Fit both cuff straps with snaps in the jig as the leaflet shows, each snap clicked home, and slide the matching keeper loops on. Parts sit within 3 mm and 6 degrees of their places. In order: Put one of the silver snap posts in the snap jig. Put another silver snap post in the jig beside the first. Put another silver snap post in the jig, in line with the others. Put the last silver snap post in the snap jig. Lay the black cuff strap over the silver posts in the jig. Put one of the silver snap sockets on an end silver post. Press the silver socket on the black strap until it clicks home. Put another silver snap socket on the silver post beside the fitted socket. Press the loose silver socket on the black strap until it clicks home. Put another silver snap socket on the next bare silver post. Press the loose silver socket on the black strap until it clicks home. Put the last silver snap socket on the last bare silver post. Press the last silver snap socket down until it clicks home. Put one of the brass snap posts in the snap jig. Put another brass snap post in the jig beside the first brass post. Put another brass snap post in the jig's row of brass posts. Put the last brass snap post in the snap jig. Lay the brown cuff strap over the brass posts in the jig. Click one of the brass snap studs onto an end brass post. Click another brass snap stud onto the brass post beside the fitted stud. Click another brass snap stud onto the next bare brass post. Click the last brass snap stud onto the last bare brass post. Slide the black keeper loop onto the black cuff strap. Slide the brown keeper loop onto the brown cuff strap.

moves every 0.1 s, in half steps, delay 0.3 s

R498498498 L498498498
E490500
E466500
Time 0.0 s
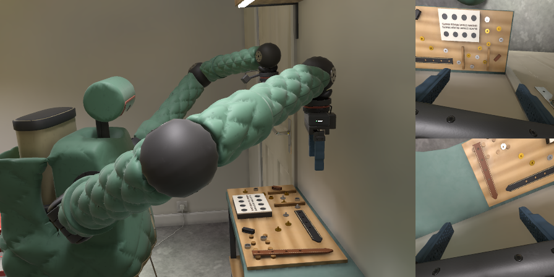C514 R562579486500600500516500599110e480542392 L553570600500600500516500599110e490536708

L496496498 E432499
E399499
E380498
E377499
E392499
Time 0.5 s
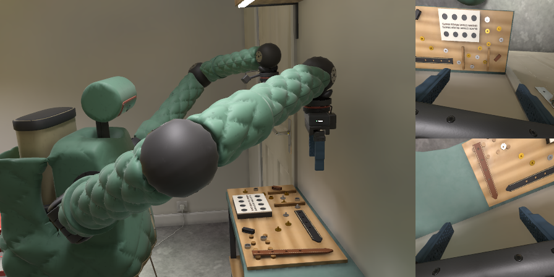C514 R562579486500600500516500599110e480542392 L553570600500600500516500599110e490536708

E425499
hold
hold
hold
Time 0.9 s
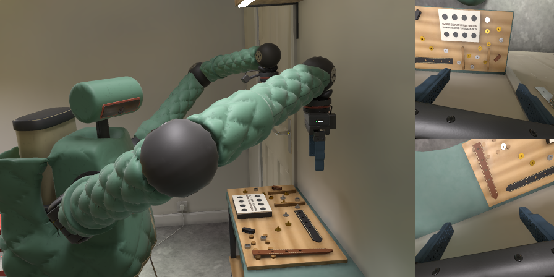C514 R562579486500600500516500599110e480542392 L553570600500600500516500599110e490536708

hold
hold
hold
hold
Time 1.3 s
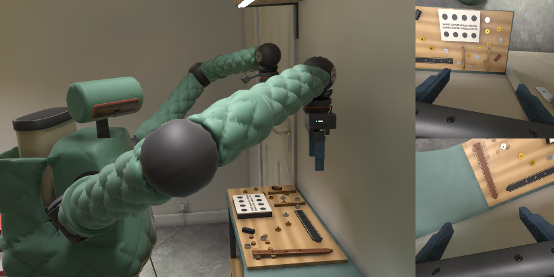C514 R562579486500600500516500599110e480542392 L553570600500600500516500599110e490536708

E510500
E534501
E567502
E600503
E623504
E630504
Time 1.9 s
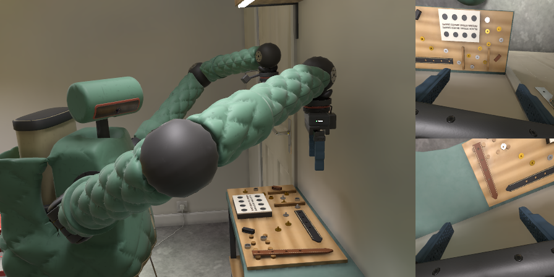C514 R562579486500600500516500599110e480542392 L553570600500600500516500599110e490536708

E620503
E593502
E557501
hold
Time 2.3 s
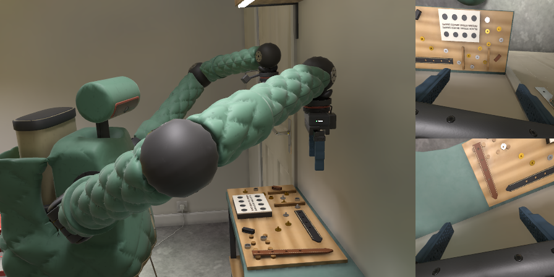C514 R562579486500600500516500599110e480542392 L553570600500600500516500599110e490536708

hold
hold
hold
hold
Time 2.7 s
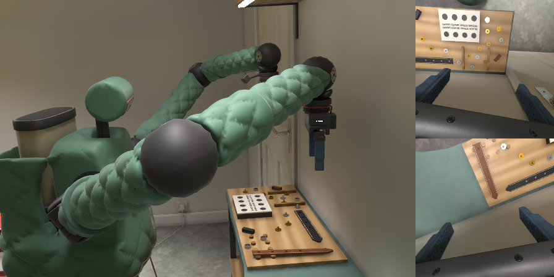C514 R562579486500600500516500599110e480542392 L553570600500600500516500599110e490536708

hold
R489502511500498500460 L493498514498500498500
R479508529500496500460 L488498533496500496500
R463516556500494500460 L481498565492500494500
R450524578500492500460e527494525 L473498591489500489500e446576571
R443530591500490500460e532490532 L470498609487500487500e434594579
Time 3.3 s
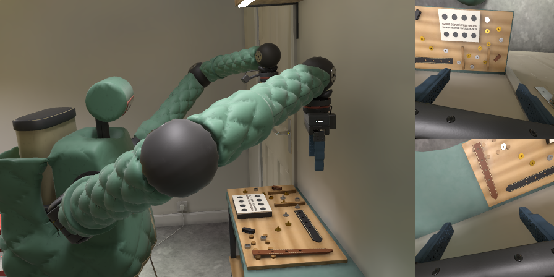C514 R562579487500600500516500599110e480542392 L553570601500600500516500599110e490537709

R441530593500490500460e536490538 L468496611487502489500e434602575
R443532591500490500477e540492542 L470498609487502489500e447622567
R443532589502490500500e542492546 L471498607487502489500
R441532591502490500500e546490550 L471498609487502489500
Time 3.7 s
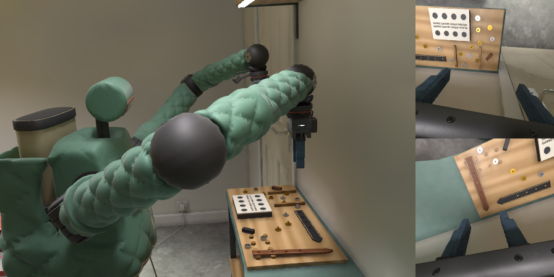C514 R553584502500600500510500599039e484540396 L548570618507599492516507598110e478552724

R439532593502490500500e547488556 L469496609487502487500
R439532593500488500500e551488565 L469498607489502487500
R439532593500488500500e551490569 L471500599489502489500
R441532593502490500500e552490575 L478498575492502494500
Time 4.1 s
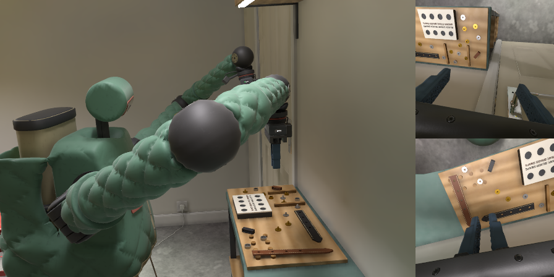C514 R541592521500600500503500600016e491537405 L543571642514597481519516597110e465578737

R443532589502490500500e550490577 L486496545496502496500
R444532585502490500500e548490582 L493496518
R446528579500490502500e546494582
R459520562e537496568
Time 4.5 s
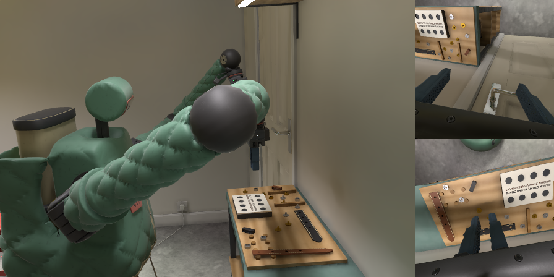C514 R529599542501600499495501600016e500533419 L537571662522594472522523595110e454599742

R474512541502496500500
R485504519
hold
hold
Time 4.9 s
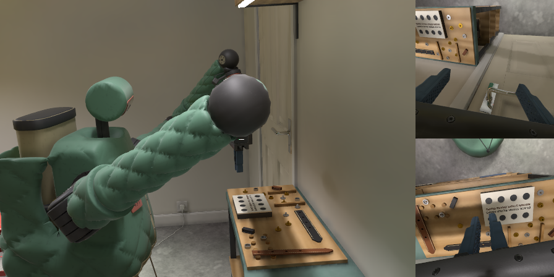C514 R519605558500600499489501599016e508531434 L536571665522593472522523595110e452601742

L496496498
hold
hold
R496496498 L496494498
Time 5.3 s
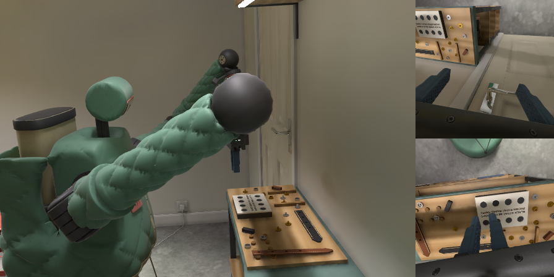C514 R517606561500600500488500599016e509531436 L536571665522593472522523595110e452601742

hold
L494494496
R498496498
hold
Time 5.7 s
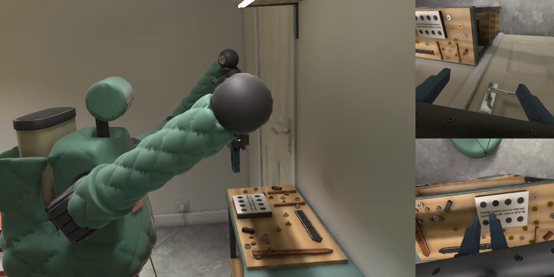C514 R517606561500600500488500599016e509531436 L536571665522593472522523595110e452601742

L498496500
R502502498500500500503
R512510497
R532522494
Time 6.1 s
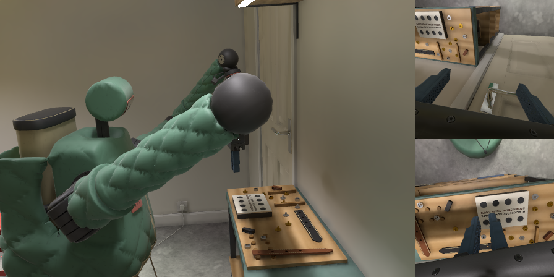C514 R517605561500600500488500599016e509531436 L536570665522593472522523595110e453601742

R557538489e524534503
R575552488e530544504
R587560486e534550506
R589562486e534554506
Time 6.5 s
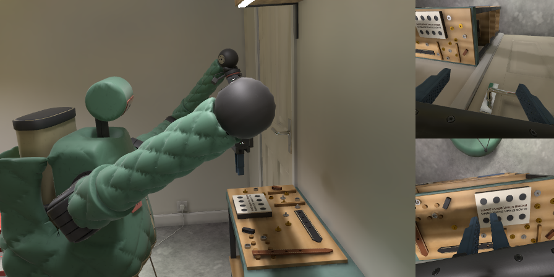C514 R522609560500600500488500599019e511533436 L536570665522593472522523595110e453601742

R591562485e534554508
R585560486e532552510
R579556488e529548512
R563548489
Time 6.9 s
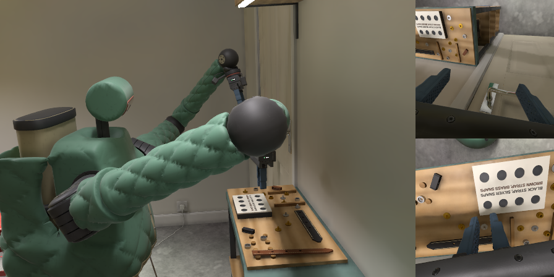C514 R540622557499600500488500599019e516542436 L536571665522593472522523595110e453601742

R538538492
R516524497
R504510498
R500500498500500498500
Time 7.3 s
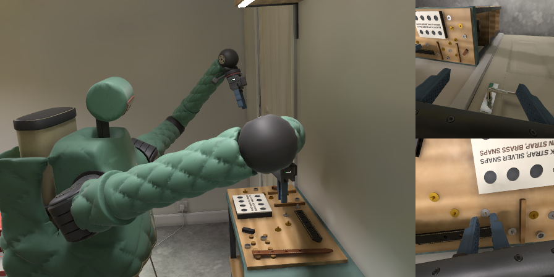C514 R556634555499600500488500599019e521551436 L536570665522593472522523595110e452601742

hold
hold
R498504500
R500514500
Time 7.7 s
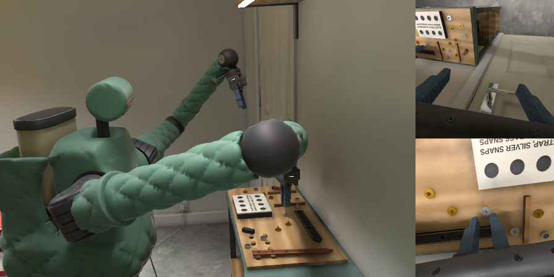C514 R557636555500600500488500599019e522553437 L536570665522593472522523595110e452601742

R500526500
R498532500
R498530500
R498522498e509512510
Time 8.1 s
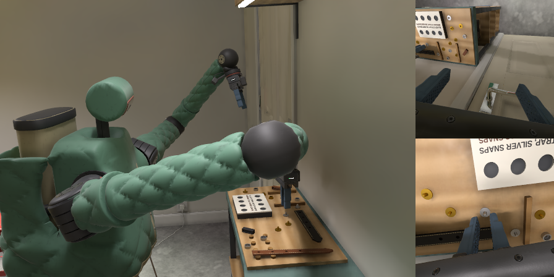C514 R557639555500600500488500599019e523554437 L536570665522593472522523595110e452601742

hold
hold
hold
R498498498500500500481
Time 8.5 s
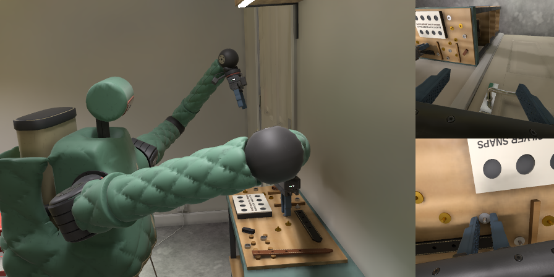C514 R558645555500600500488500599019e524557437 L536570665522593472522523595110e452601742

hold
hold
hold
hold
hold
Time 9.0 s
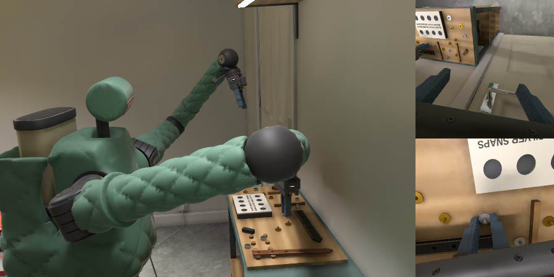C514 R557645555500600500488500599017e524557438 L536570665522593472522523595110e452601742

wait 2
R494478504
R489458513
R476446537
R461446562
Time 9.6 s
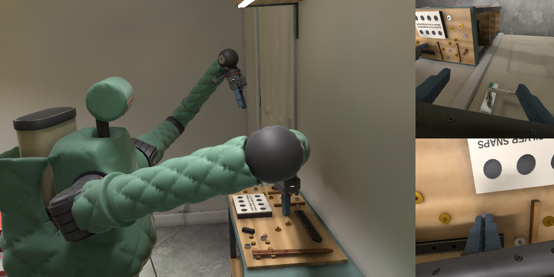C514 R557644555500600500488500599004e524557438 L536570665522593472522523595110e452601742

R450464582e518476577
R443484595e523482591
R443498593e525492593
R446498587e522496589 L498496496
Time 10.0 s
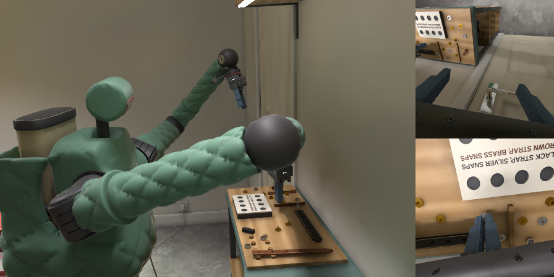C514 R552634565500600500488500599004e524552443 L536570665522593472522523595110e452601742

R457498568
R472498541
R487496517
hold
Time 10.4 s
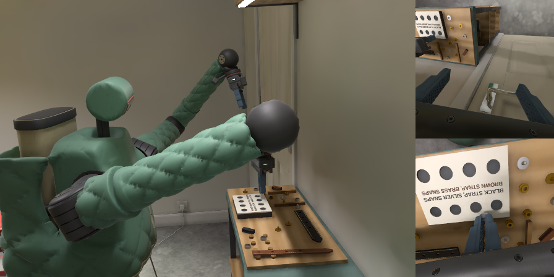C514 R541634584500600499488501599004e528548461 L536571665522593472522523595110e453601742

hold
hold
R496502500
R496510500
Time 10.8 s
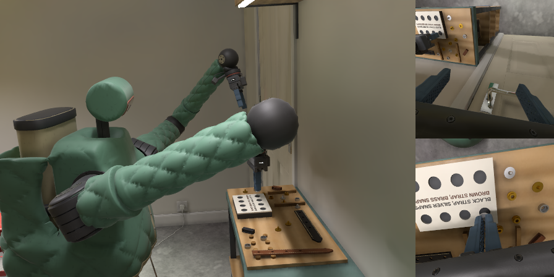C514 R539634588500600500488500599004e529547466 L536570665522593472522523595110e453601742

R498518498
R498522498
R498520498
R498514498
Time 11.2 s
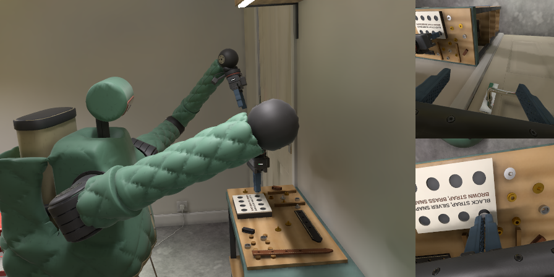C514 R538636588500600500488500599004e529548466 L536570665522593472522523595110e453601742

hold
hold
R498500498500500500510
hold
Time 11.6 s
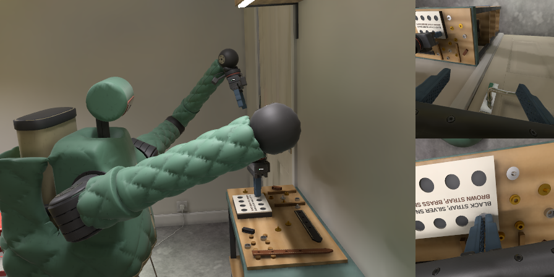C514 R538640588500600500488500599004e530550467 L536570665522593472522523595110e453601742

hold
hold
hold
hold
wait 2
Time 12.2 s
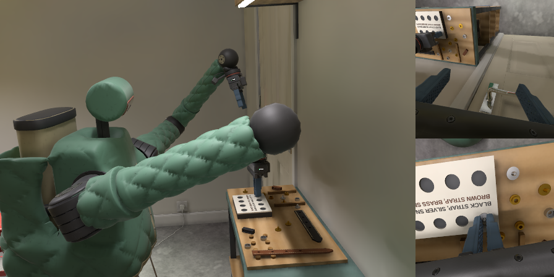C514 R538640588500600500488500599015e531551466 L536570665522593472522523595110e453601742

R500480500
R508466500500500498504
R534468504e501496512
R562484509500500500500e509512520
R585494514e517526529
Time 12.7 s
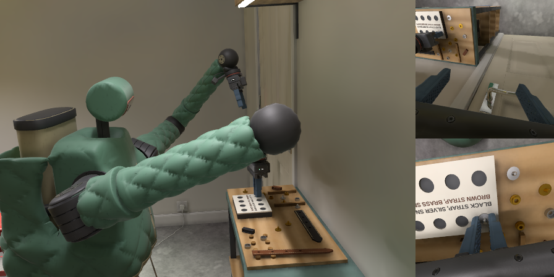C514 R539639588500600500488500599014e530550466 L536570665522593472522523595110e453601742

R595498515e518532533
R577502512
R546508508
R522504503
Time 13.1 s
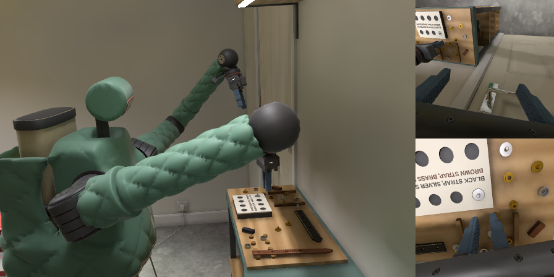C514 R550635590500600500488500599018e531551469 L536570665522593472522523595110e453601742

hold
hold
hold
R498506498
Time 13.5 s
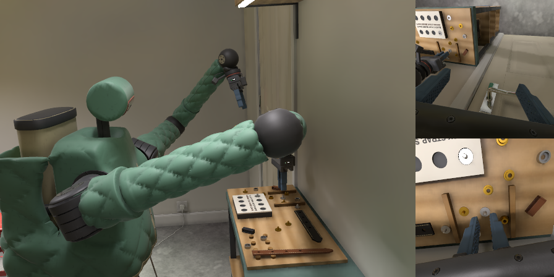C514 R562636592500600500488500599018e533554472 L536570665522593472522523595110e453601742

R498516498
R498528500
R498532500
R498530498
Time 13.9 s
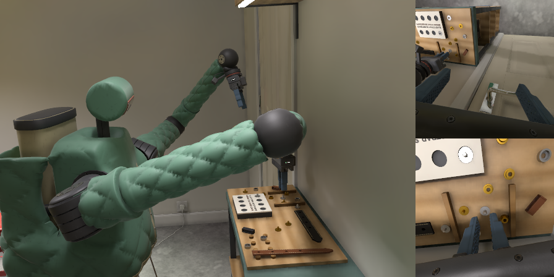C514 R563637592500600500488500599018e533555472 L536570665522593472522523595110e453601742

R498520498
R496508498
hold
hold
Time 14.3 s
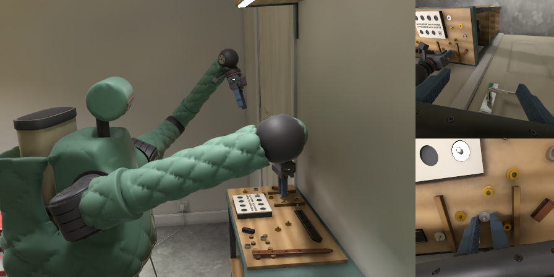C514 R563644592500600500487500599018e535558472 L536570665522593472522523595110e453601742

R498498500500500500482
hold
hold
R498496498
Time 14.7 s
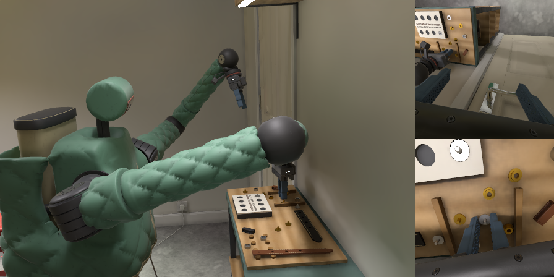C514 R562645592500600500488500599018e535559472 L536570665522593472522523595110e453601742

hold
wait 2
R498480498e500496508
R494464496e496486506
R481446489e490476494
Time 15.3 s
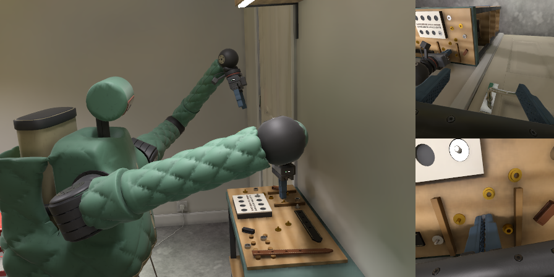C514 R562645592500600500488500599004e535559472 L536570665522593472522523595110e453601742

R463442480e487472483
R442456465
R424480456
R418494452
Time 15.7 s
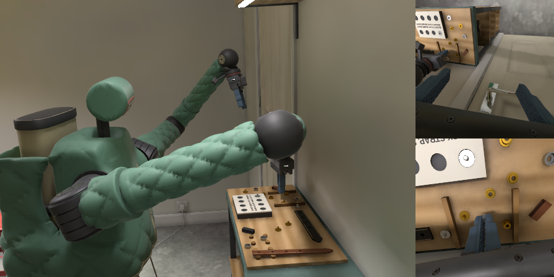C514 R560638591501600500488500599004e533555471 L536570665522593472522523595110e453601742

R420498454
R440502467e491492478
R461502478
R481502489
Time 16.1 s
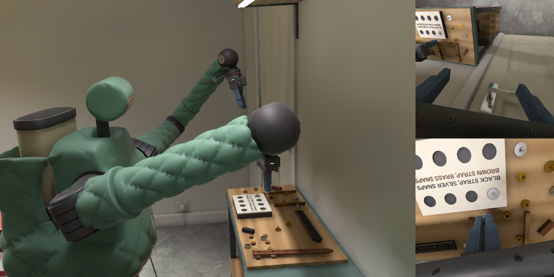C514 R545634582501600500487500599004e529549461 L536570665522593472522523595110e453601742

R492500496
hold
hold
R498502498
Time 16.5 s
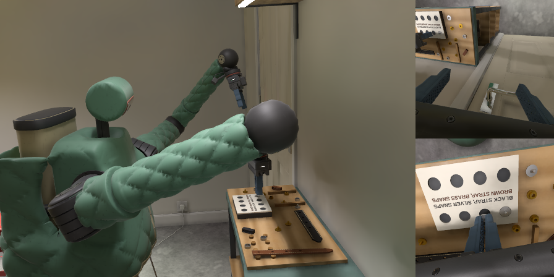C514 R538635578500600500488500599004e527547457 L536570665522593472522523595110e453601742

R498508498
R498516500
R498520500
R498518498
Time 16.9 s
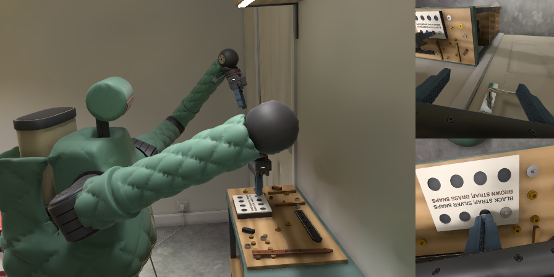C514 R538635578500600500488500599004e527547457 L536570665522593472522523595110e453601742

R498512498
hold
hold
R498498498
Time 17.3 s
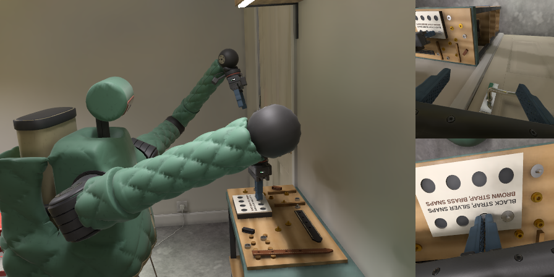C514 R538639578500600500488500599004e528550457 L536570665522593472522523595110e453601742

hold
R498498498500500500510
hold
hold
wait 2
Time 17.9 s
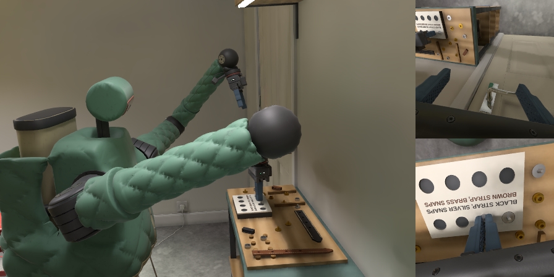C514 R538640578500600500487500599004e528550457 L536570665522593472522523595110e453601742

hold
R496484500
R494470504500500500504
R485470517
R472478535
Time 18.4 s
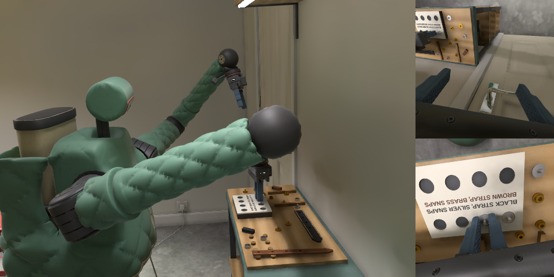C514 R538640578500600499487501599014e528550457 L536570665522593472522523595110e453601742

R457488554e509488563
R448494569e512492579
R444500575e512496585
R449502567e512504579
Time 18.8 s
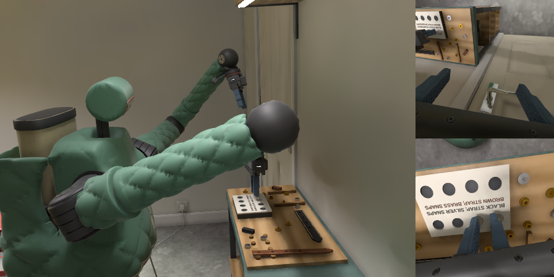C514 R535635584500600499488501599018e528548461 L536570665522593472522523595110e453601742

R464504546e509504557
R477506529502500500500
R487504511
hold
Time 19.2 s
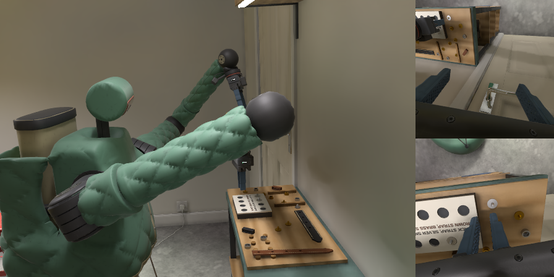C514 R524635598500600499487501599018e529545476 L536570665522593472522523595110e453601742

hold
hold
R498506500
R498516498
R496526498
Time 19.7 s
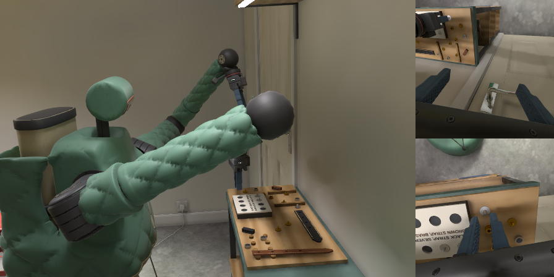C514 R522637601500600500487500599018e530545480 L536570665522593472522523595110e453601742

R496532498
R498528498
R498520498
R498510498
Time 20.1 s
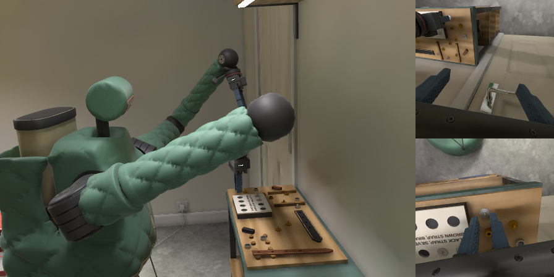C514 R522640601500600500487500599018e531547481 L536570665522593472522523595110e453601742

hold
hold
R496496498500500500482
hold
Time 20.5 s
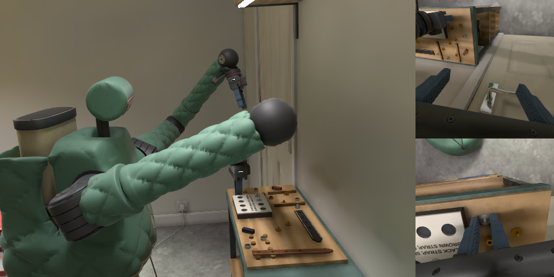C514 R522645601500600500487500599018e532550482 L536570665522593472522523595110e453601742

hold
hold
hold
hold
hold
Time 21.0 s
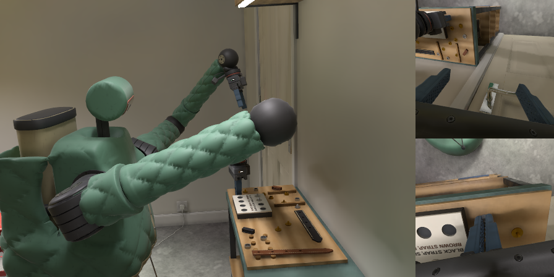C514 R522645601500600500487500599005e532550482 L536570665522593472522523595110e453601742

hold
R498482500
R500464498e494488500
R504446490e489478489
R509440476
R520456453
R532480429
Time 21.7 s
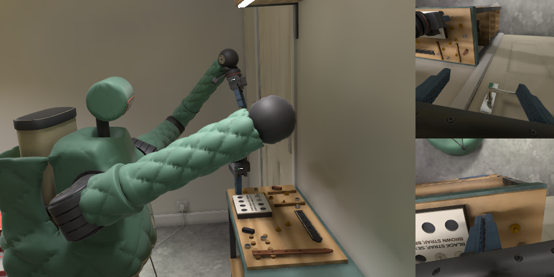C514 R522641601500600500487500599004e531548481 L536571665522593472522523595110e453601742

R540494414
R545498408e490512417
R545500410
R540498418
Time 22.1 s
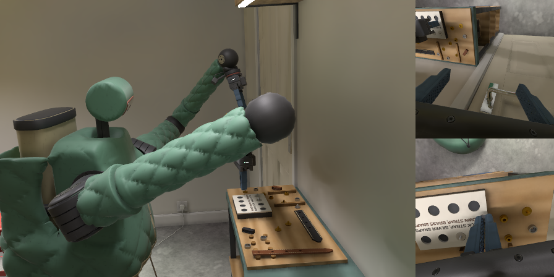C514 R527634590500600500487500599004e529545470 L536570665522593472522523595110e453601742

R529500437
R516502463
R507500482
hold
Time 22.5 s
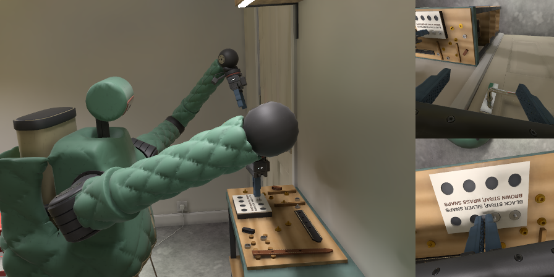C514 R537634572500600500487500599004e525547452 L536570665522593472522523595110e453601742

hold
hold
R498502498
R498508498
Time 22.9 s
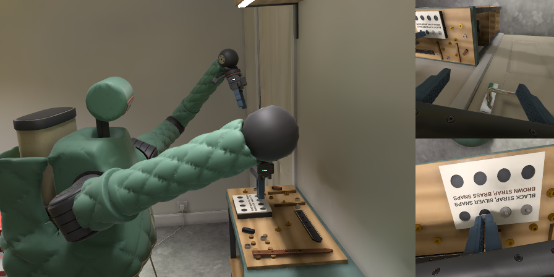C514 R538634569500600500487500599004e525549447 L536570665522593472522523595110e452601742

R498518500e509510512
R498522500
R498518498
R498512498
R496504498
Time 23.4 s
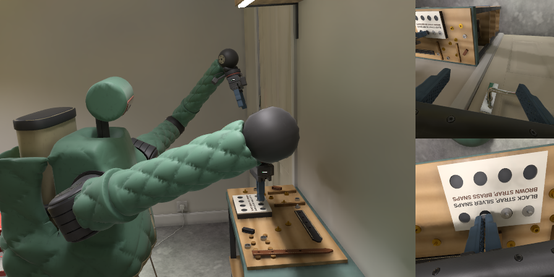C514 R538637569500600500487500599004e525549448 L536570665522593472522523595110e453601742

hold
hold
hold
R498498498500500500510
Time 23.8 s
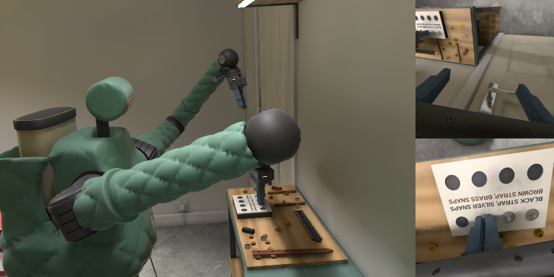C514 R538640569500600500487500599004e526550448 L536570665522593472522523595110e453601742

hold
hold
hold
hold
hold
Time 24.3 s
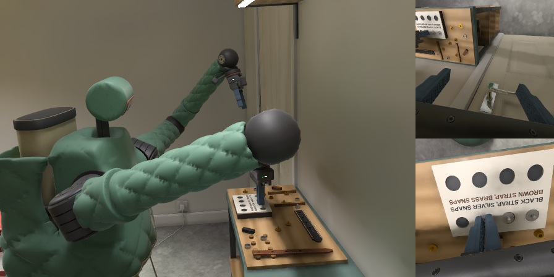C514 R538640569500600500487500599013e526551448 L536570665522593472522523595110e453601742

R500480500500502500500
R504466500500508500507
R516470499500528498500
R530484500500548498500e497484514
R546492500500570500500e499482522
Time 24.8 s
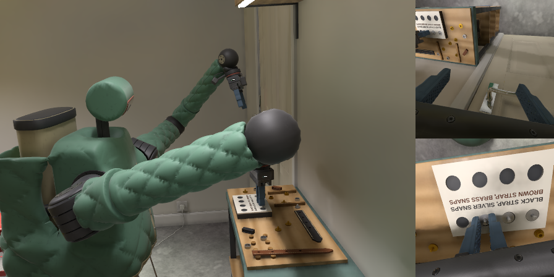C514 R538639569500600500488500599014e526550448 L536570665522593472522523595110e453601742

R556494501500584500500e499480524
R560496501500592498500e501482528
R558496501502592498500e500482530
R560498499500592498500e500482532
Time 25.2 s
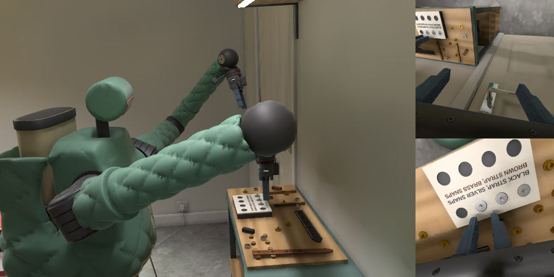C514 R545635569500600500520501598021e524546449 L536570665522593472522523595110e453601742

R558496499500590498500e502484536
R558498501500590498500e504486542
R552498501500582498500e502486538
R538502500502562498500e504494532
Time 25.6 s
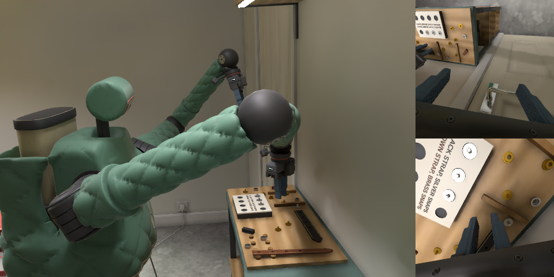C514 R558635569500600500576500565021e523540454 L536570665522593472522523595110e453601742

R524506499502542500500
R512506497500520500500
hold
hold
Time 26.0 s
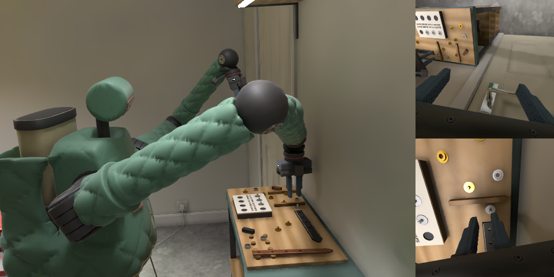C514 R569635570500600500599500513021e522536460 L536570665522593472522523595110e453601742

hold
hold
R496504500
R496514500
R498526498
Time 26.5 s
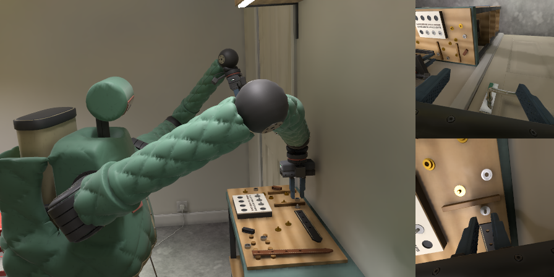C514 R570637570500600500600500504021e522536461 L536570665522593472522523595110e453601742

R498532498
R498530498
R498522498
hold
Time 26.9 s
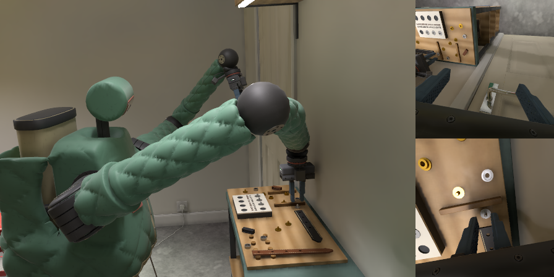C514 R570641570500600500600500504021e523538462 L536570665522593472522523595110e453601742

hold
hold
R498498500500500500479
hold
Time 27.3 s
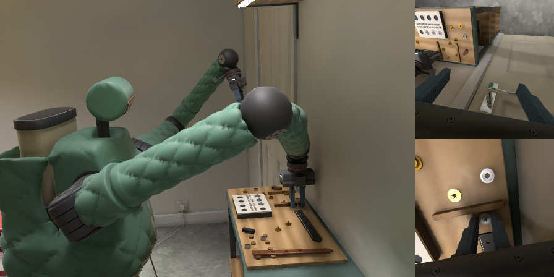C514 R570645570500600500600500504021e525540462 L536570665522593472522523595110e453601742

hold
hold
hold
hold
hold
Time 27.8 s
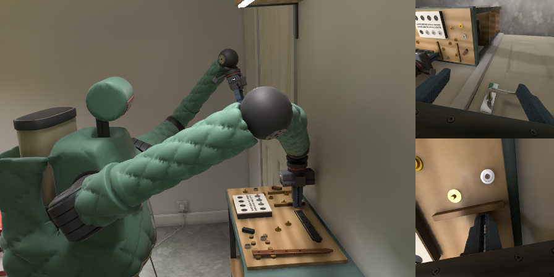C514 R570645570500600500600500504005e525540462 L536570665522593472522523595110e453601742

hold
R496478498
R490458496
R473444489e482472491
R449444481
R421458474
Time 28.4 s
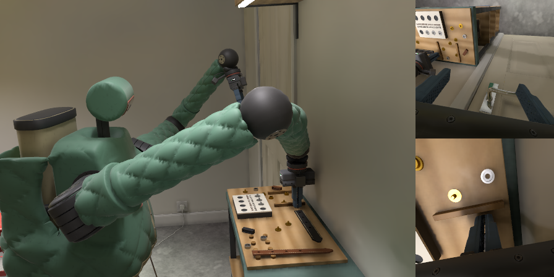C514 R570644570500600500600500504005e524540462 L536570665522593472522523595110e453601742

R402482467
R398496465e473474471
R402500467
R425502474
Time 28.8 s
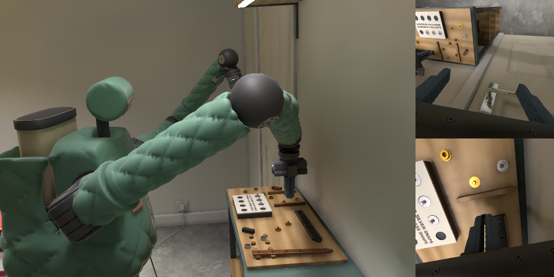C514 R561634567500600500600500504005e518532456 L536570665522593472522523595110e453601742

R451504483
R476502491
hold
hold
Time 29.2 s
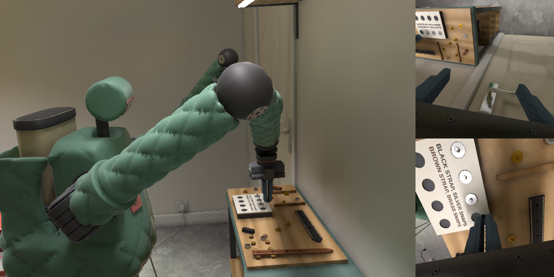C514 R542634561500600500600500504005e512526449 L536570665522593472522523595110e452601742

R498496500
hold
hold
R498502498
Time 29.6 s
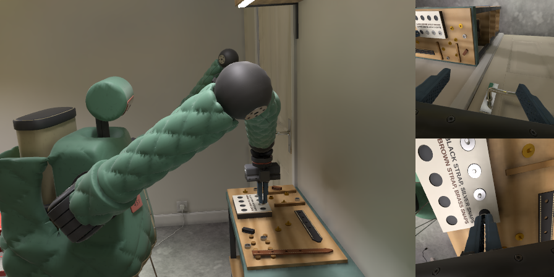C514 R539635560500600500600500504005e511526448 L536570665522593472522523595110e453601742

R498508498
R498516498
R498522498
R498520498
R496514498
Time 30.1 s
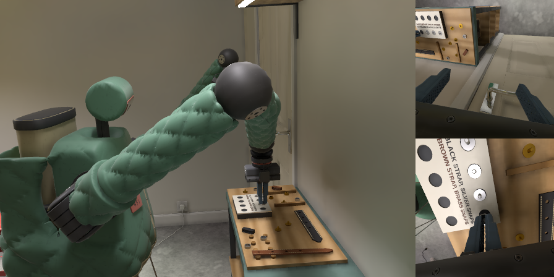C514 R539635560500600500600500504005e512526449 L536570665522593472522523595110e453601742

hold
hold
R498498500
hold
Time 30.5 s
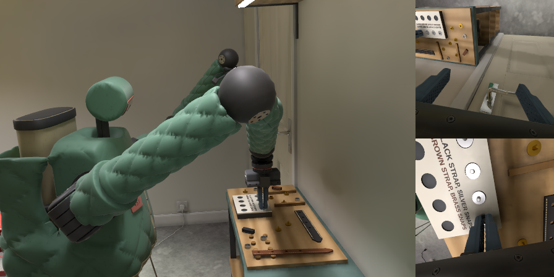C514 R539640560500600500600500504005e513528449 L536570665522593472522523595110e453601742

R498498498500500500510
R498498498
hold
hold
hold
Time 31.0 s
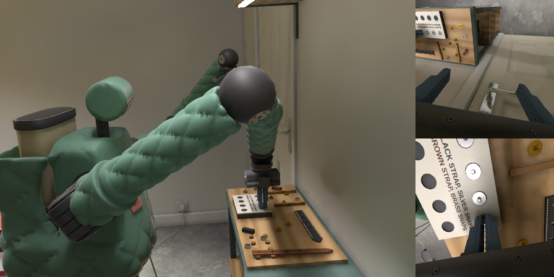C514 R539640560500600500600500504005e513528449 L536570665522593472522523595110e453601742

hold
R500482498e500494508
R504470496500500500525e494490504
R519470489e498500494
R537480478
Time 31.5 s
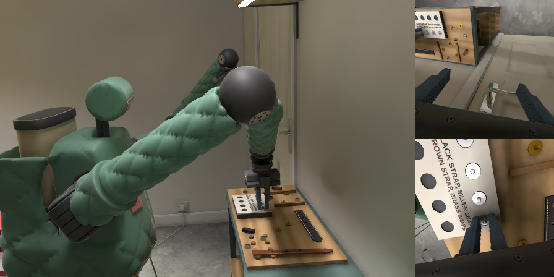C514 R539640560500600500600500504015e514528449 L536570665522593472522523595110e453601742

R562488465
R578496458500502500500
R586498454e513532481
R588498454e513530485
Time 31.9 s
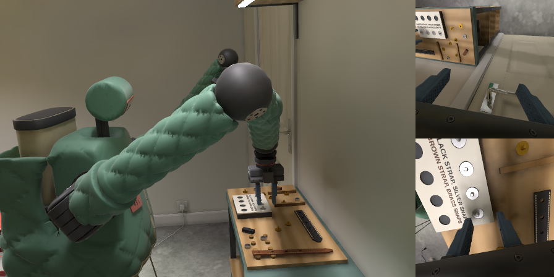C514 R543635558500600500600500504040e512527447 L536570665522593472522523595110e453601742

R574500462e514530491
R558506469500502498500e516528495
R537508480e516524501
R519510489e514518505
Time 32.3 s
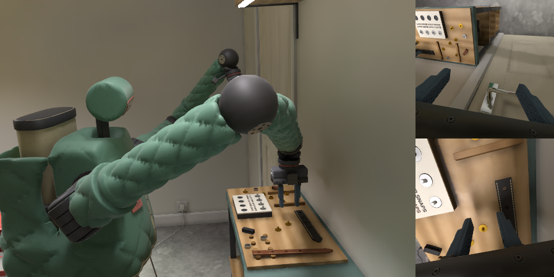C514 R561635548499600500600501503040e513533441 L536570665522593472522523595110e453601742

R504506496e512512509
Re510508508
hold
hold
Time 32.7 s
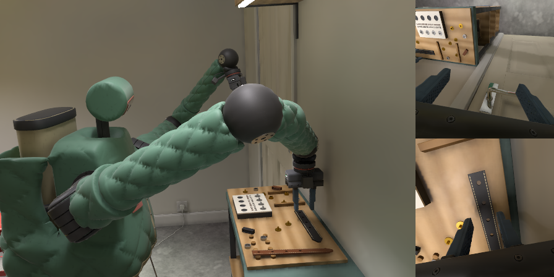C514 R570637544500600500600500502040e515536439 L536570665522593472522523595110e452601742

R498506498
R498516498
R498528498
R498532498
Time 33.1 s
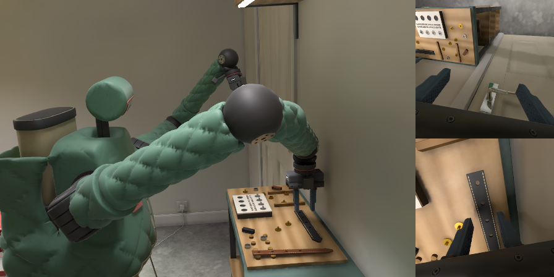C514 R570637544500600500600500502040e515536440 L536570665522593472522523595110e452601742

R498528498
R498520498e513514513
R498510498e509508510
hold
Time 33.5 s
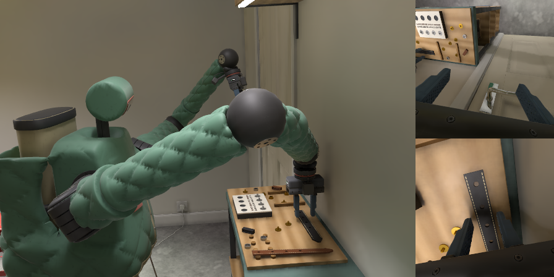C514 R570643544500600500600500502040e517539440 L536570665522593472522523595110e452601742

hold
R498498498500500500460
hold
hold
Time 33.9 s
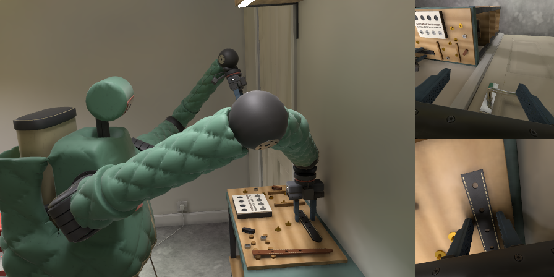C514 R570646544500600500600500502040e517540440 L536570665522593472522523595110e452601742

hold
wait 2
R496480500
R496462502
R488442509
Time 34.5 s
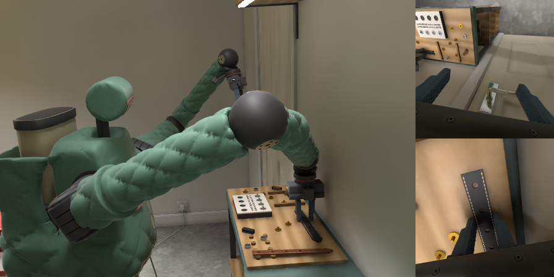C514 R570646544500600500600500502029e517540441 L536570665522593472522523595110e452601742

R475436519
R454448538e493470528
R439474555e502474544
R427490566e507478556
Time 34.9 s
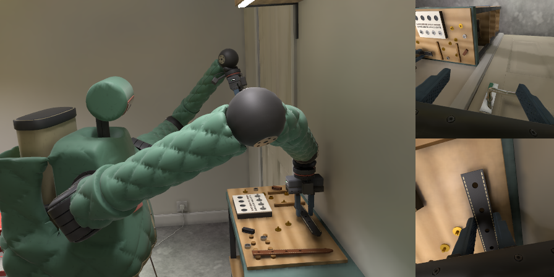C514 R569640545500600500600500502029e516537440 L536570665522593472522523595110e452601742

R424496568
R422498568500502500500
R424496568
R433500559e511488561
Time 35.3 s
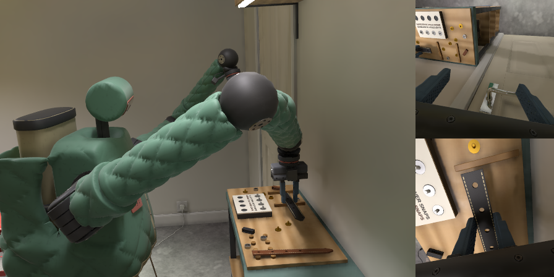C514 R558633555500600499600500502029e514530447 L536570665522593472522523595110e452601742

R444506547
R465510528
R483510513
R494506502
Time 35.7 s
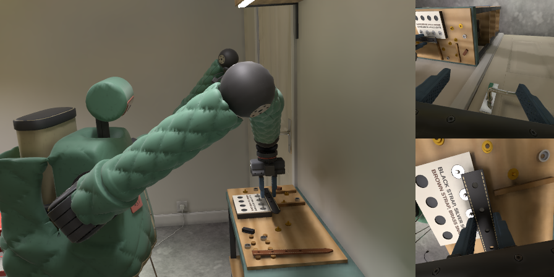C514 R543633569500600499600500501029e514526458 L536570665522593472522523595110e453601742

hold
hold
hold
R498502500
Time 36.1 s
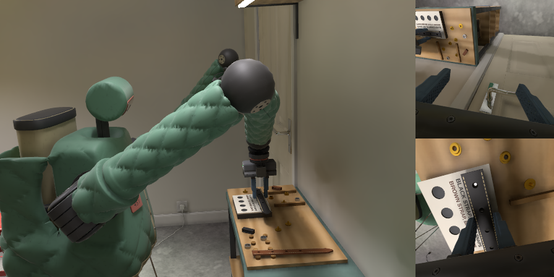C514 R539636574500600499600500501029e515525462 L536570665522593472522523595110e453601742

R498508500
R498512500
R498512498
hold
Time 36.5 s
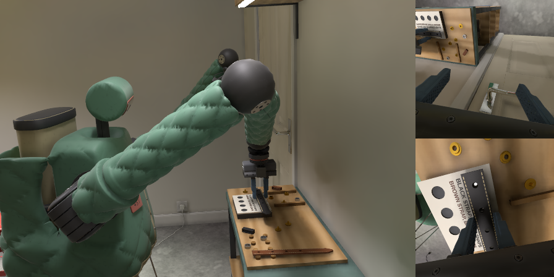C514 R539636574500600499600500501029e516525462 L536570665522593472522523595110e453601742

hold
hold
R498502500
R498508498500500498510
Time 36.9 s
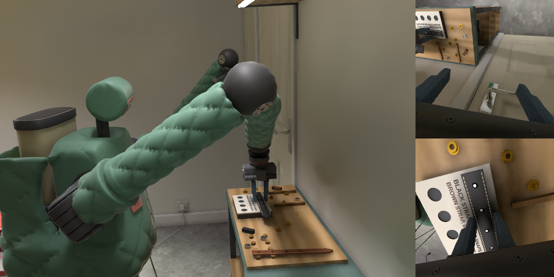C514 R539639574500600499600500501029e517527463 L536570665522593472522523595110e453601742

R498506498500500500509
R498500498500500500500
hold
hold
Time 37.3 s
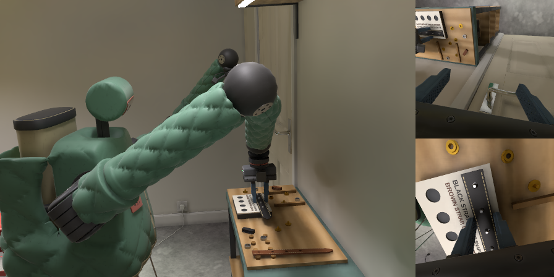C514 R539640574501600499600499501038e517527463 L536570665522593472522523595110e453601742

hold
R498480502500498500500
R498466508500494500488
R498468532500480500500e509504528
R501482560500466500500
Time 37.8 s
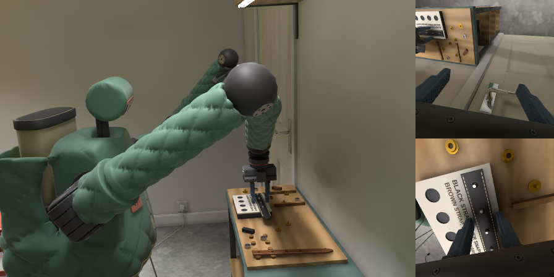C514 R539640574500600499600500501038e517527463 L536570665522593472522523595110e453601742

R503492590500450500500
R504496608500440500500
R504498616502434500500e545554600
R504498614502434500500e537552600
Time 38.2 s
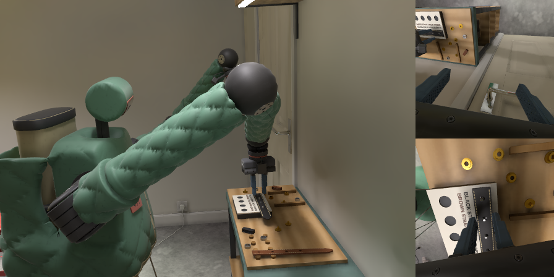C514 R539635582500600499598500519026e518527468 L536570665522593472522523595110e453601742

R503498606502438500500
R501502590502448500500
R501508558502466498500
R498512532502480498500
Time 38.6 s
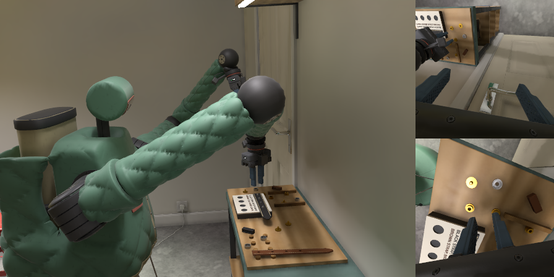C514 R540635607500600499579501561026e526536486 L536571665522593472522523595110e453601742

hold
R498500502
hold
hold
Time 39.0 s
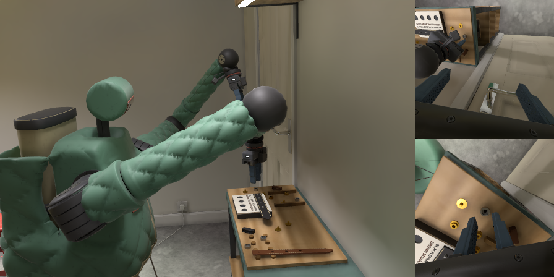C514 R541637618500600500563500578026e529544497 L536570665522593472522523595110e453600742

R498506498
R498516496
R498526496
R498530498
R498528498
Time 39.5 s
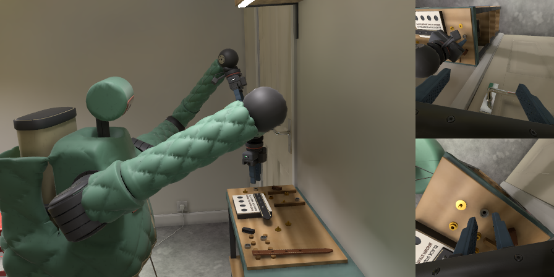C514 R541638618500600500563500578026e530545497 L536570665522593472522523595110e453601742

R498520498
R498510498
hold
Re501504514
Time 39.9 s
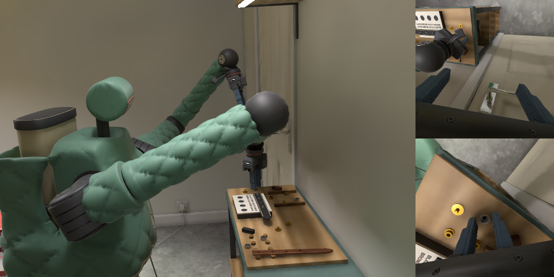C514 R541644618500600500563500578026e531548498 L536570665522593472522523595110e453601742

R498498498500500500474
hold
hold
hold
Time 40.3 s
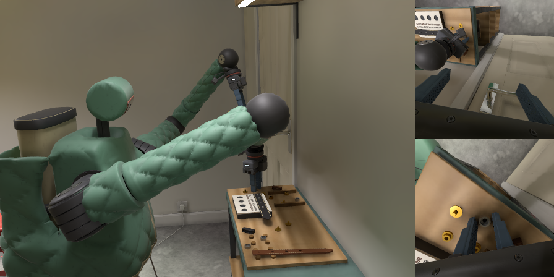C514 R541646618500600500563500577026e531548499 L536570665522593472522523595110e453601742

hold
hold
R496478498
R496458494
R495436476
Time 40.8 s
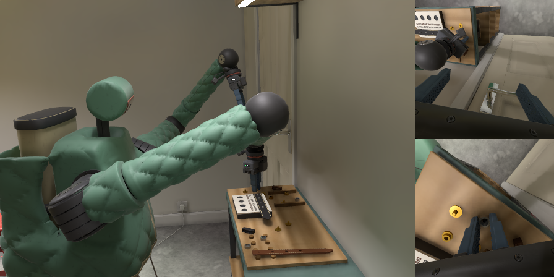C514 R541646618500600500563500577017e531548499 L536570665522593472522523595110e453600742

R494426454
R492436427e487472435
R491462407e488480423
R491482399e490490415
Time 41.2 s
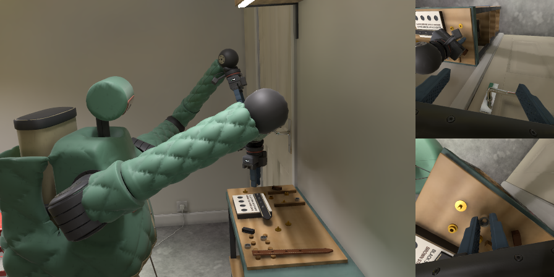C514 R541639616500600500563500577017e530544495 L536570665522593472522523595110e453601742

R491494405e492500423
R492498429
R494498454
R495498480
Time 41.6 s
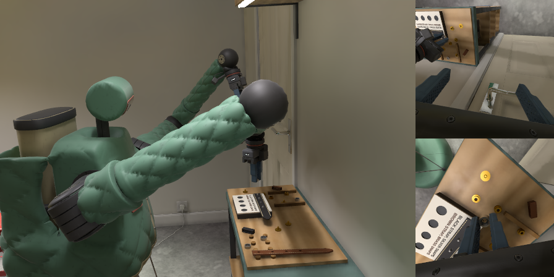C514 R539630599500600501563499577017e526538477 L536570665522593472522523595110e453601742

R496498492
hold
R498496498
hold
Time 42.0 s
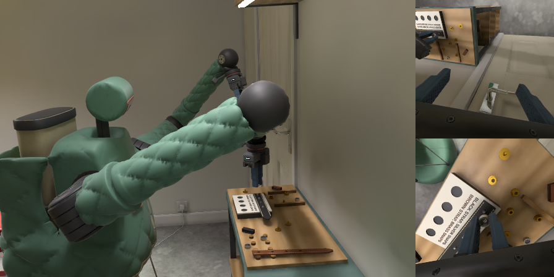C514 R538630588500600500563500578017e525538468 L536570665522593472522523595110e452601742

R498504500
R498514500
R498526498
R498532498
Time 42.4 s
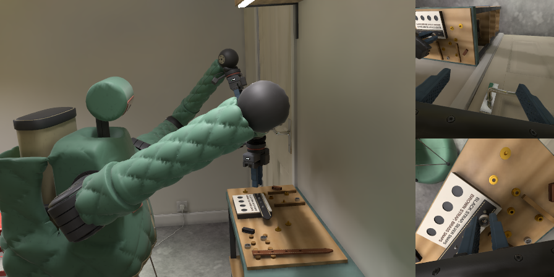C514 R538630588500600500563500577017e524538467 L536570665522593472522523595110e453601742

R498530498
R498522498
hold
hold
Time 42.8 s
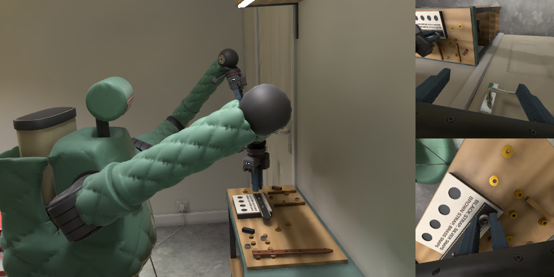C514 R538635588500600500563500578017e526540468 L536570665522593472522523595110e453601742

hold
hold
R498500498
R498500498500500500510
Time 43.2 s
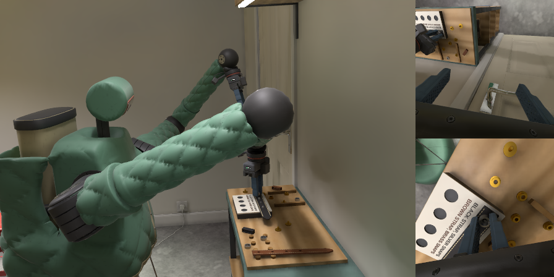C514 R538639588500600500563500578017e527542469 L536570665522593472522523595110e453601742

R498500498500500500507
hold
hold
R498496500
R496490500
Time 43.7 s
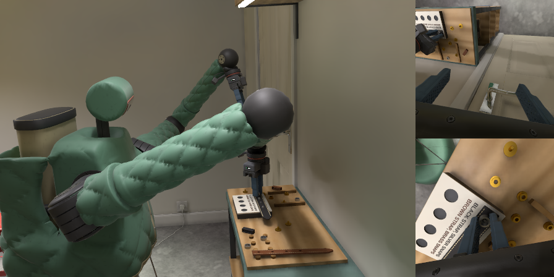C514 R538639588500600500563500578024e527542469 L536570665522593472522523595110e453601742

R496486500e499496510
R498482498
R498484498
R498488498
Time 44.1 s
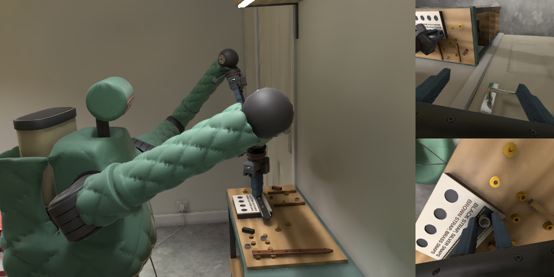C514 R538638588500600500563500578024e527542469 L536570665522593472522523595110e453601742

hold
hold
R498498500500500500476
hold
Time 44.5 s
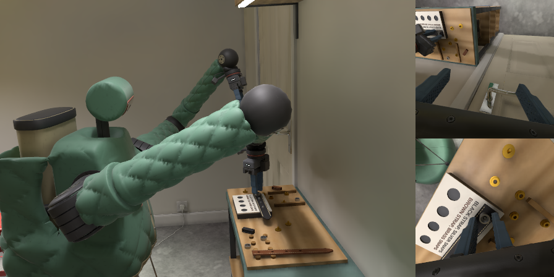C514 R538636588500600500563500578024e526540469 L536570665522593472522523595110e453601742

hold
hold
R496498498
R496502498
R498506498
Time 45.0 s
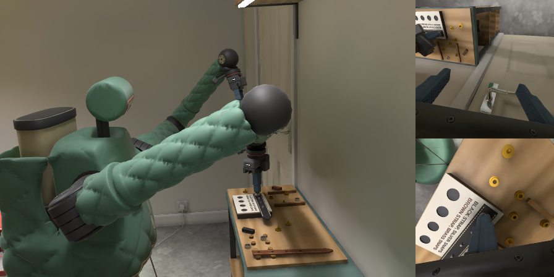C514 R538636588500600500563500577000e526540469 L536570665522593472522523595110e453601742

R498512498
R498514498
R498518498
R498520498
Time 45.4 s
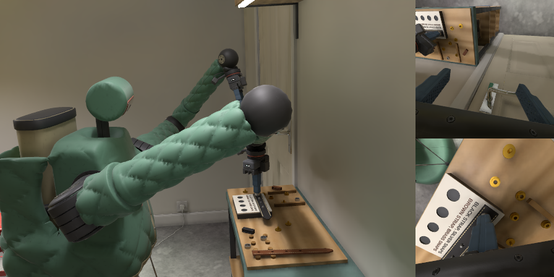C514 R538637588500600500563500578000e526540469 L536570665522593472522523595110e453601742

R498522498
hold
hold
R498506498
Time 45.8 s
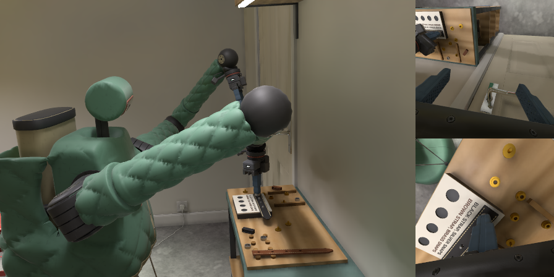C514 R538637588500600500563500577000e526541469 L536570665522593472522523595110e453601742

R502490498500498500526
R518482497498488498500
R538476496498476496500e506508506
R564482495498462496500e514522505
R588490494498450494500e520538505
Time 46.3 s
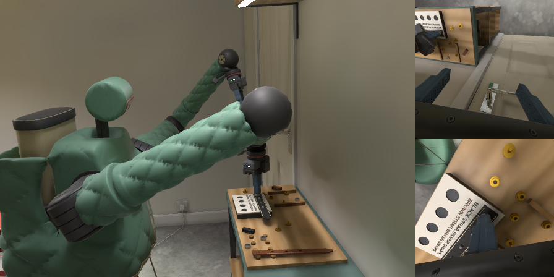C514 R539637588500600500563500578000e526541469 L536571665522593472522523595110e453601742

R602498493496442494500e524548507
R600498493496444492500e524548509
R590496495498450492500e520542507
R572498494500458494500e518536509
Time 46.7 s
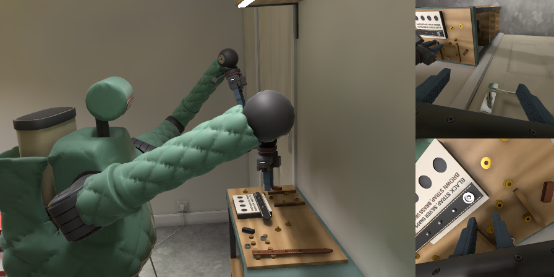C514 R552634587503600499541500591026e528544468 L536570665522593472522523595110e453601742

R544502496500472496500
R522506497500484496500
R508510498
R502512498
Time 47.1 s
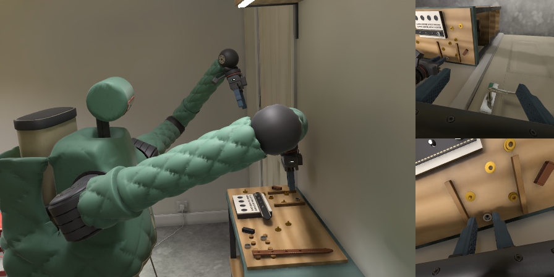C514 R571634586507600499505500600026e531552468 L536570665522593472522523595110e453601742

hold
R496502500
hold
hold
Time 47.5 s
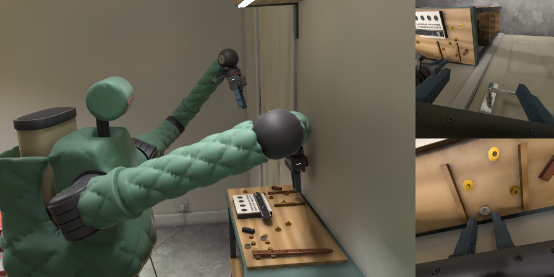C514 R574637586509600500498500600026e532554468 L536570665522593472522523595110e453601742

R500504498
R500514498
R498526498
R498532500
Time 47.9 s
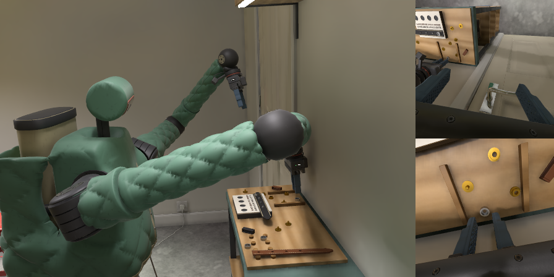C514 R574637586509600500498500600026e532554468 L536570665522593472522523595110e453601742

R498530500
R498520498
R498510498
hold
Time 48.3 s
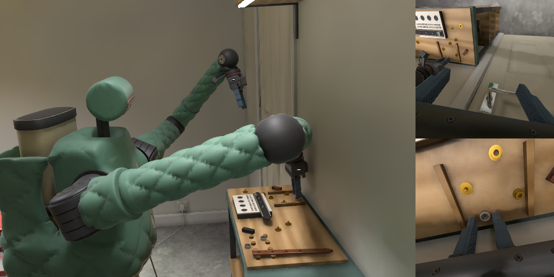C514 R574642586509600500498500600026e534557468 L536570665522593472522523595110e453601742

hold
R496496498500500500474
hold
hold
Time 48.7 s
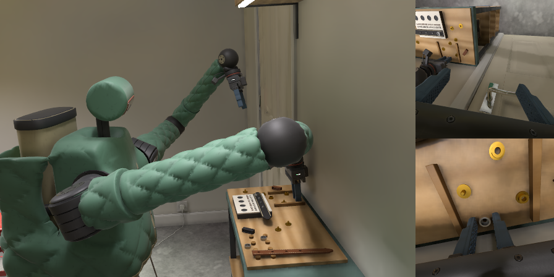C514 R575646586509600500498500600026e534559469 L536570665522593472522523595110e453601742

hold
hold
hold
R496476498
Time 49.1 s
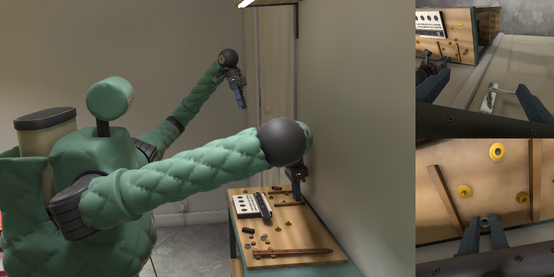C514 R574646586509600500498500600017e534559469 L536570665522593472522523595110e453601742

R490452497
R466428492e484462493
R439420485
R409438479
R389470476
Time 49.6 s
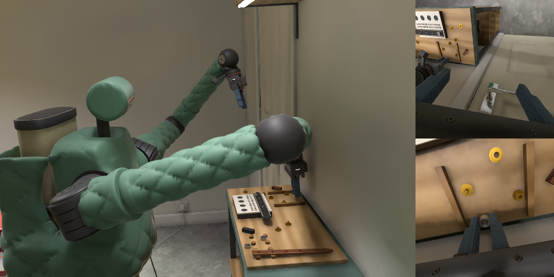C514 R573640586509600500498500600017e533557468 L536570665522593472522523595110e453601742

R385490474e483476477
R389496474e483474481
R415498480
R443498487
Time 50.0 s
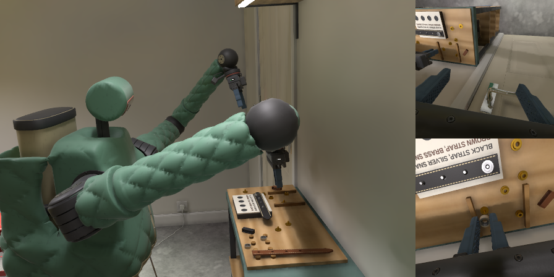C514 R554630582510600500498500600017e528547461 L536570665522593472522523595110e453601742

R470500492
hold
hold
hold
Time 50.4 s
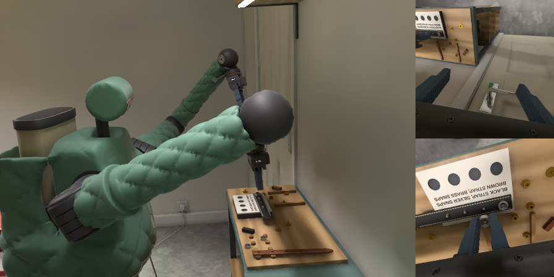C514 R539629579509600500498500600017e524542457 L536570665522593472522523595110e453601742

R496504500
R496514500
R498526500
R498532498
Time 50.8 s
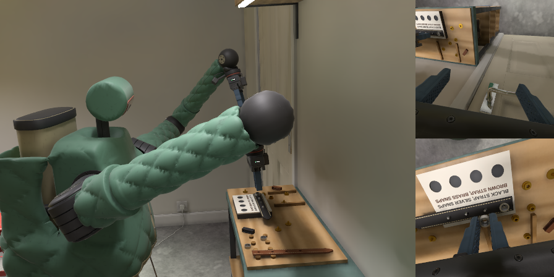C514 R538630578509600500498500600017e524542457 L536570665522593472522523595110e453601742

R498530498
R498520498
R498510500
hold
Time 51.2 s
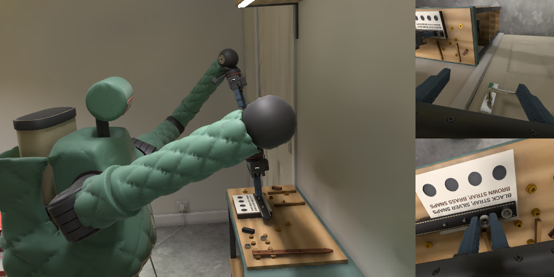C514 R538636578509600500499500600017e526545457 L536570665522593472522523595110e453601742

hold
R498496498
hold
R498498498
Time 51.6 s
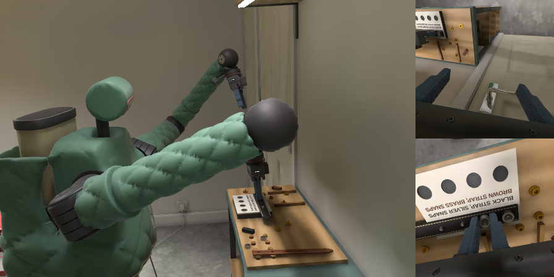C514 R538638579509600500498500600017e527546458 L536570665522593472522523595110e453601742

R498500498500500500510
R498500500500500500507
hold
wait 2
R498492498500500504500
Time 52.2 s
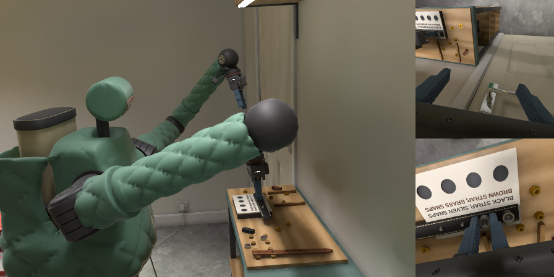C514 R538638579509600500498500600025e527547458 L536570665522593472522523595110e453601742

R498488498499500510500
R498486498501500512500
R498486498501500510500e506512502
R500488498500500506500
hold
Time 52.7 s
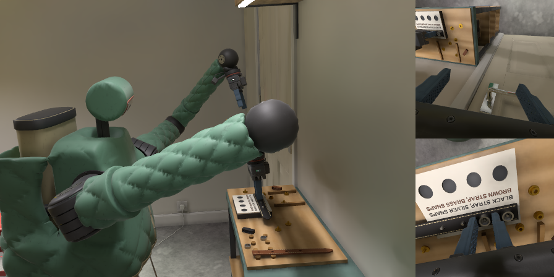C514 R538637579505600500498500600024e527547458 L536570665522593472522523595110e453601742

hold
R498498500500500500476
hold
hold
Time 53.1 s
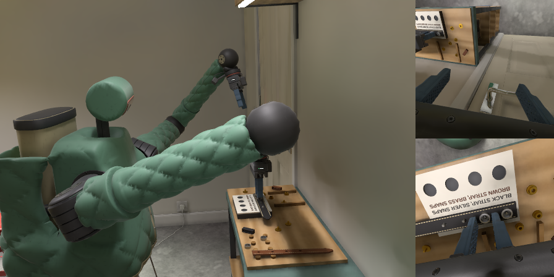C514 R539636579500600500498500600024e527548457 L536570665522593472522523595110e453601742

hold
hold
hold
hold
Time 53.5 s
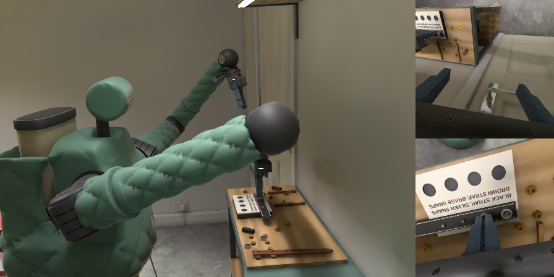C514 R539636579500600500498500600000e528548457 L536570665522593472522523595110e453601742

R496500498
R496506498
R498512498
R498514498
R498518498
R498520498
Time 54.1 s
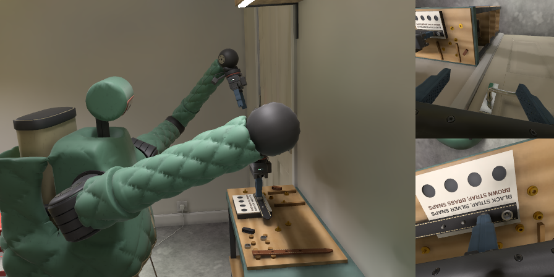C514 R538637579500600500498500600000e528549457 L536570665522593472522523595110e453601742

R500520498
hold
hold
R498504498
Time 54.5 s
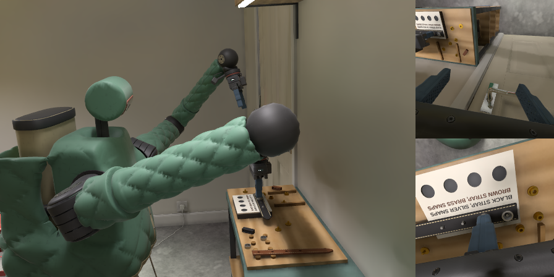C514 R538637579500600500498500600000e528549457 L536570665522593472522523595110e453601742

R498488494500504500532
R497480474500518500500
R493476450500536498500e478474463
R488482421500558498500e467470440
R487490401500574500500e458470426
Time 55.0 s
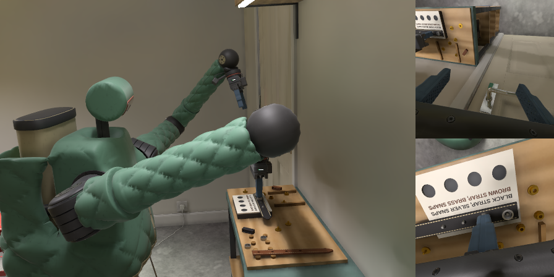C514 R539636578500600500501500600000e528549457 L536571665522593472522523595110e453601742

R490496387500584500500e450472415
R490498387500586500500e446472415
R488498389500586500500e444476419
R488498389500586500500e438476419
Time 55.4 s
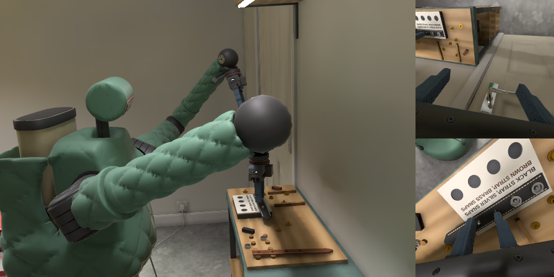C514 R537634561500600500544500590032e520543444 L536570665522593472522523595110e453601742

R488498387500586500500e434480419
R490496389500582500500e434484425
R491496399500576500500e439490435
R490498417498562500500e450494449
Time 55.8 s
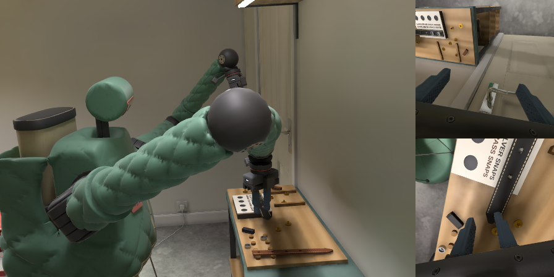C514 R535634538500600500588500548032e507536425 L536570665522593472522523595110e452601742

R493504446498542500500e471498471
R495508472500522500500
R499512490500508500500
R498514494
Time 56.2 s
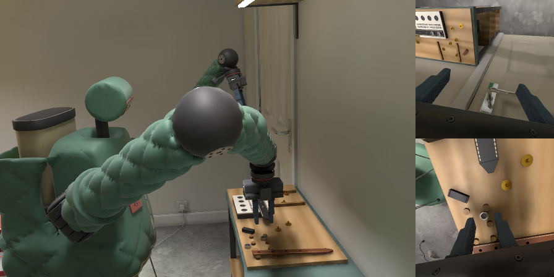C514 R533634518500600500600500499032e492533409 L536570665522593472522523595110e452601742

R498508498
hold
hold
hold
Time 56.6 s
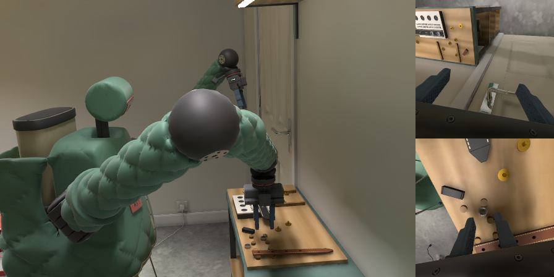C514 R533637516500600500600500492032e491534407 L536570665522593472522523595110e452601742

R496500500500514500497
R496504502500526500500
R494512502500526500500
R496520500500518500500e515500517
R496528498
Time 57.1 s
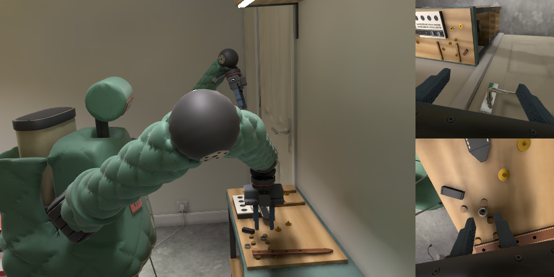C514 R533637517500600500599500489029e491534407 L536570665522593472522523595110e452601742

R498530498
R498524500
R498516500
R498508498
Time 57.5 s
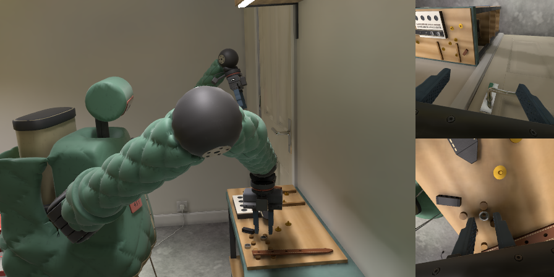C514 R532642517500600500597500476029e492533409 L536570665522593472522523595110e452601742

hold
hold
R498496498500502500471
hold
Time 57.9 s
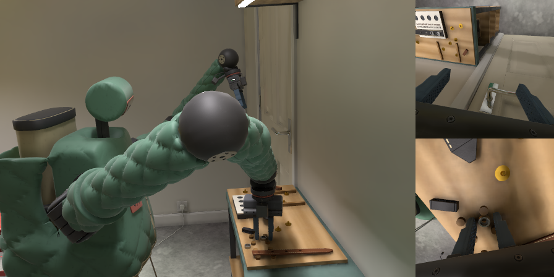C514 R532646517500600500597500476029e494535410 L536570665522593472522523595110e452601742

hold
hold
hold
hold
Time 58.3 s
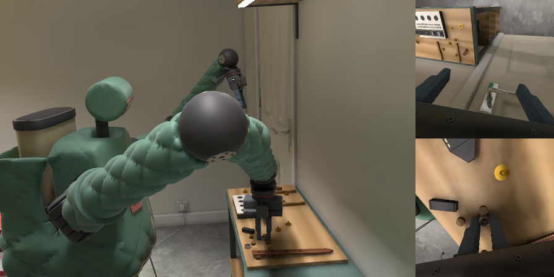C514 R532646517500600500597500475017e494535410 L536570665522593472522523595110e452601742

R498480500
R498460504
R499436520e493472518
R502426542e502462538
R506436570e527464563
R509462593e548478583
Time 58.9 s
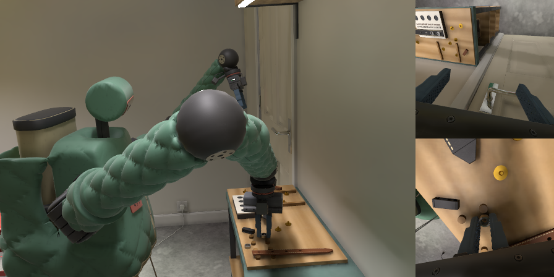C514 R533642517500600500597500475017e493534409 L536570665522593472522523595110e452601742

R511484603e559486595
R511494605e561492601
R511496605e559496601
R509496603e553500601
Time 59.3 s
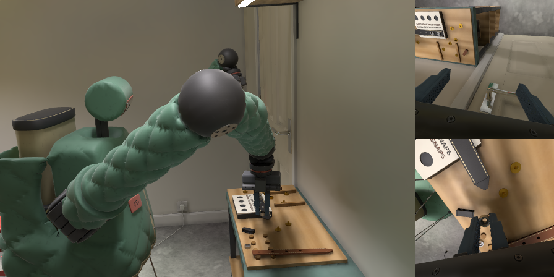C514 R534630531500600500597500475017e496526421 L536570665522593472522523595110e452601742

R509496601e549502601
R509498593e543506594
R506498570
R504498542
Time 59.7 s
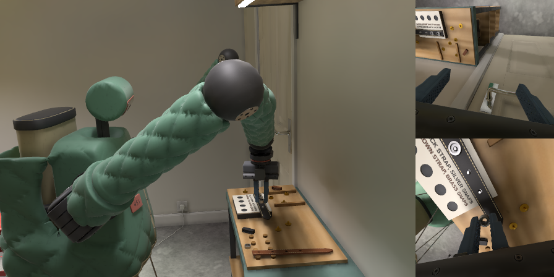C514 R537630553499600499597500475017e507524441 L536570665522593472522523595110e453601742

R499496518
hold
hold
hold
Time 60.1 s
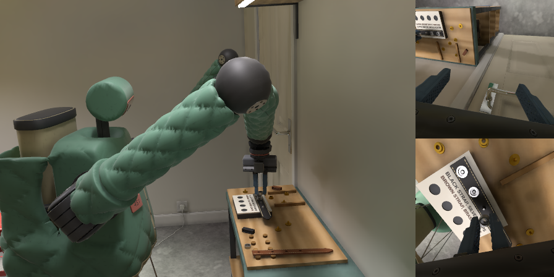C514 R538630568499600500597500475017e512524455 L536571665522593472522523595110e453601742

R500506498
R498516498
R498526498
R498532498
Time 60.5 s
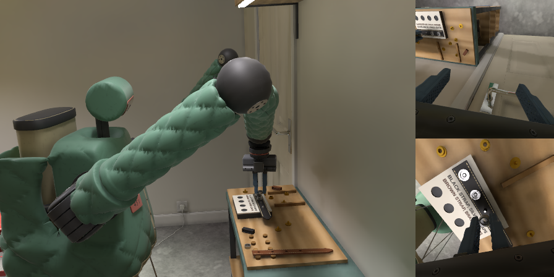C514 R538630569500600500597500475017e513524456 L536570665522593472522523595110e453601742

R498528498
R498520500
R498508500
hold
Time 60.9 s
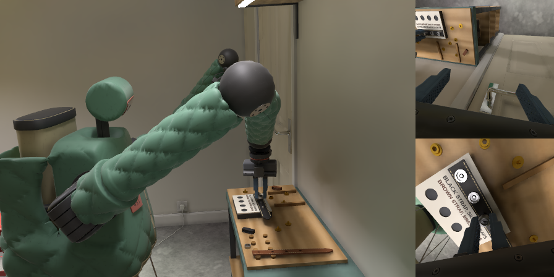C514 R538635569500600500597500475017e515526457 L536570665522593472522523595110e453601742

hold
R498500498
R498500498500500500510
R498500498500500500507
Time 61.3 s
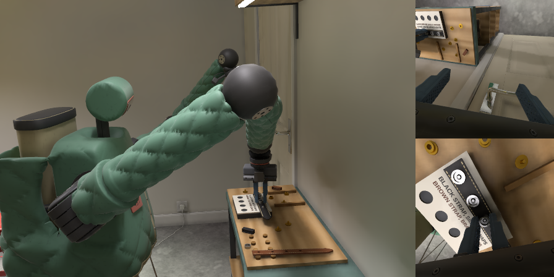C514 R538638569500600500597500475017e516528457 L536570665522593472522523595110e453601742

hold
hold
hold
R498492500
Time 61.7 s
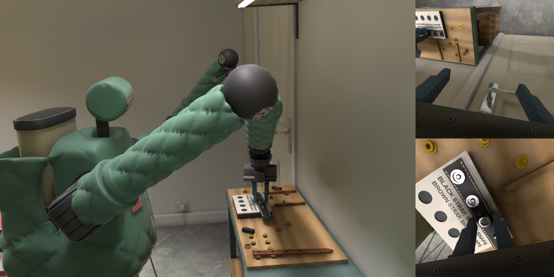C514 R539639569500600500597500475027e516528458 L536570665522593472522523595110e453601742

R498486500e502496508
R498484498
R498486498
R498492498
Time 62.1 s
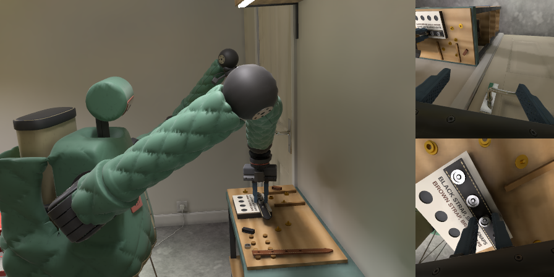C514 R539638569499600500597500475024e516528458 L536570665522593472522523595110e453601742

hold
hold
R498496500500500498476
hold
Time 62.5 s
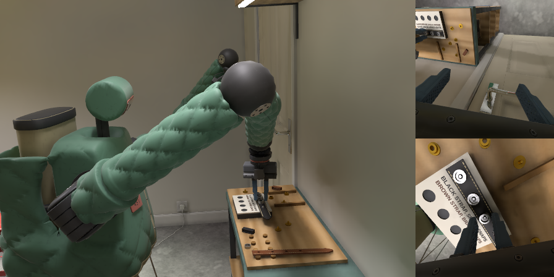C514 R539636569500600500597500475024e515526457 L536570665522593472522523595110e452601742

hold
hold
R498500498
R498504498
R498510498
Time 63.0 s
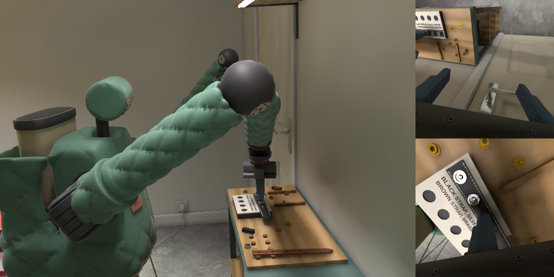C514 R539636569500600500597500475000e515526458 L536570665522593472522523595110e452601742

R496514498
R496516498
R496520498
R498520498
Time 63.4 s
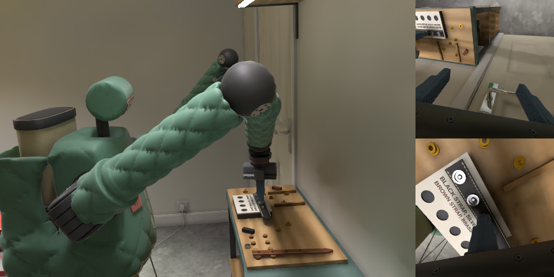C514 R539637569500600500597500475000e515526458 L536570665522593472522523595110e453601742

hold
hold
hold
R496504496
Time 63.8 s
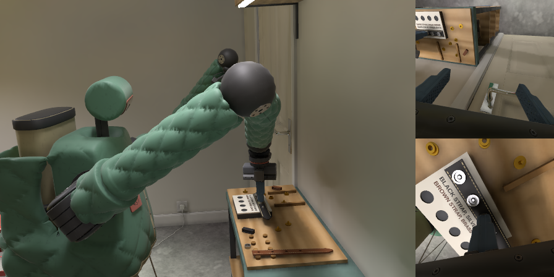C514 R539637569501600500597499475000e515526458 L536570665522593472522523595110e452601742

R494488492500498500526
R489480471500496500500
R481476447500494500500e480494455
R470484418500492500500e471498430
R467492400500488500500e466504412
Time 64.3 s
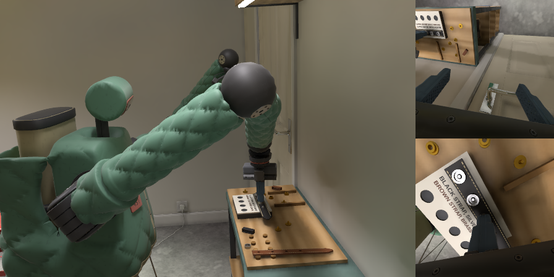C514 R539637569500600500597500476000e515527457 L536571665522593472522523595110e453601742

R465496390500488500500e463510402
R466498388500486500500e457514398
R465498390500486500500e451518399
R464498390500488502500e445522399
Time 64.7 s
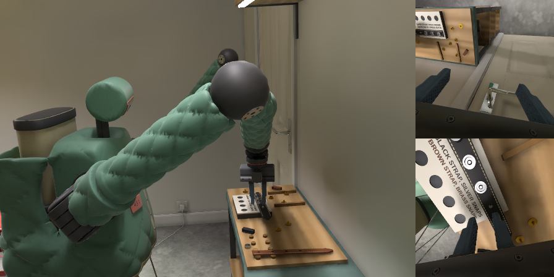C514 R534634554500600500598500482026e508525442 L536570665522593472522523595110e453601742

R464496390498488500500e441526399
R464498390498486500500e437528401
R467500398498488500500e436530411
R473500410500490502500e440530423
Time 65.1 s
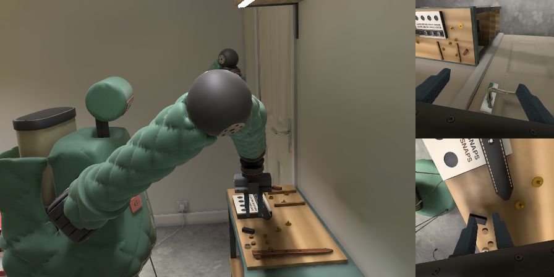C514 R527634531500600501600500491026e496528419 L536570665522593472522523595110e452601742

R481502439500494502500
R490506467498496500500
R495512490498498500500
R498516498
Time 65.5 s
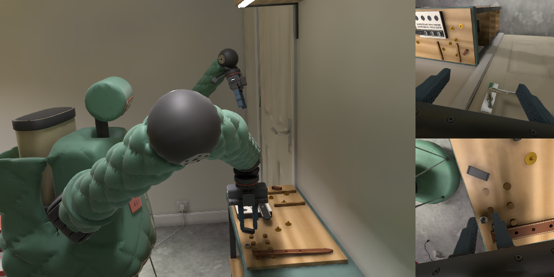C514 R520634510500600501600500500026e481534399 L536570665522593472522523595110e452601742

R498510498
hold
hold
hold
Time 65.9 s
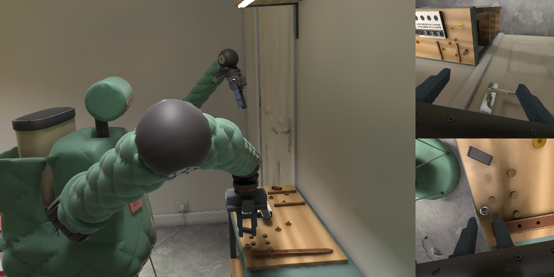C514 R519637506500600500600500502026e479536395 L536571665522593472522523595110e452601742

R498500502500514500500
R498504504500528500500
R498512502500526500500
R496520502500518498500e515500513
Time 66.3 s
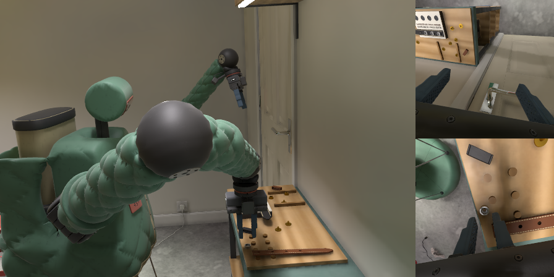C514 R519637506500600500600500502026e479536395 L536570665522593472522523595110e452601742

R496528500e519504513
R498530498e521510511
R498524498
R498516498
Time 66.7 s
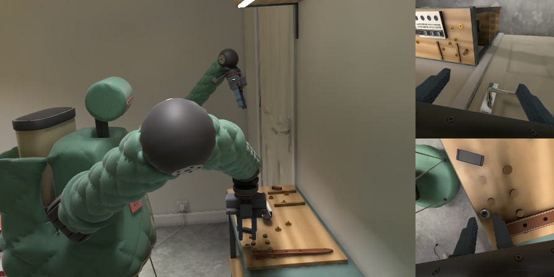C514 R519640507500600500599500485026e481536397 L536570665522593472522523595110e452601742

hold
hold
hold
R498498500500500500474
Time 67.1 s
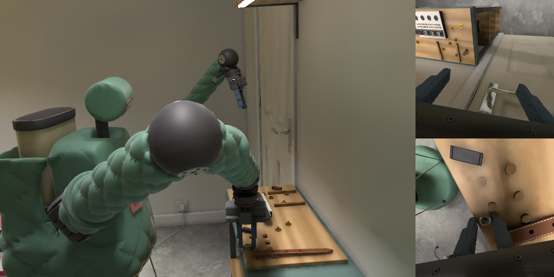C514 R519646507500600500599500484026e483537398 L536570665522593472522523595110e452601742

hold
hold
hold
R498498498
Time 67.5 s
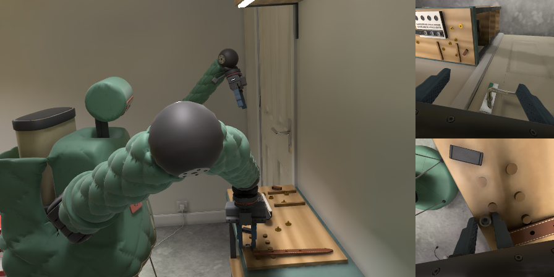C514 R519646507500600500599500484026e483537398 L536570665522593472522523595110e452601742

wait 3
R500480500
R502458506
R507434524e499470520
R514424547e514458543
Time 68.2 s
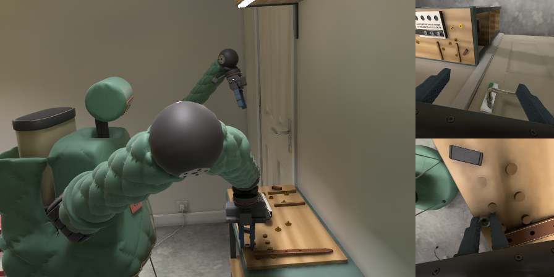C514 R519646507500600500599500484017e484537398 L536570665522593472522523595110e452601742

R526436575e541460570
R533462594e566470589
R537488602e577482600
R539494604e577488604
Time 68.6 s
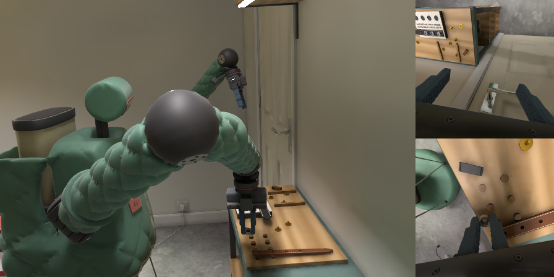C514 R521634512501600500599499484017e483531402 L536570665522593472522523595110e452601742

R537498602e573494604
R537496604e569498606
R535498600e563502601
R531498592e553508593
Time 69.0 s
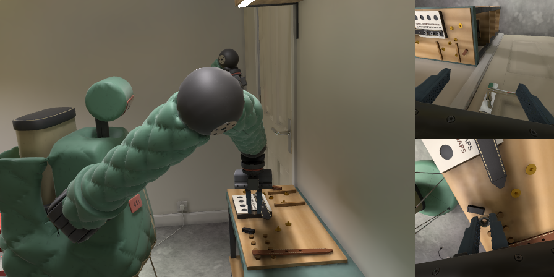C514 R529630532500600499599500484017e496526421 L536571665522593472522523595110e453601742

R525498569e540508572
R514500543
R505496518
hold
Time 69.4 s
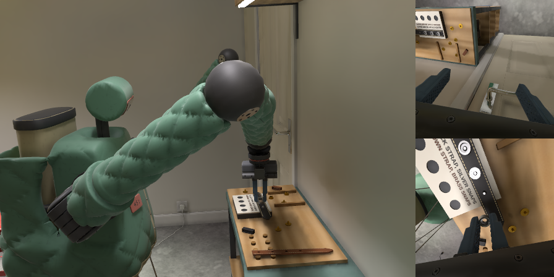C514 R536630553500600499599500484017e507525441 L536570665522593472522523595110e453601742

hold
R498498498
R498500498
R498506498
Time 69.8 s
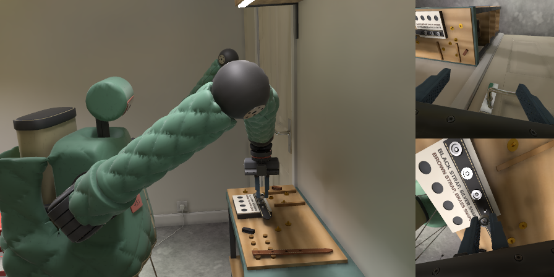C514 R539630560500600500599500484017e510525446 L536570665522593472522523595110e453601742

R498514498
R498526498
R498532498
R498530500
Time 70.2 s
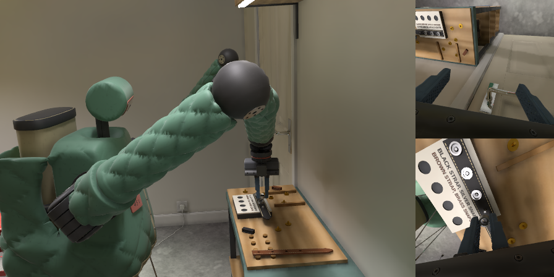C514 R539630560500600500599500484017e510525447 L536570665522593472522523595110e452601742

R498522500
hold
hold
R496496498
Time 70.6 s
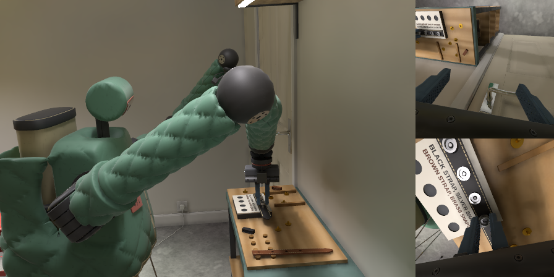C514 R539637560500600500599500484017e513528448 L536570665522593472522523595110e453601742

hold
R498498498
hold
R498500498500500500510
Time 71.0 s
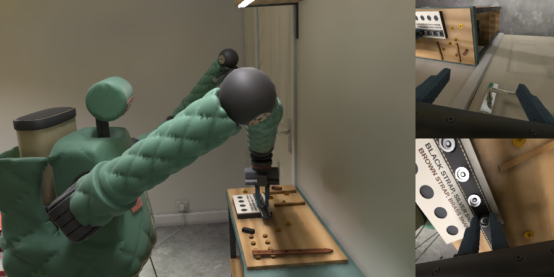C514 R539638560500600500599500484017e513529448 L536570665522593472522523595110e453601742

R498500498500500500507
hold
hold
hold
hold
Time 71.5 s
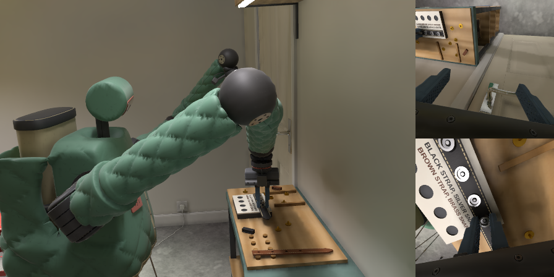C514 R539639559500600500599500484017e513529448 L536570665522593472522523595110e453601742

R498496500
R498492500
R498486500
R498484498
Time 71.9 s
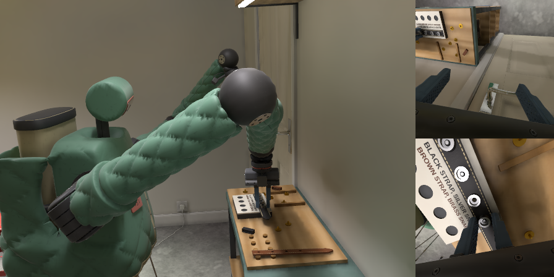C514 R539639559500600500599500484024e514529448 L536570665522593472522523595110e453601742

R498484498
hold
hold
R498498498500500500476
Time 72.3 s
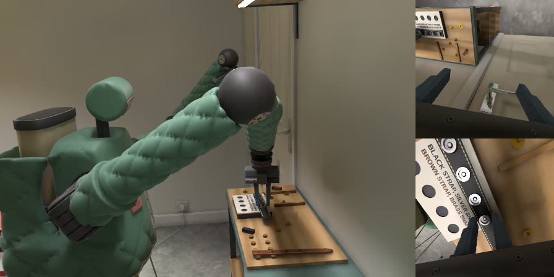C514 R539637560500600500599500484024e513528448 L536570665522593472522523595110e453601742

hold
hold
hold
hold
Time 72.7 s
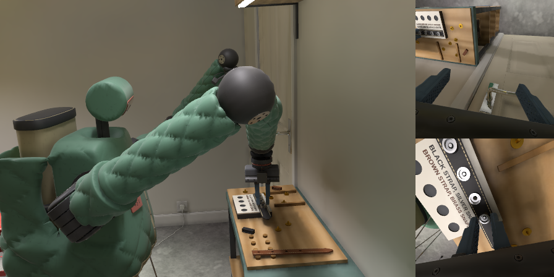C514 R539636560500600500599500484009e513528447 L536570665522593472522523595110e453601742

R498502500
R498506500e509506510
R498512498e509508512
R498514498e511510511
R496518498e514514509
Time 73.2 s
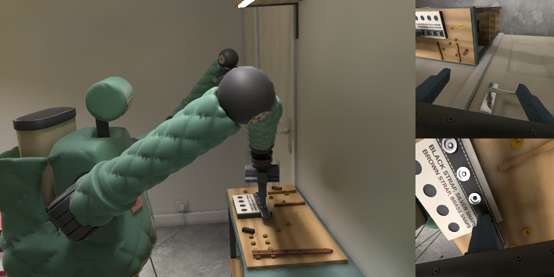C514 R539636560500600500599500484000e513528448 L536570665522593472522523595110e453601742

R498520498e516516509
Re514516509
hold
hold
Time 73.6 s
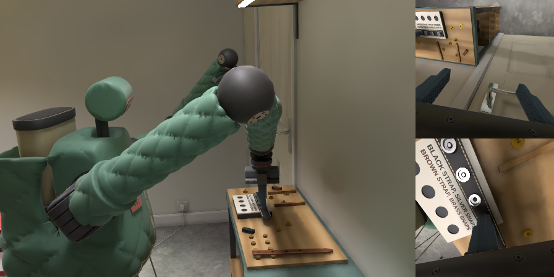C514 R539637560501600500599499484000e513528448 L536570665522593472522523595110e453601742

hold
R498504496
R500490494500496500518
R507480484500482500500
R515476475500466500500
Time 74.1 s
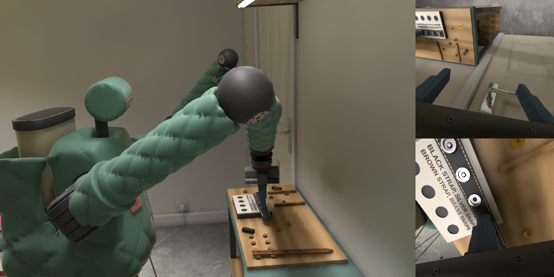C514 R539637560500600500599500484000e513528448 L536570665522593472522523595110e453601742

R526484459500444500500e508534458
R539492448502426500500e509548446
R545496440500418500500
R545498440500416500500
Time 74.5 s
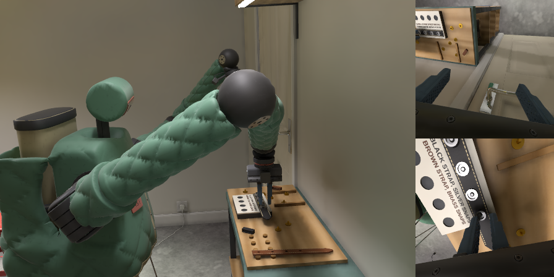C514 R541635557500600500600500497018e513530444 L536570665522593472522523595110e453601742

R541502448500422500500e508554454
R534504454500434500500
R522508469500456498500
R511512483500476498500
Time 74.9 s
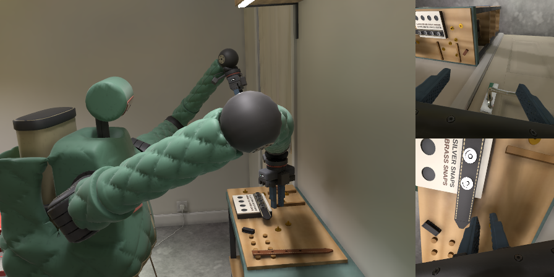C514 R550634546500600500586500551018e513540431 L536570665522593472522523595110e453601742

R502506494500490500500
hold
hold
R498506498
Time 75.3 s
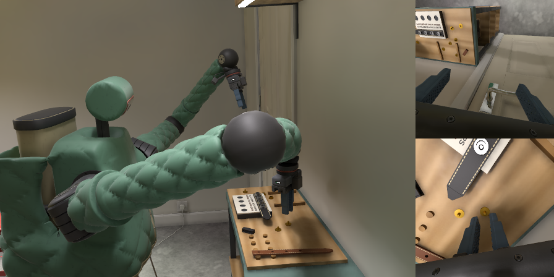C514 R555636539500600500564499577018e513547424 L536570665522593472522523595110e452601742

R498516498
R498528498
R498532498
R498528498e513514513
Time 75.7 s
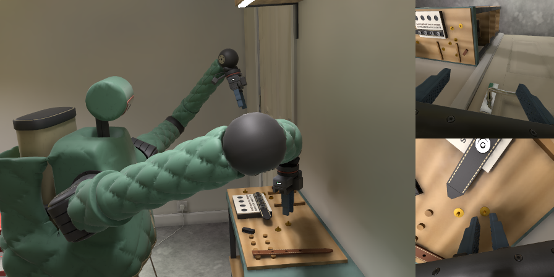C514 R555637539500600500563500578018e513548424 L536570665522593472522523595110e452601742

R498520500
R498510500
hold
hold
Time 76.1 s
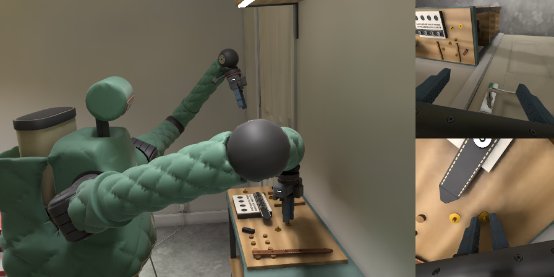C514 R556643539500600500563500578018e515551425 L536570665522593472522523595110e452601742

R498498498500500500482
hold
hold
hold
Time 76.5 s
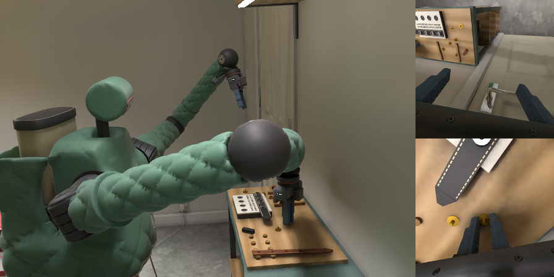C514 R556645539500600500563500578018e515551425 L536570665522593472522523595110e452601742

hold
hold
R494478504
R487460513
R474442535
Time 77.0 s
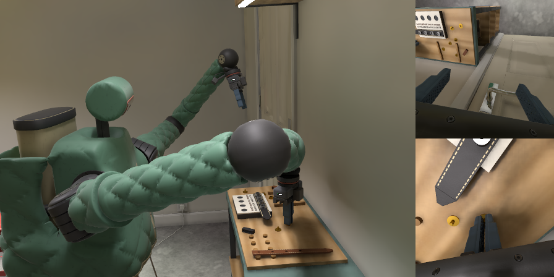C514 R556645539500600500563500578005e515551425 L536570665522593472522523595110e452601742

R459438556
R446456575e517466565
R438480585e524472577
R437494589
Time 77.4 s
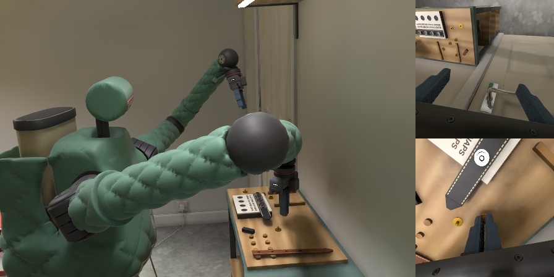C514 R552637544500600500563500578005e515548427 L536570665522593472522523595110e452601742

R435496589
R435498589
R435498591e523486595
R438498587
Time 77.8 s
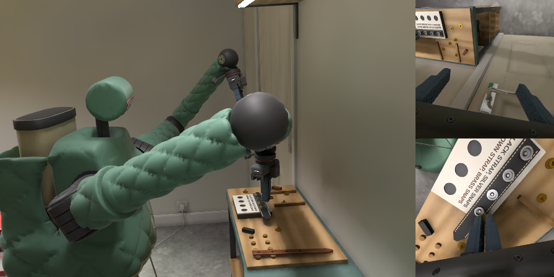C514 R540633562500600500563500578005e518541441 L536570665522593472522523595110e452601742

R442498577
R457504558
R472508537
R485506515
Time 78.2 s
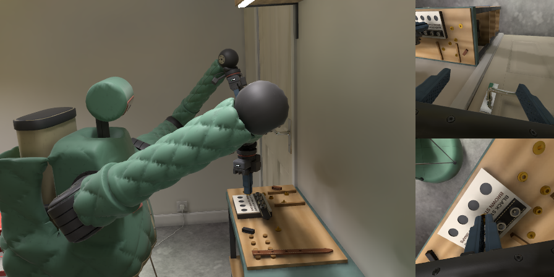C514 R527633581500600500563500578005e522537459 L536570665522593472522523595110e453601742

R494500504
hold
hold
R498502498
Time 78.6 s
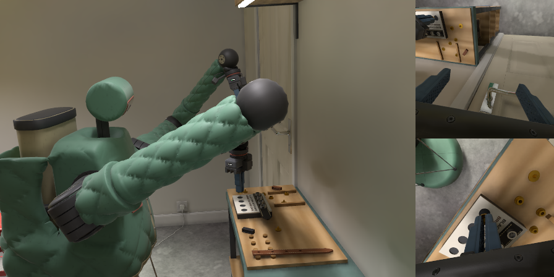C514 R522635588500600500563500578005e524537469 L536570665522593472522523595110e453601742

R498508498
R498516498
R498522498
R498520498
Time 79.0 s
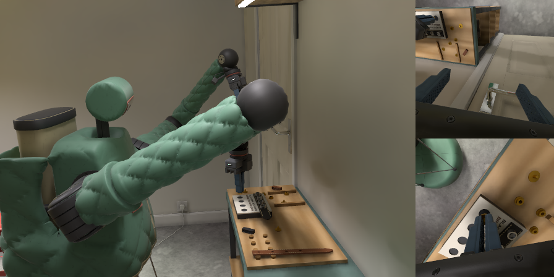C514 R522635588500600500563500578005e524537469 L536570665522593472522523595110e453601742

R498512498
R498504500
hold
hold
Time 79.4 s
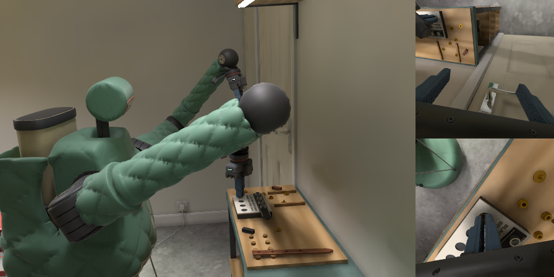C514 R522639588500600500563500578005e525539469 L536570665522593472522523595110e453601742

hold
R498498498500500500510
hold
hold
hold
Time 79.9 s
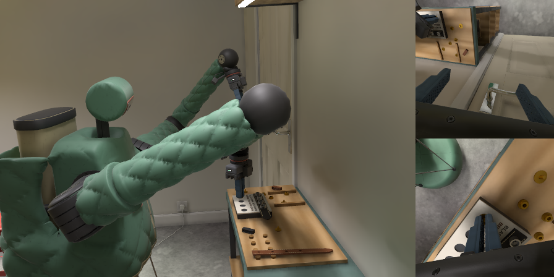C514 R522640588500600500563500578005e526539470 L536570665522593472522523595110e453601742

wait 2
R498482500e498494508
R498470504500500500503
R503470520
R510480541
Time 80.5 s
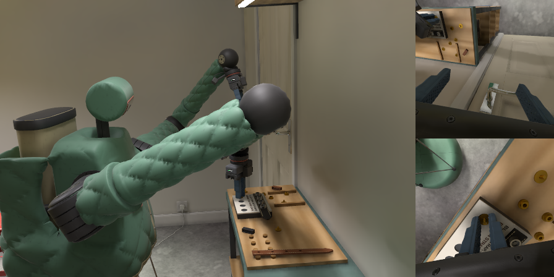C514 R522640588499600500563500578015e526539470 L536570665522593472522523595110e453601742

R517490565
R522496581500500498500e516514585
R522498585e514516589
R520498581e514520585
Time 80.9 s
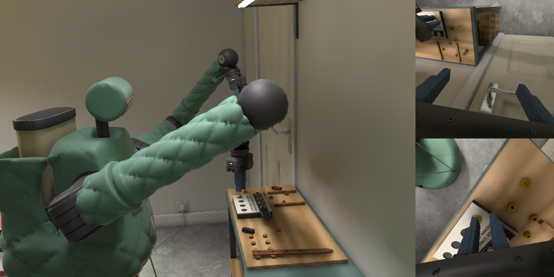C514 R524635594499600500563501578018e525537473 L536570665522593472522523595110e453601742

R515504559e513524565
R508508534e510520543
R503506514
hold
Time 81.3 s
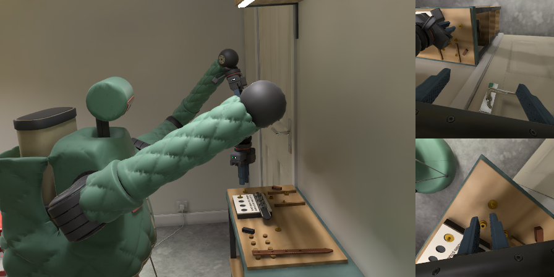C514 R529635611500600499563500578018e527540489 L536570665522593472522523595110e453601742

hold
hold
R498504498
R496514498
R496526500
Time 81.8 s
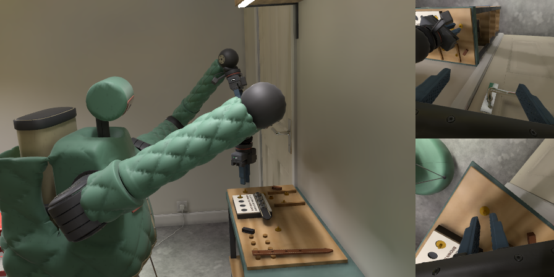C514 R530636614500600500563500578018e528541494 L536570665522593472522523595110e453600742

R498532500
R498530498
R498522498
R498510498
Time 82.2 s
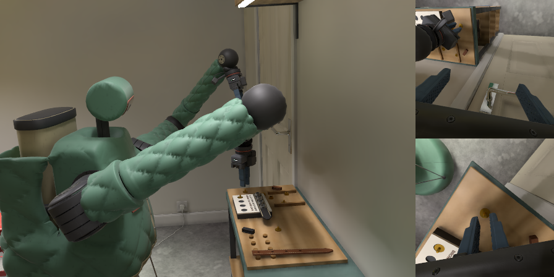C514 R530640614500600500563500578018e529543495 L536570665522593472522523595110e453601742

hold
hold
R498496500500500500482
hold
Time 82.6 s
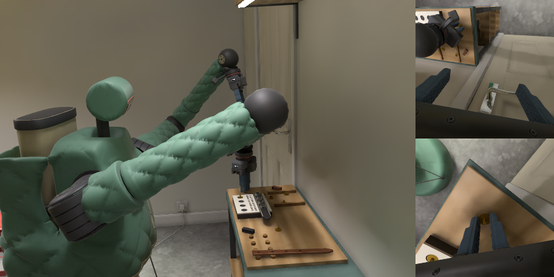C514 R530645614500600500563500578018e530545496 L536570665522593472522523595110e453601742

hold
hold
hold
hold
hold
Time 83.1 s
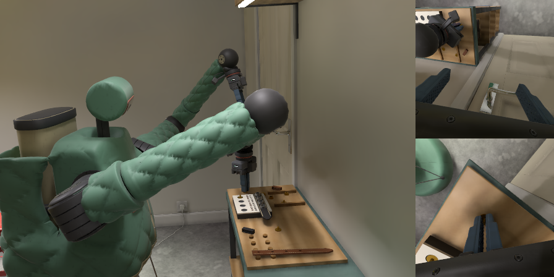C514 R530645614500600500563500578005e530545496 L536570665522593472522523595110e453601742

hold
R496478492
R493458482
R488440455e488472459
R484440429e483468433
R479454405e484476415
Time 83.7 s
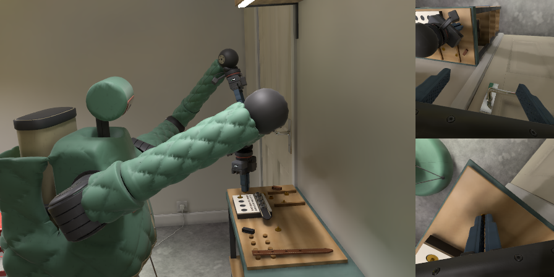C514 R530644614500600500563500578004e530545495 L536570665522593472522523595110e453601742

R475480395e487490407
R477494393e487494409
R479500399e486500415
R482504423e491504437
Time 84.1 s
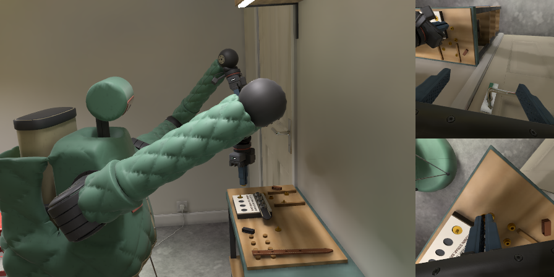C514 R527633601501600500563499578004e526537481 L536570665522593472522523595110e453601742

R486510451
R493508476
hold
hold
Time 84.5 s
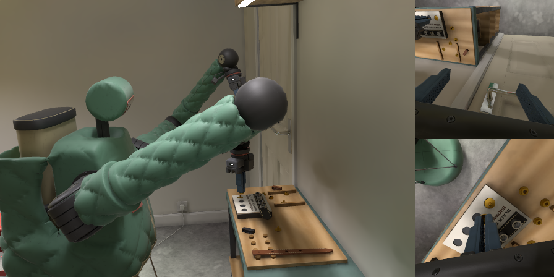C514 R523633581500600500563499578004e522535462 L536570665522593472522523595110e452601742

hold
R496500498
R496508498
R498518498
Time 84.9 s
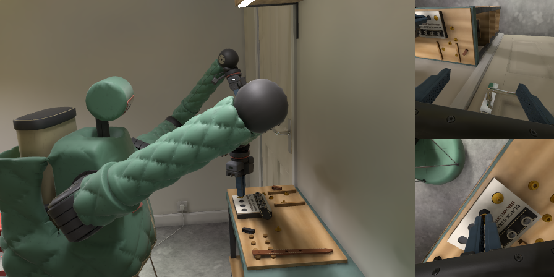C514 R522634578500600500563500578004e522536460 L536571665522593472522523595110e453601742

R498522500
R498518500
R498512498
R498504498
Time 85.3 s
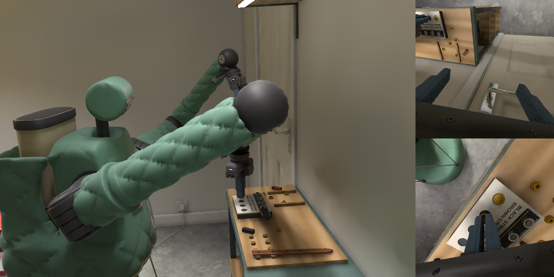C514 R522637578500600500563500578004e523537460 L536570665522593472522523595110e453601742

hold
hold
R498498498500500500510
hold
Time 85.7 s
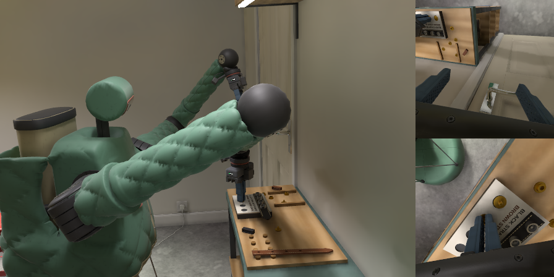C514 R522640578500600500563500578004e524539461 L536570665522593472522523595110e453601742

hold
hold
hold
hold
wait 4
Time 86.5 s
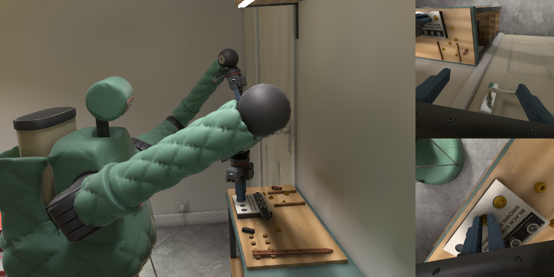C514 R522640578500600500563500578014e524539461 L536570665522593472522523595110e453601742

R498480496
R503466490500500500504
R511466471e487492471
R523478449
R534488424
R543494408
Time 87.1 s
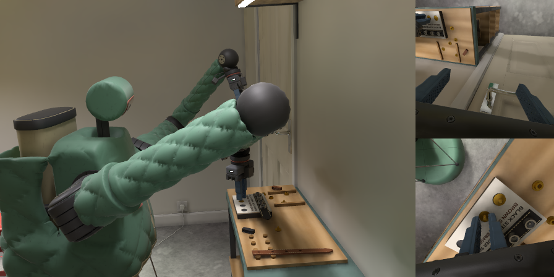C514 R523637578500600500563500578014e523538459 L536570665522593472522523595110e453601742

R547498396e476522411
R547498398e472518414
R545496402e470520418
R545498402e470526420
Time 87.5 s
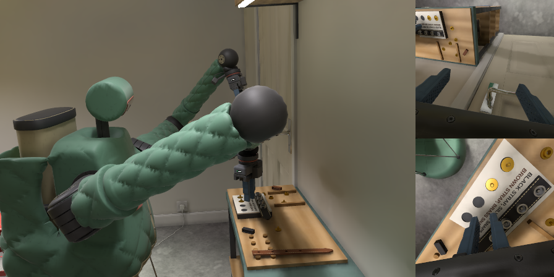C514 R530634563500600500563500578018e518539444 L536570665522593472522523595110e453601742

R543500408e471526430
R538504420e477524443
R523508449
R511510473
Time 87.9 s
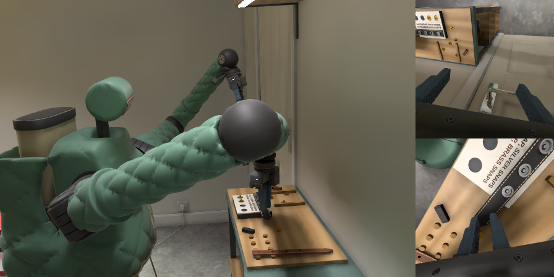C514 R540634543500600500563500578018e511543425 L536570665522593472522523595110e452601742

R503506490
hold
hold
hold
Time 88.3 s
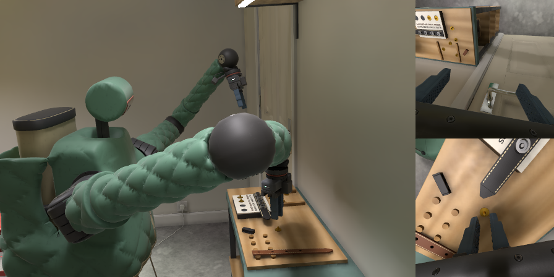C514 R546636531500600500563500578018e507546416 L536570665522593472522523595110e452601742

R498506498
R498516498
R498528498
R498532498
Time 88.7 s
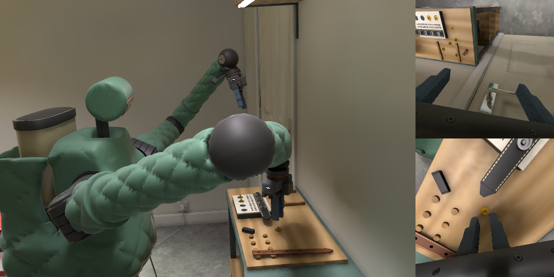C514 R546636530500600500563500578018e506546416 L536570665522593472522523595110e452601742

R496530498
R498520498e512510507
R498510500
hold
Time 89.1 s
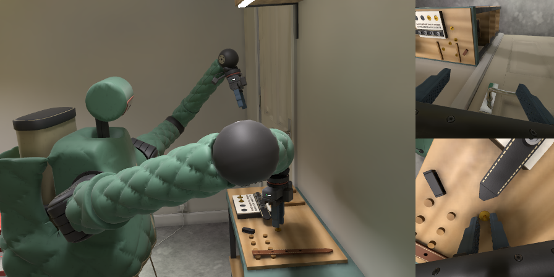C514 R546643530500600500563500578018e508549416 L536570665522593472522523595110e452601742

hold
R498498498502500500482
hold
hold
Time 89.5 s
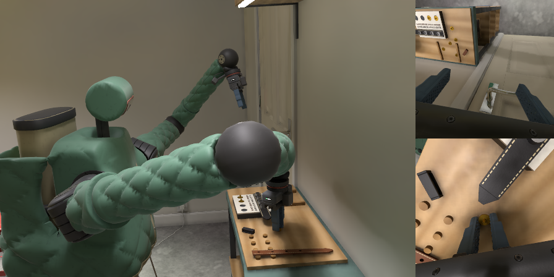C514 R546645530500600499563500578018e509550416 L536570665522593472522523595110e452601742

hold
hold
hold
R498480498
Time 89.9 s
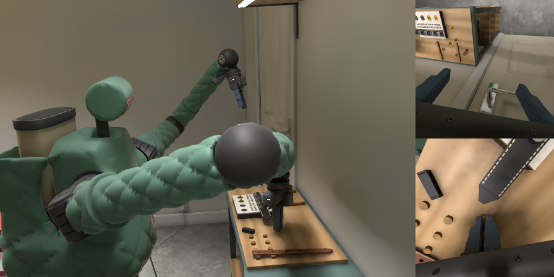C514 R546645530500600500563500578005e509550416 L536570665522593472522523595110e452601742

R496462498
R494444506
R487440515e497472518
R476454537
R463476558
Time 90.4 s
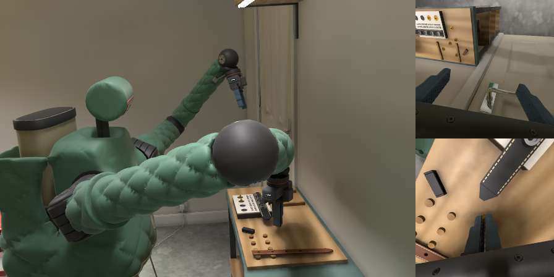C514 R545640530500600500563500578005e508549415 L536570665522593472522523595110e452601742

R452494576
R448498583e536482578
R444498587e536480586
R442496587e536482588
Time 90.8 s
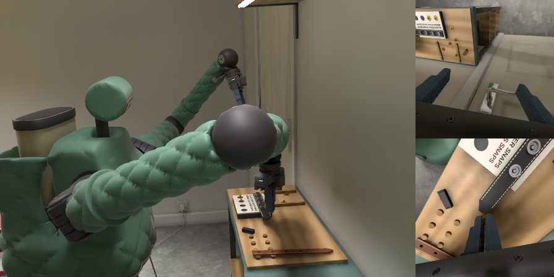C514 R540633540500600500563500578005e508543421 L536570665522593472522523595110e452601742

R446498583e534488584
R450500576
R465504554
R478506533
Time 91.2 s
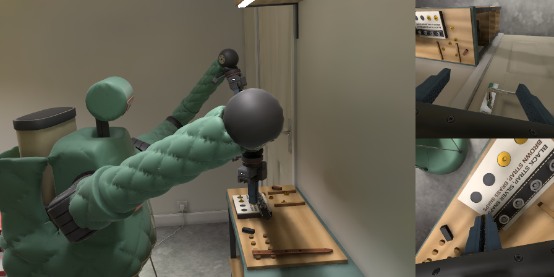C514 R529633558500600500563500578005e515538437 L536570665522593472522523595110e452601742

R487506515
hold
hold
hold
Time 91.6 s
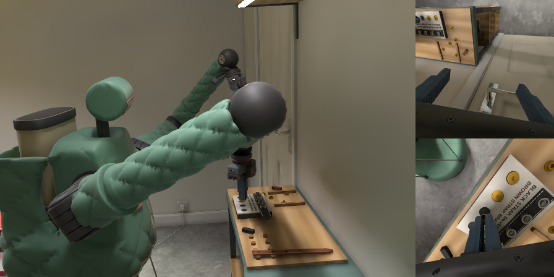C514 R523634569500600500563500578005e519536449 L536570665522593472522523595110e453601742

R498502498
R498508498
R498516498
R498522498
R498520498
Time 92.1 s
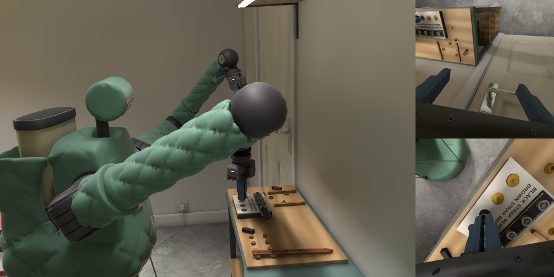C514 R522635569500600500563500578005e519537450 L536570665522593472522523595110e453601742

R498512500
R498504500
hold
hold
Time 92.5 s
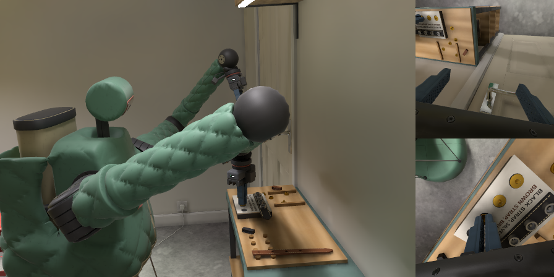C514 R523639569499600500563500578005e521539451 L536570665522593472522523595110e453601742

R498498498500500500510
hold
hold
hold
hold
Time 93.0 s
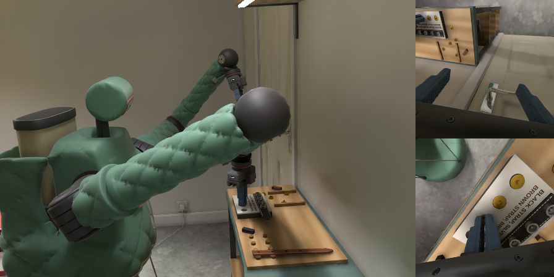C514 R523640569500600500563500578005e521539451 L536570665522593472522523595110e453601742

hold
R500480500e498492506
R506466502500504500503
R526464507500510498500
R547478514500516500500
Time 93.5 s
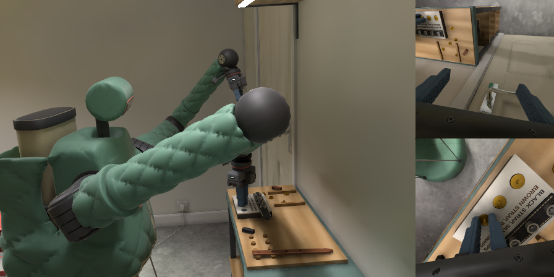C514 R523640569499600500563500578015e521540451 L536570665522593472522523595110e453601742

R575488524500524500500
R595496531500532500500e520512543
R602496535500534498500e521512551
R600496535500534498500e523516555
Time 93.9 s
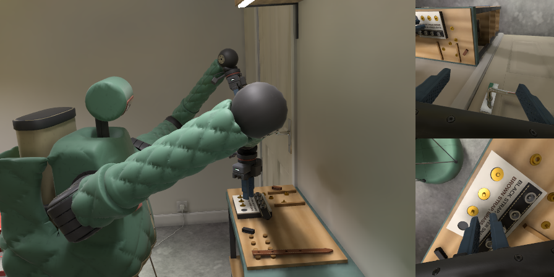C514 R530634571500600500569500572018e520537452 L536570665522593472522523595110e453601742

R593500531500530498500e523520553
R581504526500526498500e522520549
R551508517500518498500
R526510507500510498500
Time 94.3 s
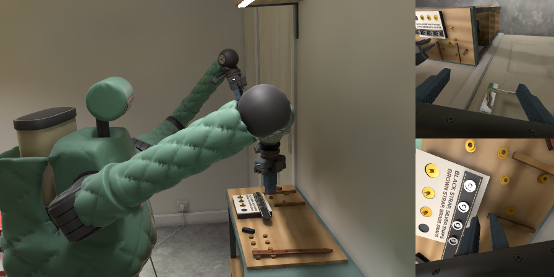C514 R551634579499600500585501553018e523539460 L536570665522593472522523595110e453601742

R508506500
hold
hold
hold
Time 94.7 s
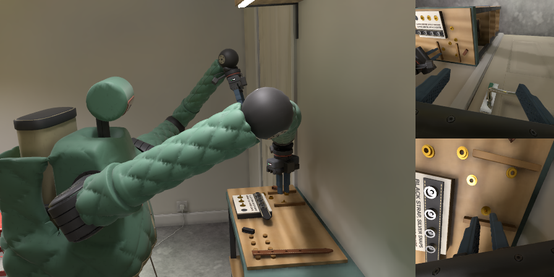C514 R561636582500600500590500544018e526541466 L536570665522593472522523595110e453601742

R498506500
R498516500
R498526500
R498532498
R498528498
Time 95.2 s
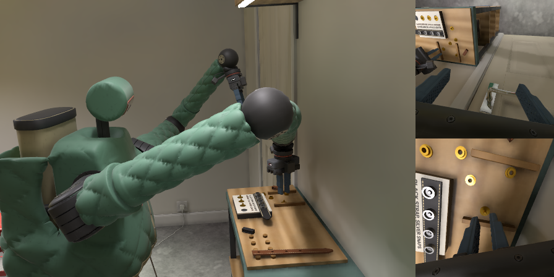C514 R561637582500600500590500544018e526542467 L536570665522593472522523595110e453601742

R498522498
hold
hold
hold
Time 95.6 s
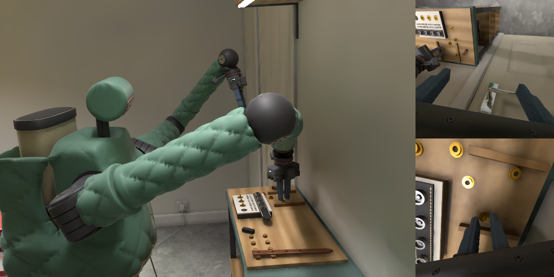C514 R561643582500600500590500544018e528545467 L536570665522593472522523595110e453601742

R498498498500500500482
R498498498
hold
hold
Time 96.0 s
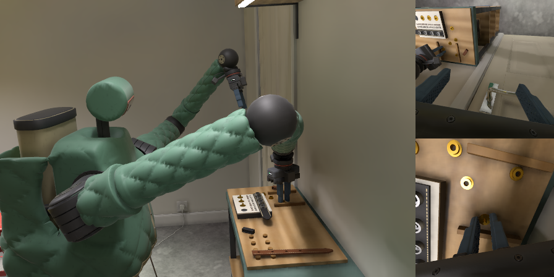C514 R561645582500600500590500544018e529546468 L536570665522593472522523595110e453601742

hold
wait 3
R496478498
R492458496e494486502
R475440485e485472487
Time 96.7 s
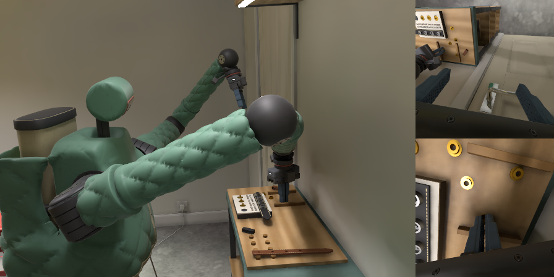C514 R561645582500600500590500544005e529546468 L536570665522593472522523595110e453601742

R453438474e477468473
R428456458e474470461
R411480447e474476453
R403494443e474480451
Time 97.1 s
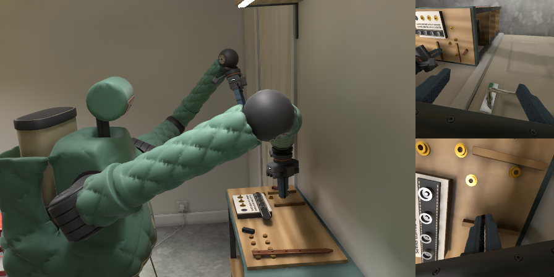C514 R559638581500600500590500544005e526541465 L536570665522593472522523595110e453601742

R403498443e474482453
R405500443e474484455
R413502448e478488459
R432504461
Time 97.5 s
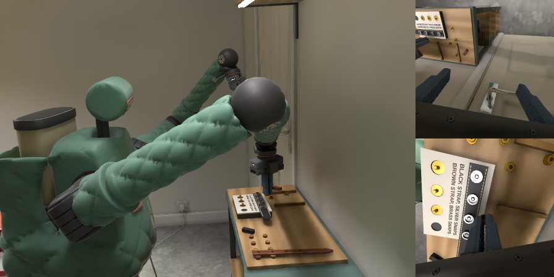C514 R543633571501600500590499544005e519534454 L536570665522593472522523595110e453601742

R455508474
R479506487
hold
hold
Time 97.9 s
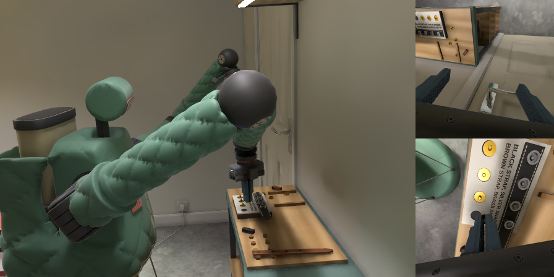C514 R525633561501600500590499544005e513530445 L536570665522593472522523595110e452601742

hold
R498504498
R498510498
R498516498
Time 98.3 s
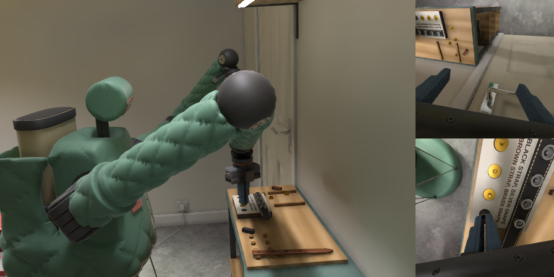C514 R523634559500600500590500544005e512530444 L536570665522593472522523595110e453601742

R496520500
R496520500
R498512498
R498504498
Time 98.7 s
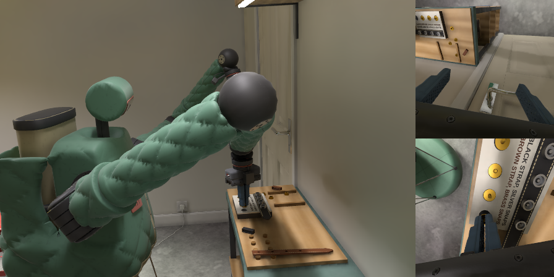C514 R523636559500600500590500544005e513531444 L536570665522593472522523595110e453601742

R498500498
hold
hold
R498498498500500500510
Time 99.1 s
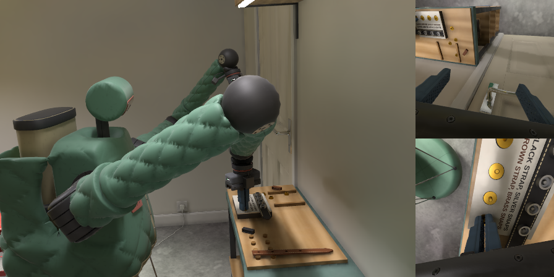C514 R523640559500600500590500544005e515533445 L536570665522593472522523595110e453601742

hold
hold
hold
hold
hold
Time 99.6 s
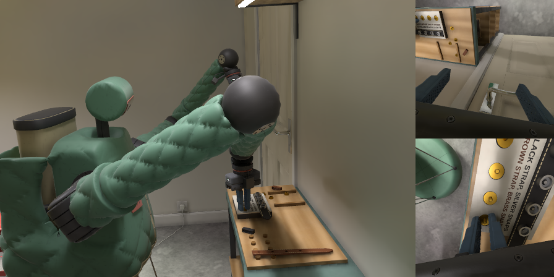C514 R523640559500600500590500544015e515533445 L536570665522593472522523595110e453601742

R498480496e496494502
R501466490500496500525
R508470468500484500500
R513484441502472500500
R520492415502460500500e480538413
R527494395500452500500e471544398
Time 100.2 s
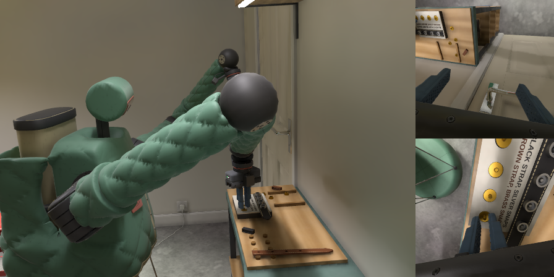C514 R523637559500600500589500545015e513531443 L536570665522593472522523595110e453601742

R527496393500448500500e465548398
R528500391500448500500e461552400
R530498389500446500500e455552404
R530498391500446502500e453550409
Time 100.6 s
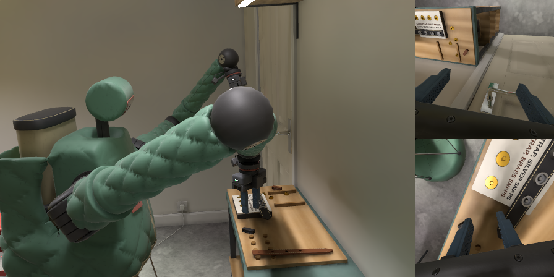C514 R527635542500600500574500567040e507537425 L536570665522593472522523595110e453601742

R530498389500446502500e448552415
R528498391500448500500e448548425
R525500399498452500500e453544436
R523502411498458500500e461538448
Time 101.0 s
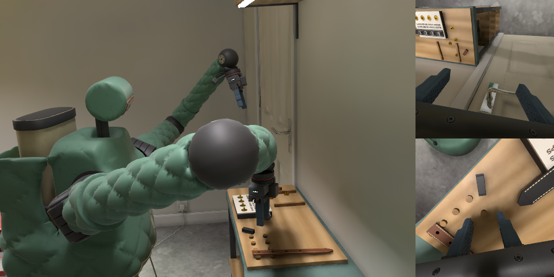C514 R534635520499600501543499590040e496548403 L536570665522593472522523595110e452601742

R515508439498470502500e478528469
R508512468500484500500e493518488
R503508488
R498500496500498500500
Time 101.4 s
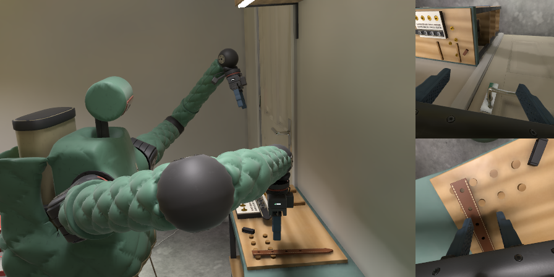C514 R539635499498600501510500600040e485557388 L536570665522593472522523595110e452601742

hold
hold
R498506498
R498516498
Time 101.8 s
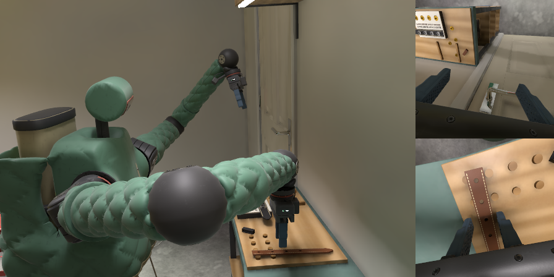C514 R541637495498600500502500600040e483559385 L536570665522593472522523595110e452602742

R498526498
R498532500
R498530500
R498522500
R498510498
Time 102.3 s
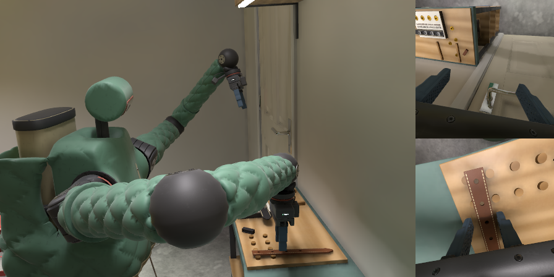C514 R541640495498600500502500600040e483561385 L536570665522593472522523595110e452601742

hold
hold
R498498498500500500460
hold
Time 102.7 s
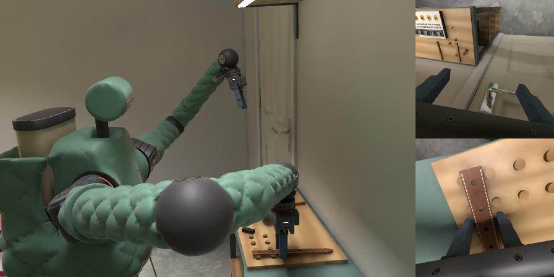C514 R541646495498600500502500600040e485563385 L536570665522593472522523595110e452601742

hold
hold
hold
hold
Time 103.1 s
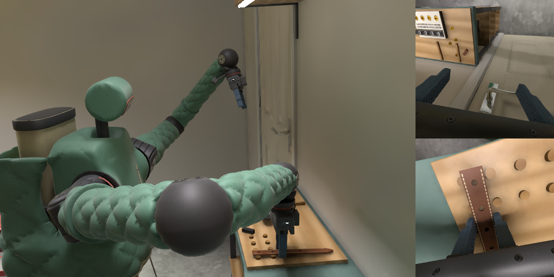C514 R541646495498600500502500600029e485563385 L536570665522593472522523595110e452601742

R498480502500502500500e505486510
R496460508500506500500
R491438528500516500500
R485432551502528500500
R480448577502544498500e537452552
R477472595502554498500e551448569
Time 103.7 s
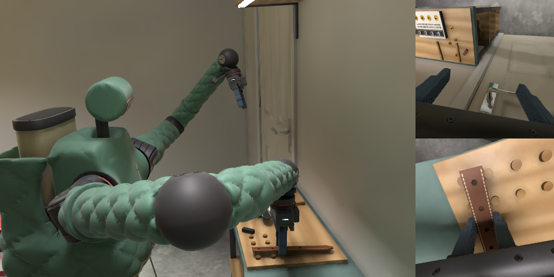C514 R541642495498600500504500600029e484561386 L536570665522593472522523595110e452601742

R473488605502558498500e558452579
R473494605504560496500e556456583
R473498603504560496500e554456589
R473498601504560496500e553456595
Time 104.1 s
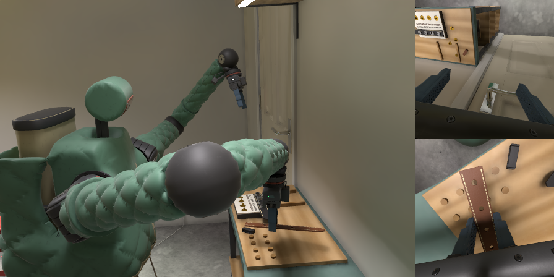C514 R537632510499600502532499595029e491551395 L536570665522593472522523595110e452601742

R473498603504560496500e551454603
R473496605502560496500e546450612
R473498603502558496500e540450618
R473498603502560496500e534450624
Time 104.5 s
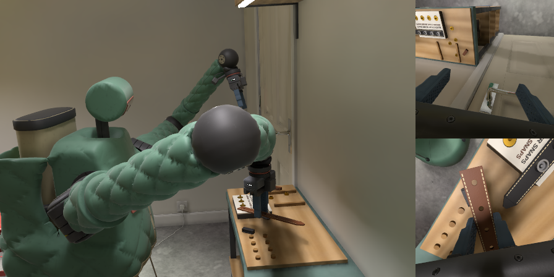C514 R532632532502600503569496572029e501540413 L536570665522593472522523595110e452601742

R475496601502558496500e528452628
R475496597500556496500e522458627
R480498575500544496500e515468603
R485500553500532498500e510482577
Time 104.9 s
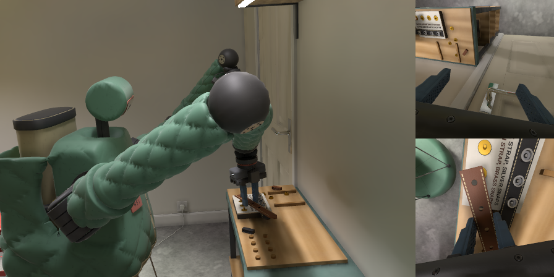C514 R527632554506600502593494537029e508528437 L536570665522593472522523595110e452601742

R491508528502518498500e512496547
R494518508e515510527
R498520498e515514515
R498516498e513514513
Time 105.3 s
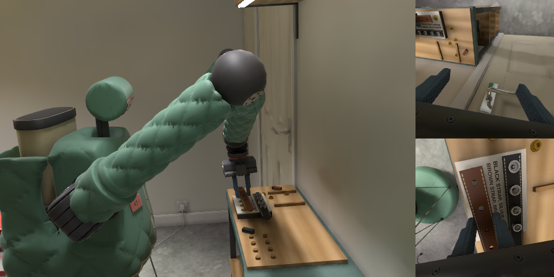C514 R523632571508600500600492505029e510520459 L536570665522593472522523595110e453601742

R498506500500500500500e511510511
Re508508508
hold
hold
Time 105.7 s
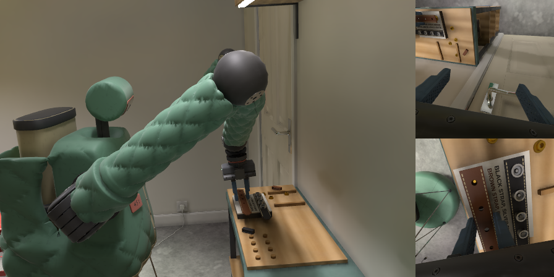C514 R523636572509600500600491502029e512521462 L536570665522593472522523595110e453601742

hold
R498498498
R498502498
R498506498
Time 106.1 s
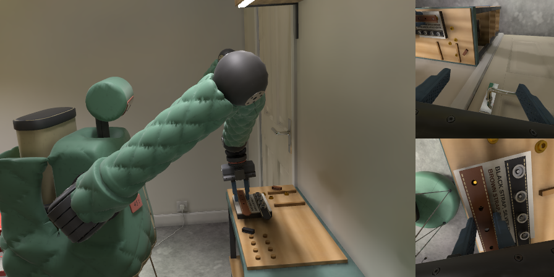C514 R523636573508600500600492501029e512521462 L536570665522593472522523595110e453601742

R498510498
R498512500
R498508500
R498502498
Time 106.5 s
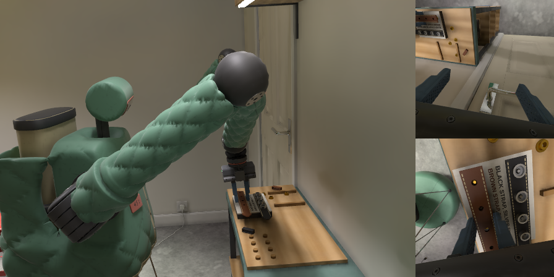C514 R523638572508600500600492502029e512521462 L536570665522593472522523595110e453601742

hold
R496498498
hold
R498500500500500506500
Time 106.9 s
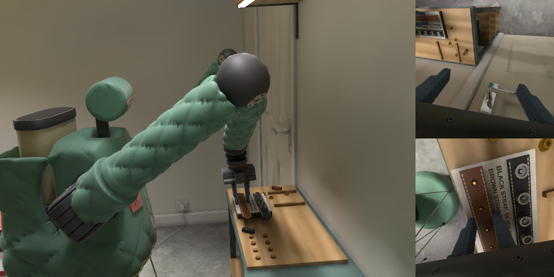C514 R523639572508600500600492501029e513522463 L536570665522593472522523595110e453601742

R498500498499500516500
R498502498501500516510
R498498498502500508509
hold
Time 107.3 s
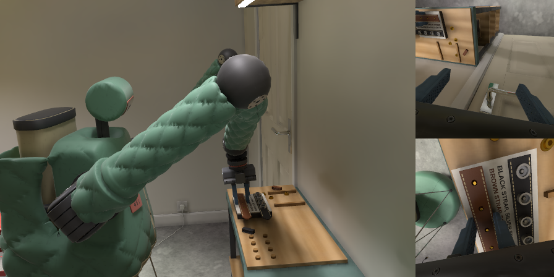C514 R522640573505600500600495501029e514523462 L536570665522593472522523595110e453601742

R496498500
hold
hold
hold
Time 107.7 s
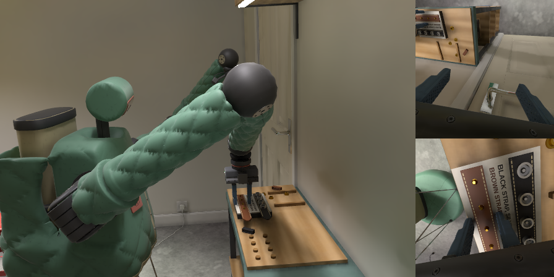C514 R522640572500600500600500502038e516527460 L536570665522593472522523595110e453601742

hold
hold
hold
hold
R500478500
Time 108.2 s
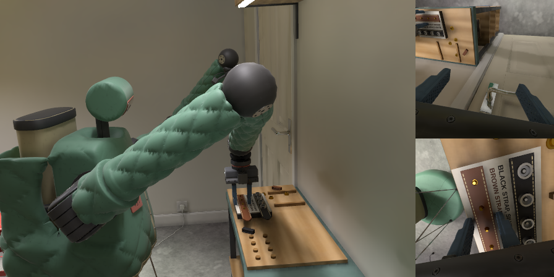C514 R522640572500600500600500502038e516527460 L536570665522593472522523595110e453601742

R502462506500494500483
R509464528500474500500e511508521
R517480555500452500500e532528546
R528490584500430500500e549552569
R535496600500416500500e556566581
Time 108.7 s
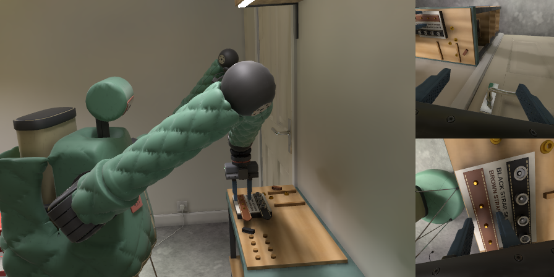C514 R523636574500600500600500505032e515526459 L536570665522593472522523595110e453601742

R533502600500414498500e554570583
R528504586502426498500e544562574
R517508555502450498500
R509512526502474498500
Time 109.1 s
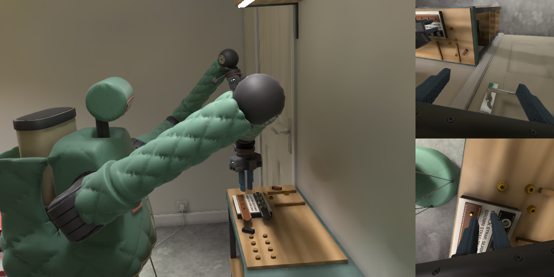C514 R529634592499600499584501554021e523534471 L536571665522593472522523595110e453601742

hold
R498502502500498500500
hold
hold
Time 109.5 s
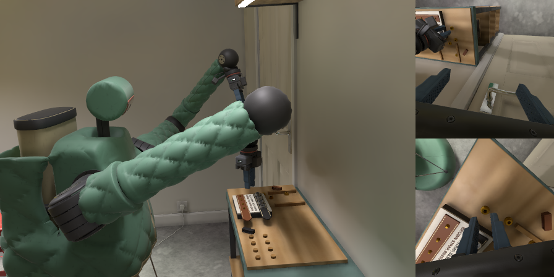C514 R533637602500600500563500577021e529542481 L536570665522593472522523595110e453601742

R498504498
R498514498
R496526498
R496532498
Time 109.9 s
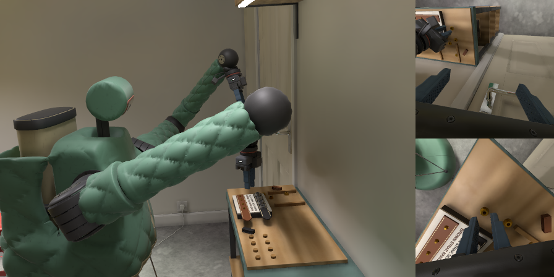C514 R533637602500600500563500578021e529543482 L536570665522593472522523595110e453601742

R498530498
R498520498
R498510500
hold
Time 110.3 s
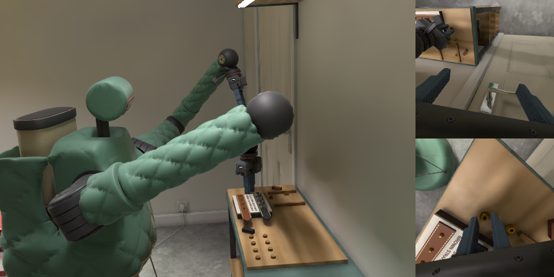C514 R533643602500600500563500577021e530546483 L536570665522593472522523595110e453601742

hold
R498496498502500500479
hold
R498496498500500500500
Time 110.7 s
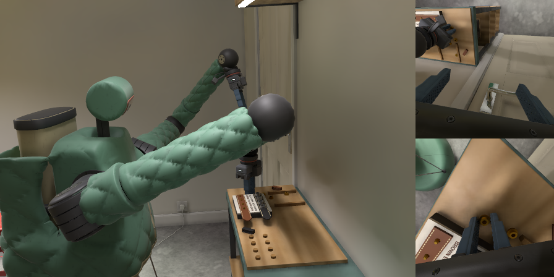C514 R533645602500600500563500577021e531547483 L536570665522593472522523595110e453601742

hold
hold
hold
hold
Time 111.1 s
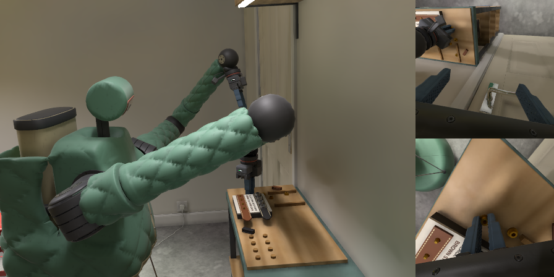C514 R533645602500600500563500577012e531547483 L536570665522593472522523595110e453601742

R498478498
R496454496e492484500
R489430487e485470487
R479422475e481466475
R464438452
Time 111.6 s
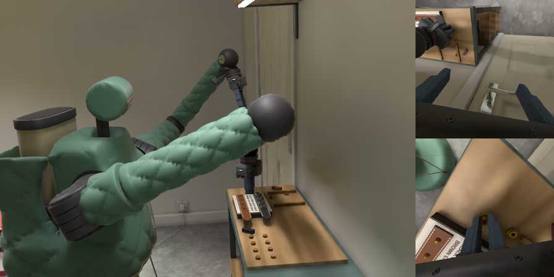C514 R533644602500600500563500577012e531547483 L536570665522593472522523595110e453601742

R451466435
R453486438
R468496458
R483498481
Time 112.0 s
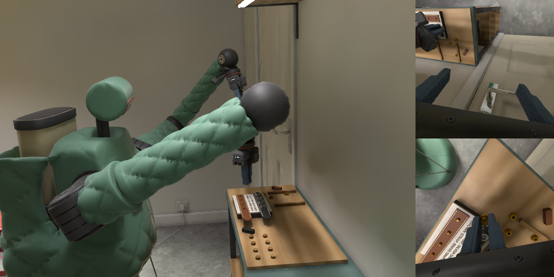C514 R529630597500600500563500577012e526539476 L536570665522593472522523595110e453601742

hold
hold
R498498498
hold
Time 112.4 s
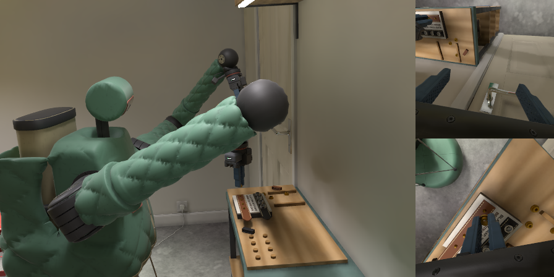C514 R522629588500600500563500577012e524537467 L536570665522593472522523595110e453601742

hold
hold
R498498498
hold
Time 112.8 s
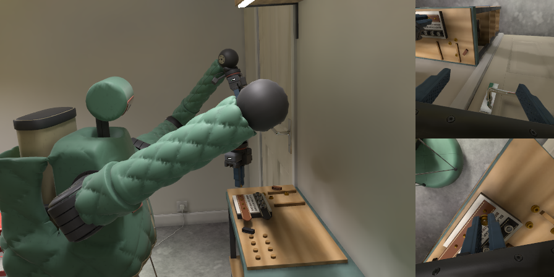C514 R522629588500600500563500577012e524537467 L536570665522593472522523595110e453601742

hold
R496504498
R496514498
R496526498e511516515
R496532500e511516517
R498530500
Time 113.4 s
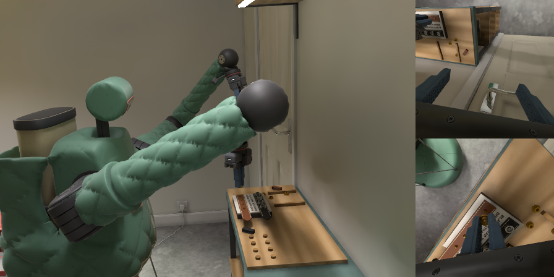C514 R522630588500600500563500577012e524537467 L536570665522593472522523595110e453601742

R498522498
hold
hold
hold
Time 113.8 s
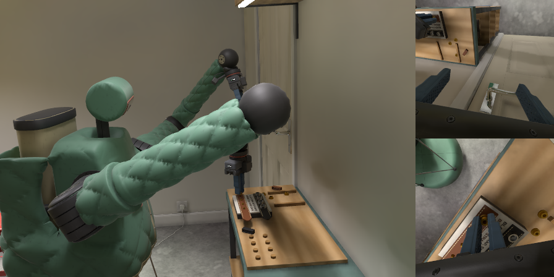C514 R522637588500600500563500577012e525539469 L536570665522593472522523595110e453601742

hold
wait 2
R498504498
R498512498
R498516498
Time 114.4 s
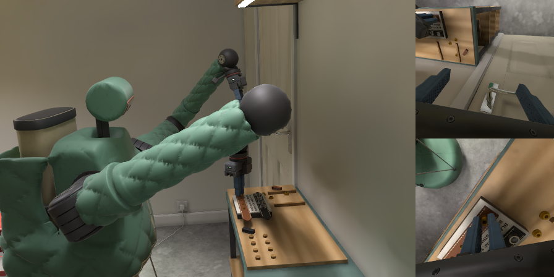C514 R522637588500600500563500577012e526540469 L536570665522593472522523595110e453601742

R498518498
R498518498
hold
hold
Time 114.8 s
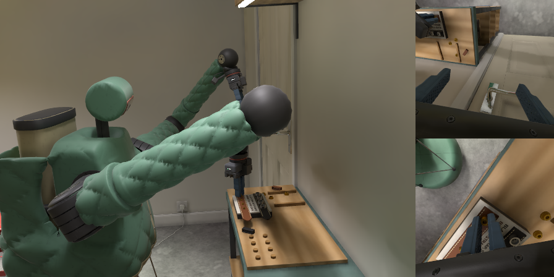C514 R522638588500600500563500577012e526540469 L536570665522593472522523595110e453601742

R498512498
R498508498
R498502498
R498496498500500500510
R498496498500500500508
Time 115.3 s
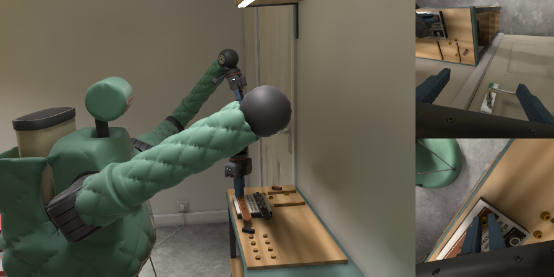C514 R522638588500600500563500577012e526541469 L536571665522593472522523595110e453601742

hold
R496496498
hold
hold
hold
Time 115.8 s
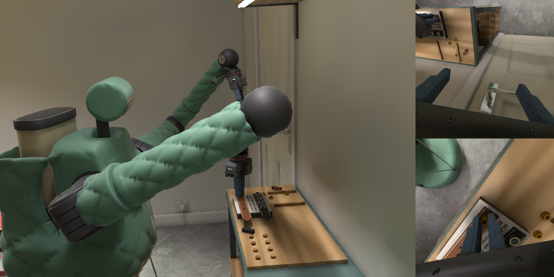C514 R522638588500600500563500577012e526541469 L536570665522593472522523595110e453601742

hold
R502484500
R512470501
R536472506e502500508
R559486513
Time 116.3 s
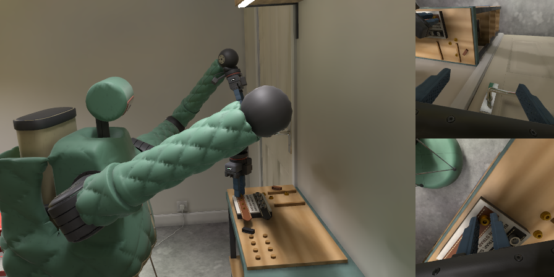C514 R522638588500600500563500577020e526541469 L536570665522593472522523595110e453601742

R585496520
R599500523
R593502521e520532531
R575504516
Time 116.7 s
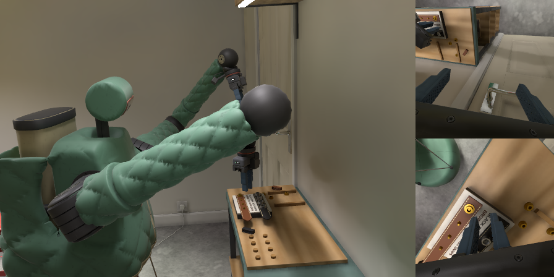C514 R531634590500600500563500577020e526540469 L536570665522593472522523595110e453601742

R548508510
R522512503
R506508500
hold
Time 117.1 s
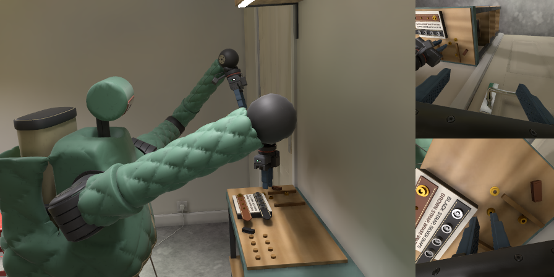C514 R550635594499600500563501577020e530546473 L536570665522593472522523595110e453601742

hold
hold
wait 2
R498496500
hold
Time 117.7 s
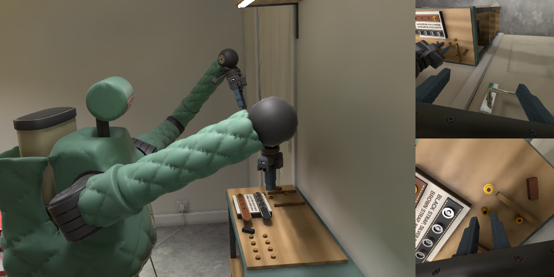C514 R552637595500600500563500577020e531548474 L536570665522593472522523595110e453601742

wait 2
R498506500
R498516500
R498526498
R498532498
R498528498
R496522498
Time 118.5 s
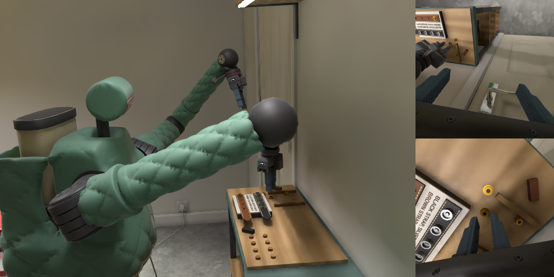C514 R552639595500600500563500577020e531549475 L536570665522593472522523595110e453601742

R498510498
hold
hold
R496496498500500498480
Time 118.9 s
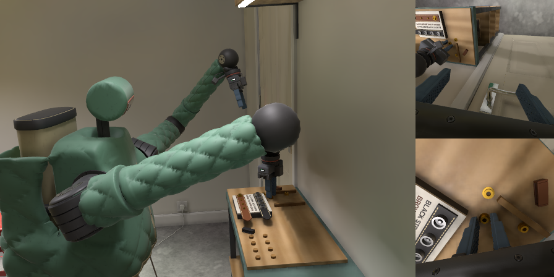C514 R552645595500600500563500577020e532552475 L536570665522593472522523595110e453601742

hold
hold
hold
hold
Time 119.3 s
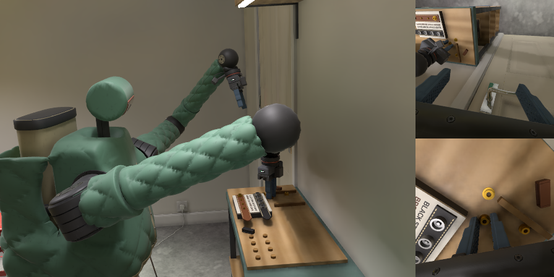C514 R552645595500600500563500577020e533552476 L536570665522593472522523595110e453601742

hold
R498482500
R498462498e496490506
R492438496e490476499
R481426489e486470491
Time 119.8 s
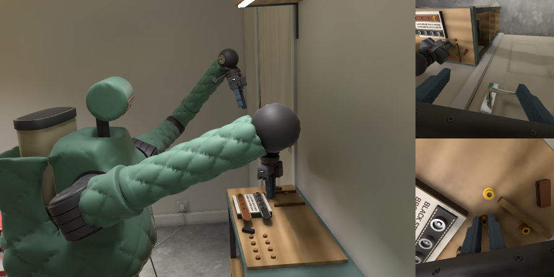C514 R552645595501600500563500577012e532552476 L536570665522593472522523595110e453601742

R459436478e483468481
R438456465e481472471
R422478454e484480463
R412490450e484484461
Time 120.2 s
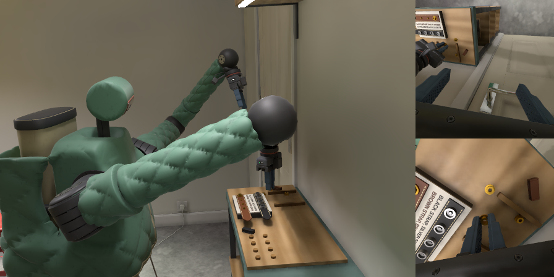C514 R550635594501600500563500577012e530546473 L536570665522593472522523595110e453601742

R412496450e484486463
R418498456e486488469
R440498467
R461498478
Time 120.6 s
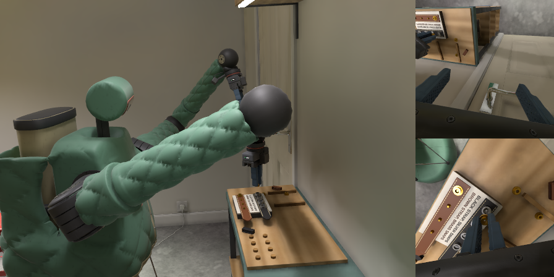C514 R536629586501600500563499577012e525539464 L536570665522593472522523595110e453601742

R481498489
hold
hold
hold
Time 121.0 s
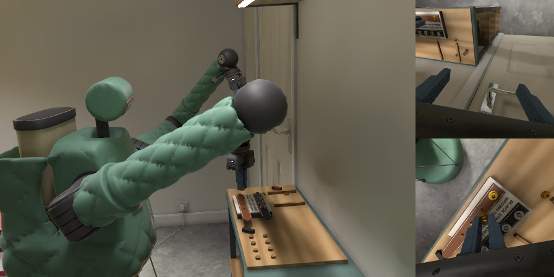C514 R523629579501600500563499577012e521536458 L536570665522593472522523595110e453601742

R498506500
R498516500
R498526498
R498532498
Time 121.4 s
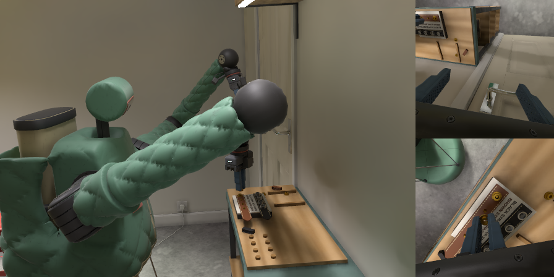C514 R522629578501600500563500577012e521536458 L536570665522593472522523595110e453601742

R498530498
R498522498
R498510498
hold
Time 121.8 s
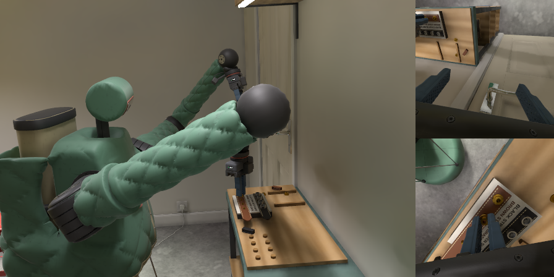C514 R522635578500600500563500577012e523539459 L536570665522593472522523595110e453601742

hold
R498504498e503502510
R498510498
R498514500
R498520500
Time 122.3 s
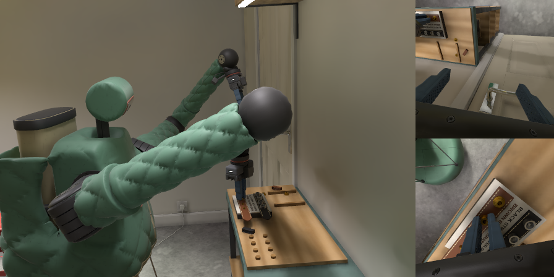C514 R522638578500600500563500577012e524540459 L536570665522593472522523595110e453601742

hold
hold
R498518498
hold
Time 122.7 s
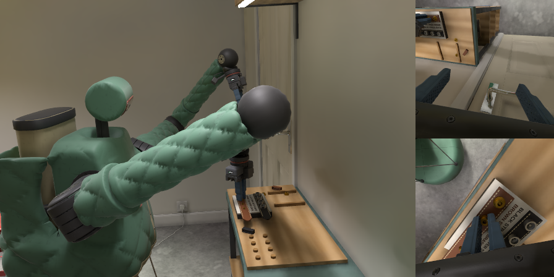C514 R522638578501600500563500577012e524540460 L536570665522593472522523595110e453601742

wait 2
R498512498
R498508498
R498502498
R498496500500500500510
R496496500500500500508
R496496498
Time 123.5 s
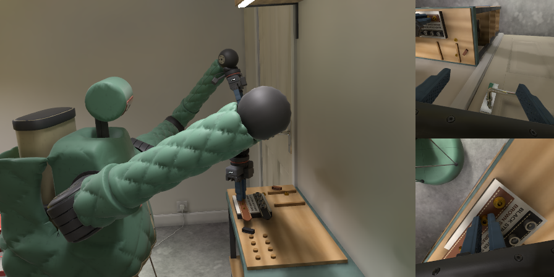C514 R522638578501600500563500577012e524540460 L536571665522593472522523595110e453601742

hold
hold
hold
hold
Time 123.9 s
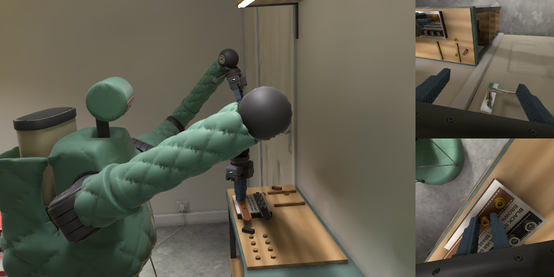C514 R522638578500600500563500577020e524540460 L536570665522593472522523595110e453601742

R500484502
R506474506500496500500
R517474521500488500500
R532486536500482500500
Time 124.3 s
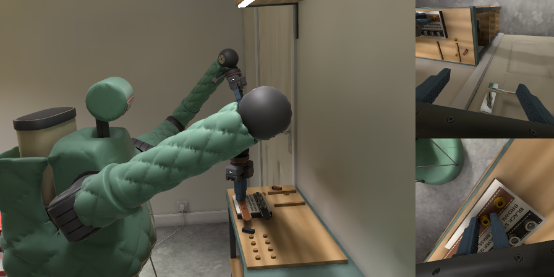C514 R522638578500600500563500577020e524540460 L536570665522593472522523595110e453601742

R549492555500474500500e527530553
R561496565500468500500e529532564
R564498571500466500500e531540570
R564500571502466500500e531544570
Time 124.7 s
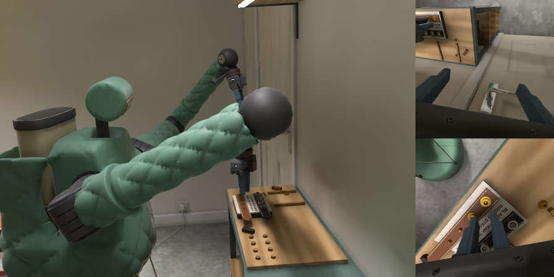C514 R528634584500600500555500583020e525541463 L536570665522593472522523595110e453601742

R557502561502470498500
R542506546502476498500
R525510527500484498500
R511510513
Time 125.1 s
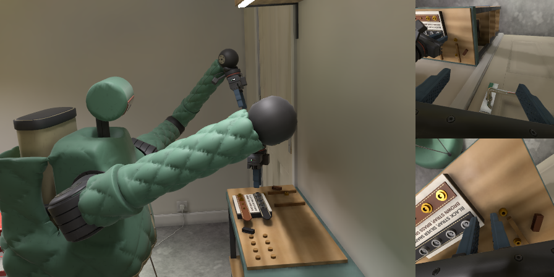C514 R541634599499600500534500594020e531547475 L536570665522593472522523595110e453601742

R504504502500498498500
hold
hold
R498506498
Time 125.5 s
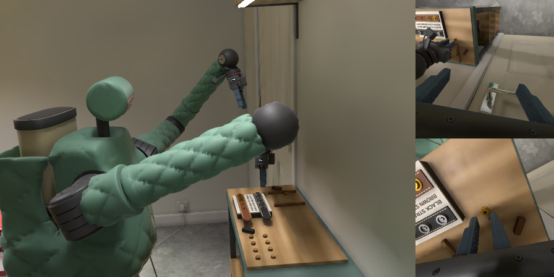C514 R546637604500600500525500597020e533552482 L536570665522593472522523595110e453601742

R498516500
R496528500
R496532498
R498530498
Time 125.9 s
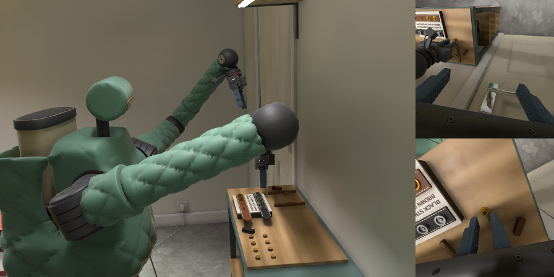C514 R547638604500600500524500597020e533552482 L536570665522593472522523595110e453601742

R498520498
R498510500
hold
hold
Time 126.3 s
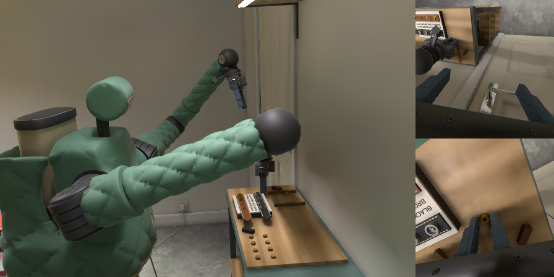C514 R546644604500600500524500597020e535556483 L536570665522593472522523595110e453601742

R498496498500500500480
hold
hold
hold
hold
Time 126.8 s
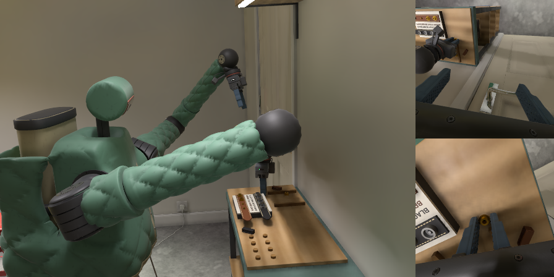C514 R546645604500600500524500597020e535557483 L536570665522593472522523595110e453601742

hold
R498476498
R496454496
R489430485e487470487
R478424469e483464473
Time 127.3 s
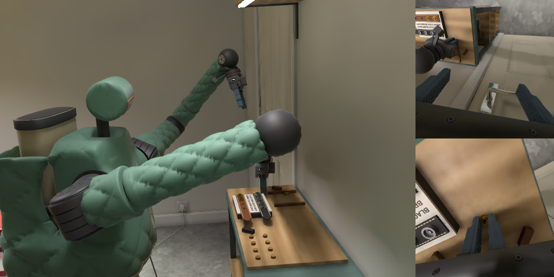C514 R546645604500600500524500597012e535557483 L536570665522593472522523595110e453601742

R461438442e483468449
R446466421e483480431
R437488405e480486419
R433496403e478490417
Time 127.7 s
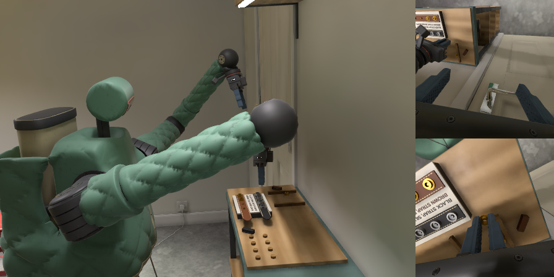C514 R544631600501600500524500597012e532550478 L536570665522593472522523595110e453601742

R435498405e478494419
R438498411e478496425
R451498431
R468500456
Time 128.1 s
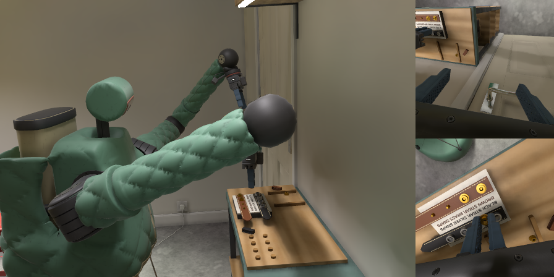C514 R531629582501600500524500597012e527545461 L536570665522593472522523595110e453601742

R483500479
hold
R498498498
hold
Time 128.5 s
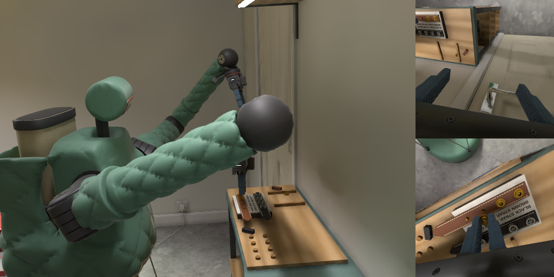C514 R523629569501600500524500597012e522543448 L536570665522593472522523595110e452601742

hold
hold
R498506498
R498516500
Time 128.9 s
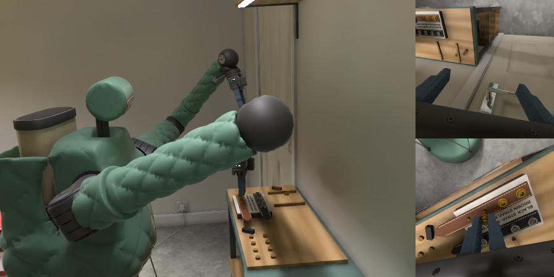C514 R522629569500600500524500597012e522543447 L536570665522593472522523595110e453601742

R498526500
R498532498
R498528498
R498520498e509512510
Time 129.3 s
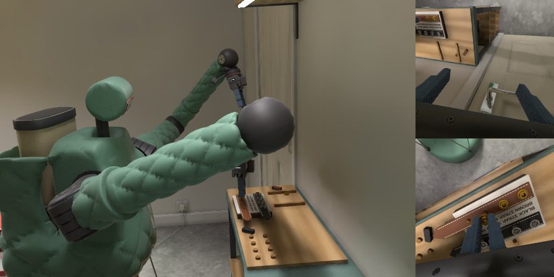C514 R522632569500600500524500597012e522544447 L536570665522593472522523595110e453601742

R498510498
hold
hold
hold
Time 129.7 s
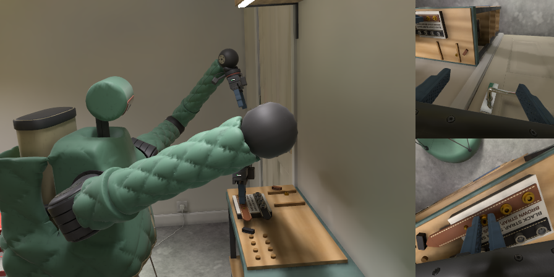C514 R523638569500600500524500597012e524547448 L536570665522593472522523595110e453601742

R498504500
R498510500
R498514498
R496520498
R496520498
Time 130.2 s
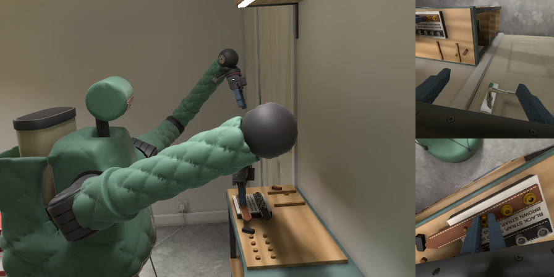C514 R523638569500600500524500597012e524547448 L536570665522593472522523595110e452601742

hold
hold
hold
R496514498
R496508498
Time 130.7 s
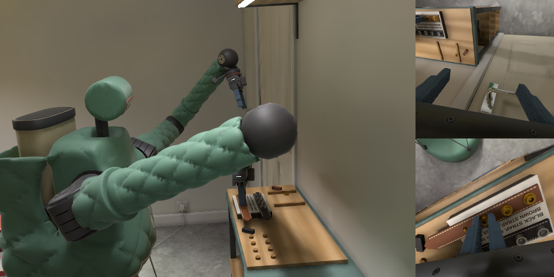C514 R523638569501600500524500597012e524548448 L536570665522593472522523595110e452601742

R496502498
R496498498500500500510
R496498498500500500508
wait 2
R498496500
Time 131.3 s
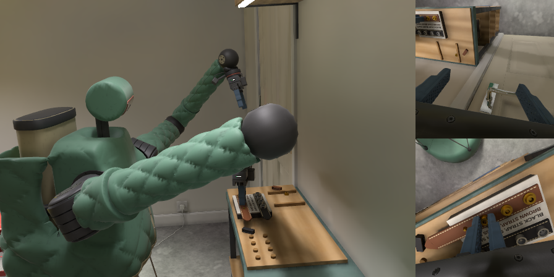C514 R523638569500600500524500597015e524548448 L536571665522593472522523595110e453601742

hold
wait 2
R502482500500504500500
R510470504500510500500
R529472521500526500500e501484526
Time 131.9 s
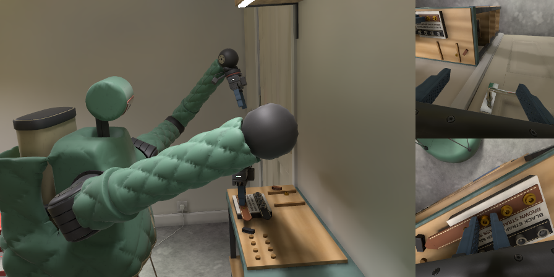C514 R522638569500600500524500597020e524548448 L536570665522593472522523595110e453601742

R552486537500544500500e508486546
R573494552500562500500e515490565
R585498560500572498500e518494573
R591498565500576498500e518496581
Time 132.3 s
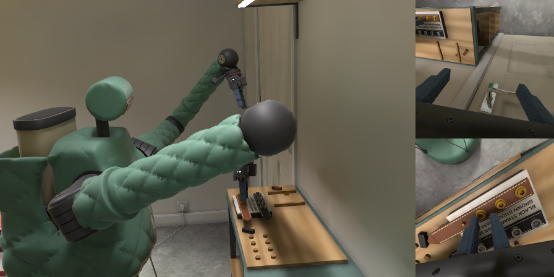C514 R525634571500600500533500594020e524545450 L536570665522593472522523595110e452601742

R593498565502578498500e516498585
R593496565502580498500
R589496561500576498500
R579500556500568498500
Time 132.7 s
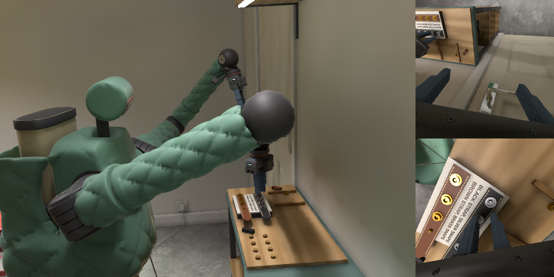C514 R543634583500600499573501568020e526542463 L536571665522593472522523595110e453601742

R570504548500560498500
R543508530502538498500
R519510513502518498500e506510532
R504508502500506498500e505508520
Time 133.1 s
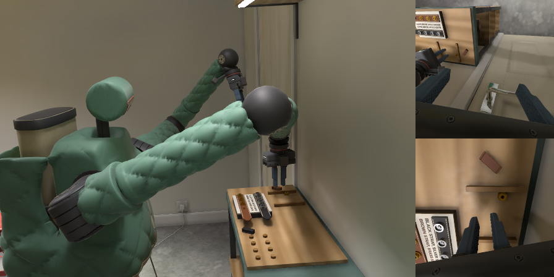C514 R562634596499600499598501520020e528542480 L536570665522593472522523595110e453601742

R498500500500502498500
R498498498
hold
hold
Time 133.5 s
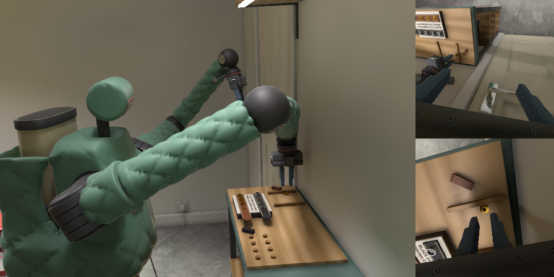C514 R568637600500600500600500501020e529542486 L536570665522593472522523595110e453601742

hold
R498504500
R498514500
R498526500
R498534500
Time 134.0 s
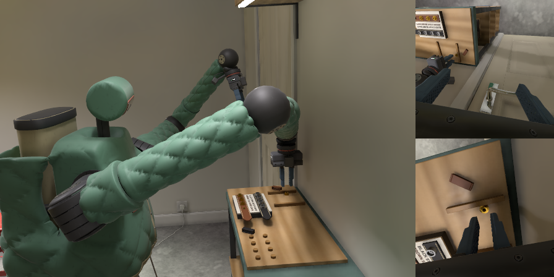C514 R568637600500600500600500501020e529542486 L536570665522593472522523595110e453601742

R498532500
R498520498
R496506498
R496500498
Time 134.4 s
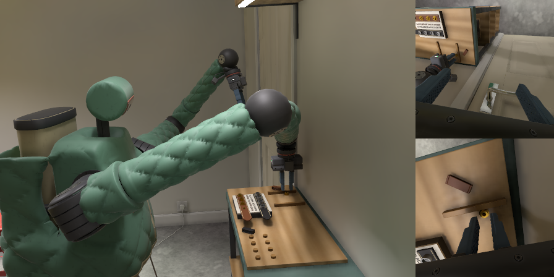C514 R568642601500600500600500501020e530545487 L536570665522593472522523595110e453601742

hold
R498498500500500500480
hold
R498496498
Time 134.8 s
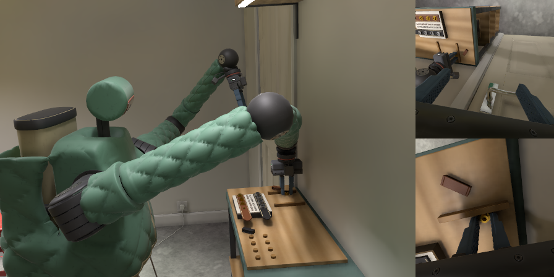C514 R568645601500600500600500501020e531547487 L536570665522593472522523595110e453601742

hold
R498496498
hold
hold
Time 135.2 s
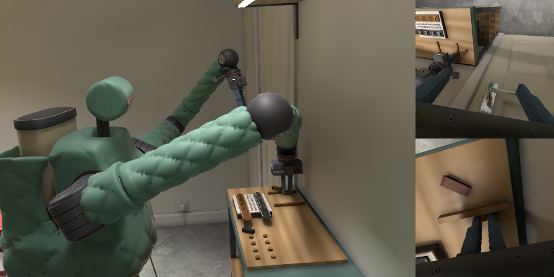C514 R568645601500600500600500501012e531547487 L536570665522593472522523595110e453601742

R498480498
R494460496
R483436485e487472489
R467426470e479462475
R448434451e476460455
R431456436e477468443
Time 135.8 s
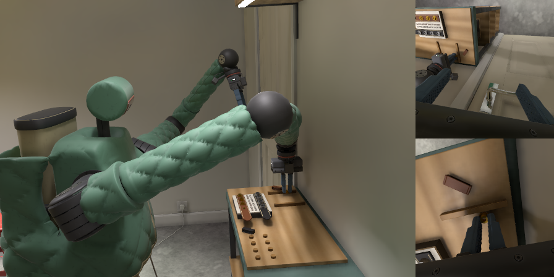C514 R568642601500600500600500501012e530545486 L536570665522593472522523595110e453601742

R424478428e477472435
R422494426e479480437
R420498426e477482437
R420498426e475484437
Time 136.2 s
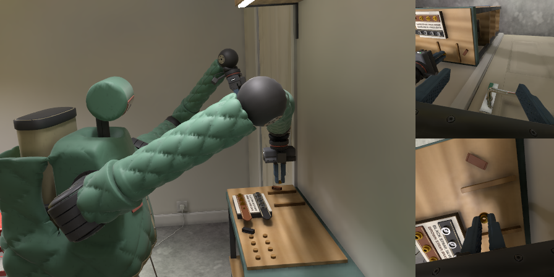C514 R558630592501600500600499501012e524535476 L536570665522593472522523595110e453601742

R420498424e473486437
R422498426e473488441
R425498430e473490445
R431498436e475490449
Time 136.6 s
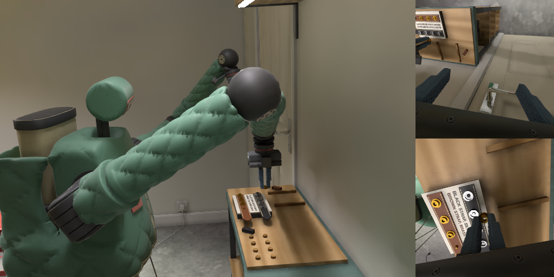C514 R542629577501600500600499501012e518529460 L536570665522593472522523595110e453601742

R448498453
R465498470
R483498485
hold
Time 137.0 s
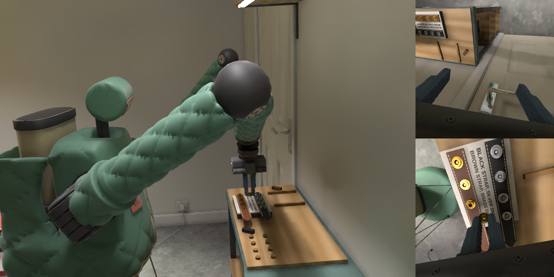C514 R527629563500600500600500501012e510525447 L536570665522593472522523595110e453601742

hold
hold
R498506498
R498516498
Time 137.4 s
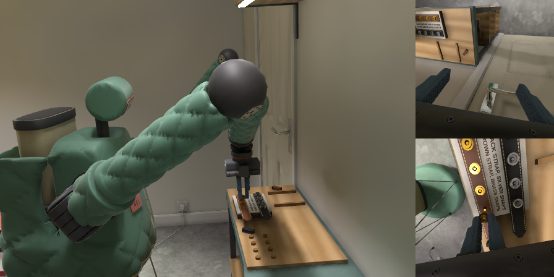C514 R523629559500600500600500501012e508524443 L536570665522593472522523595110e452601742

R498526500
R498532500
R498530498
R498522498
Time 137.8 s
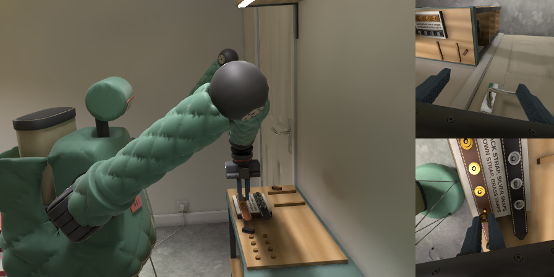C514 R523631559500600500600500501012e509525443 L536570665522593472522523595110e453601742

R496510498
hold
hold
hold
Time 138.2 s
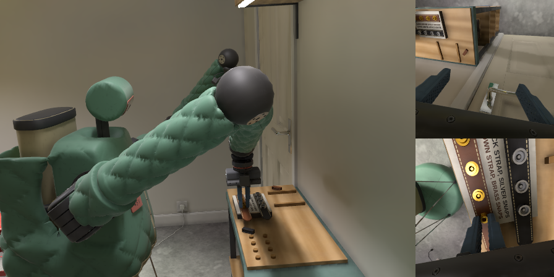C514 R523637559500600500600500501012e512528445 L536570665522593472522523595110e453601742

R498504498
R498510498
R498514500e509506514
R498518500e511508517
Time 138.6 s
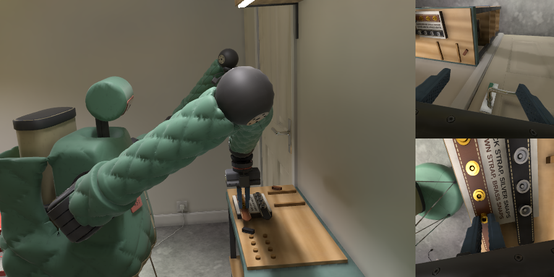C514 R522638559500600500600500501012e512528445 L536570665522593472522523595110e453601742

R498518500
hold
hold
R498512498
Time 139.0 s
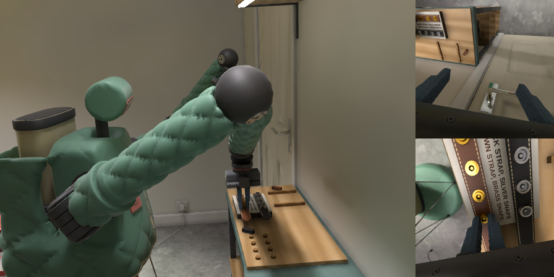C514 R523638559500600500600500501012e512528446 L536570665522593472522523595110e453601742

R498506498
R496502498
R496496500500500500510
R496496500500500500508
hold
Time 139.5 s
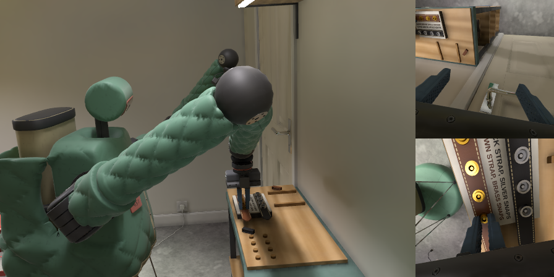C514 R523638559500600500600500501012e512528446 L536571665522593472522523595110e453601742

R498496498
R498496498
hold
hold
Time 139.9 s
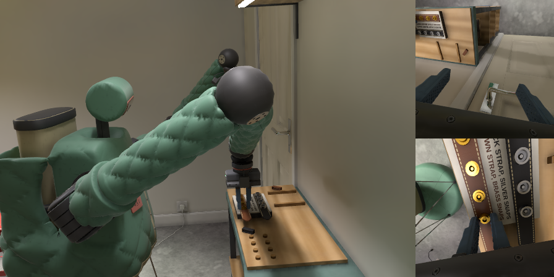C514 R522638559500600500600500501020e512528446 L536570665522593472522523595110e453601742

R498484494500502500500
R499472486500506500527
R498474464500520498500
R495486440500536498500e468484458
R496492414500552500500e453482440
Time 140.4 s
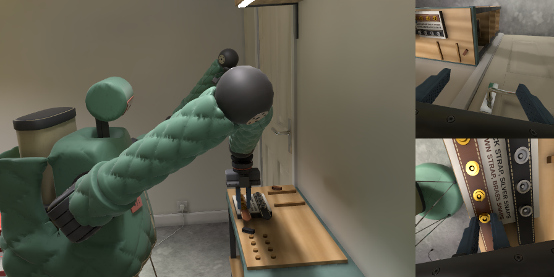C514 R522637558500600500600500501020e511527445 L536570665522593472522523595110e453601742

R497498402500560500500e447484429
R499502408500556500500e451490435
R498506424500546500500e462494450
R499510450500530500500
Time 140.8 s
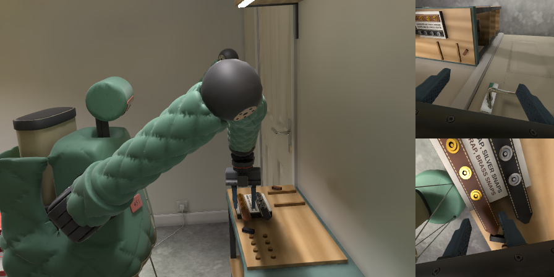C514 R522634547500600500597500477047e503523435 L536570665522593472522523595110e453601742

R497510476500514500500
R498506492
R498500496498502500500
R498498498
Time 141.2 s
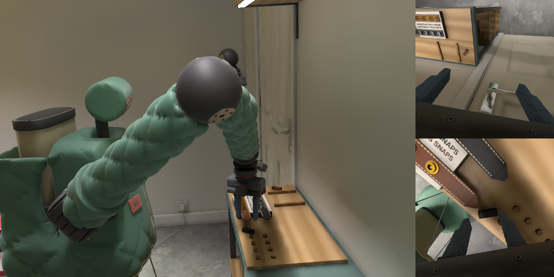C514 R522636531500600501584500446047e494522423 L536570665522593472522523595110e452601742

hold
hold
R498502498500506500500
R498510498500512500500
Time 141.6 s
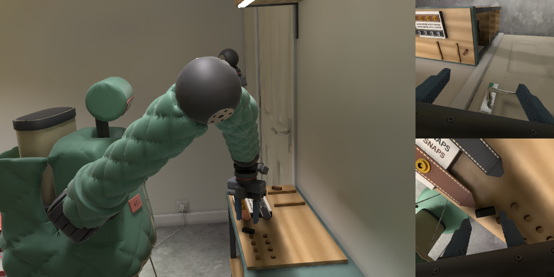C514 R522637530500600500583500444047e493522423 L536570665522593472522523595110e452601742

R498518498
R498524498500504498500
R498528498
R498528500
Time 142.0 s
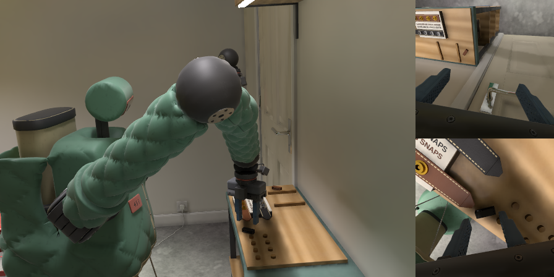C514 R522638530500600500581500441047e494522423 L536570665522593472522523595110e453601742

R498522500
R498514498e514508509
Re508504506
hold
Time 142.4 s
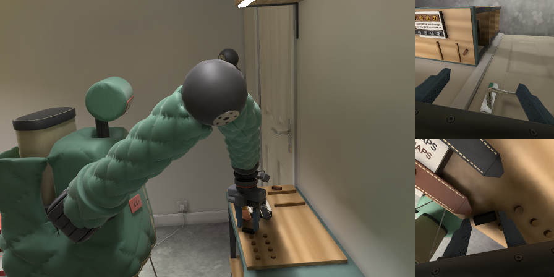C514 R522644530501600500579499439047e497523425 L536570665522593472522523595110e452601742

hold
R498498498502500500460
R498498498502500500460
R498498498500500500460
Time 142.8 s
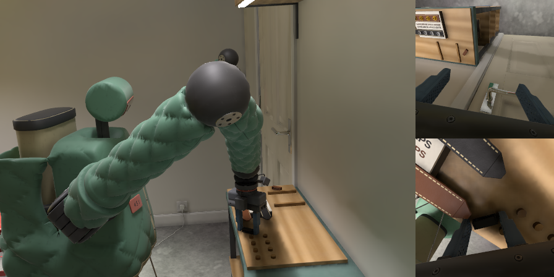C514 R522646530500600500579499439047e497524426 L536570665522593472522523595110e453601742

R498498500500500500490
R498498500500500500490
R498498500500500500490
hold
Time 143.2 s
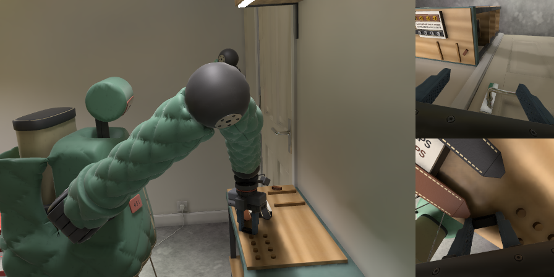C514 R522646530500600500579500439037e497524425 L536570665522593472522523595110e453601742

hold
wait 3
R498482498
R498464498
R502450498500494500500e486488493
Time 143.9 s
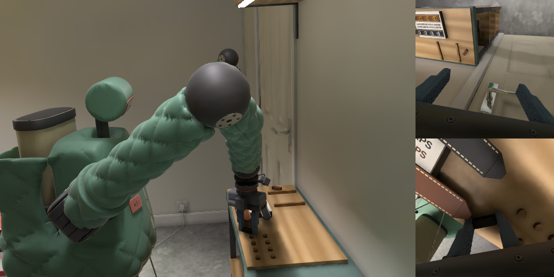C514 R522646530500600500579500439037e498524425 L536570665522593472522523595110e453601742

R508450500500486500500e490492496
R526466505500466500500e510514497
R546486508500448500500e530536496
R558496511500434500500e544550500
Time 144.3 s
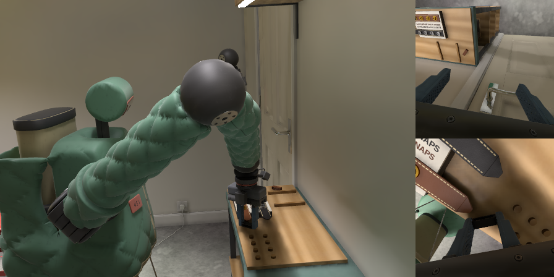C514 R523640530500600500580500441037e495522424 L536570665522593472522523595110e453601742

R562498511500430500500e544550504
R548500508500444500500
R530502506500462498500
R514510503500480498500
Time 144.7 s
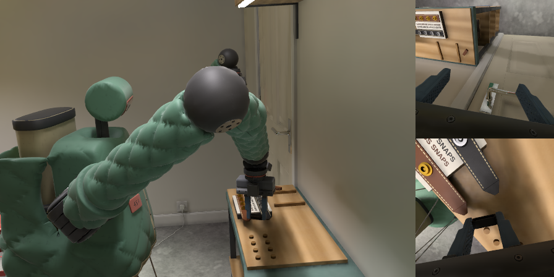C514 R531636532500600500596500471037e498527422 L536570665522593472522523595110e452601742

R502520500
R498520498
R498516498
R498508500
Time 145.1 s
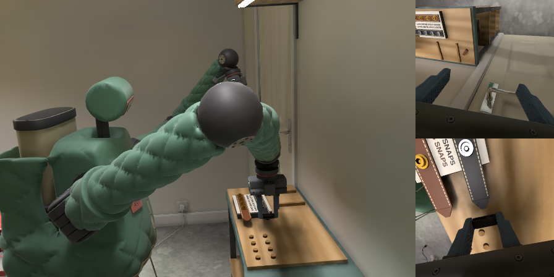C514 R539637533500600500600500500037e503533422 L536570665522593472522523595110e453601742

hold
hold
hold
R498498506
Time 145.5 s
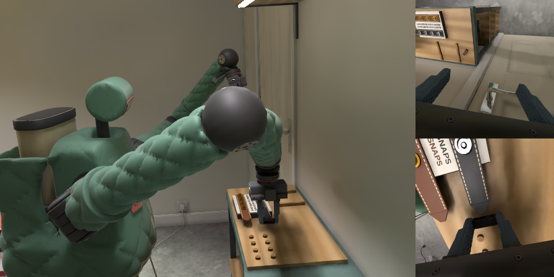C514 R539641533500600500600500501037e504535423 L536570665522593472522523595110e452601742

R497498512
R497498516
R497498516e515500521
Re511500517
R498496502
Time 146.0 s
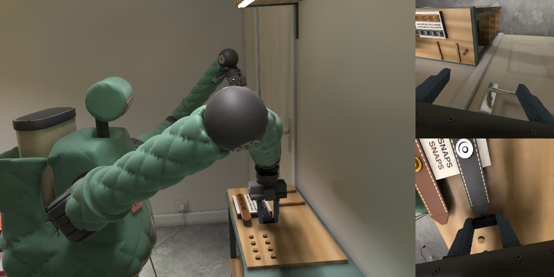C514 R539641535500600500600500501037e505535424 L536570665522593472522523595110e452601742

hold
hold
R498498506
R497498516
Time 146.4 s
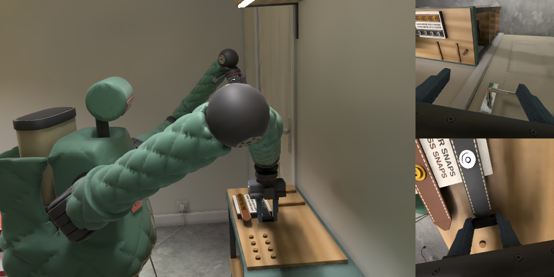C514 R539641537500600500600500501037e506534426 L536570665522593472522523595110e452601742

R499498526
R498498534
R498498538
R498496536e522500539
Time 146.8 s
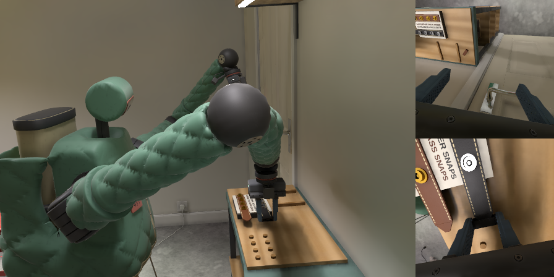C514 R539641539500600500600500500037e507534428 L536570665522593472522523595110e452601742

R497496528e518500533
R497496518e515502525
R498498508e511506515
Re508506508
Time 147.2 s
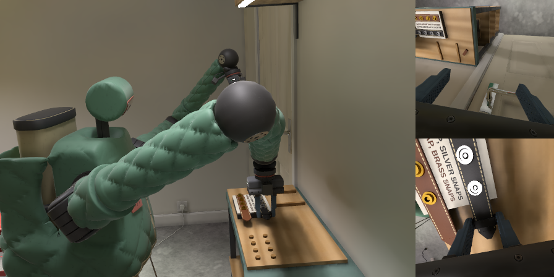C514 R539641546500600500600500500037e511534435 L536570665522593472522523595110e452601742

R498498500
hold
R498496500500500500510
hold
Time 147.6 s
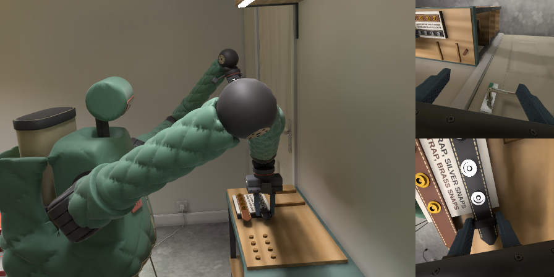C514 R539641549500600500600500500037e512533437 L536570665522593472522523595110e453601742

hold
R498498498
hold
hold
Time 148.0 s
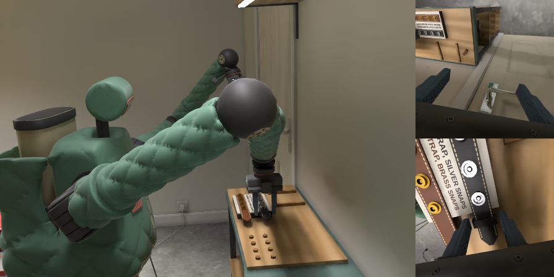C514 R539641549500600500600500500047e512533437 L536570665522593472522523595110e452601742

R498480500
R500462502500494500500
R503462516500480500500
R508474534502462500500e523514527
R517488557500438500500e542530546
R526494573500420500500e553544561
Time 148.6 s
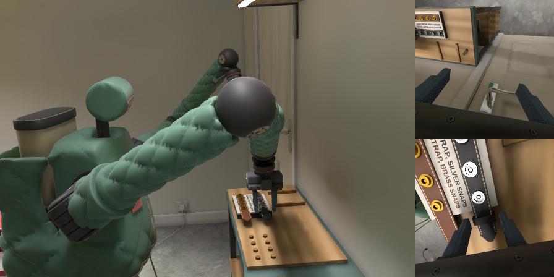C514 R539637550500600500600500502047e511532437 L536570665522593472522523595110e453601742

R528498584500410500500e559554569
R526498583500410500500e556554571
R524498583500408500500e553554571
R526498585502406500500e550558579
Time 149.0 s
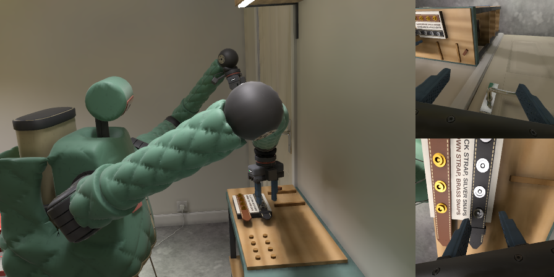C514 R543634561500600500591500542047e517537444 L536570665522593472522523595110e452601742

R528498584502408500500e544556576
R528496584502408498500
R528498586500408498500
R526498585500408498500
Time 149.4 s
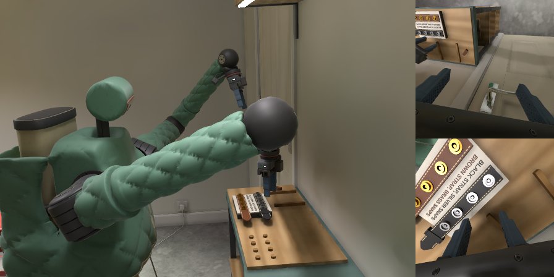C514 R549634578500600500545500589047e527547458 L536570665522593472522523595110e453601742

R526498585500406500500e528550590
R526496581500410500500e522544587
R524496577502416500500e518544585
R521498569502424498500
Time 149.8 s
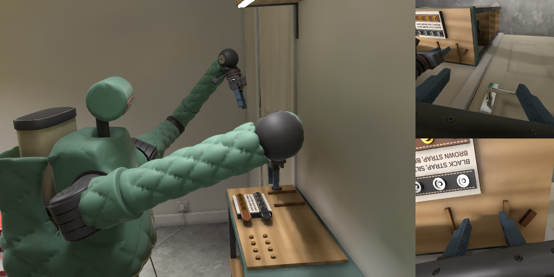C514 R555634597500600500480500598047e534557474 L536570665522593472522523595110e453601742

R514502545500448498500
R507506522500472498500
R502510508502488498500
R500512500
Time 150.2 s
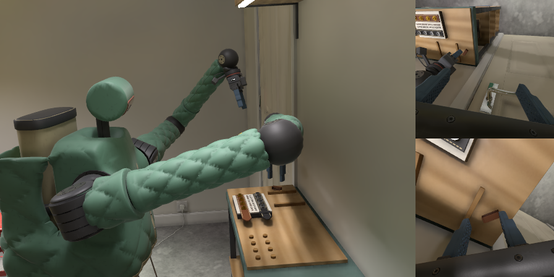C514 R560634613499600500428500569047e538565489 L536571665522593472522523595110e453601742

R498508498500500500500
hold
hold
hold
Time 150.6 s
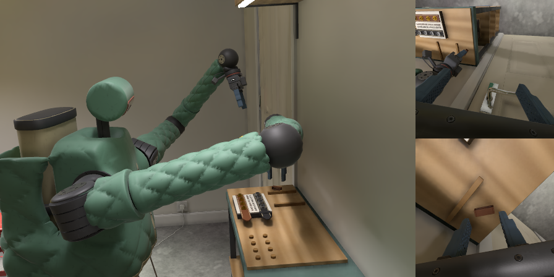C514 R562637617500600500419500558047e538568492 L536570665522593472522523595110e453601742

R498504498500502500500
R496514496500504500500
R496526496
R498532498
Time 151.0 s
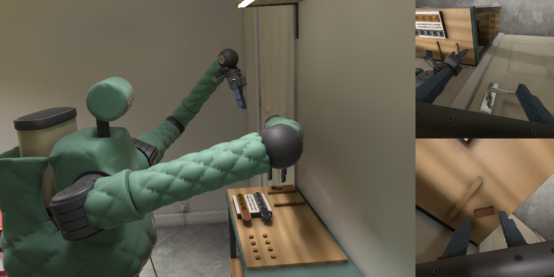C514 R562637617500600500419500559047e538568493 L536570665522593472522523595110e453601742

R498530500
R498520500
R498508498
hold
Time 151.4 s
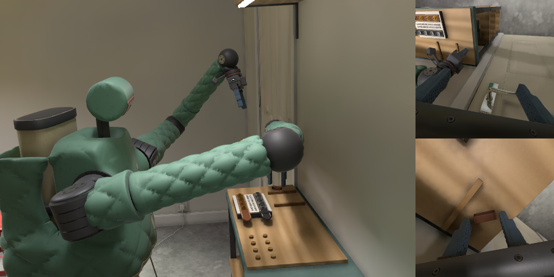C514 R562642616500600500420500560047e539571493 L536570665522593472522523595110e453601742

hold
R498496498500500500460
R498498498500500500460
R498498500500500498460
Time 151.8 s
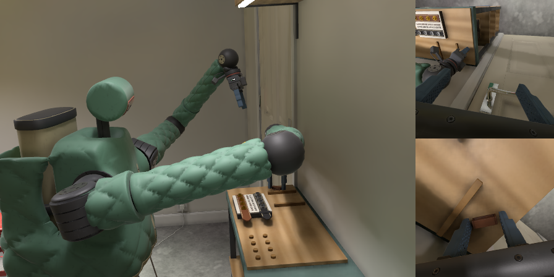C514 R562646616500600500420500560047e540572493 L536570665522593472522523595110e453601742

R496496500500500498463
hold
R498498498
hold
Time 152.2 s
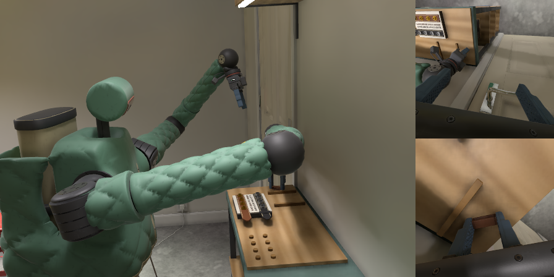C514 R562646616500600500420500560037e540572493 L536570665522593472522523595110e453601742

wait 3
R498478496500502500500
R494456492500506500500
R485440473500522500500e493468486
R474438453500540500500e488456461
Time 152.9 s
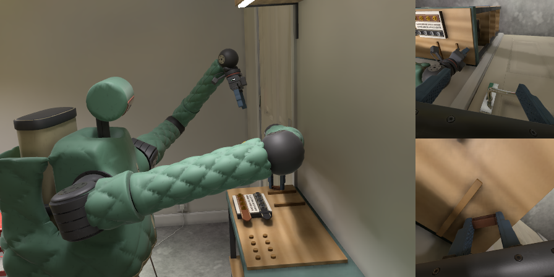C514 R561646616500600500420500560037e540572493 L536570665522593472522523595110e453601742

R464454424500562500500e485454437
R455480406500578500500e484462419
R451494395500588500500e480464411
R449498393500590502500e474462413
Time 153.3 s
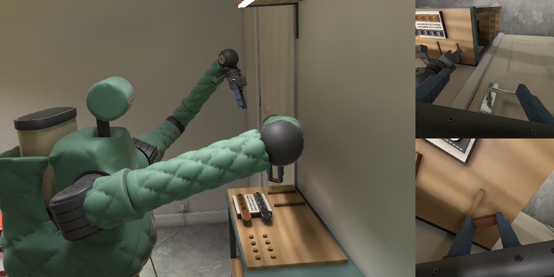C514 R558634610501600500434501575037e538564487 L536570665522593472522523595110e453601742

R449498391500592502500e468460412
R449496393500592500500e464460412
R449498393500590500500e460460416
R449498395500588502500e456462418
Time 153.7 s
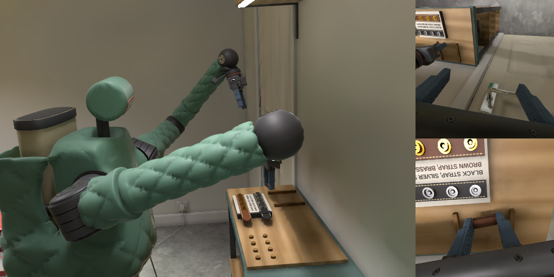C514 R549633588500600500491500600037e533555468 L536570665522593472522523595110e453601742

R449498393500590502500e452462417
R451498393500590502500e446462419
R451498393500588500500
R449496393500590500500
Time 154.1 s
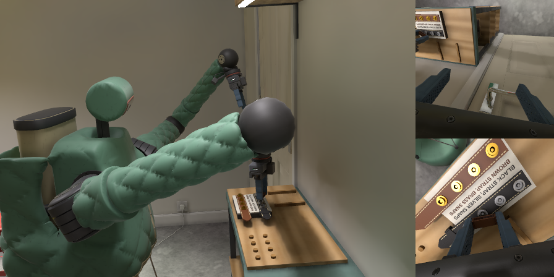C514 R538633566500600500554500584037e523545448 L536570665522593472522523595110e453601742

R453496402500584500500e437468431
R458498412500576502500e441472439
R469502438498552502500
R482506463498532500500
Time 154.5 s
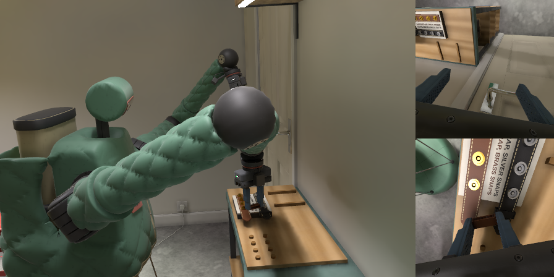C514 R528633544500600501594499535037e509536429 L536570665522593472522523595110e452601742

R493520486498514500500
R496530494
R498530498
R498520498
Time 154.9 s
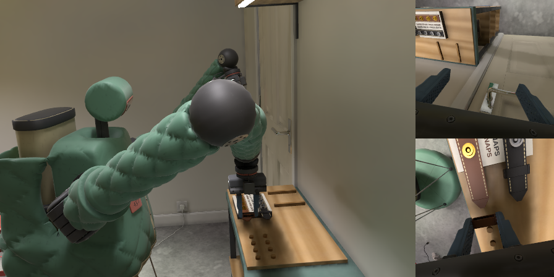C514 R523635533500600500600500502037e499531419 L536570665522593472522523595110e452601742

R498510498
hold
hold
hold
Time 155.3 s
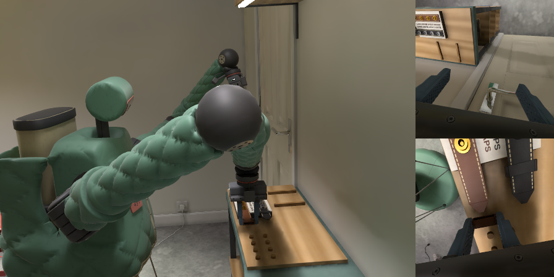C514 R523641533500600500600500501037e501534420 L536570665522593472522523595110e453601742

R498498506
R497498514
R497498518
R497496516e513498521
R497496510e509498514
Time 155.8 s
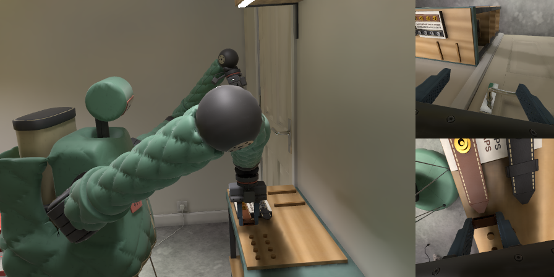C514 R523641533500600500600500501037e502534420 L536570665522593472522523595110e452601742

Re508502508
R498498498
hold
hold
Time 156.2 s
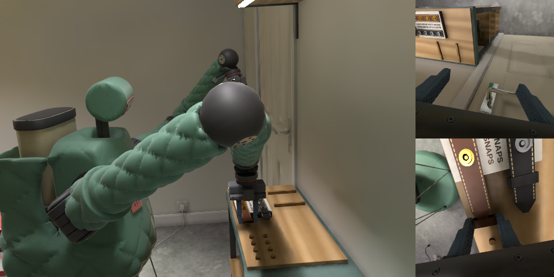C514 R523641537500600500600500501037e504533424 L536570665522593472522523595110e453601742

hold
R498498506
R497498516
R497498526
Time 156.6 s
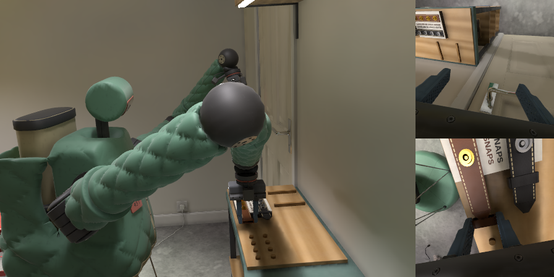C514 R523641537500600500600500501037e504533424 L536570665522593472522523595110e453601742

R498496534
R498496536e524498541
R498498536e524498541
R497498528e520500533
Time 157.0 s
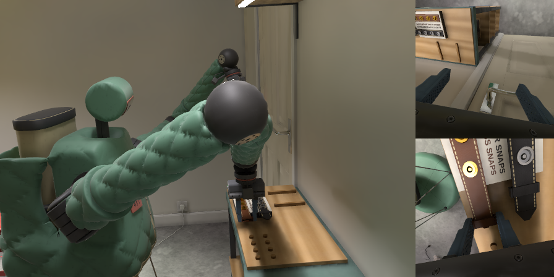C514 R523641541500600500600500501037e506533427 L536570665522593472522523595110e452601742

R497498520e517504525
R498498510502500500500e511504515
Re508506508
hold
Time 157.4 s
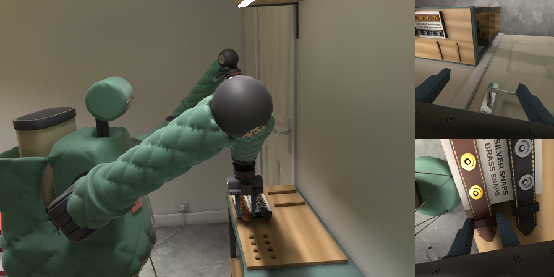C514 R523641548500600499600500501037e509532434 L536570665522593472522523595110e452601742

hold
R498496498500500500510
hold
hold
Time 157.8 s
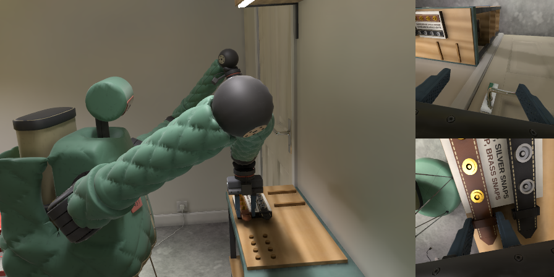C514 R523641549500600500600500501037e509532435 L536570665522593472522523595110e453601742

hold
hold
hold
R498478500
R498456506500500498540
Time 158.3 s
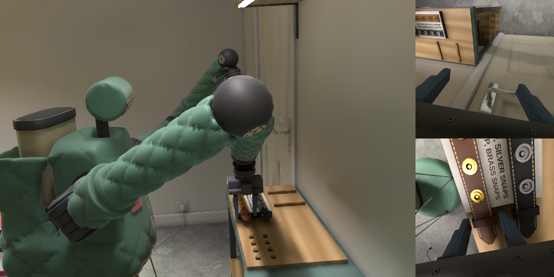C514 R523641549499600500600501501047e509532435 L536570665522593472522523595110e452601742

R501442524500500498540
R506440544500500500522
R509438569e515478563
R512436587e518474581
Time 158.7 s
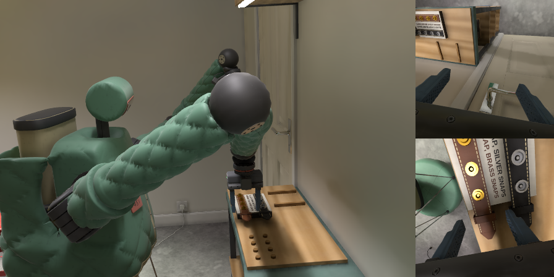C514 R523635550500600500600500501079e508530435 L536570665522593472522523595110e453601742

R513434595e520476589
R511438591
R507452566
R504468542
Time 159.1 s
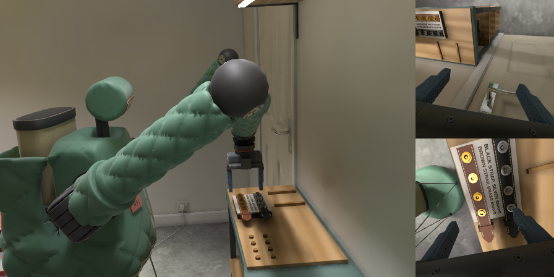C514 R525622565500600500600500501090e509524445 L536570665522593472522523595110e452601742

R501482518
hold
hold
hold
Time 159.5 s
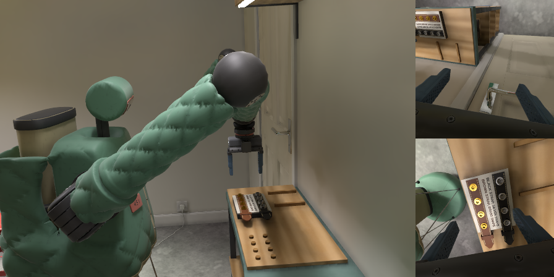C514 R527614578500600500600500501090e511521457 L536570665522593472522523595110e453601742

hold
hold
hold
hold
hold
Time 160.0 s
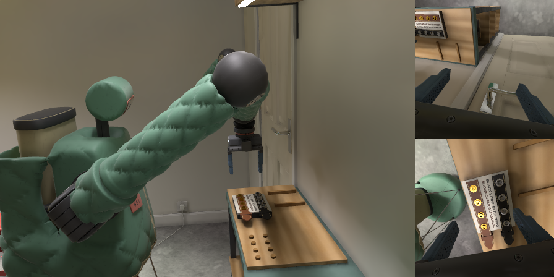C514 R527614578500600500600500501090e511521458 L536570665522593472522523595110e453601742

hold
hold
hold
hold
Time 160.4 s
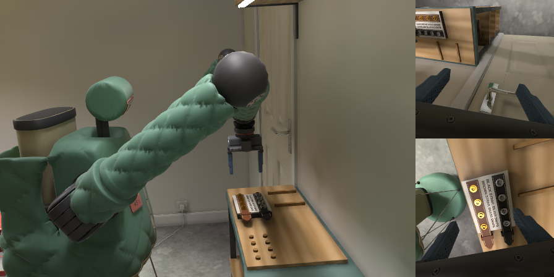C514 R527614578500600500600500501090e511521458 L536570665522593472522523595110e453601742

hold
hold
hold
hold
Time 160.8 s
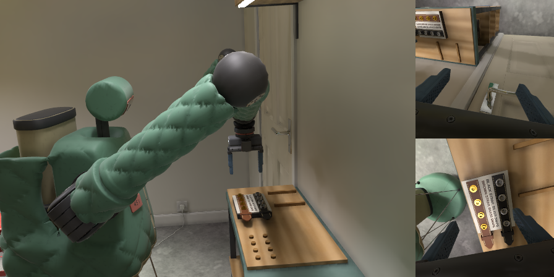C514 R527614578500600500600500501090e511521458 L536570665522593472522523595110e453601742

done
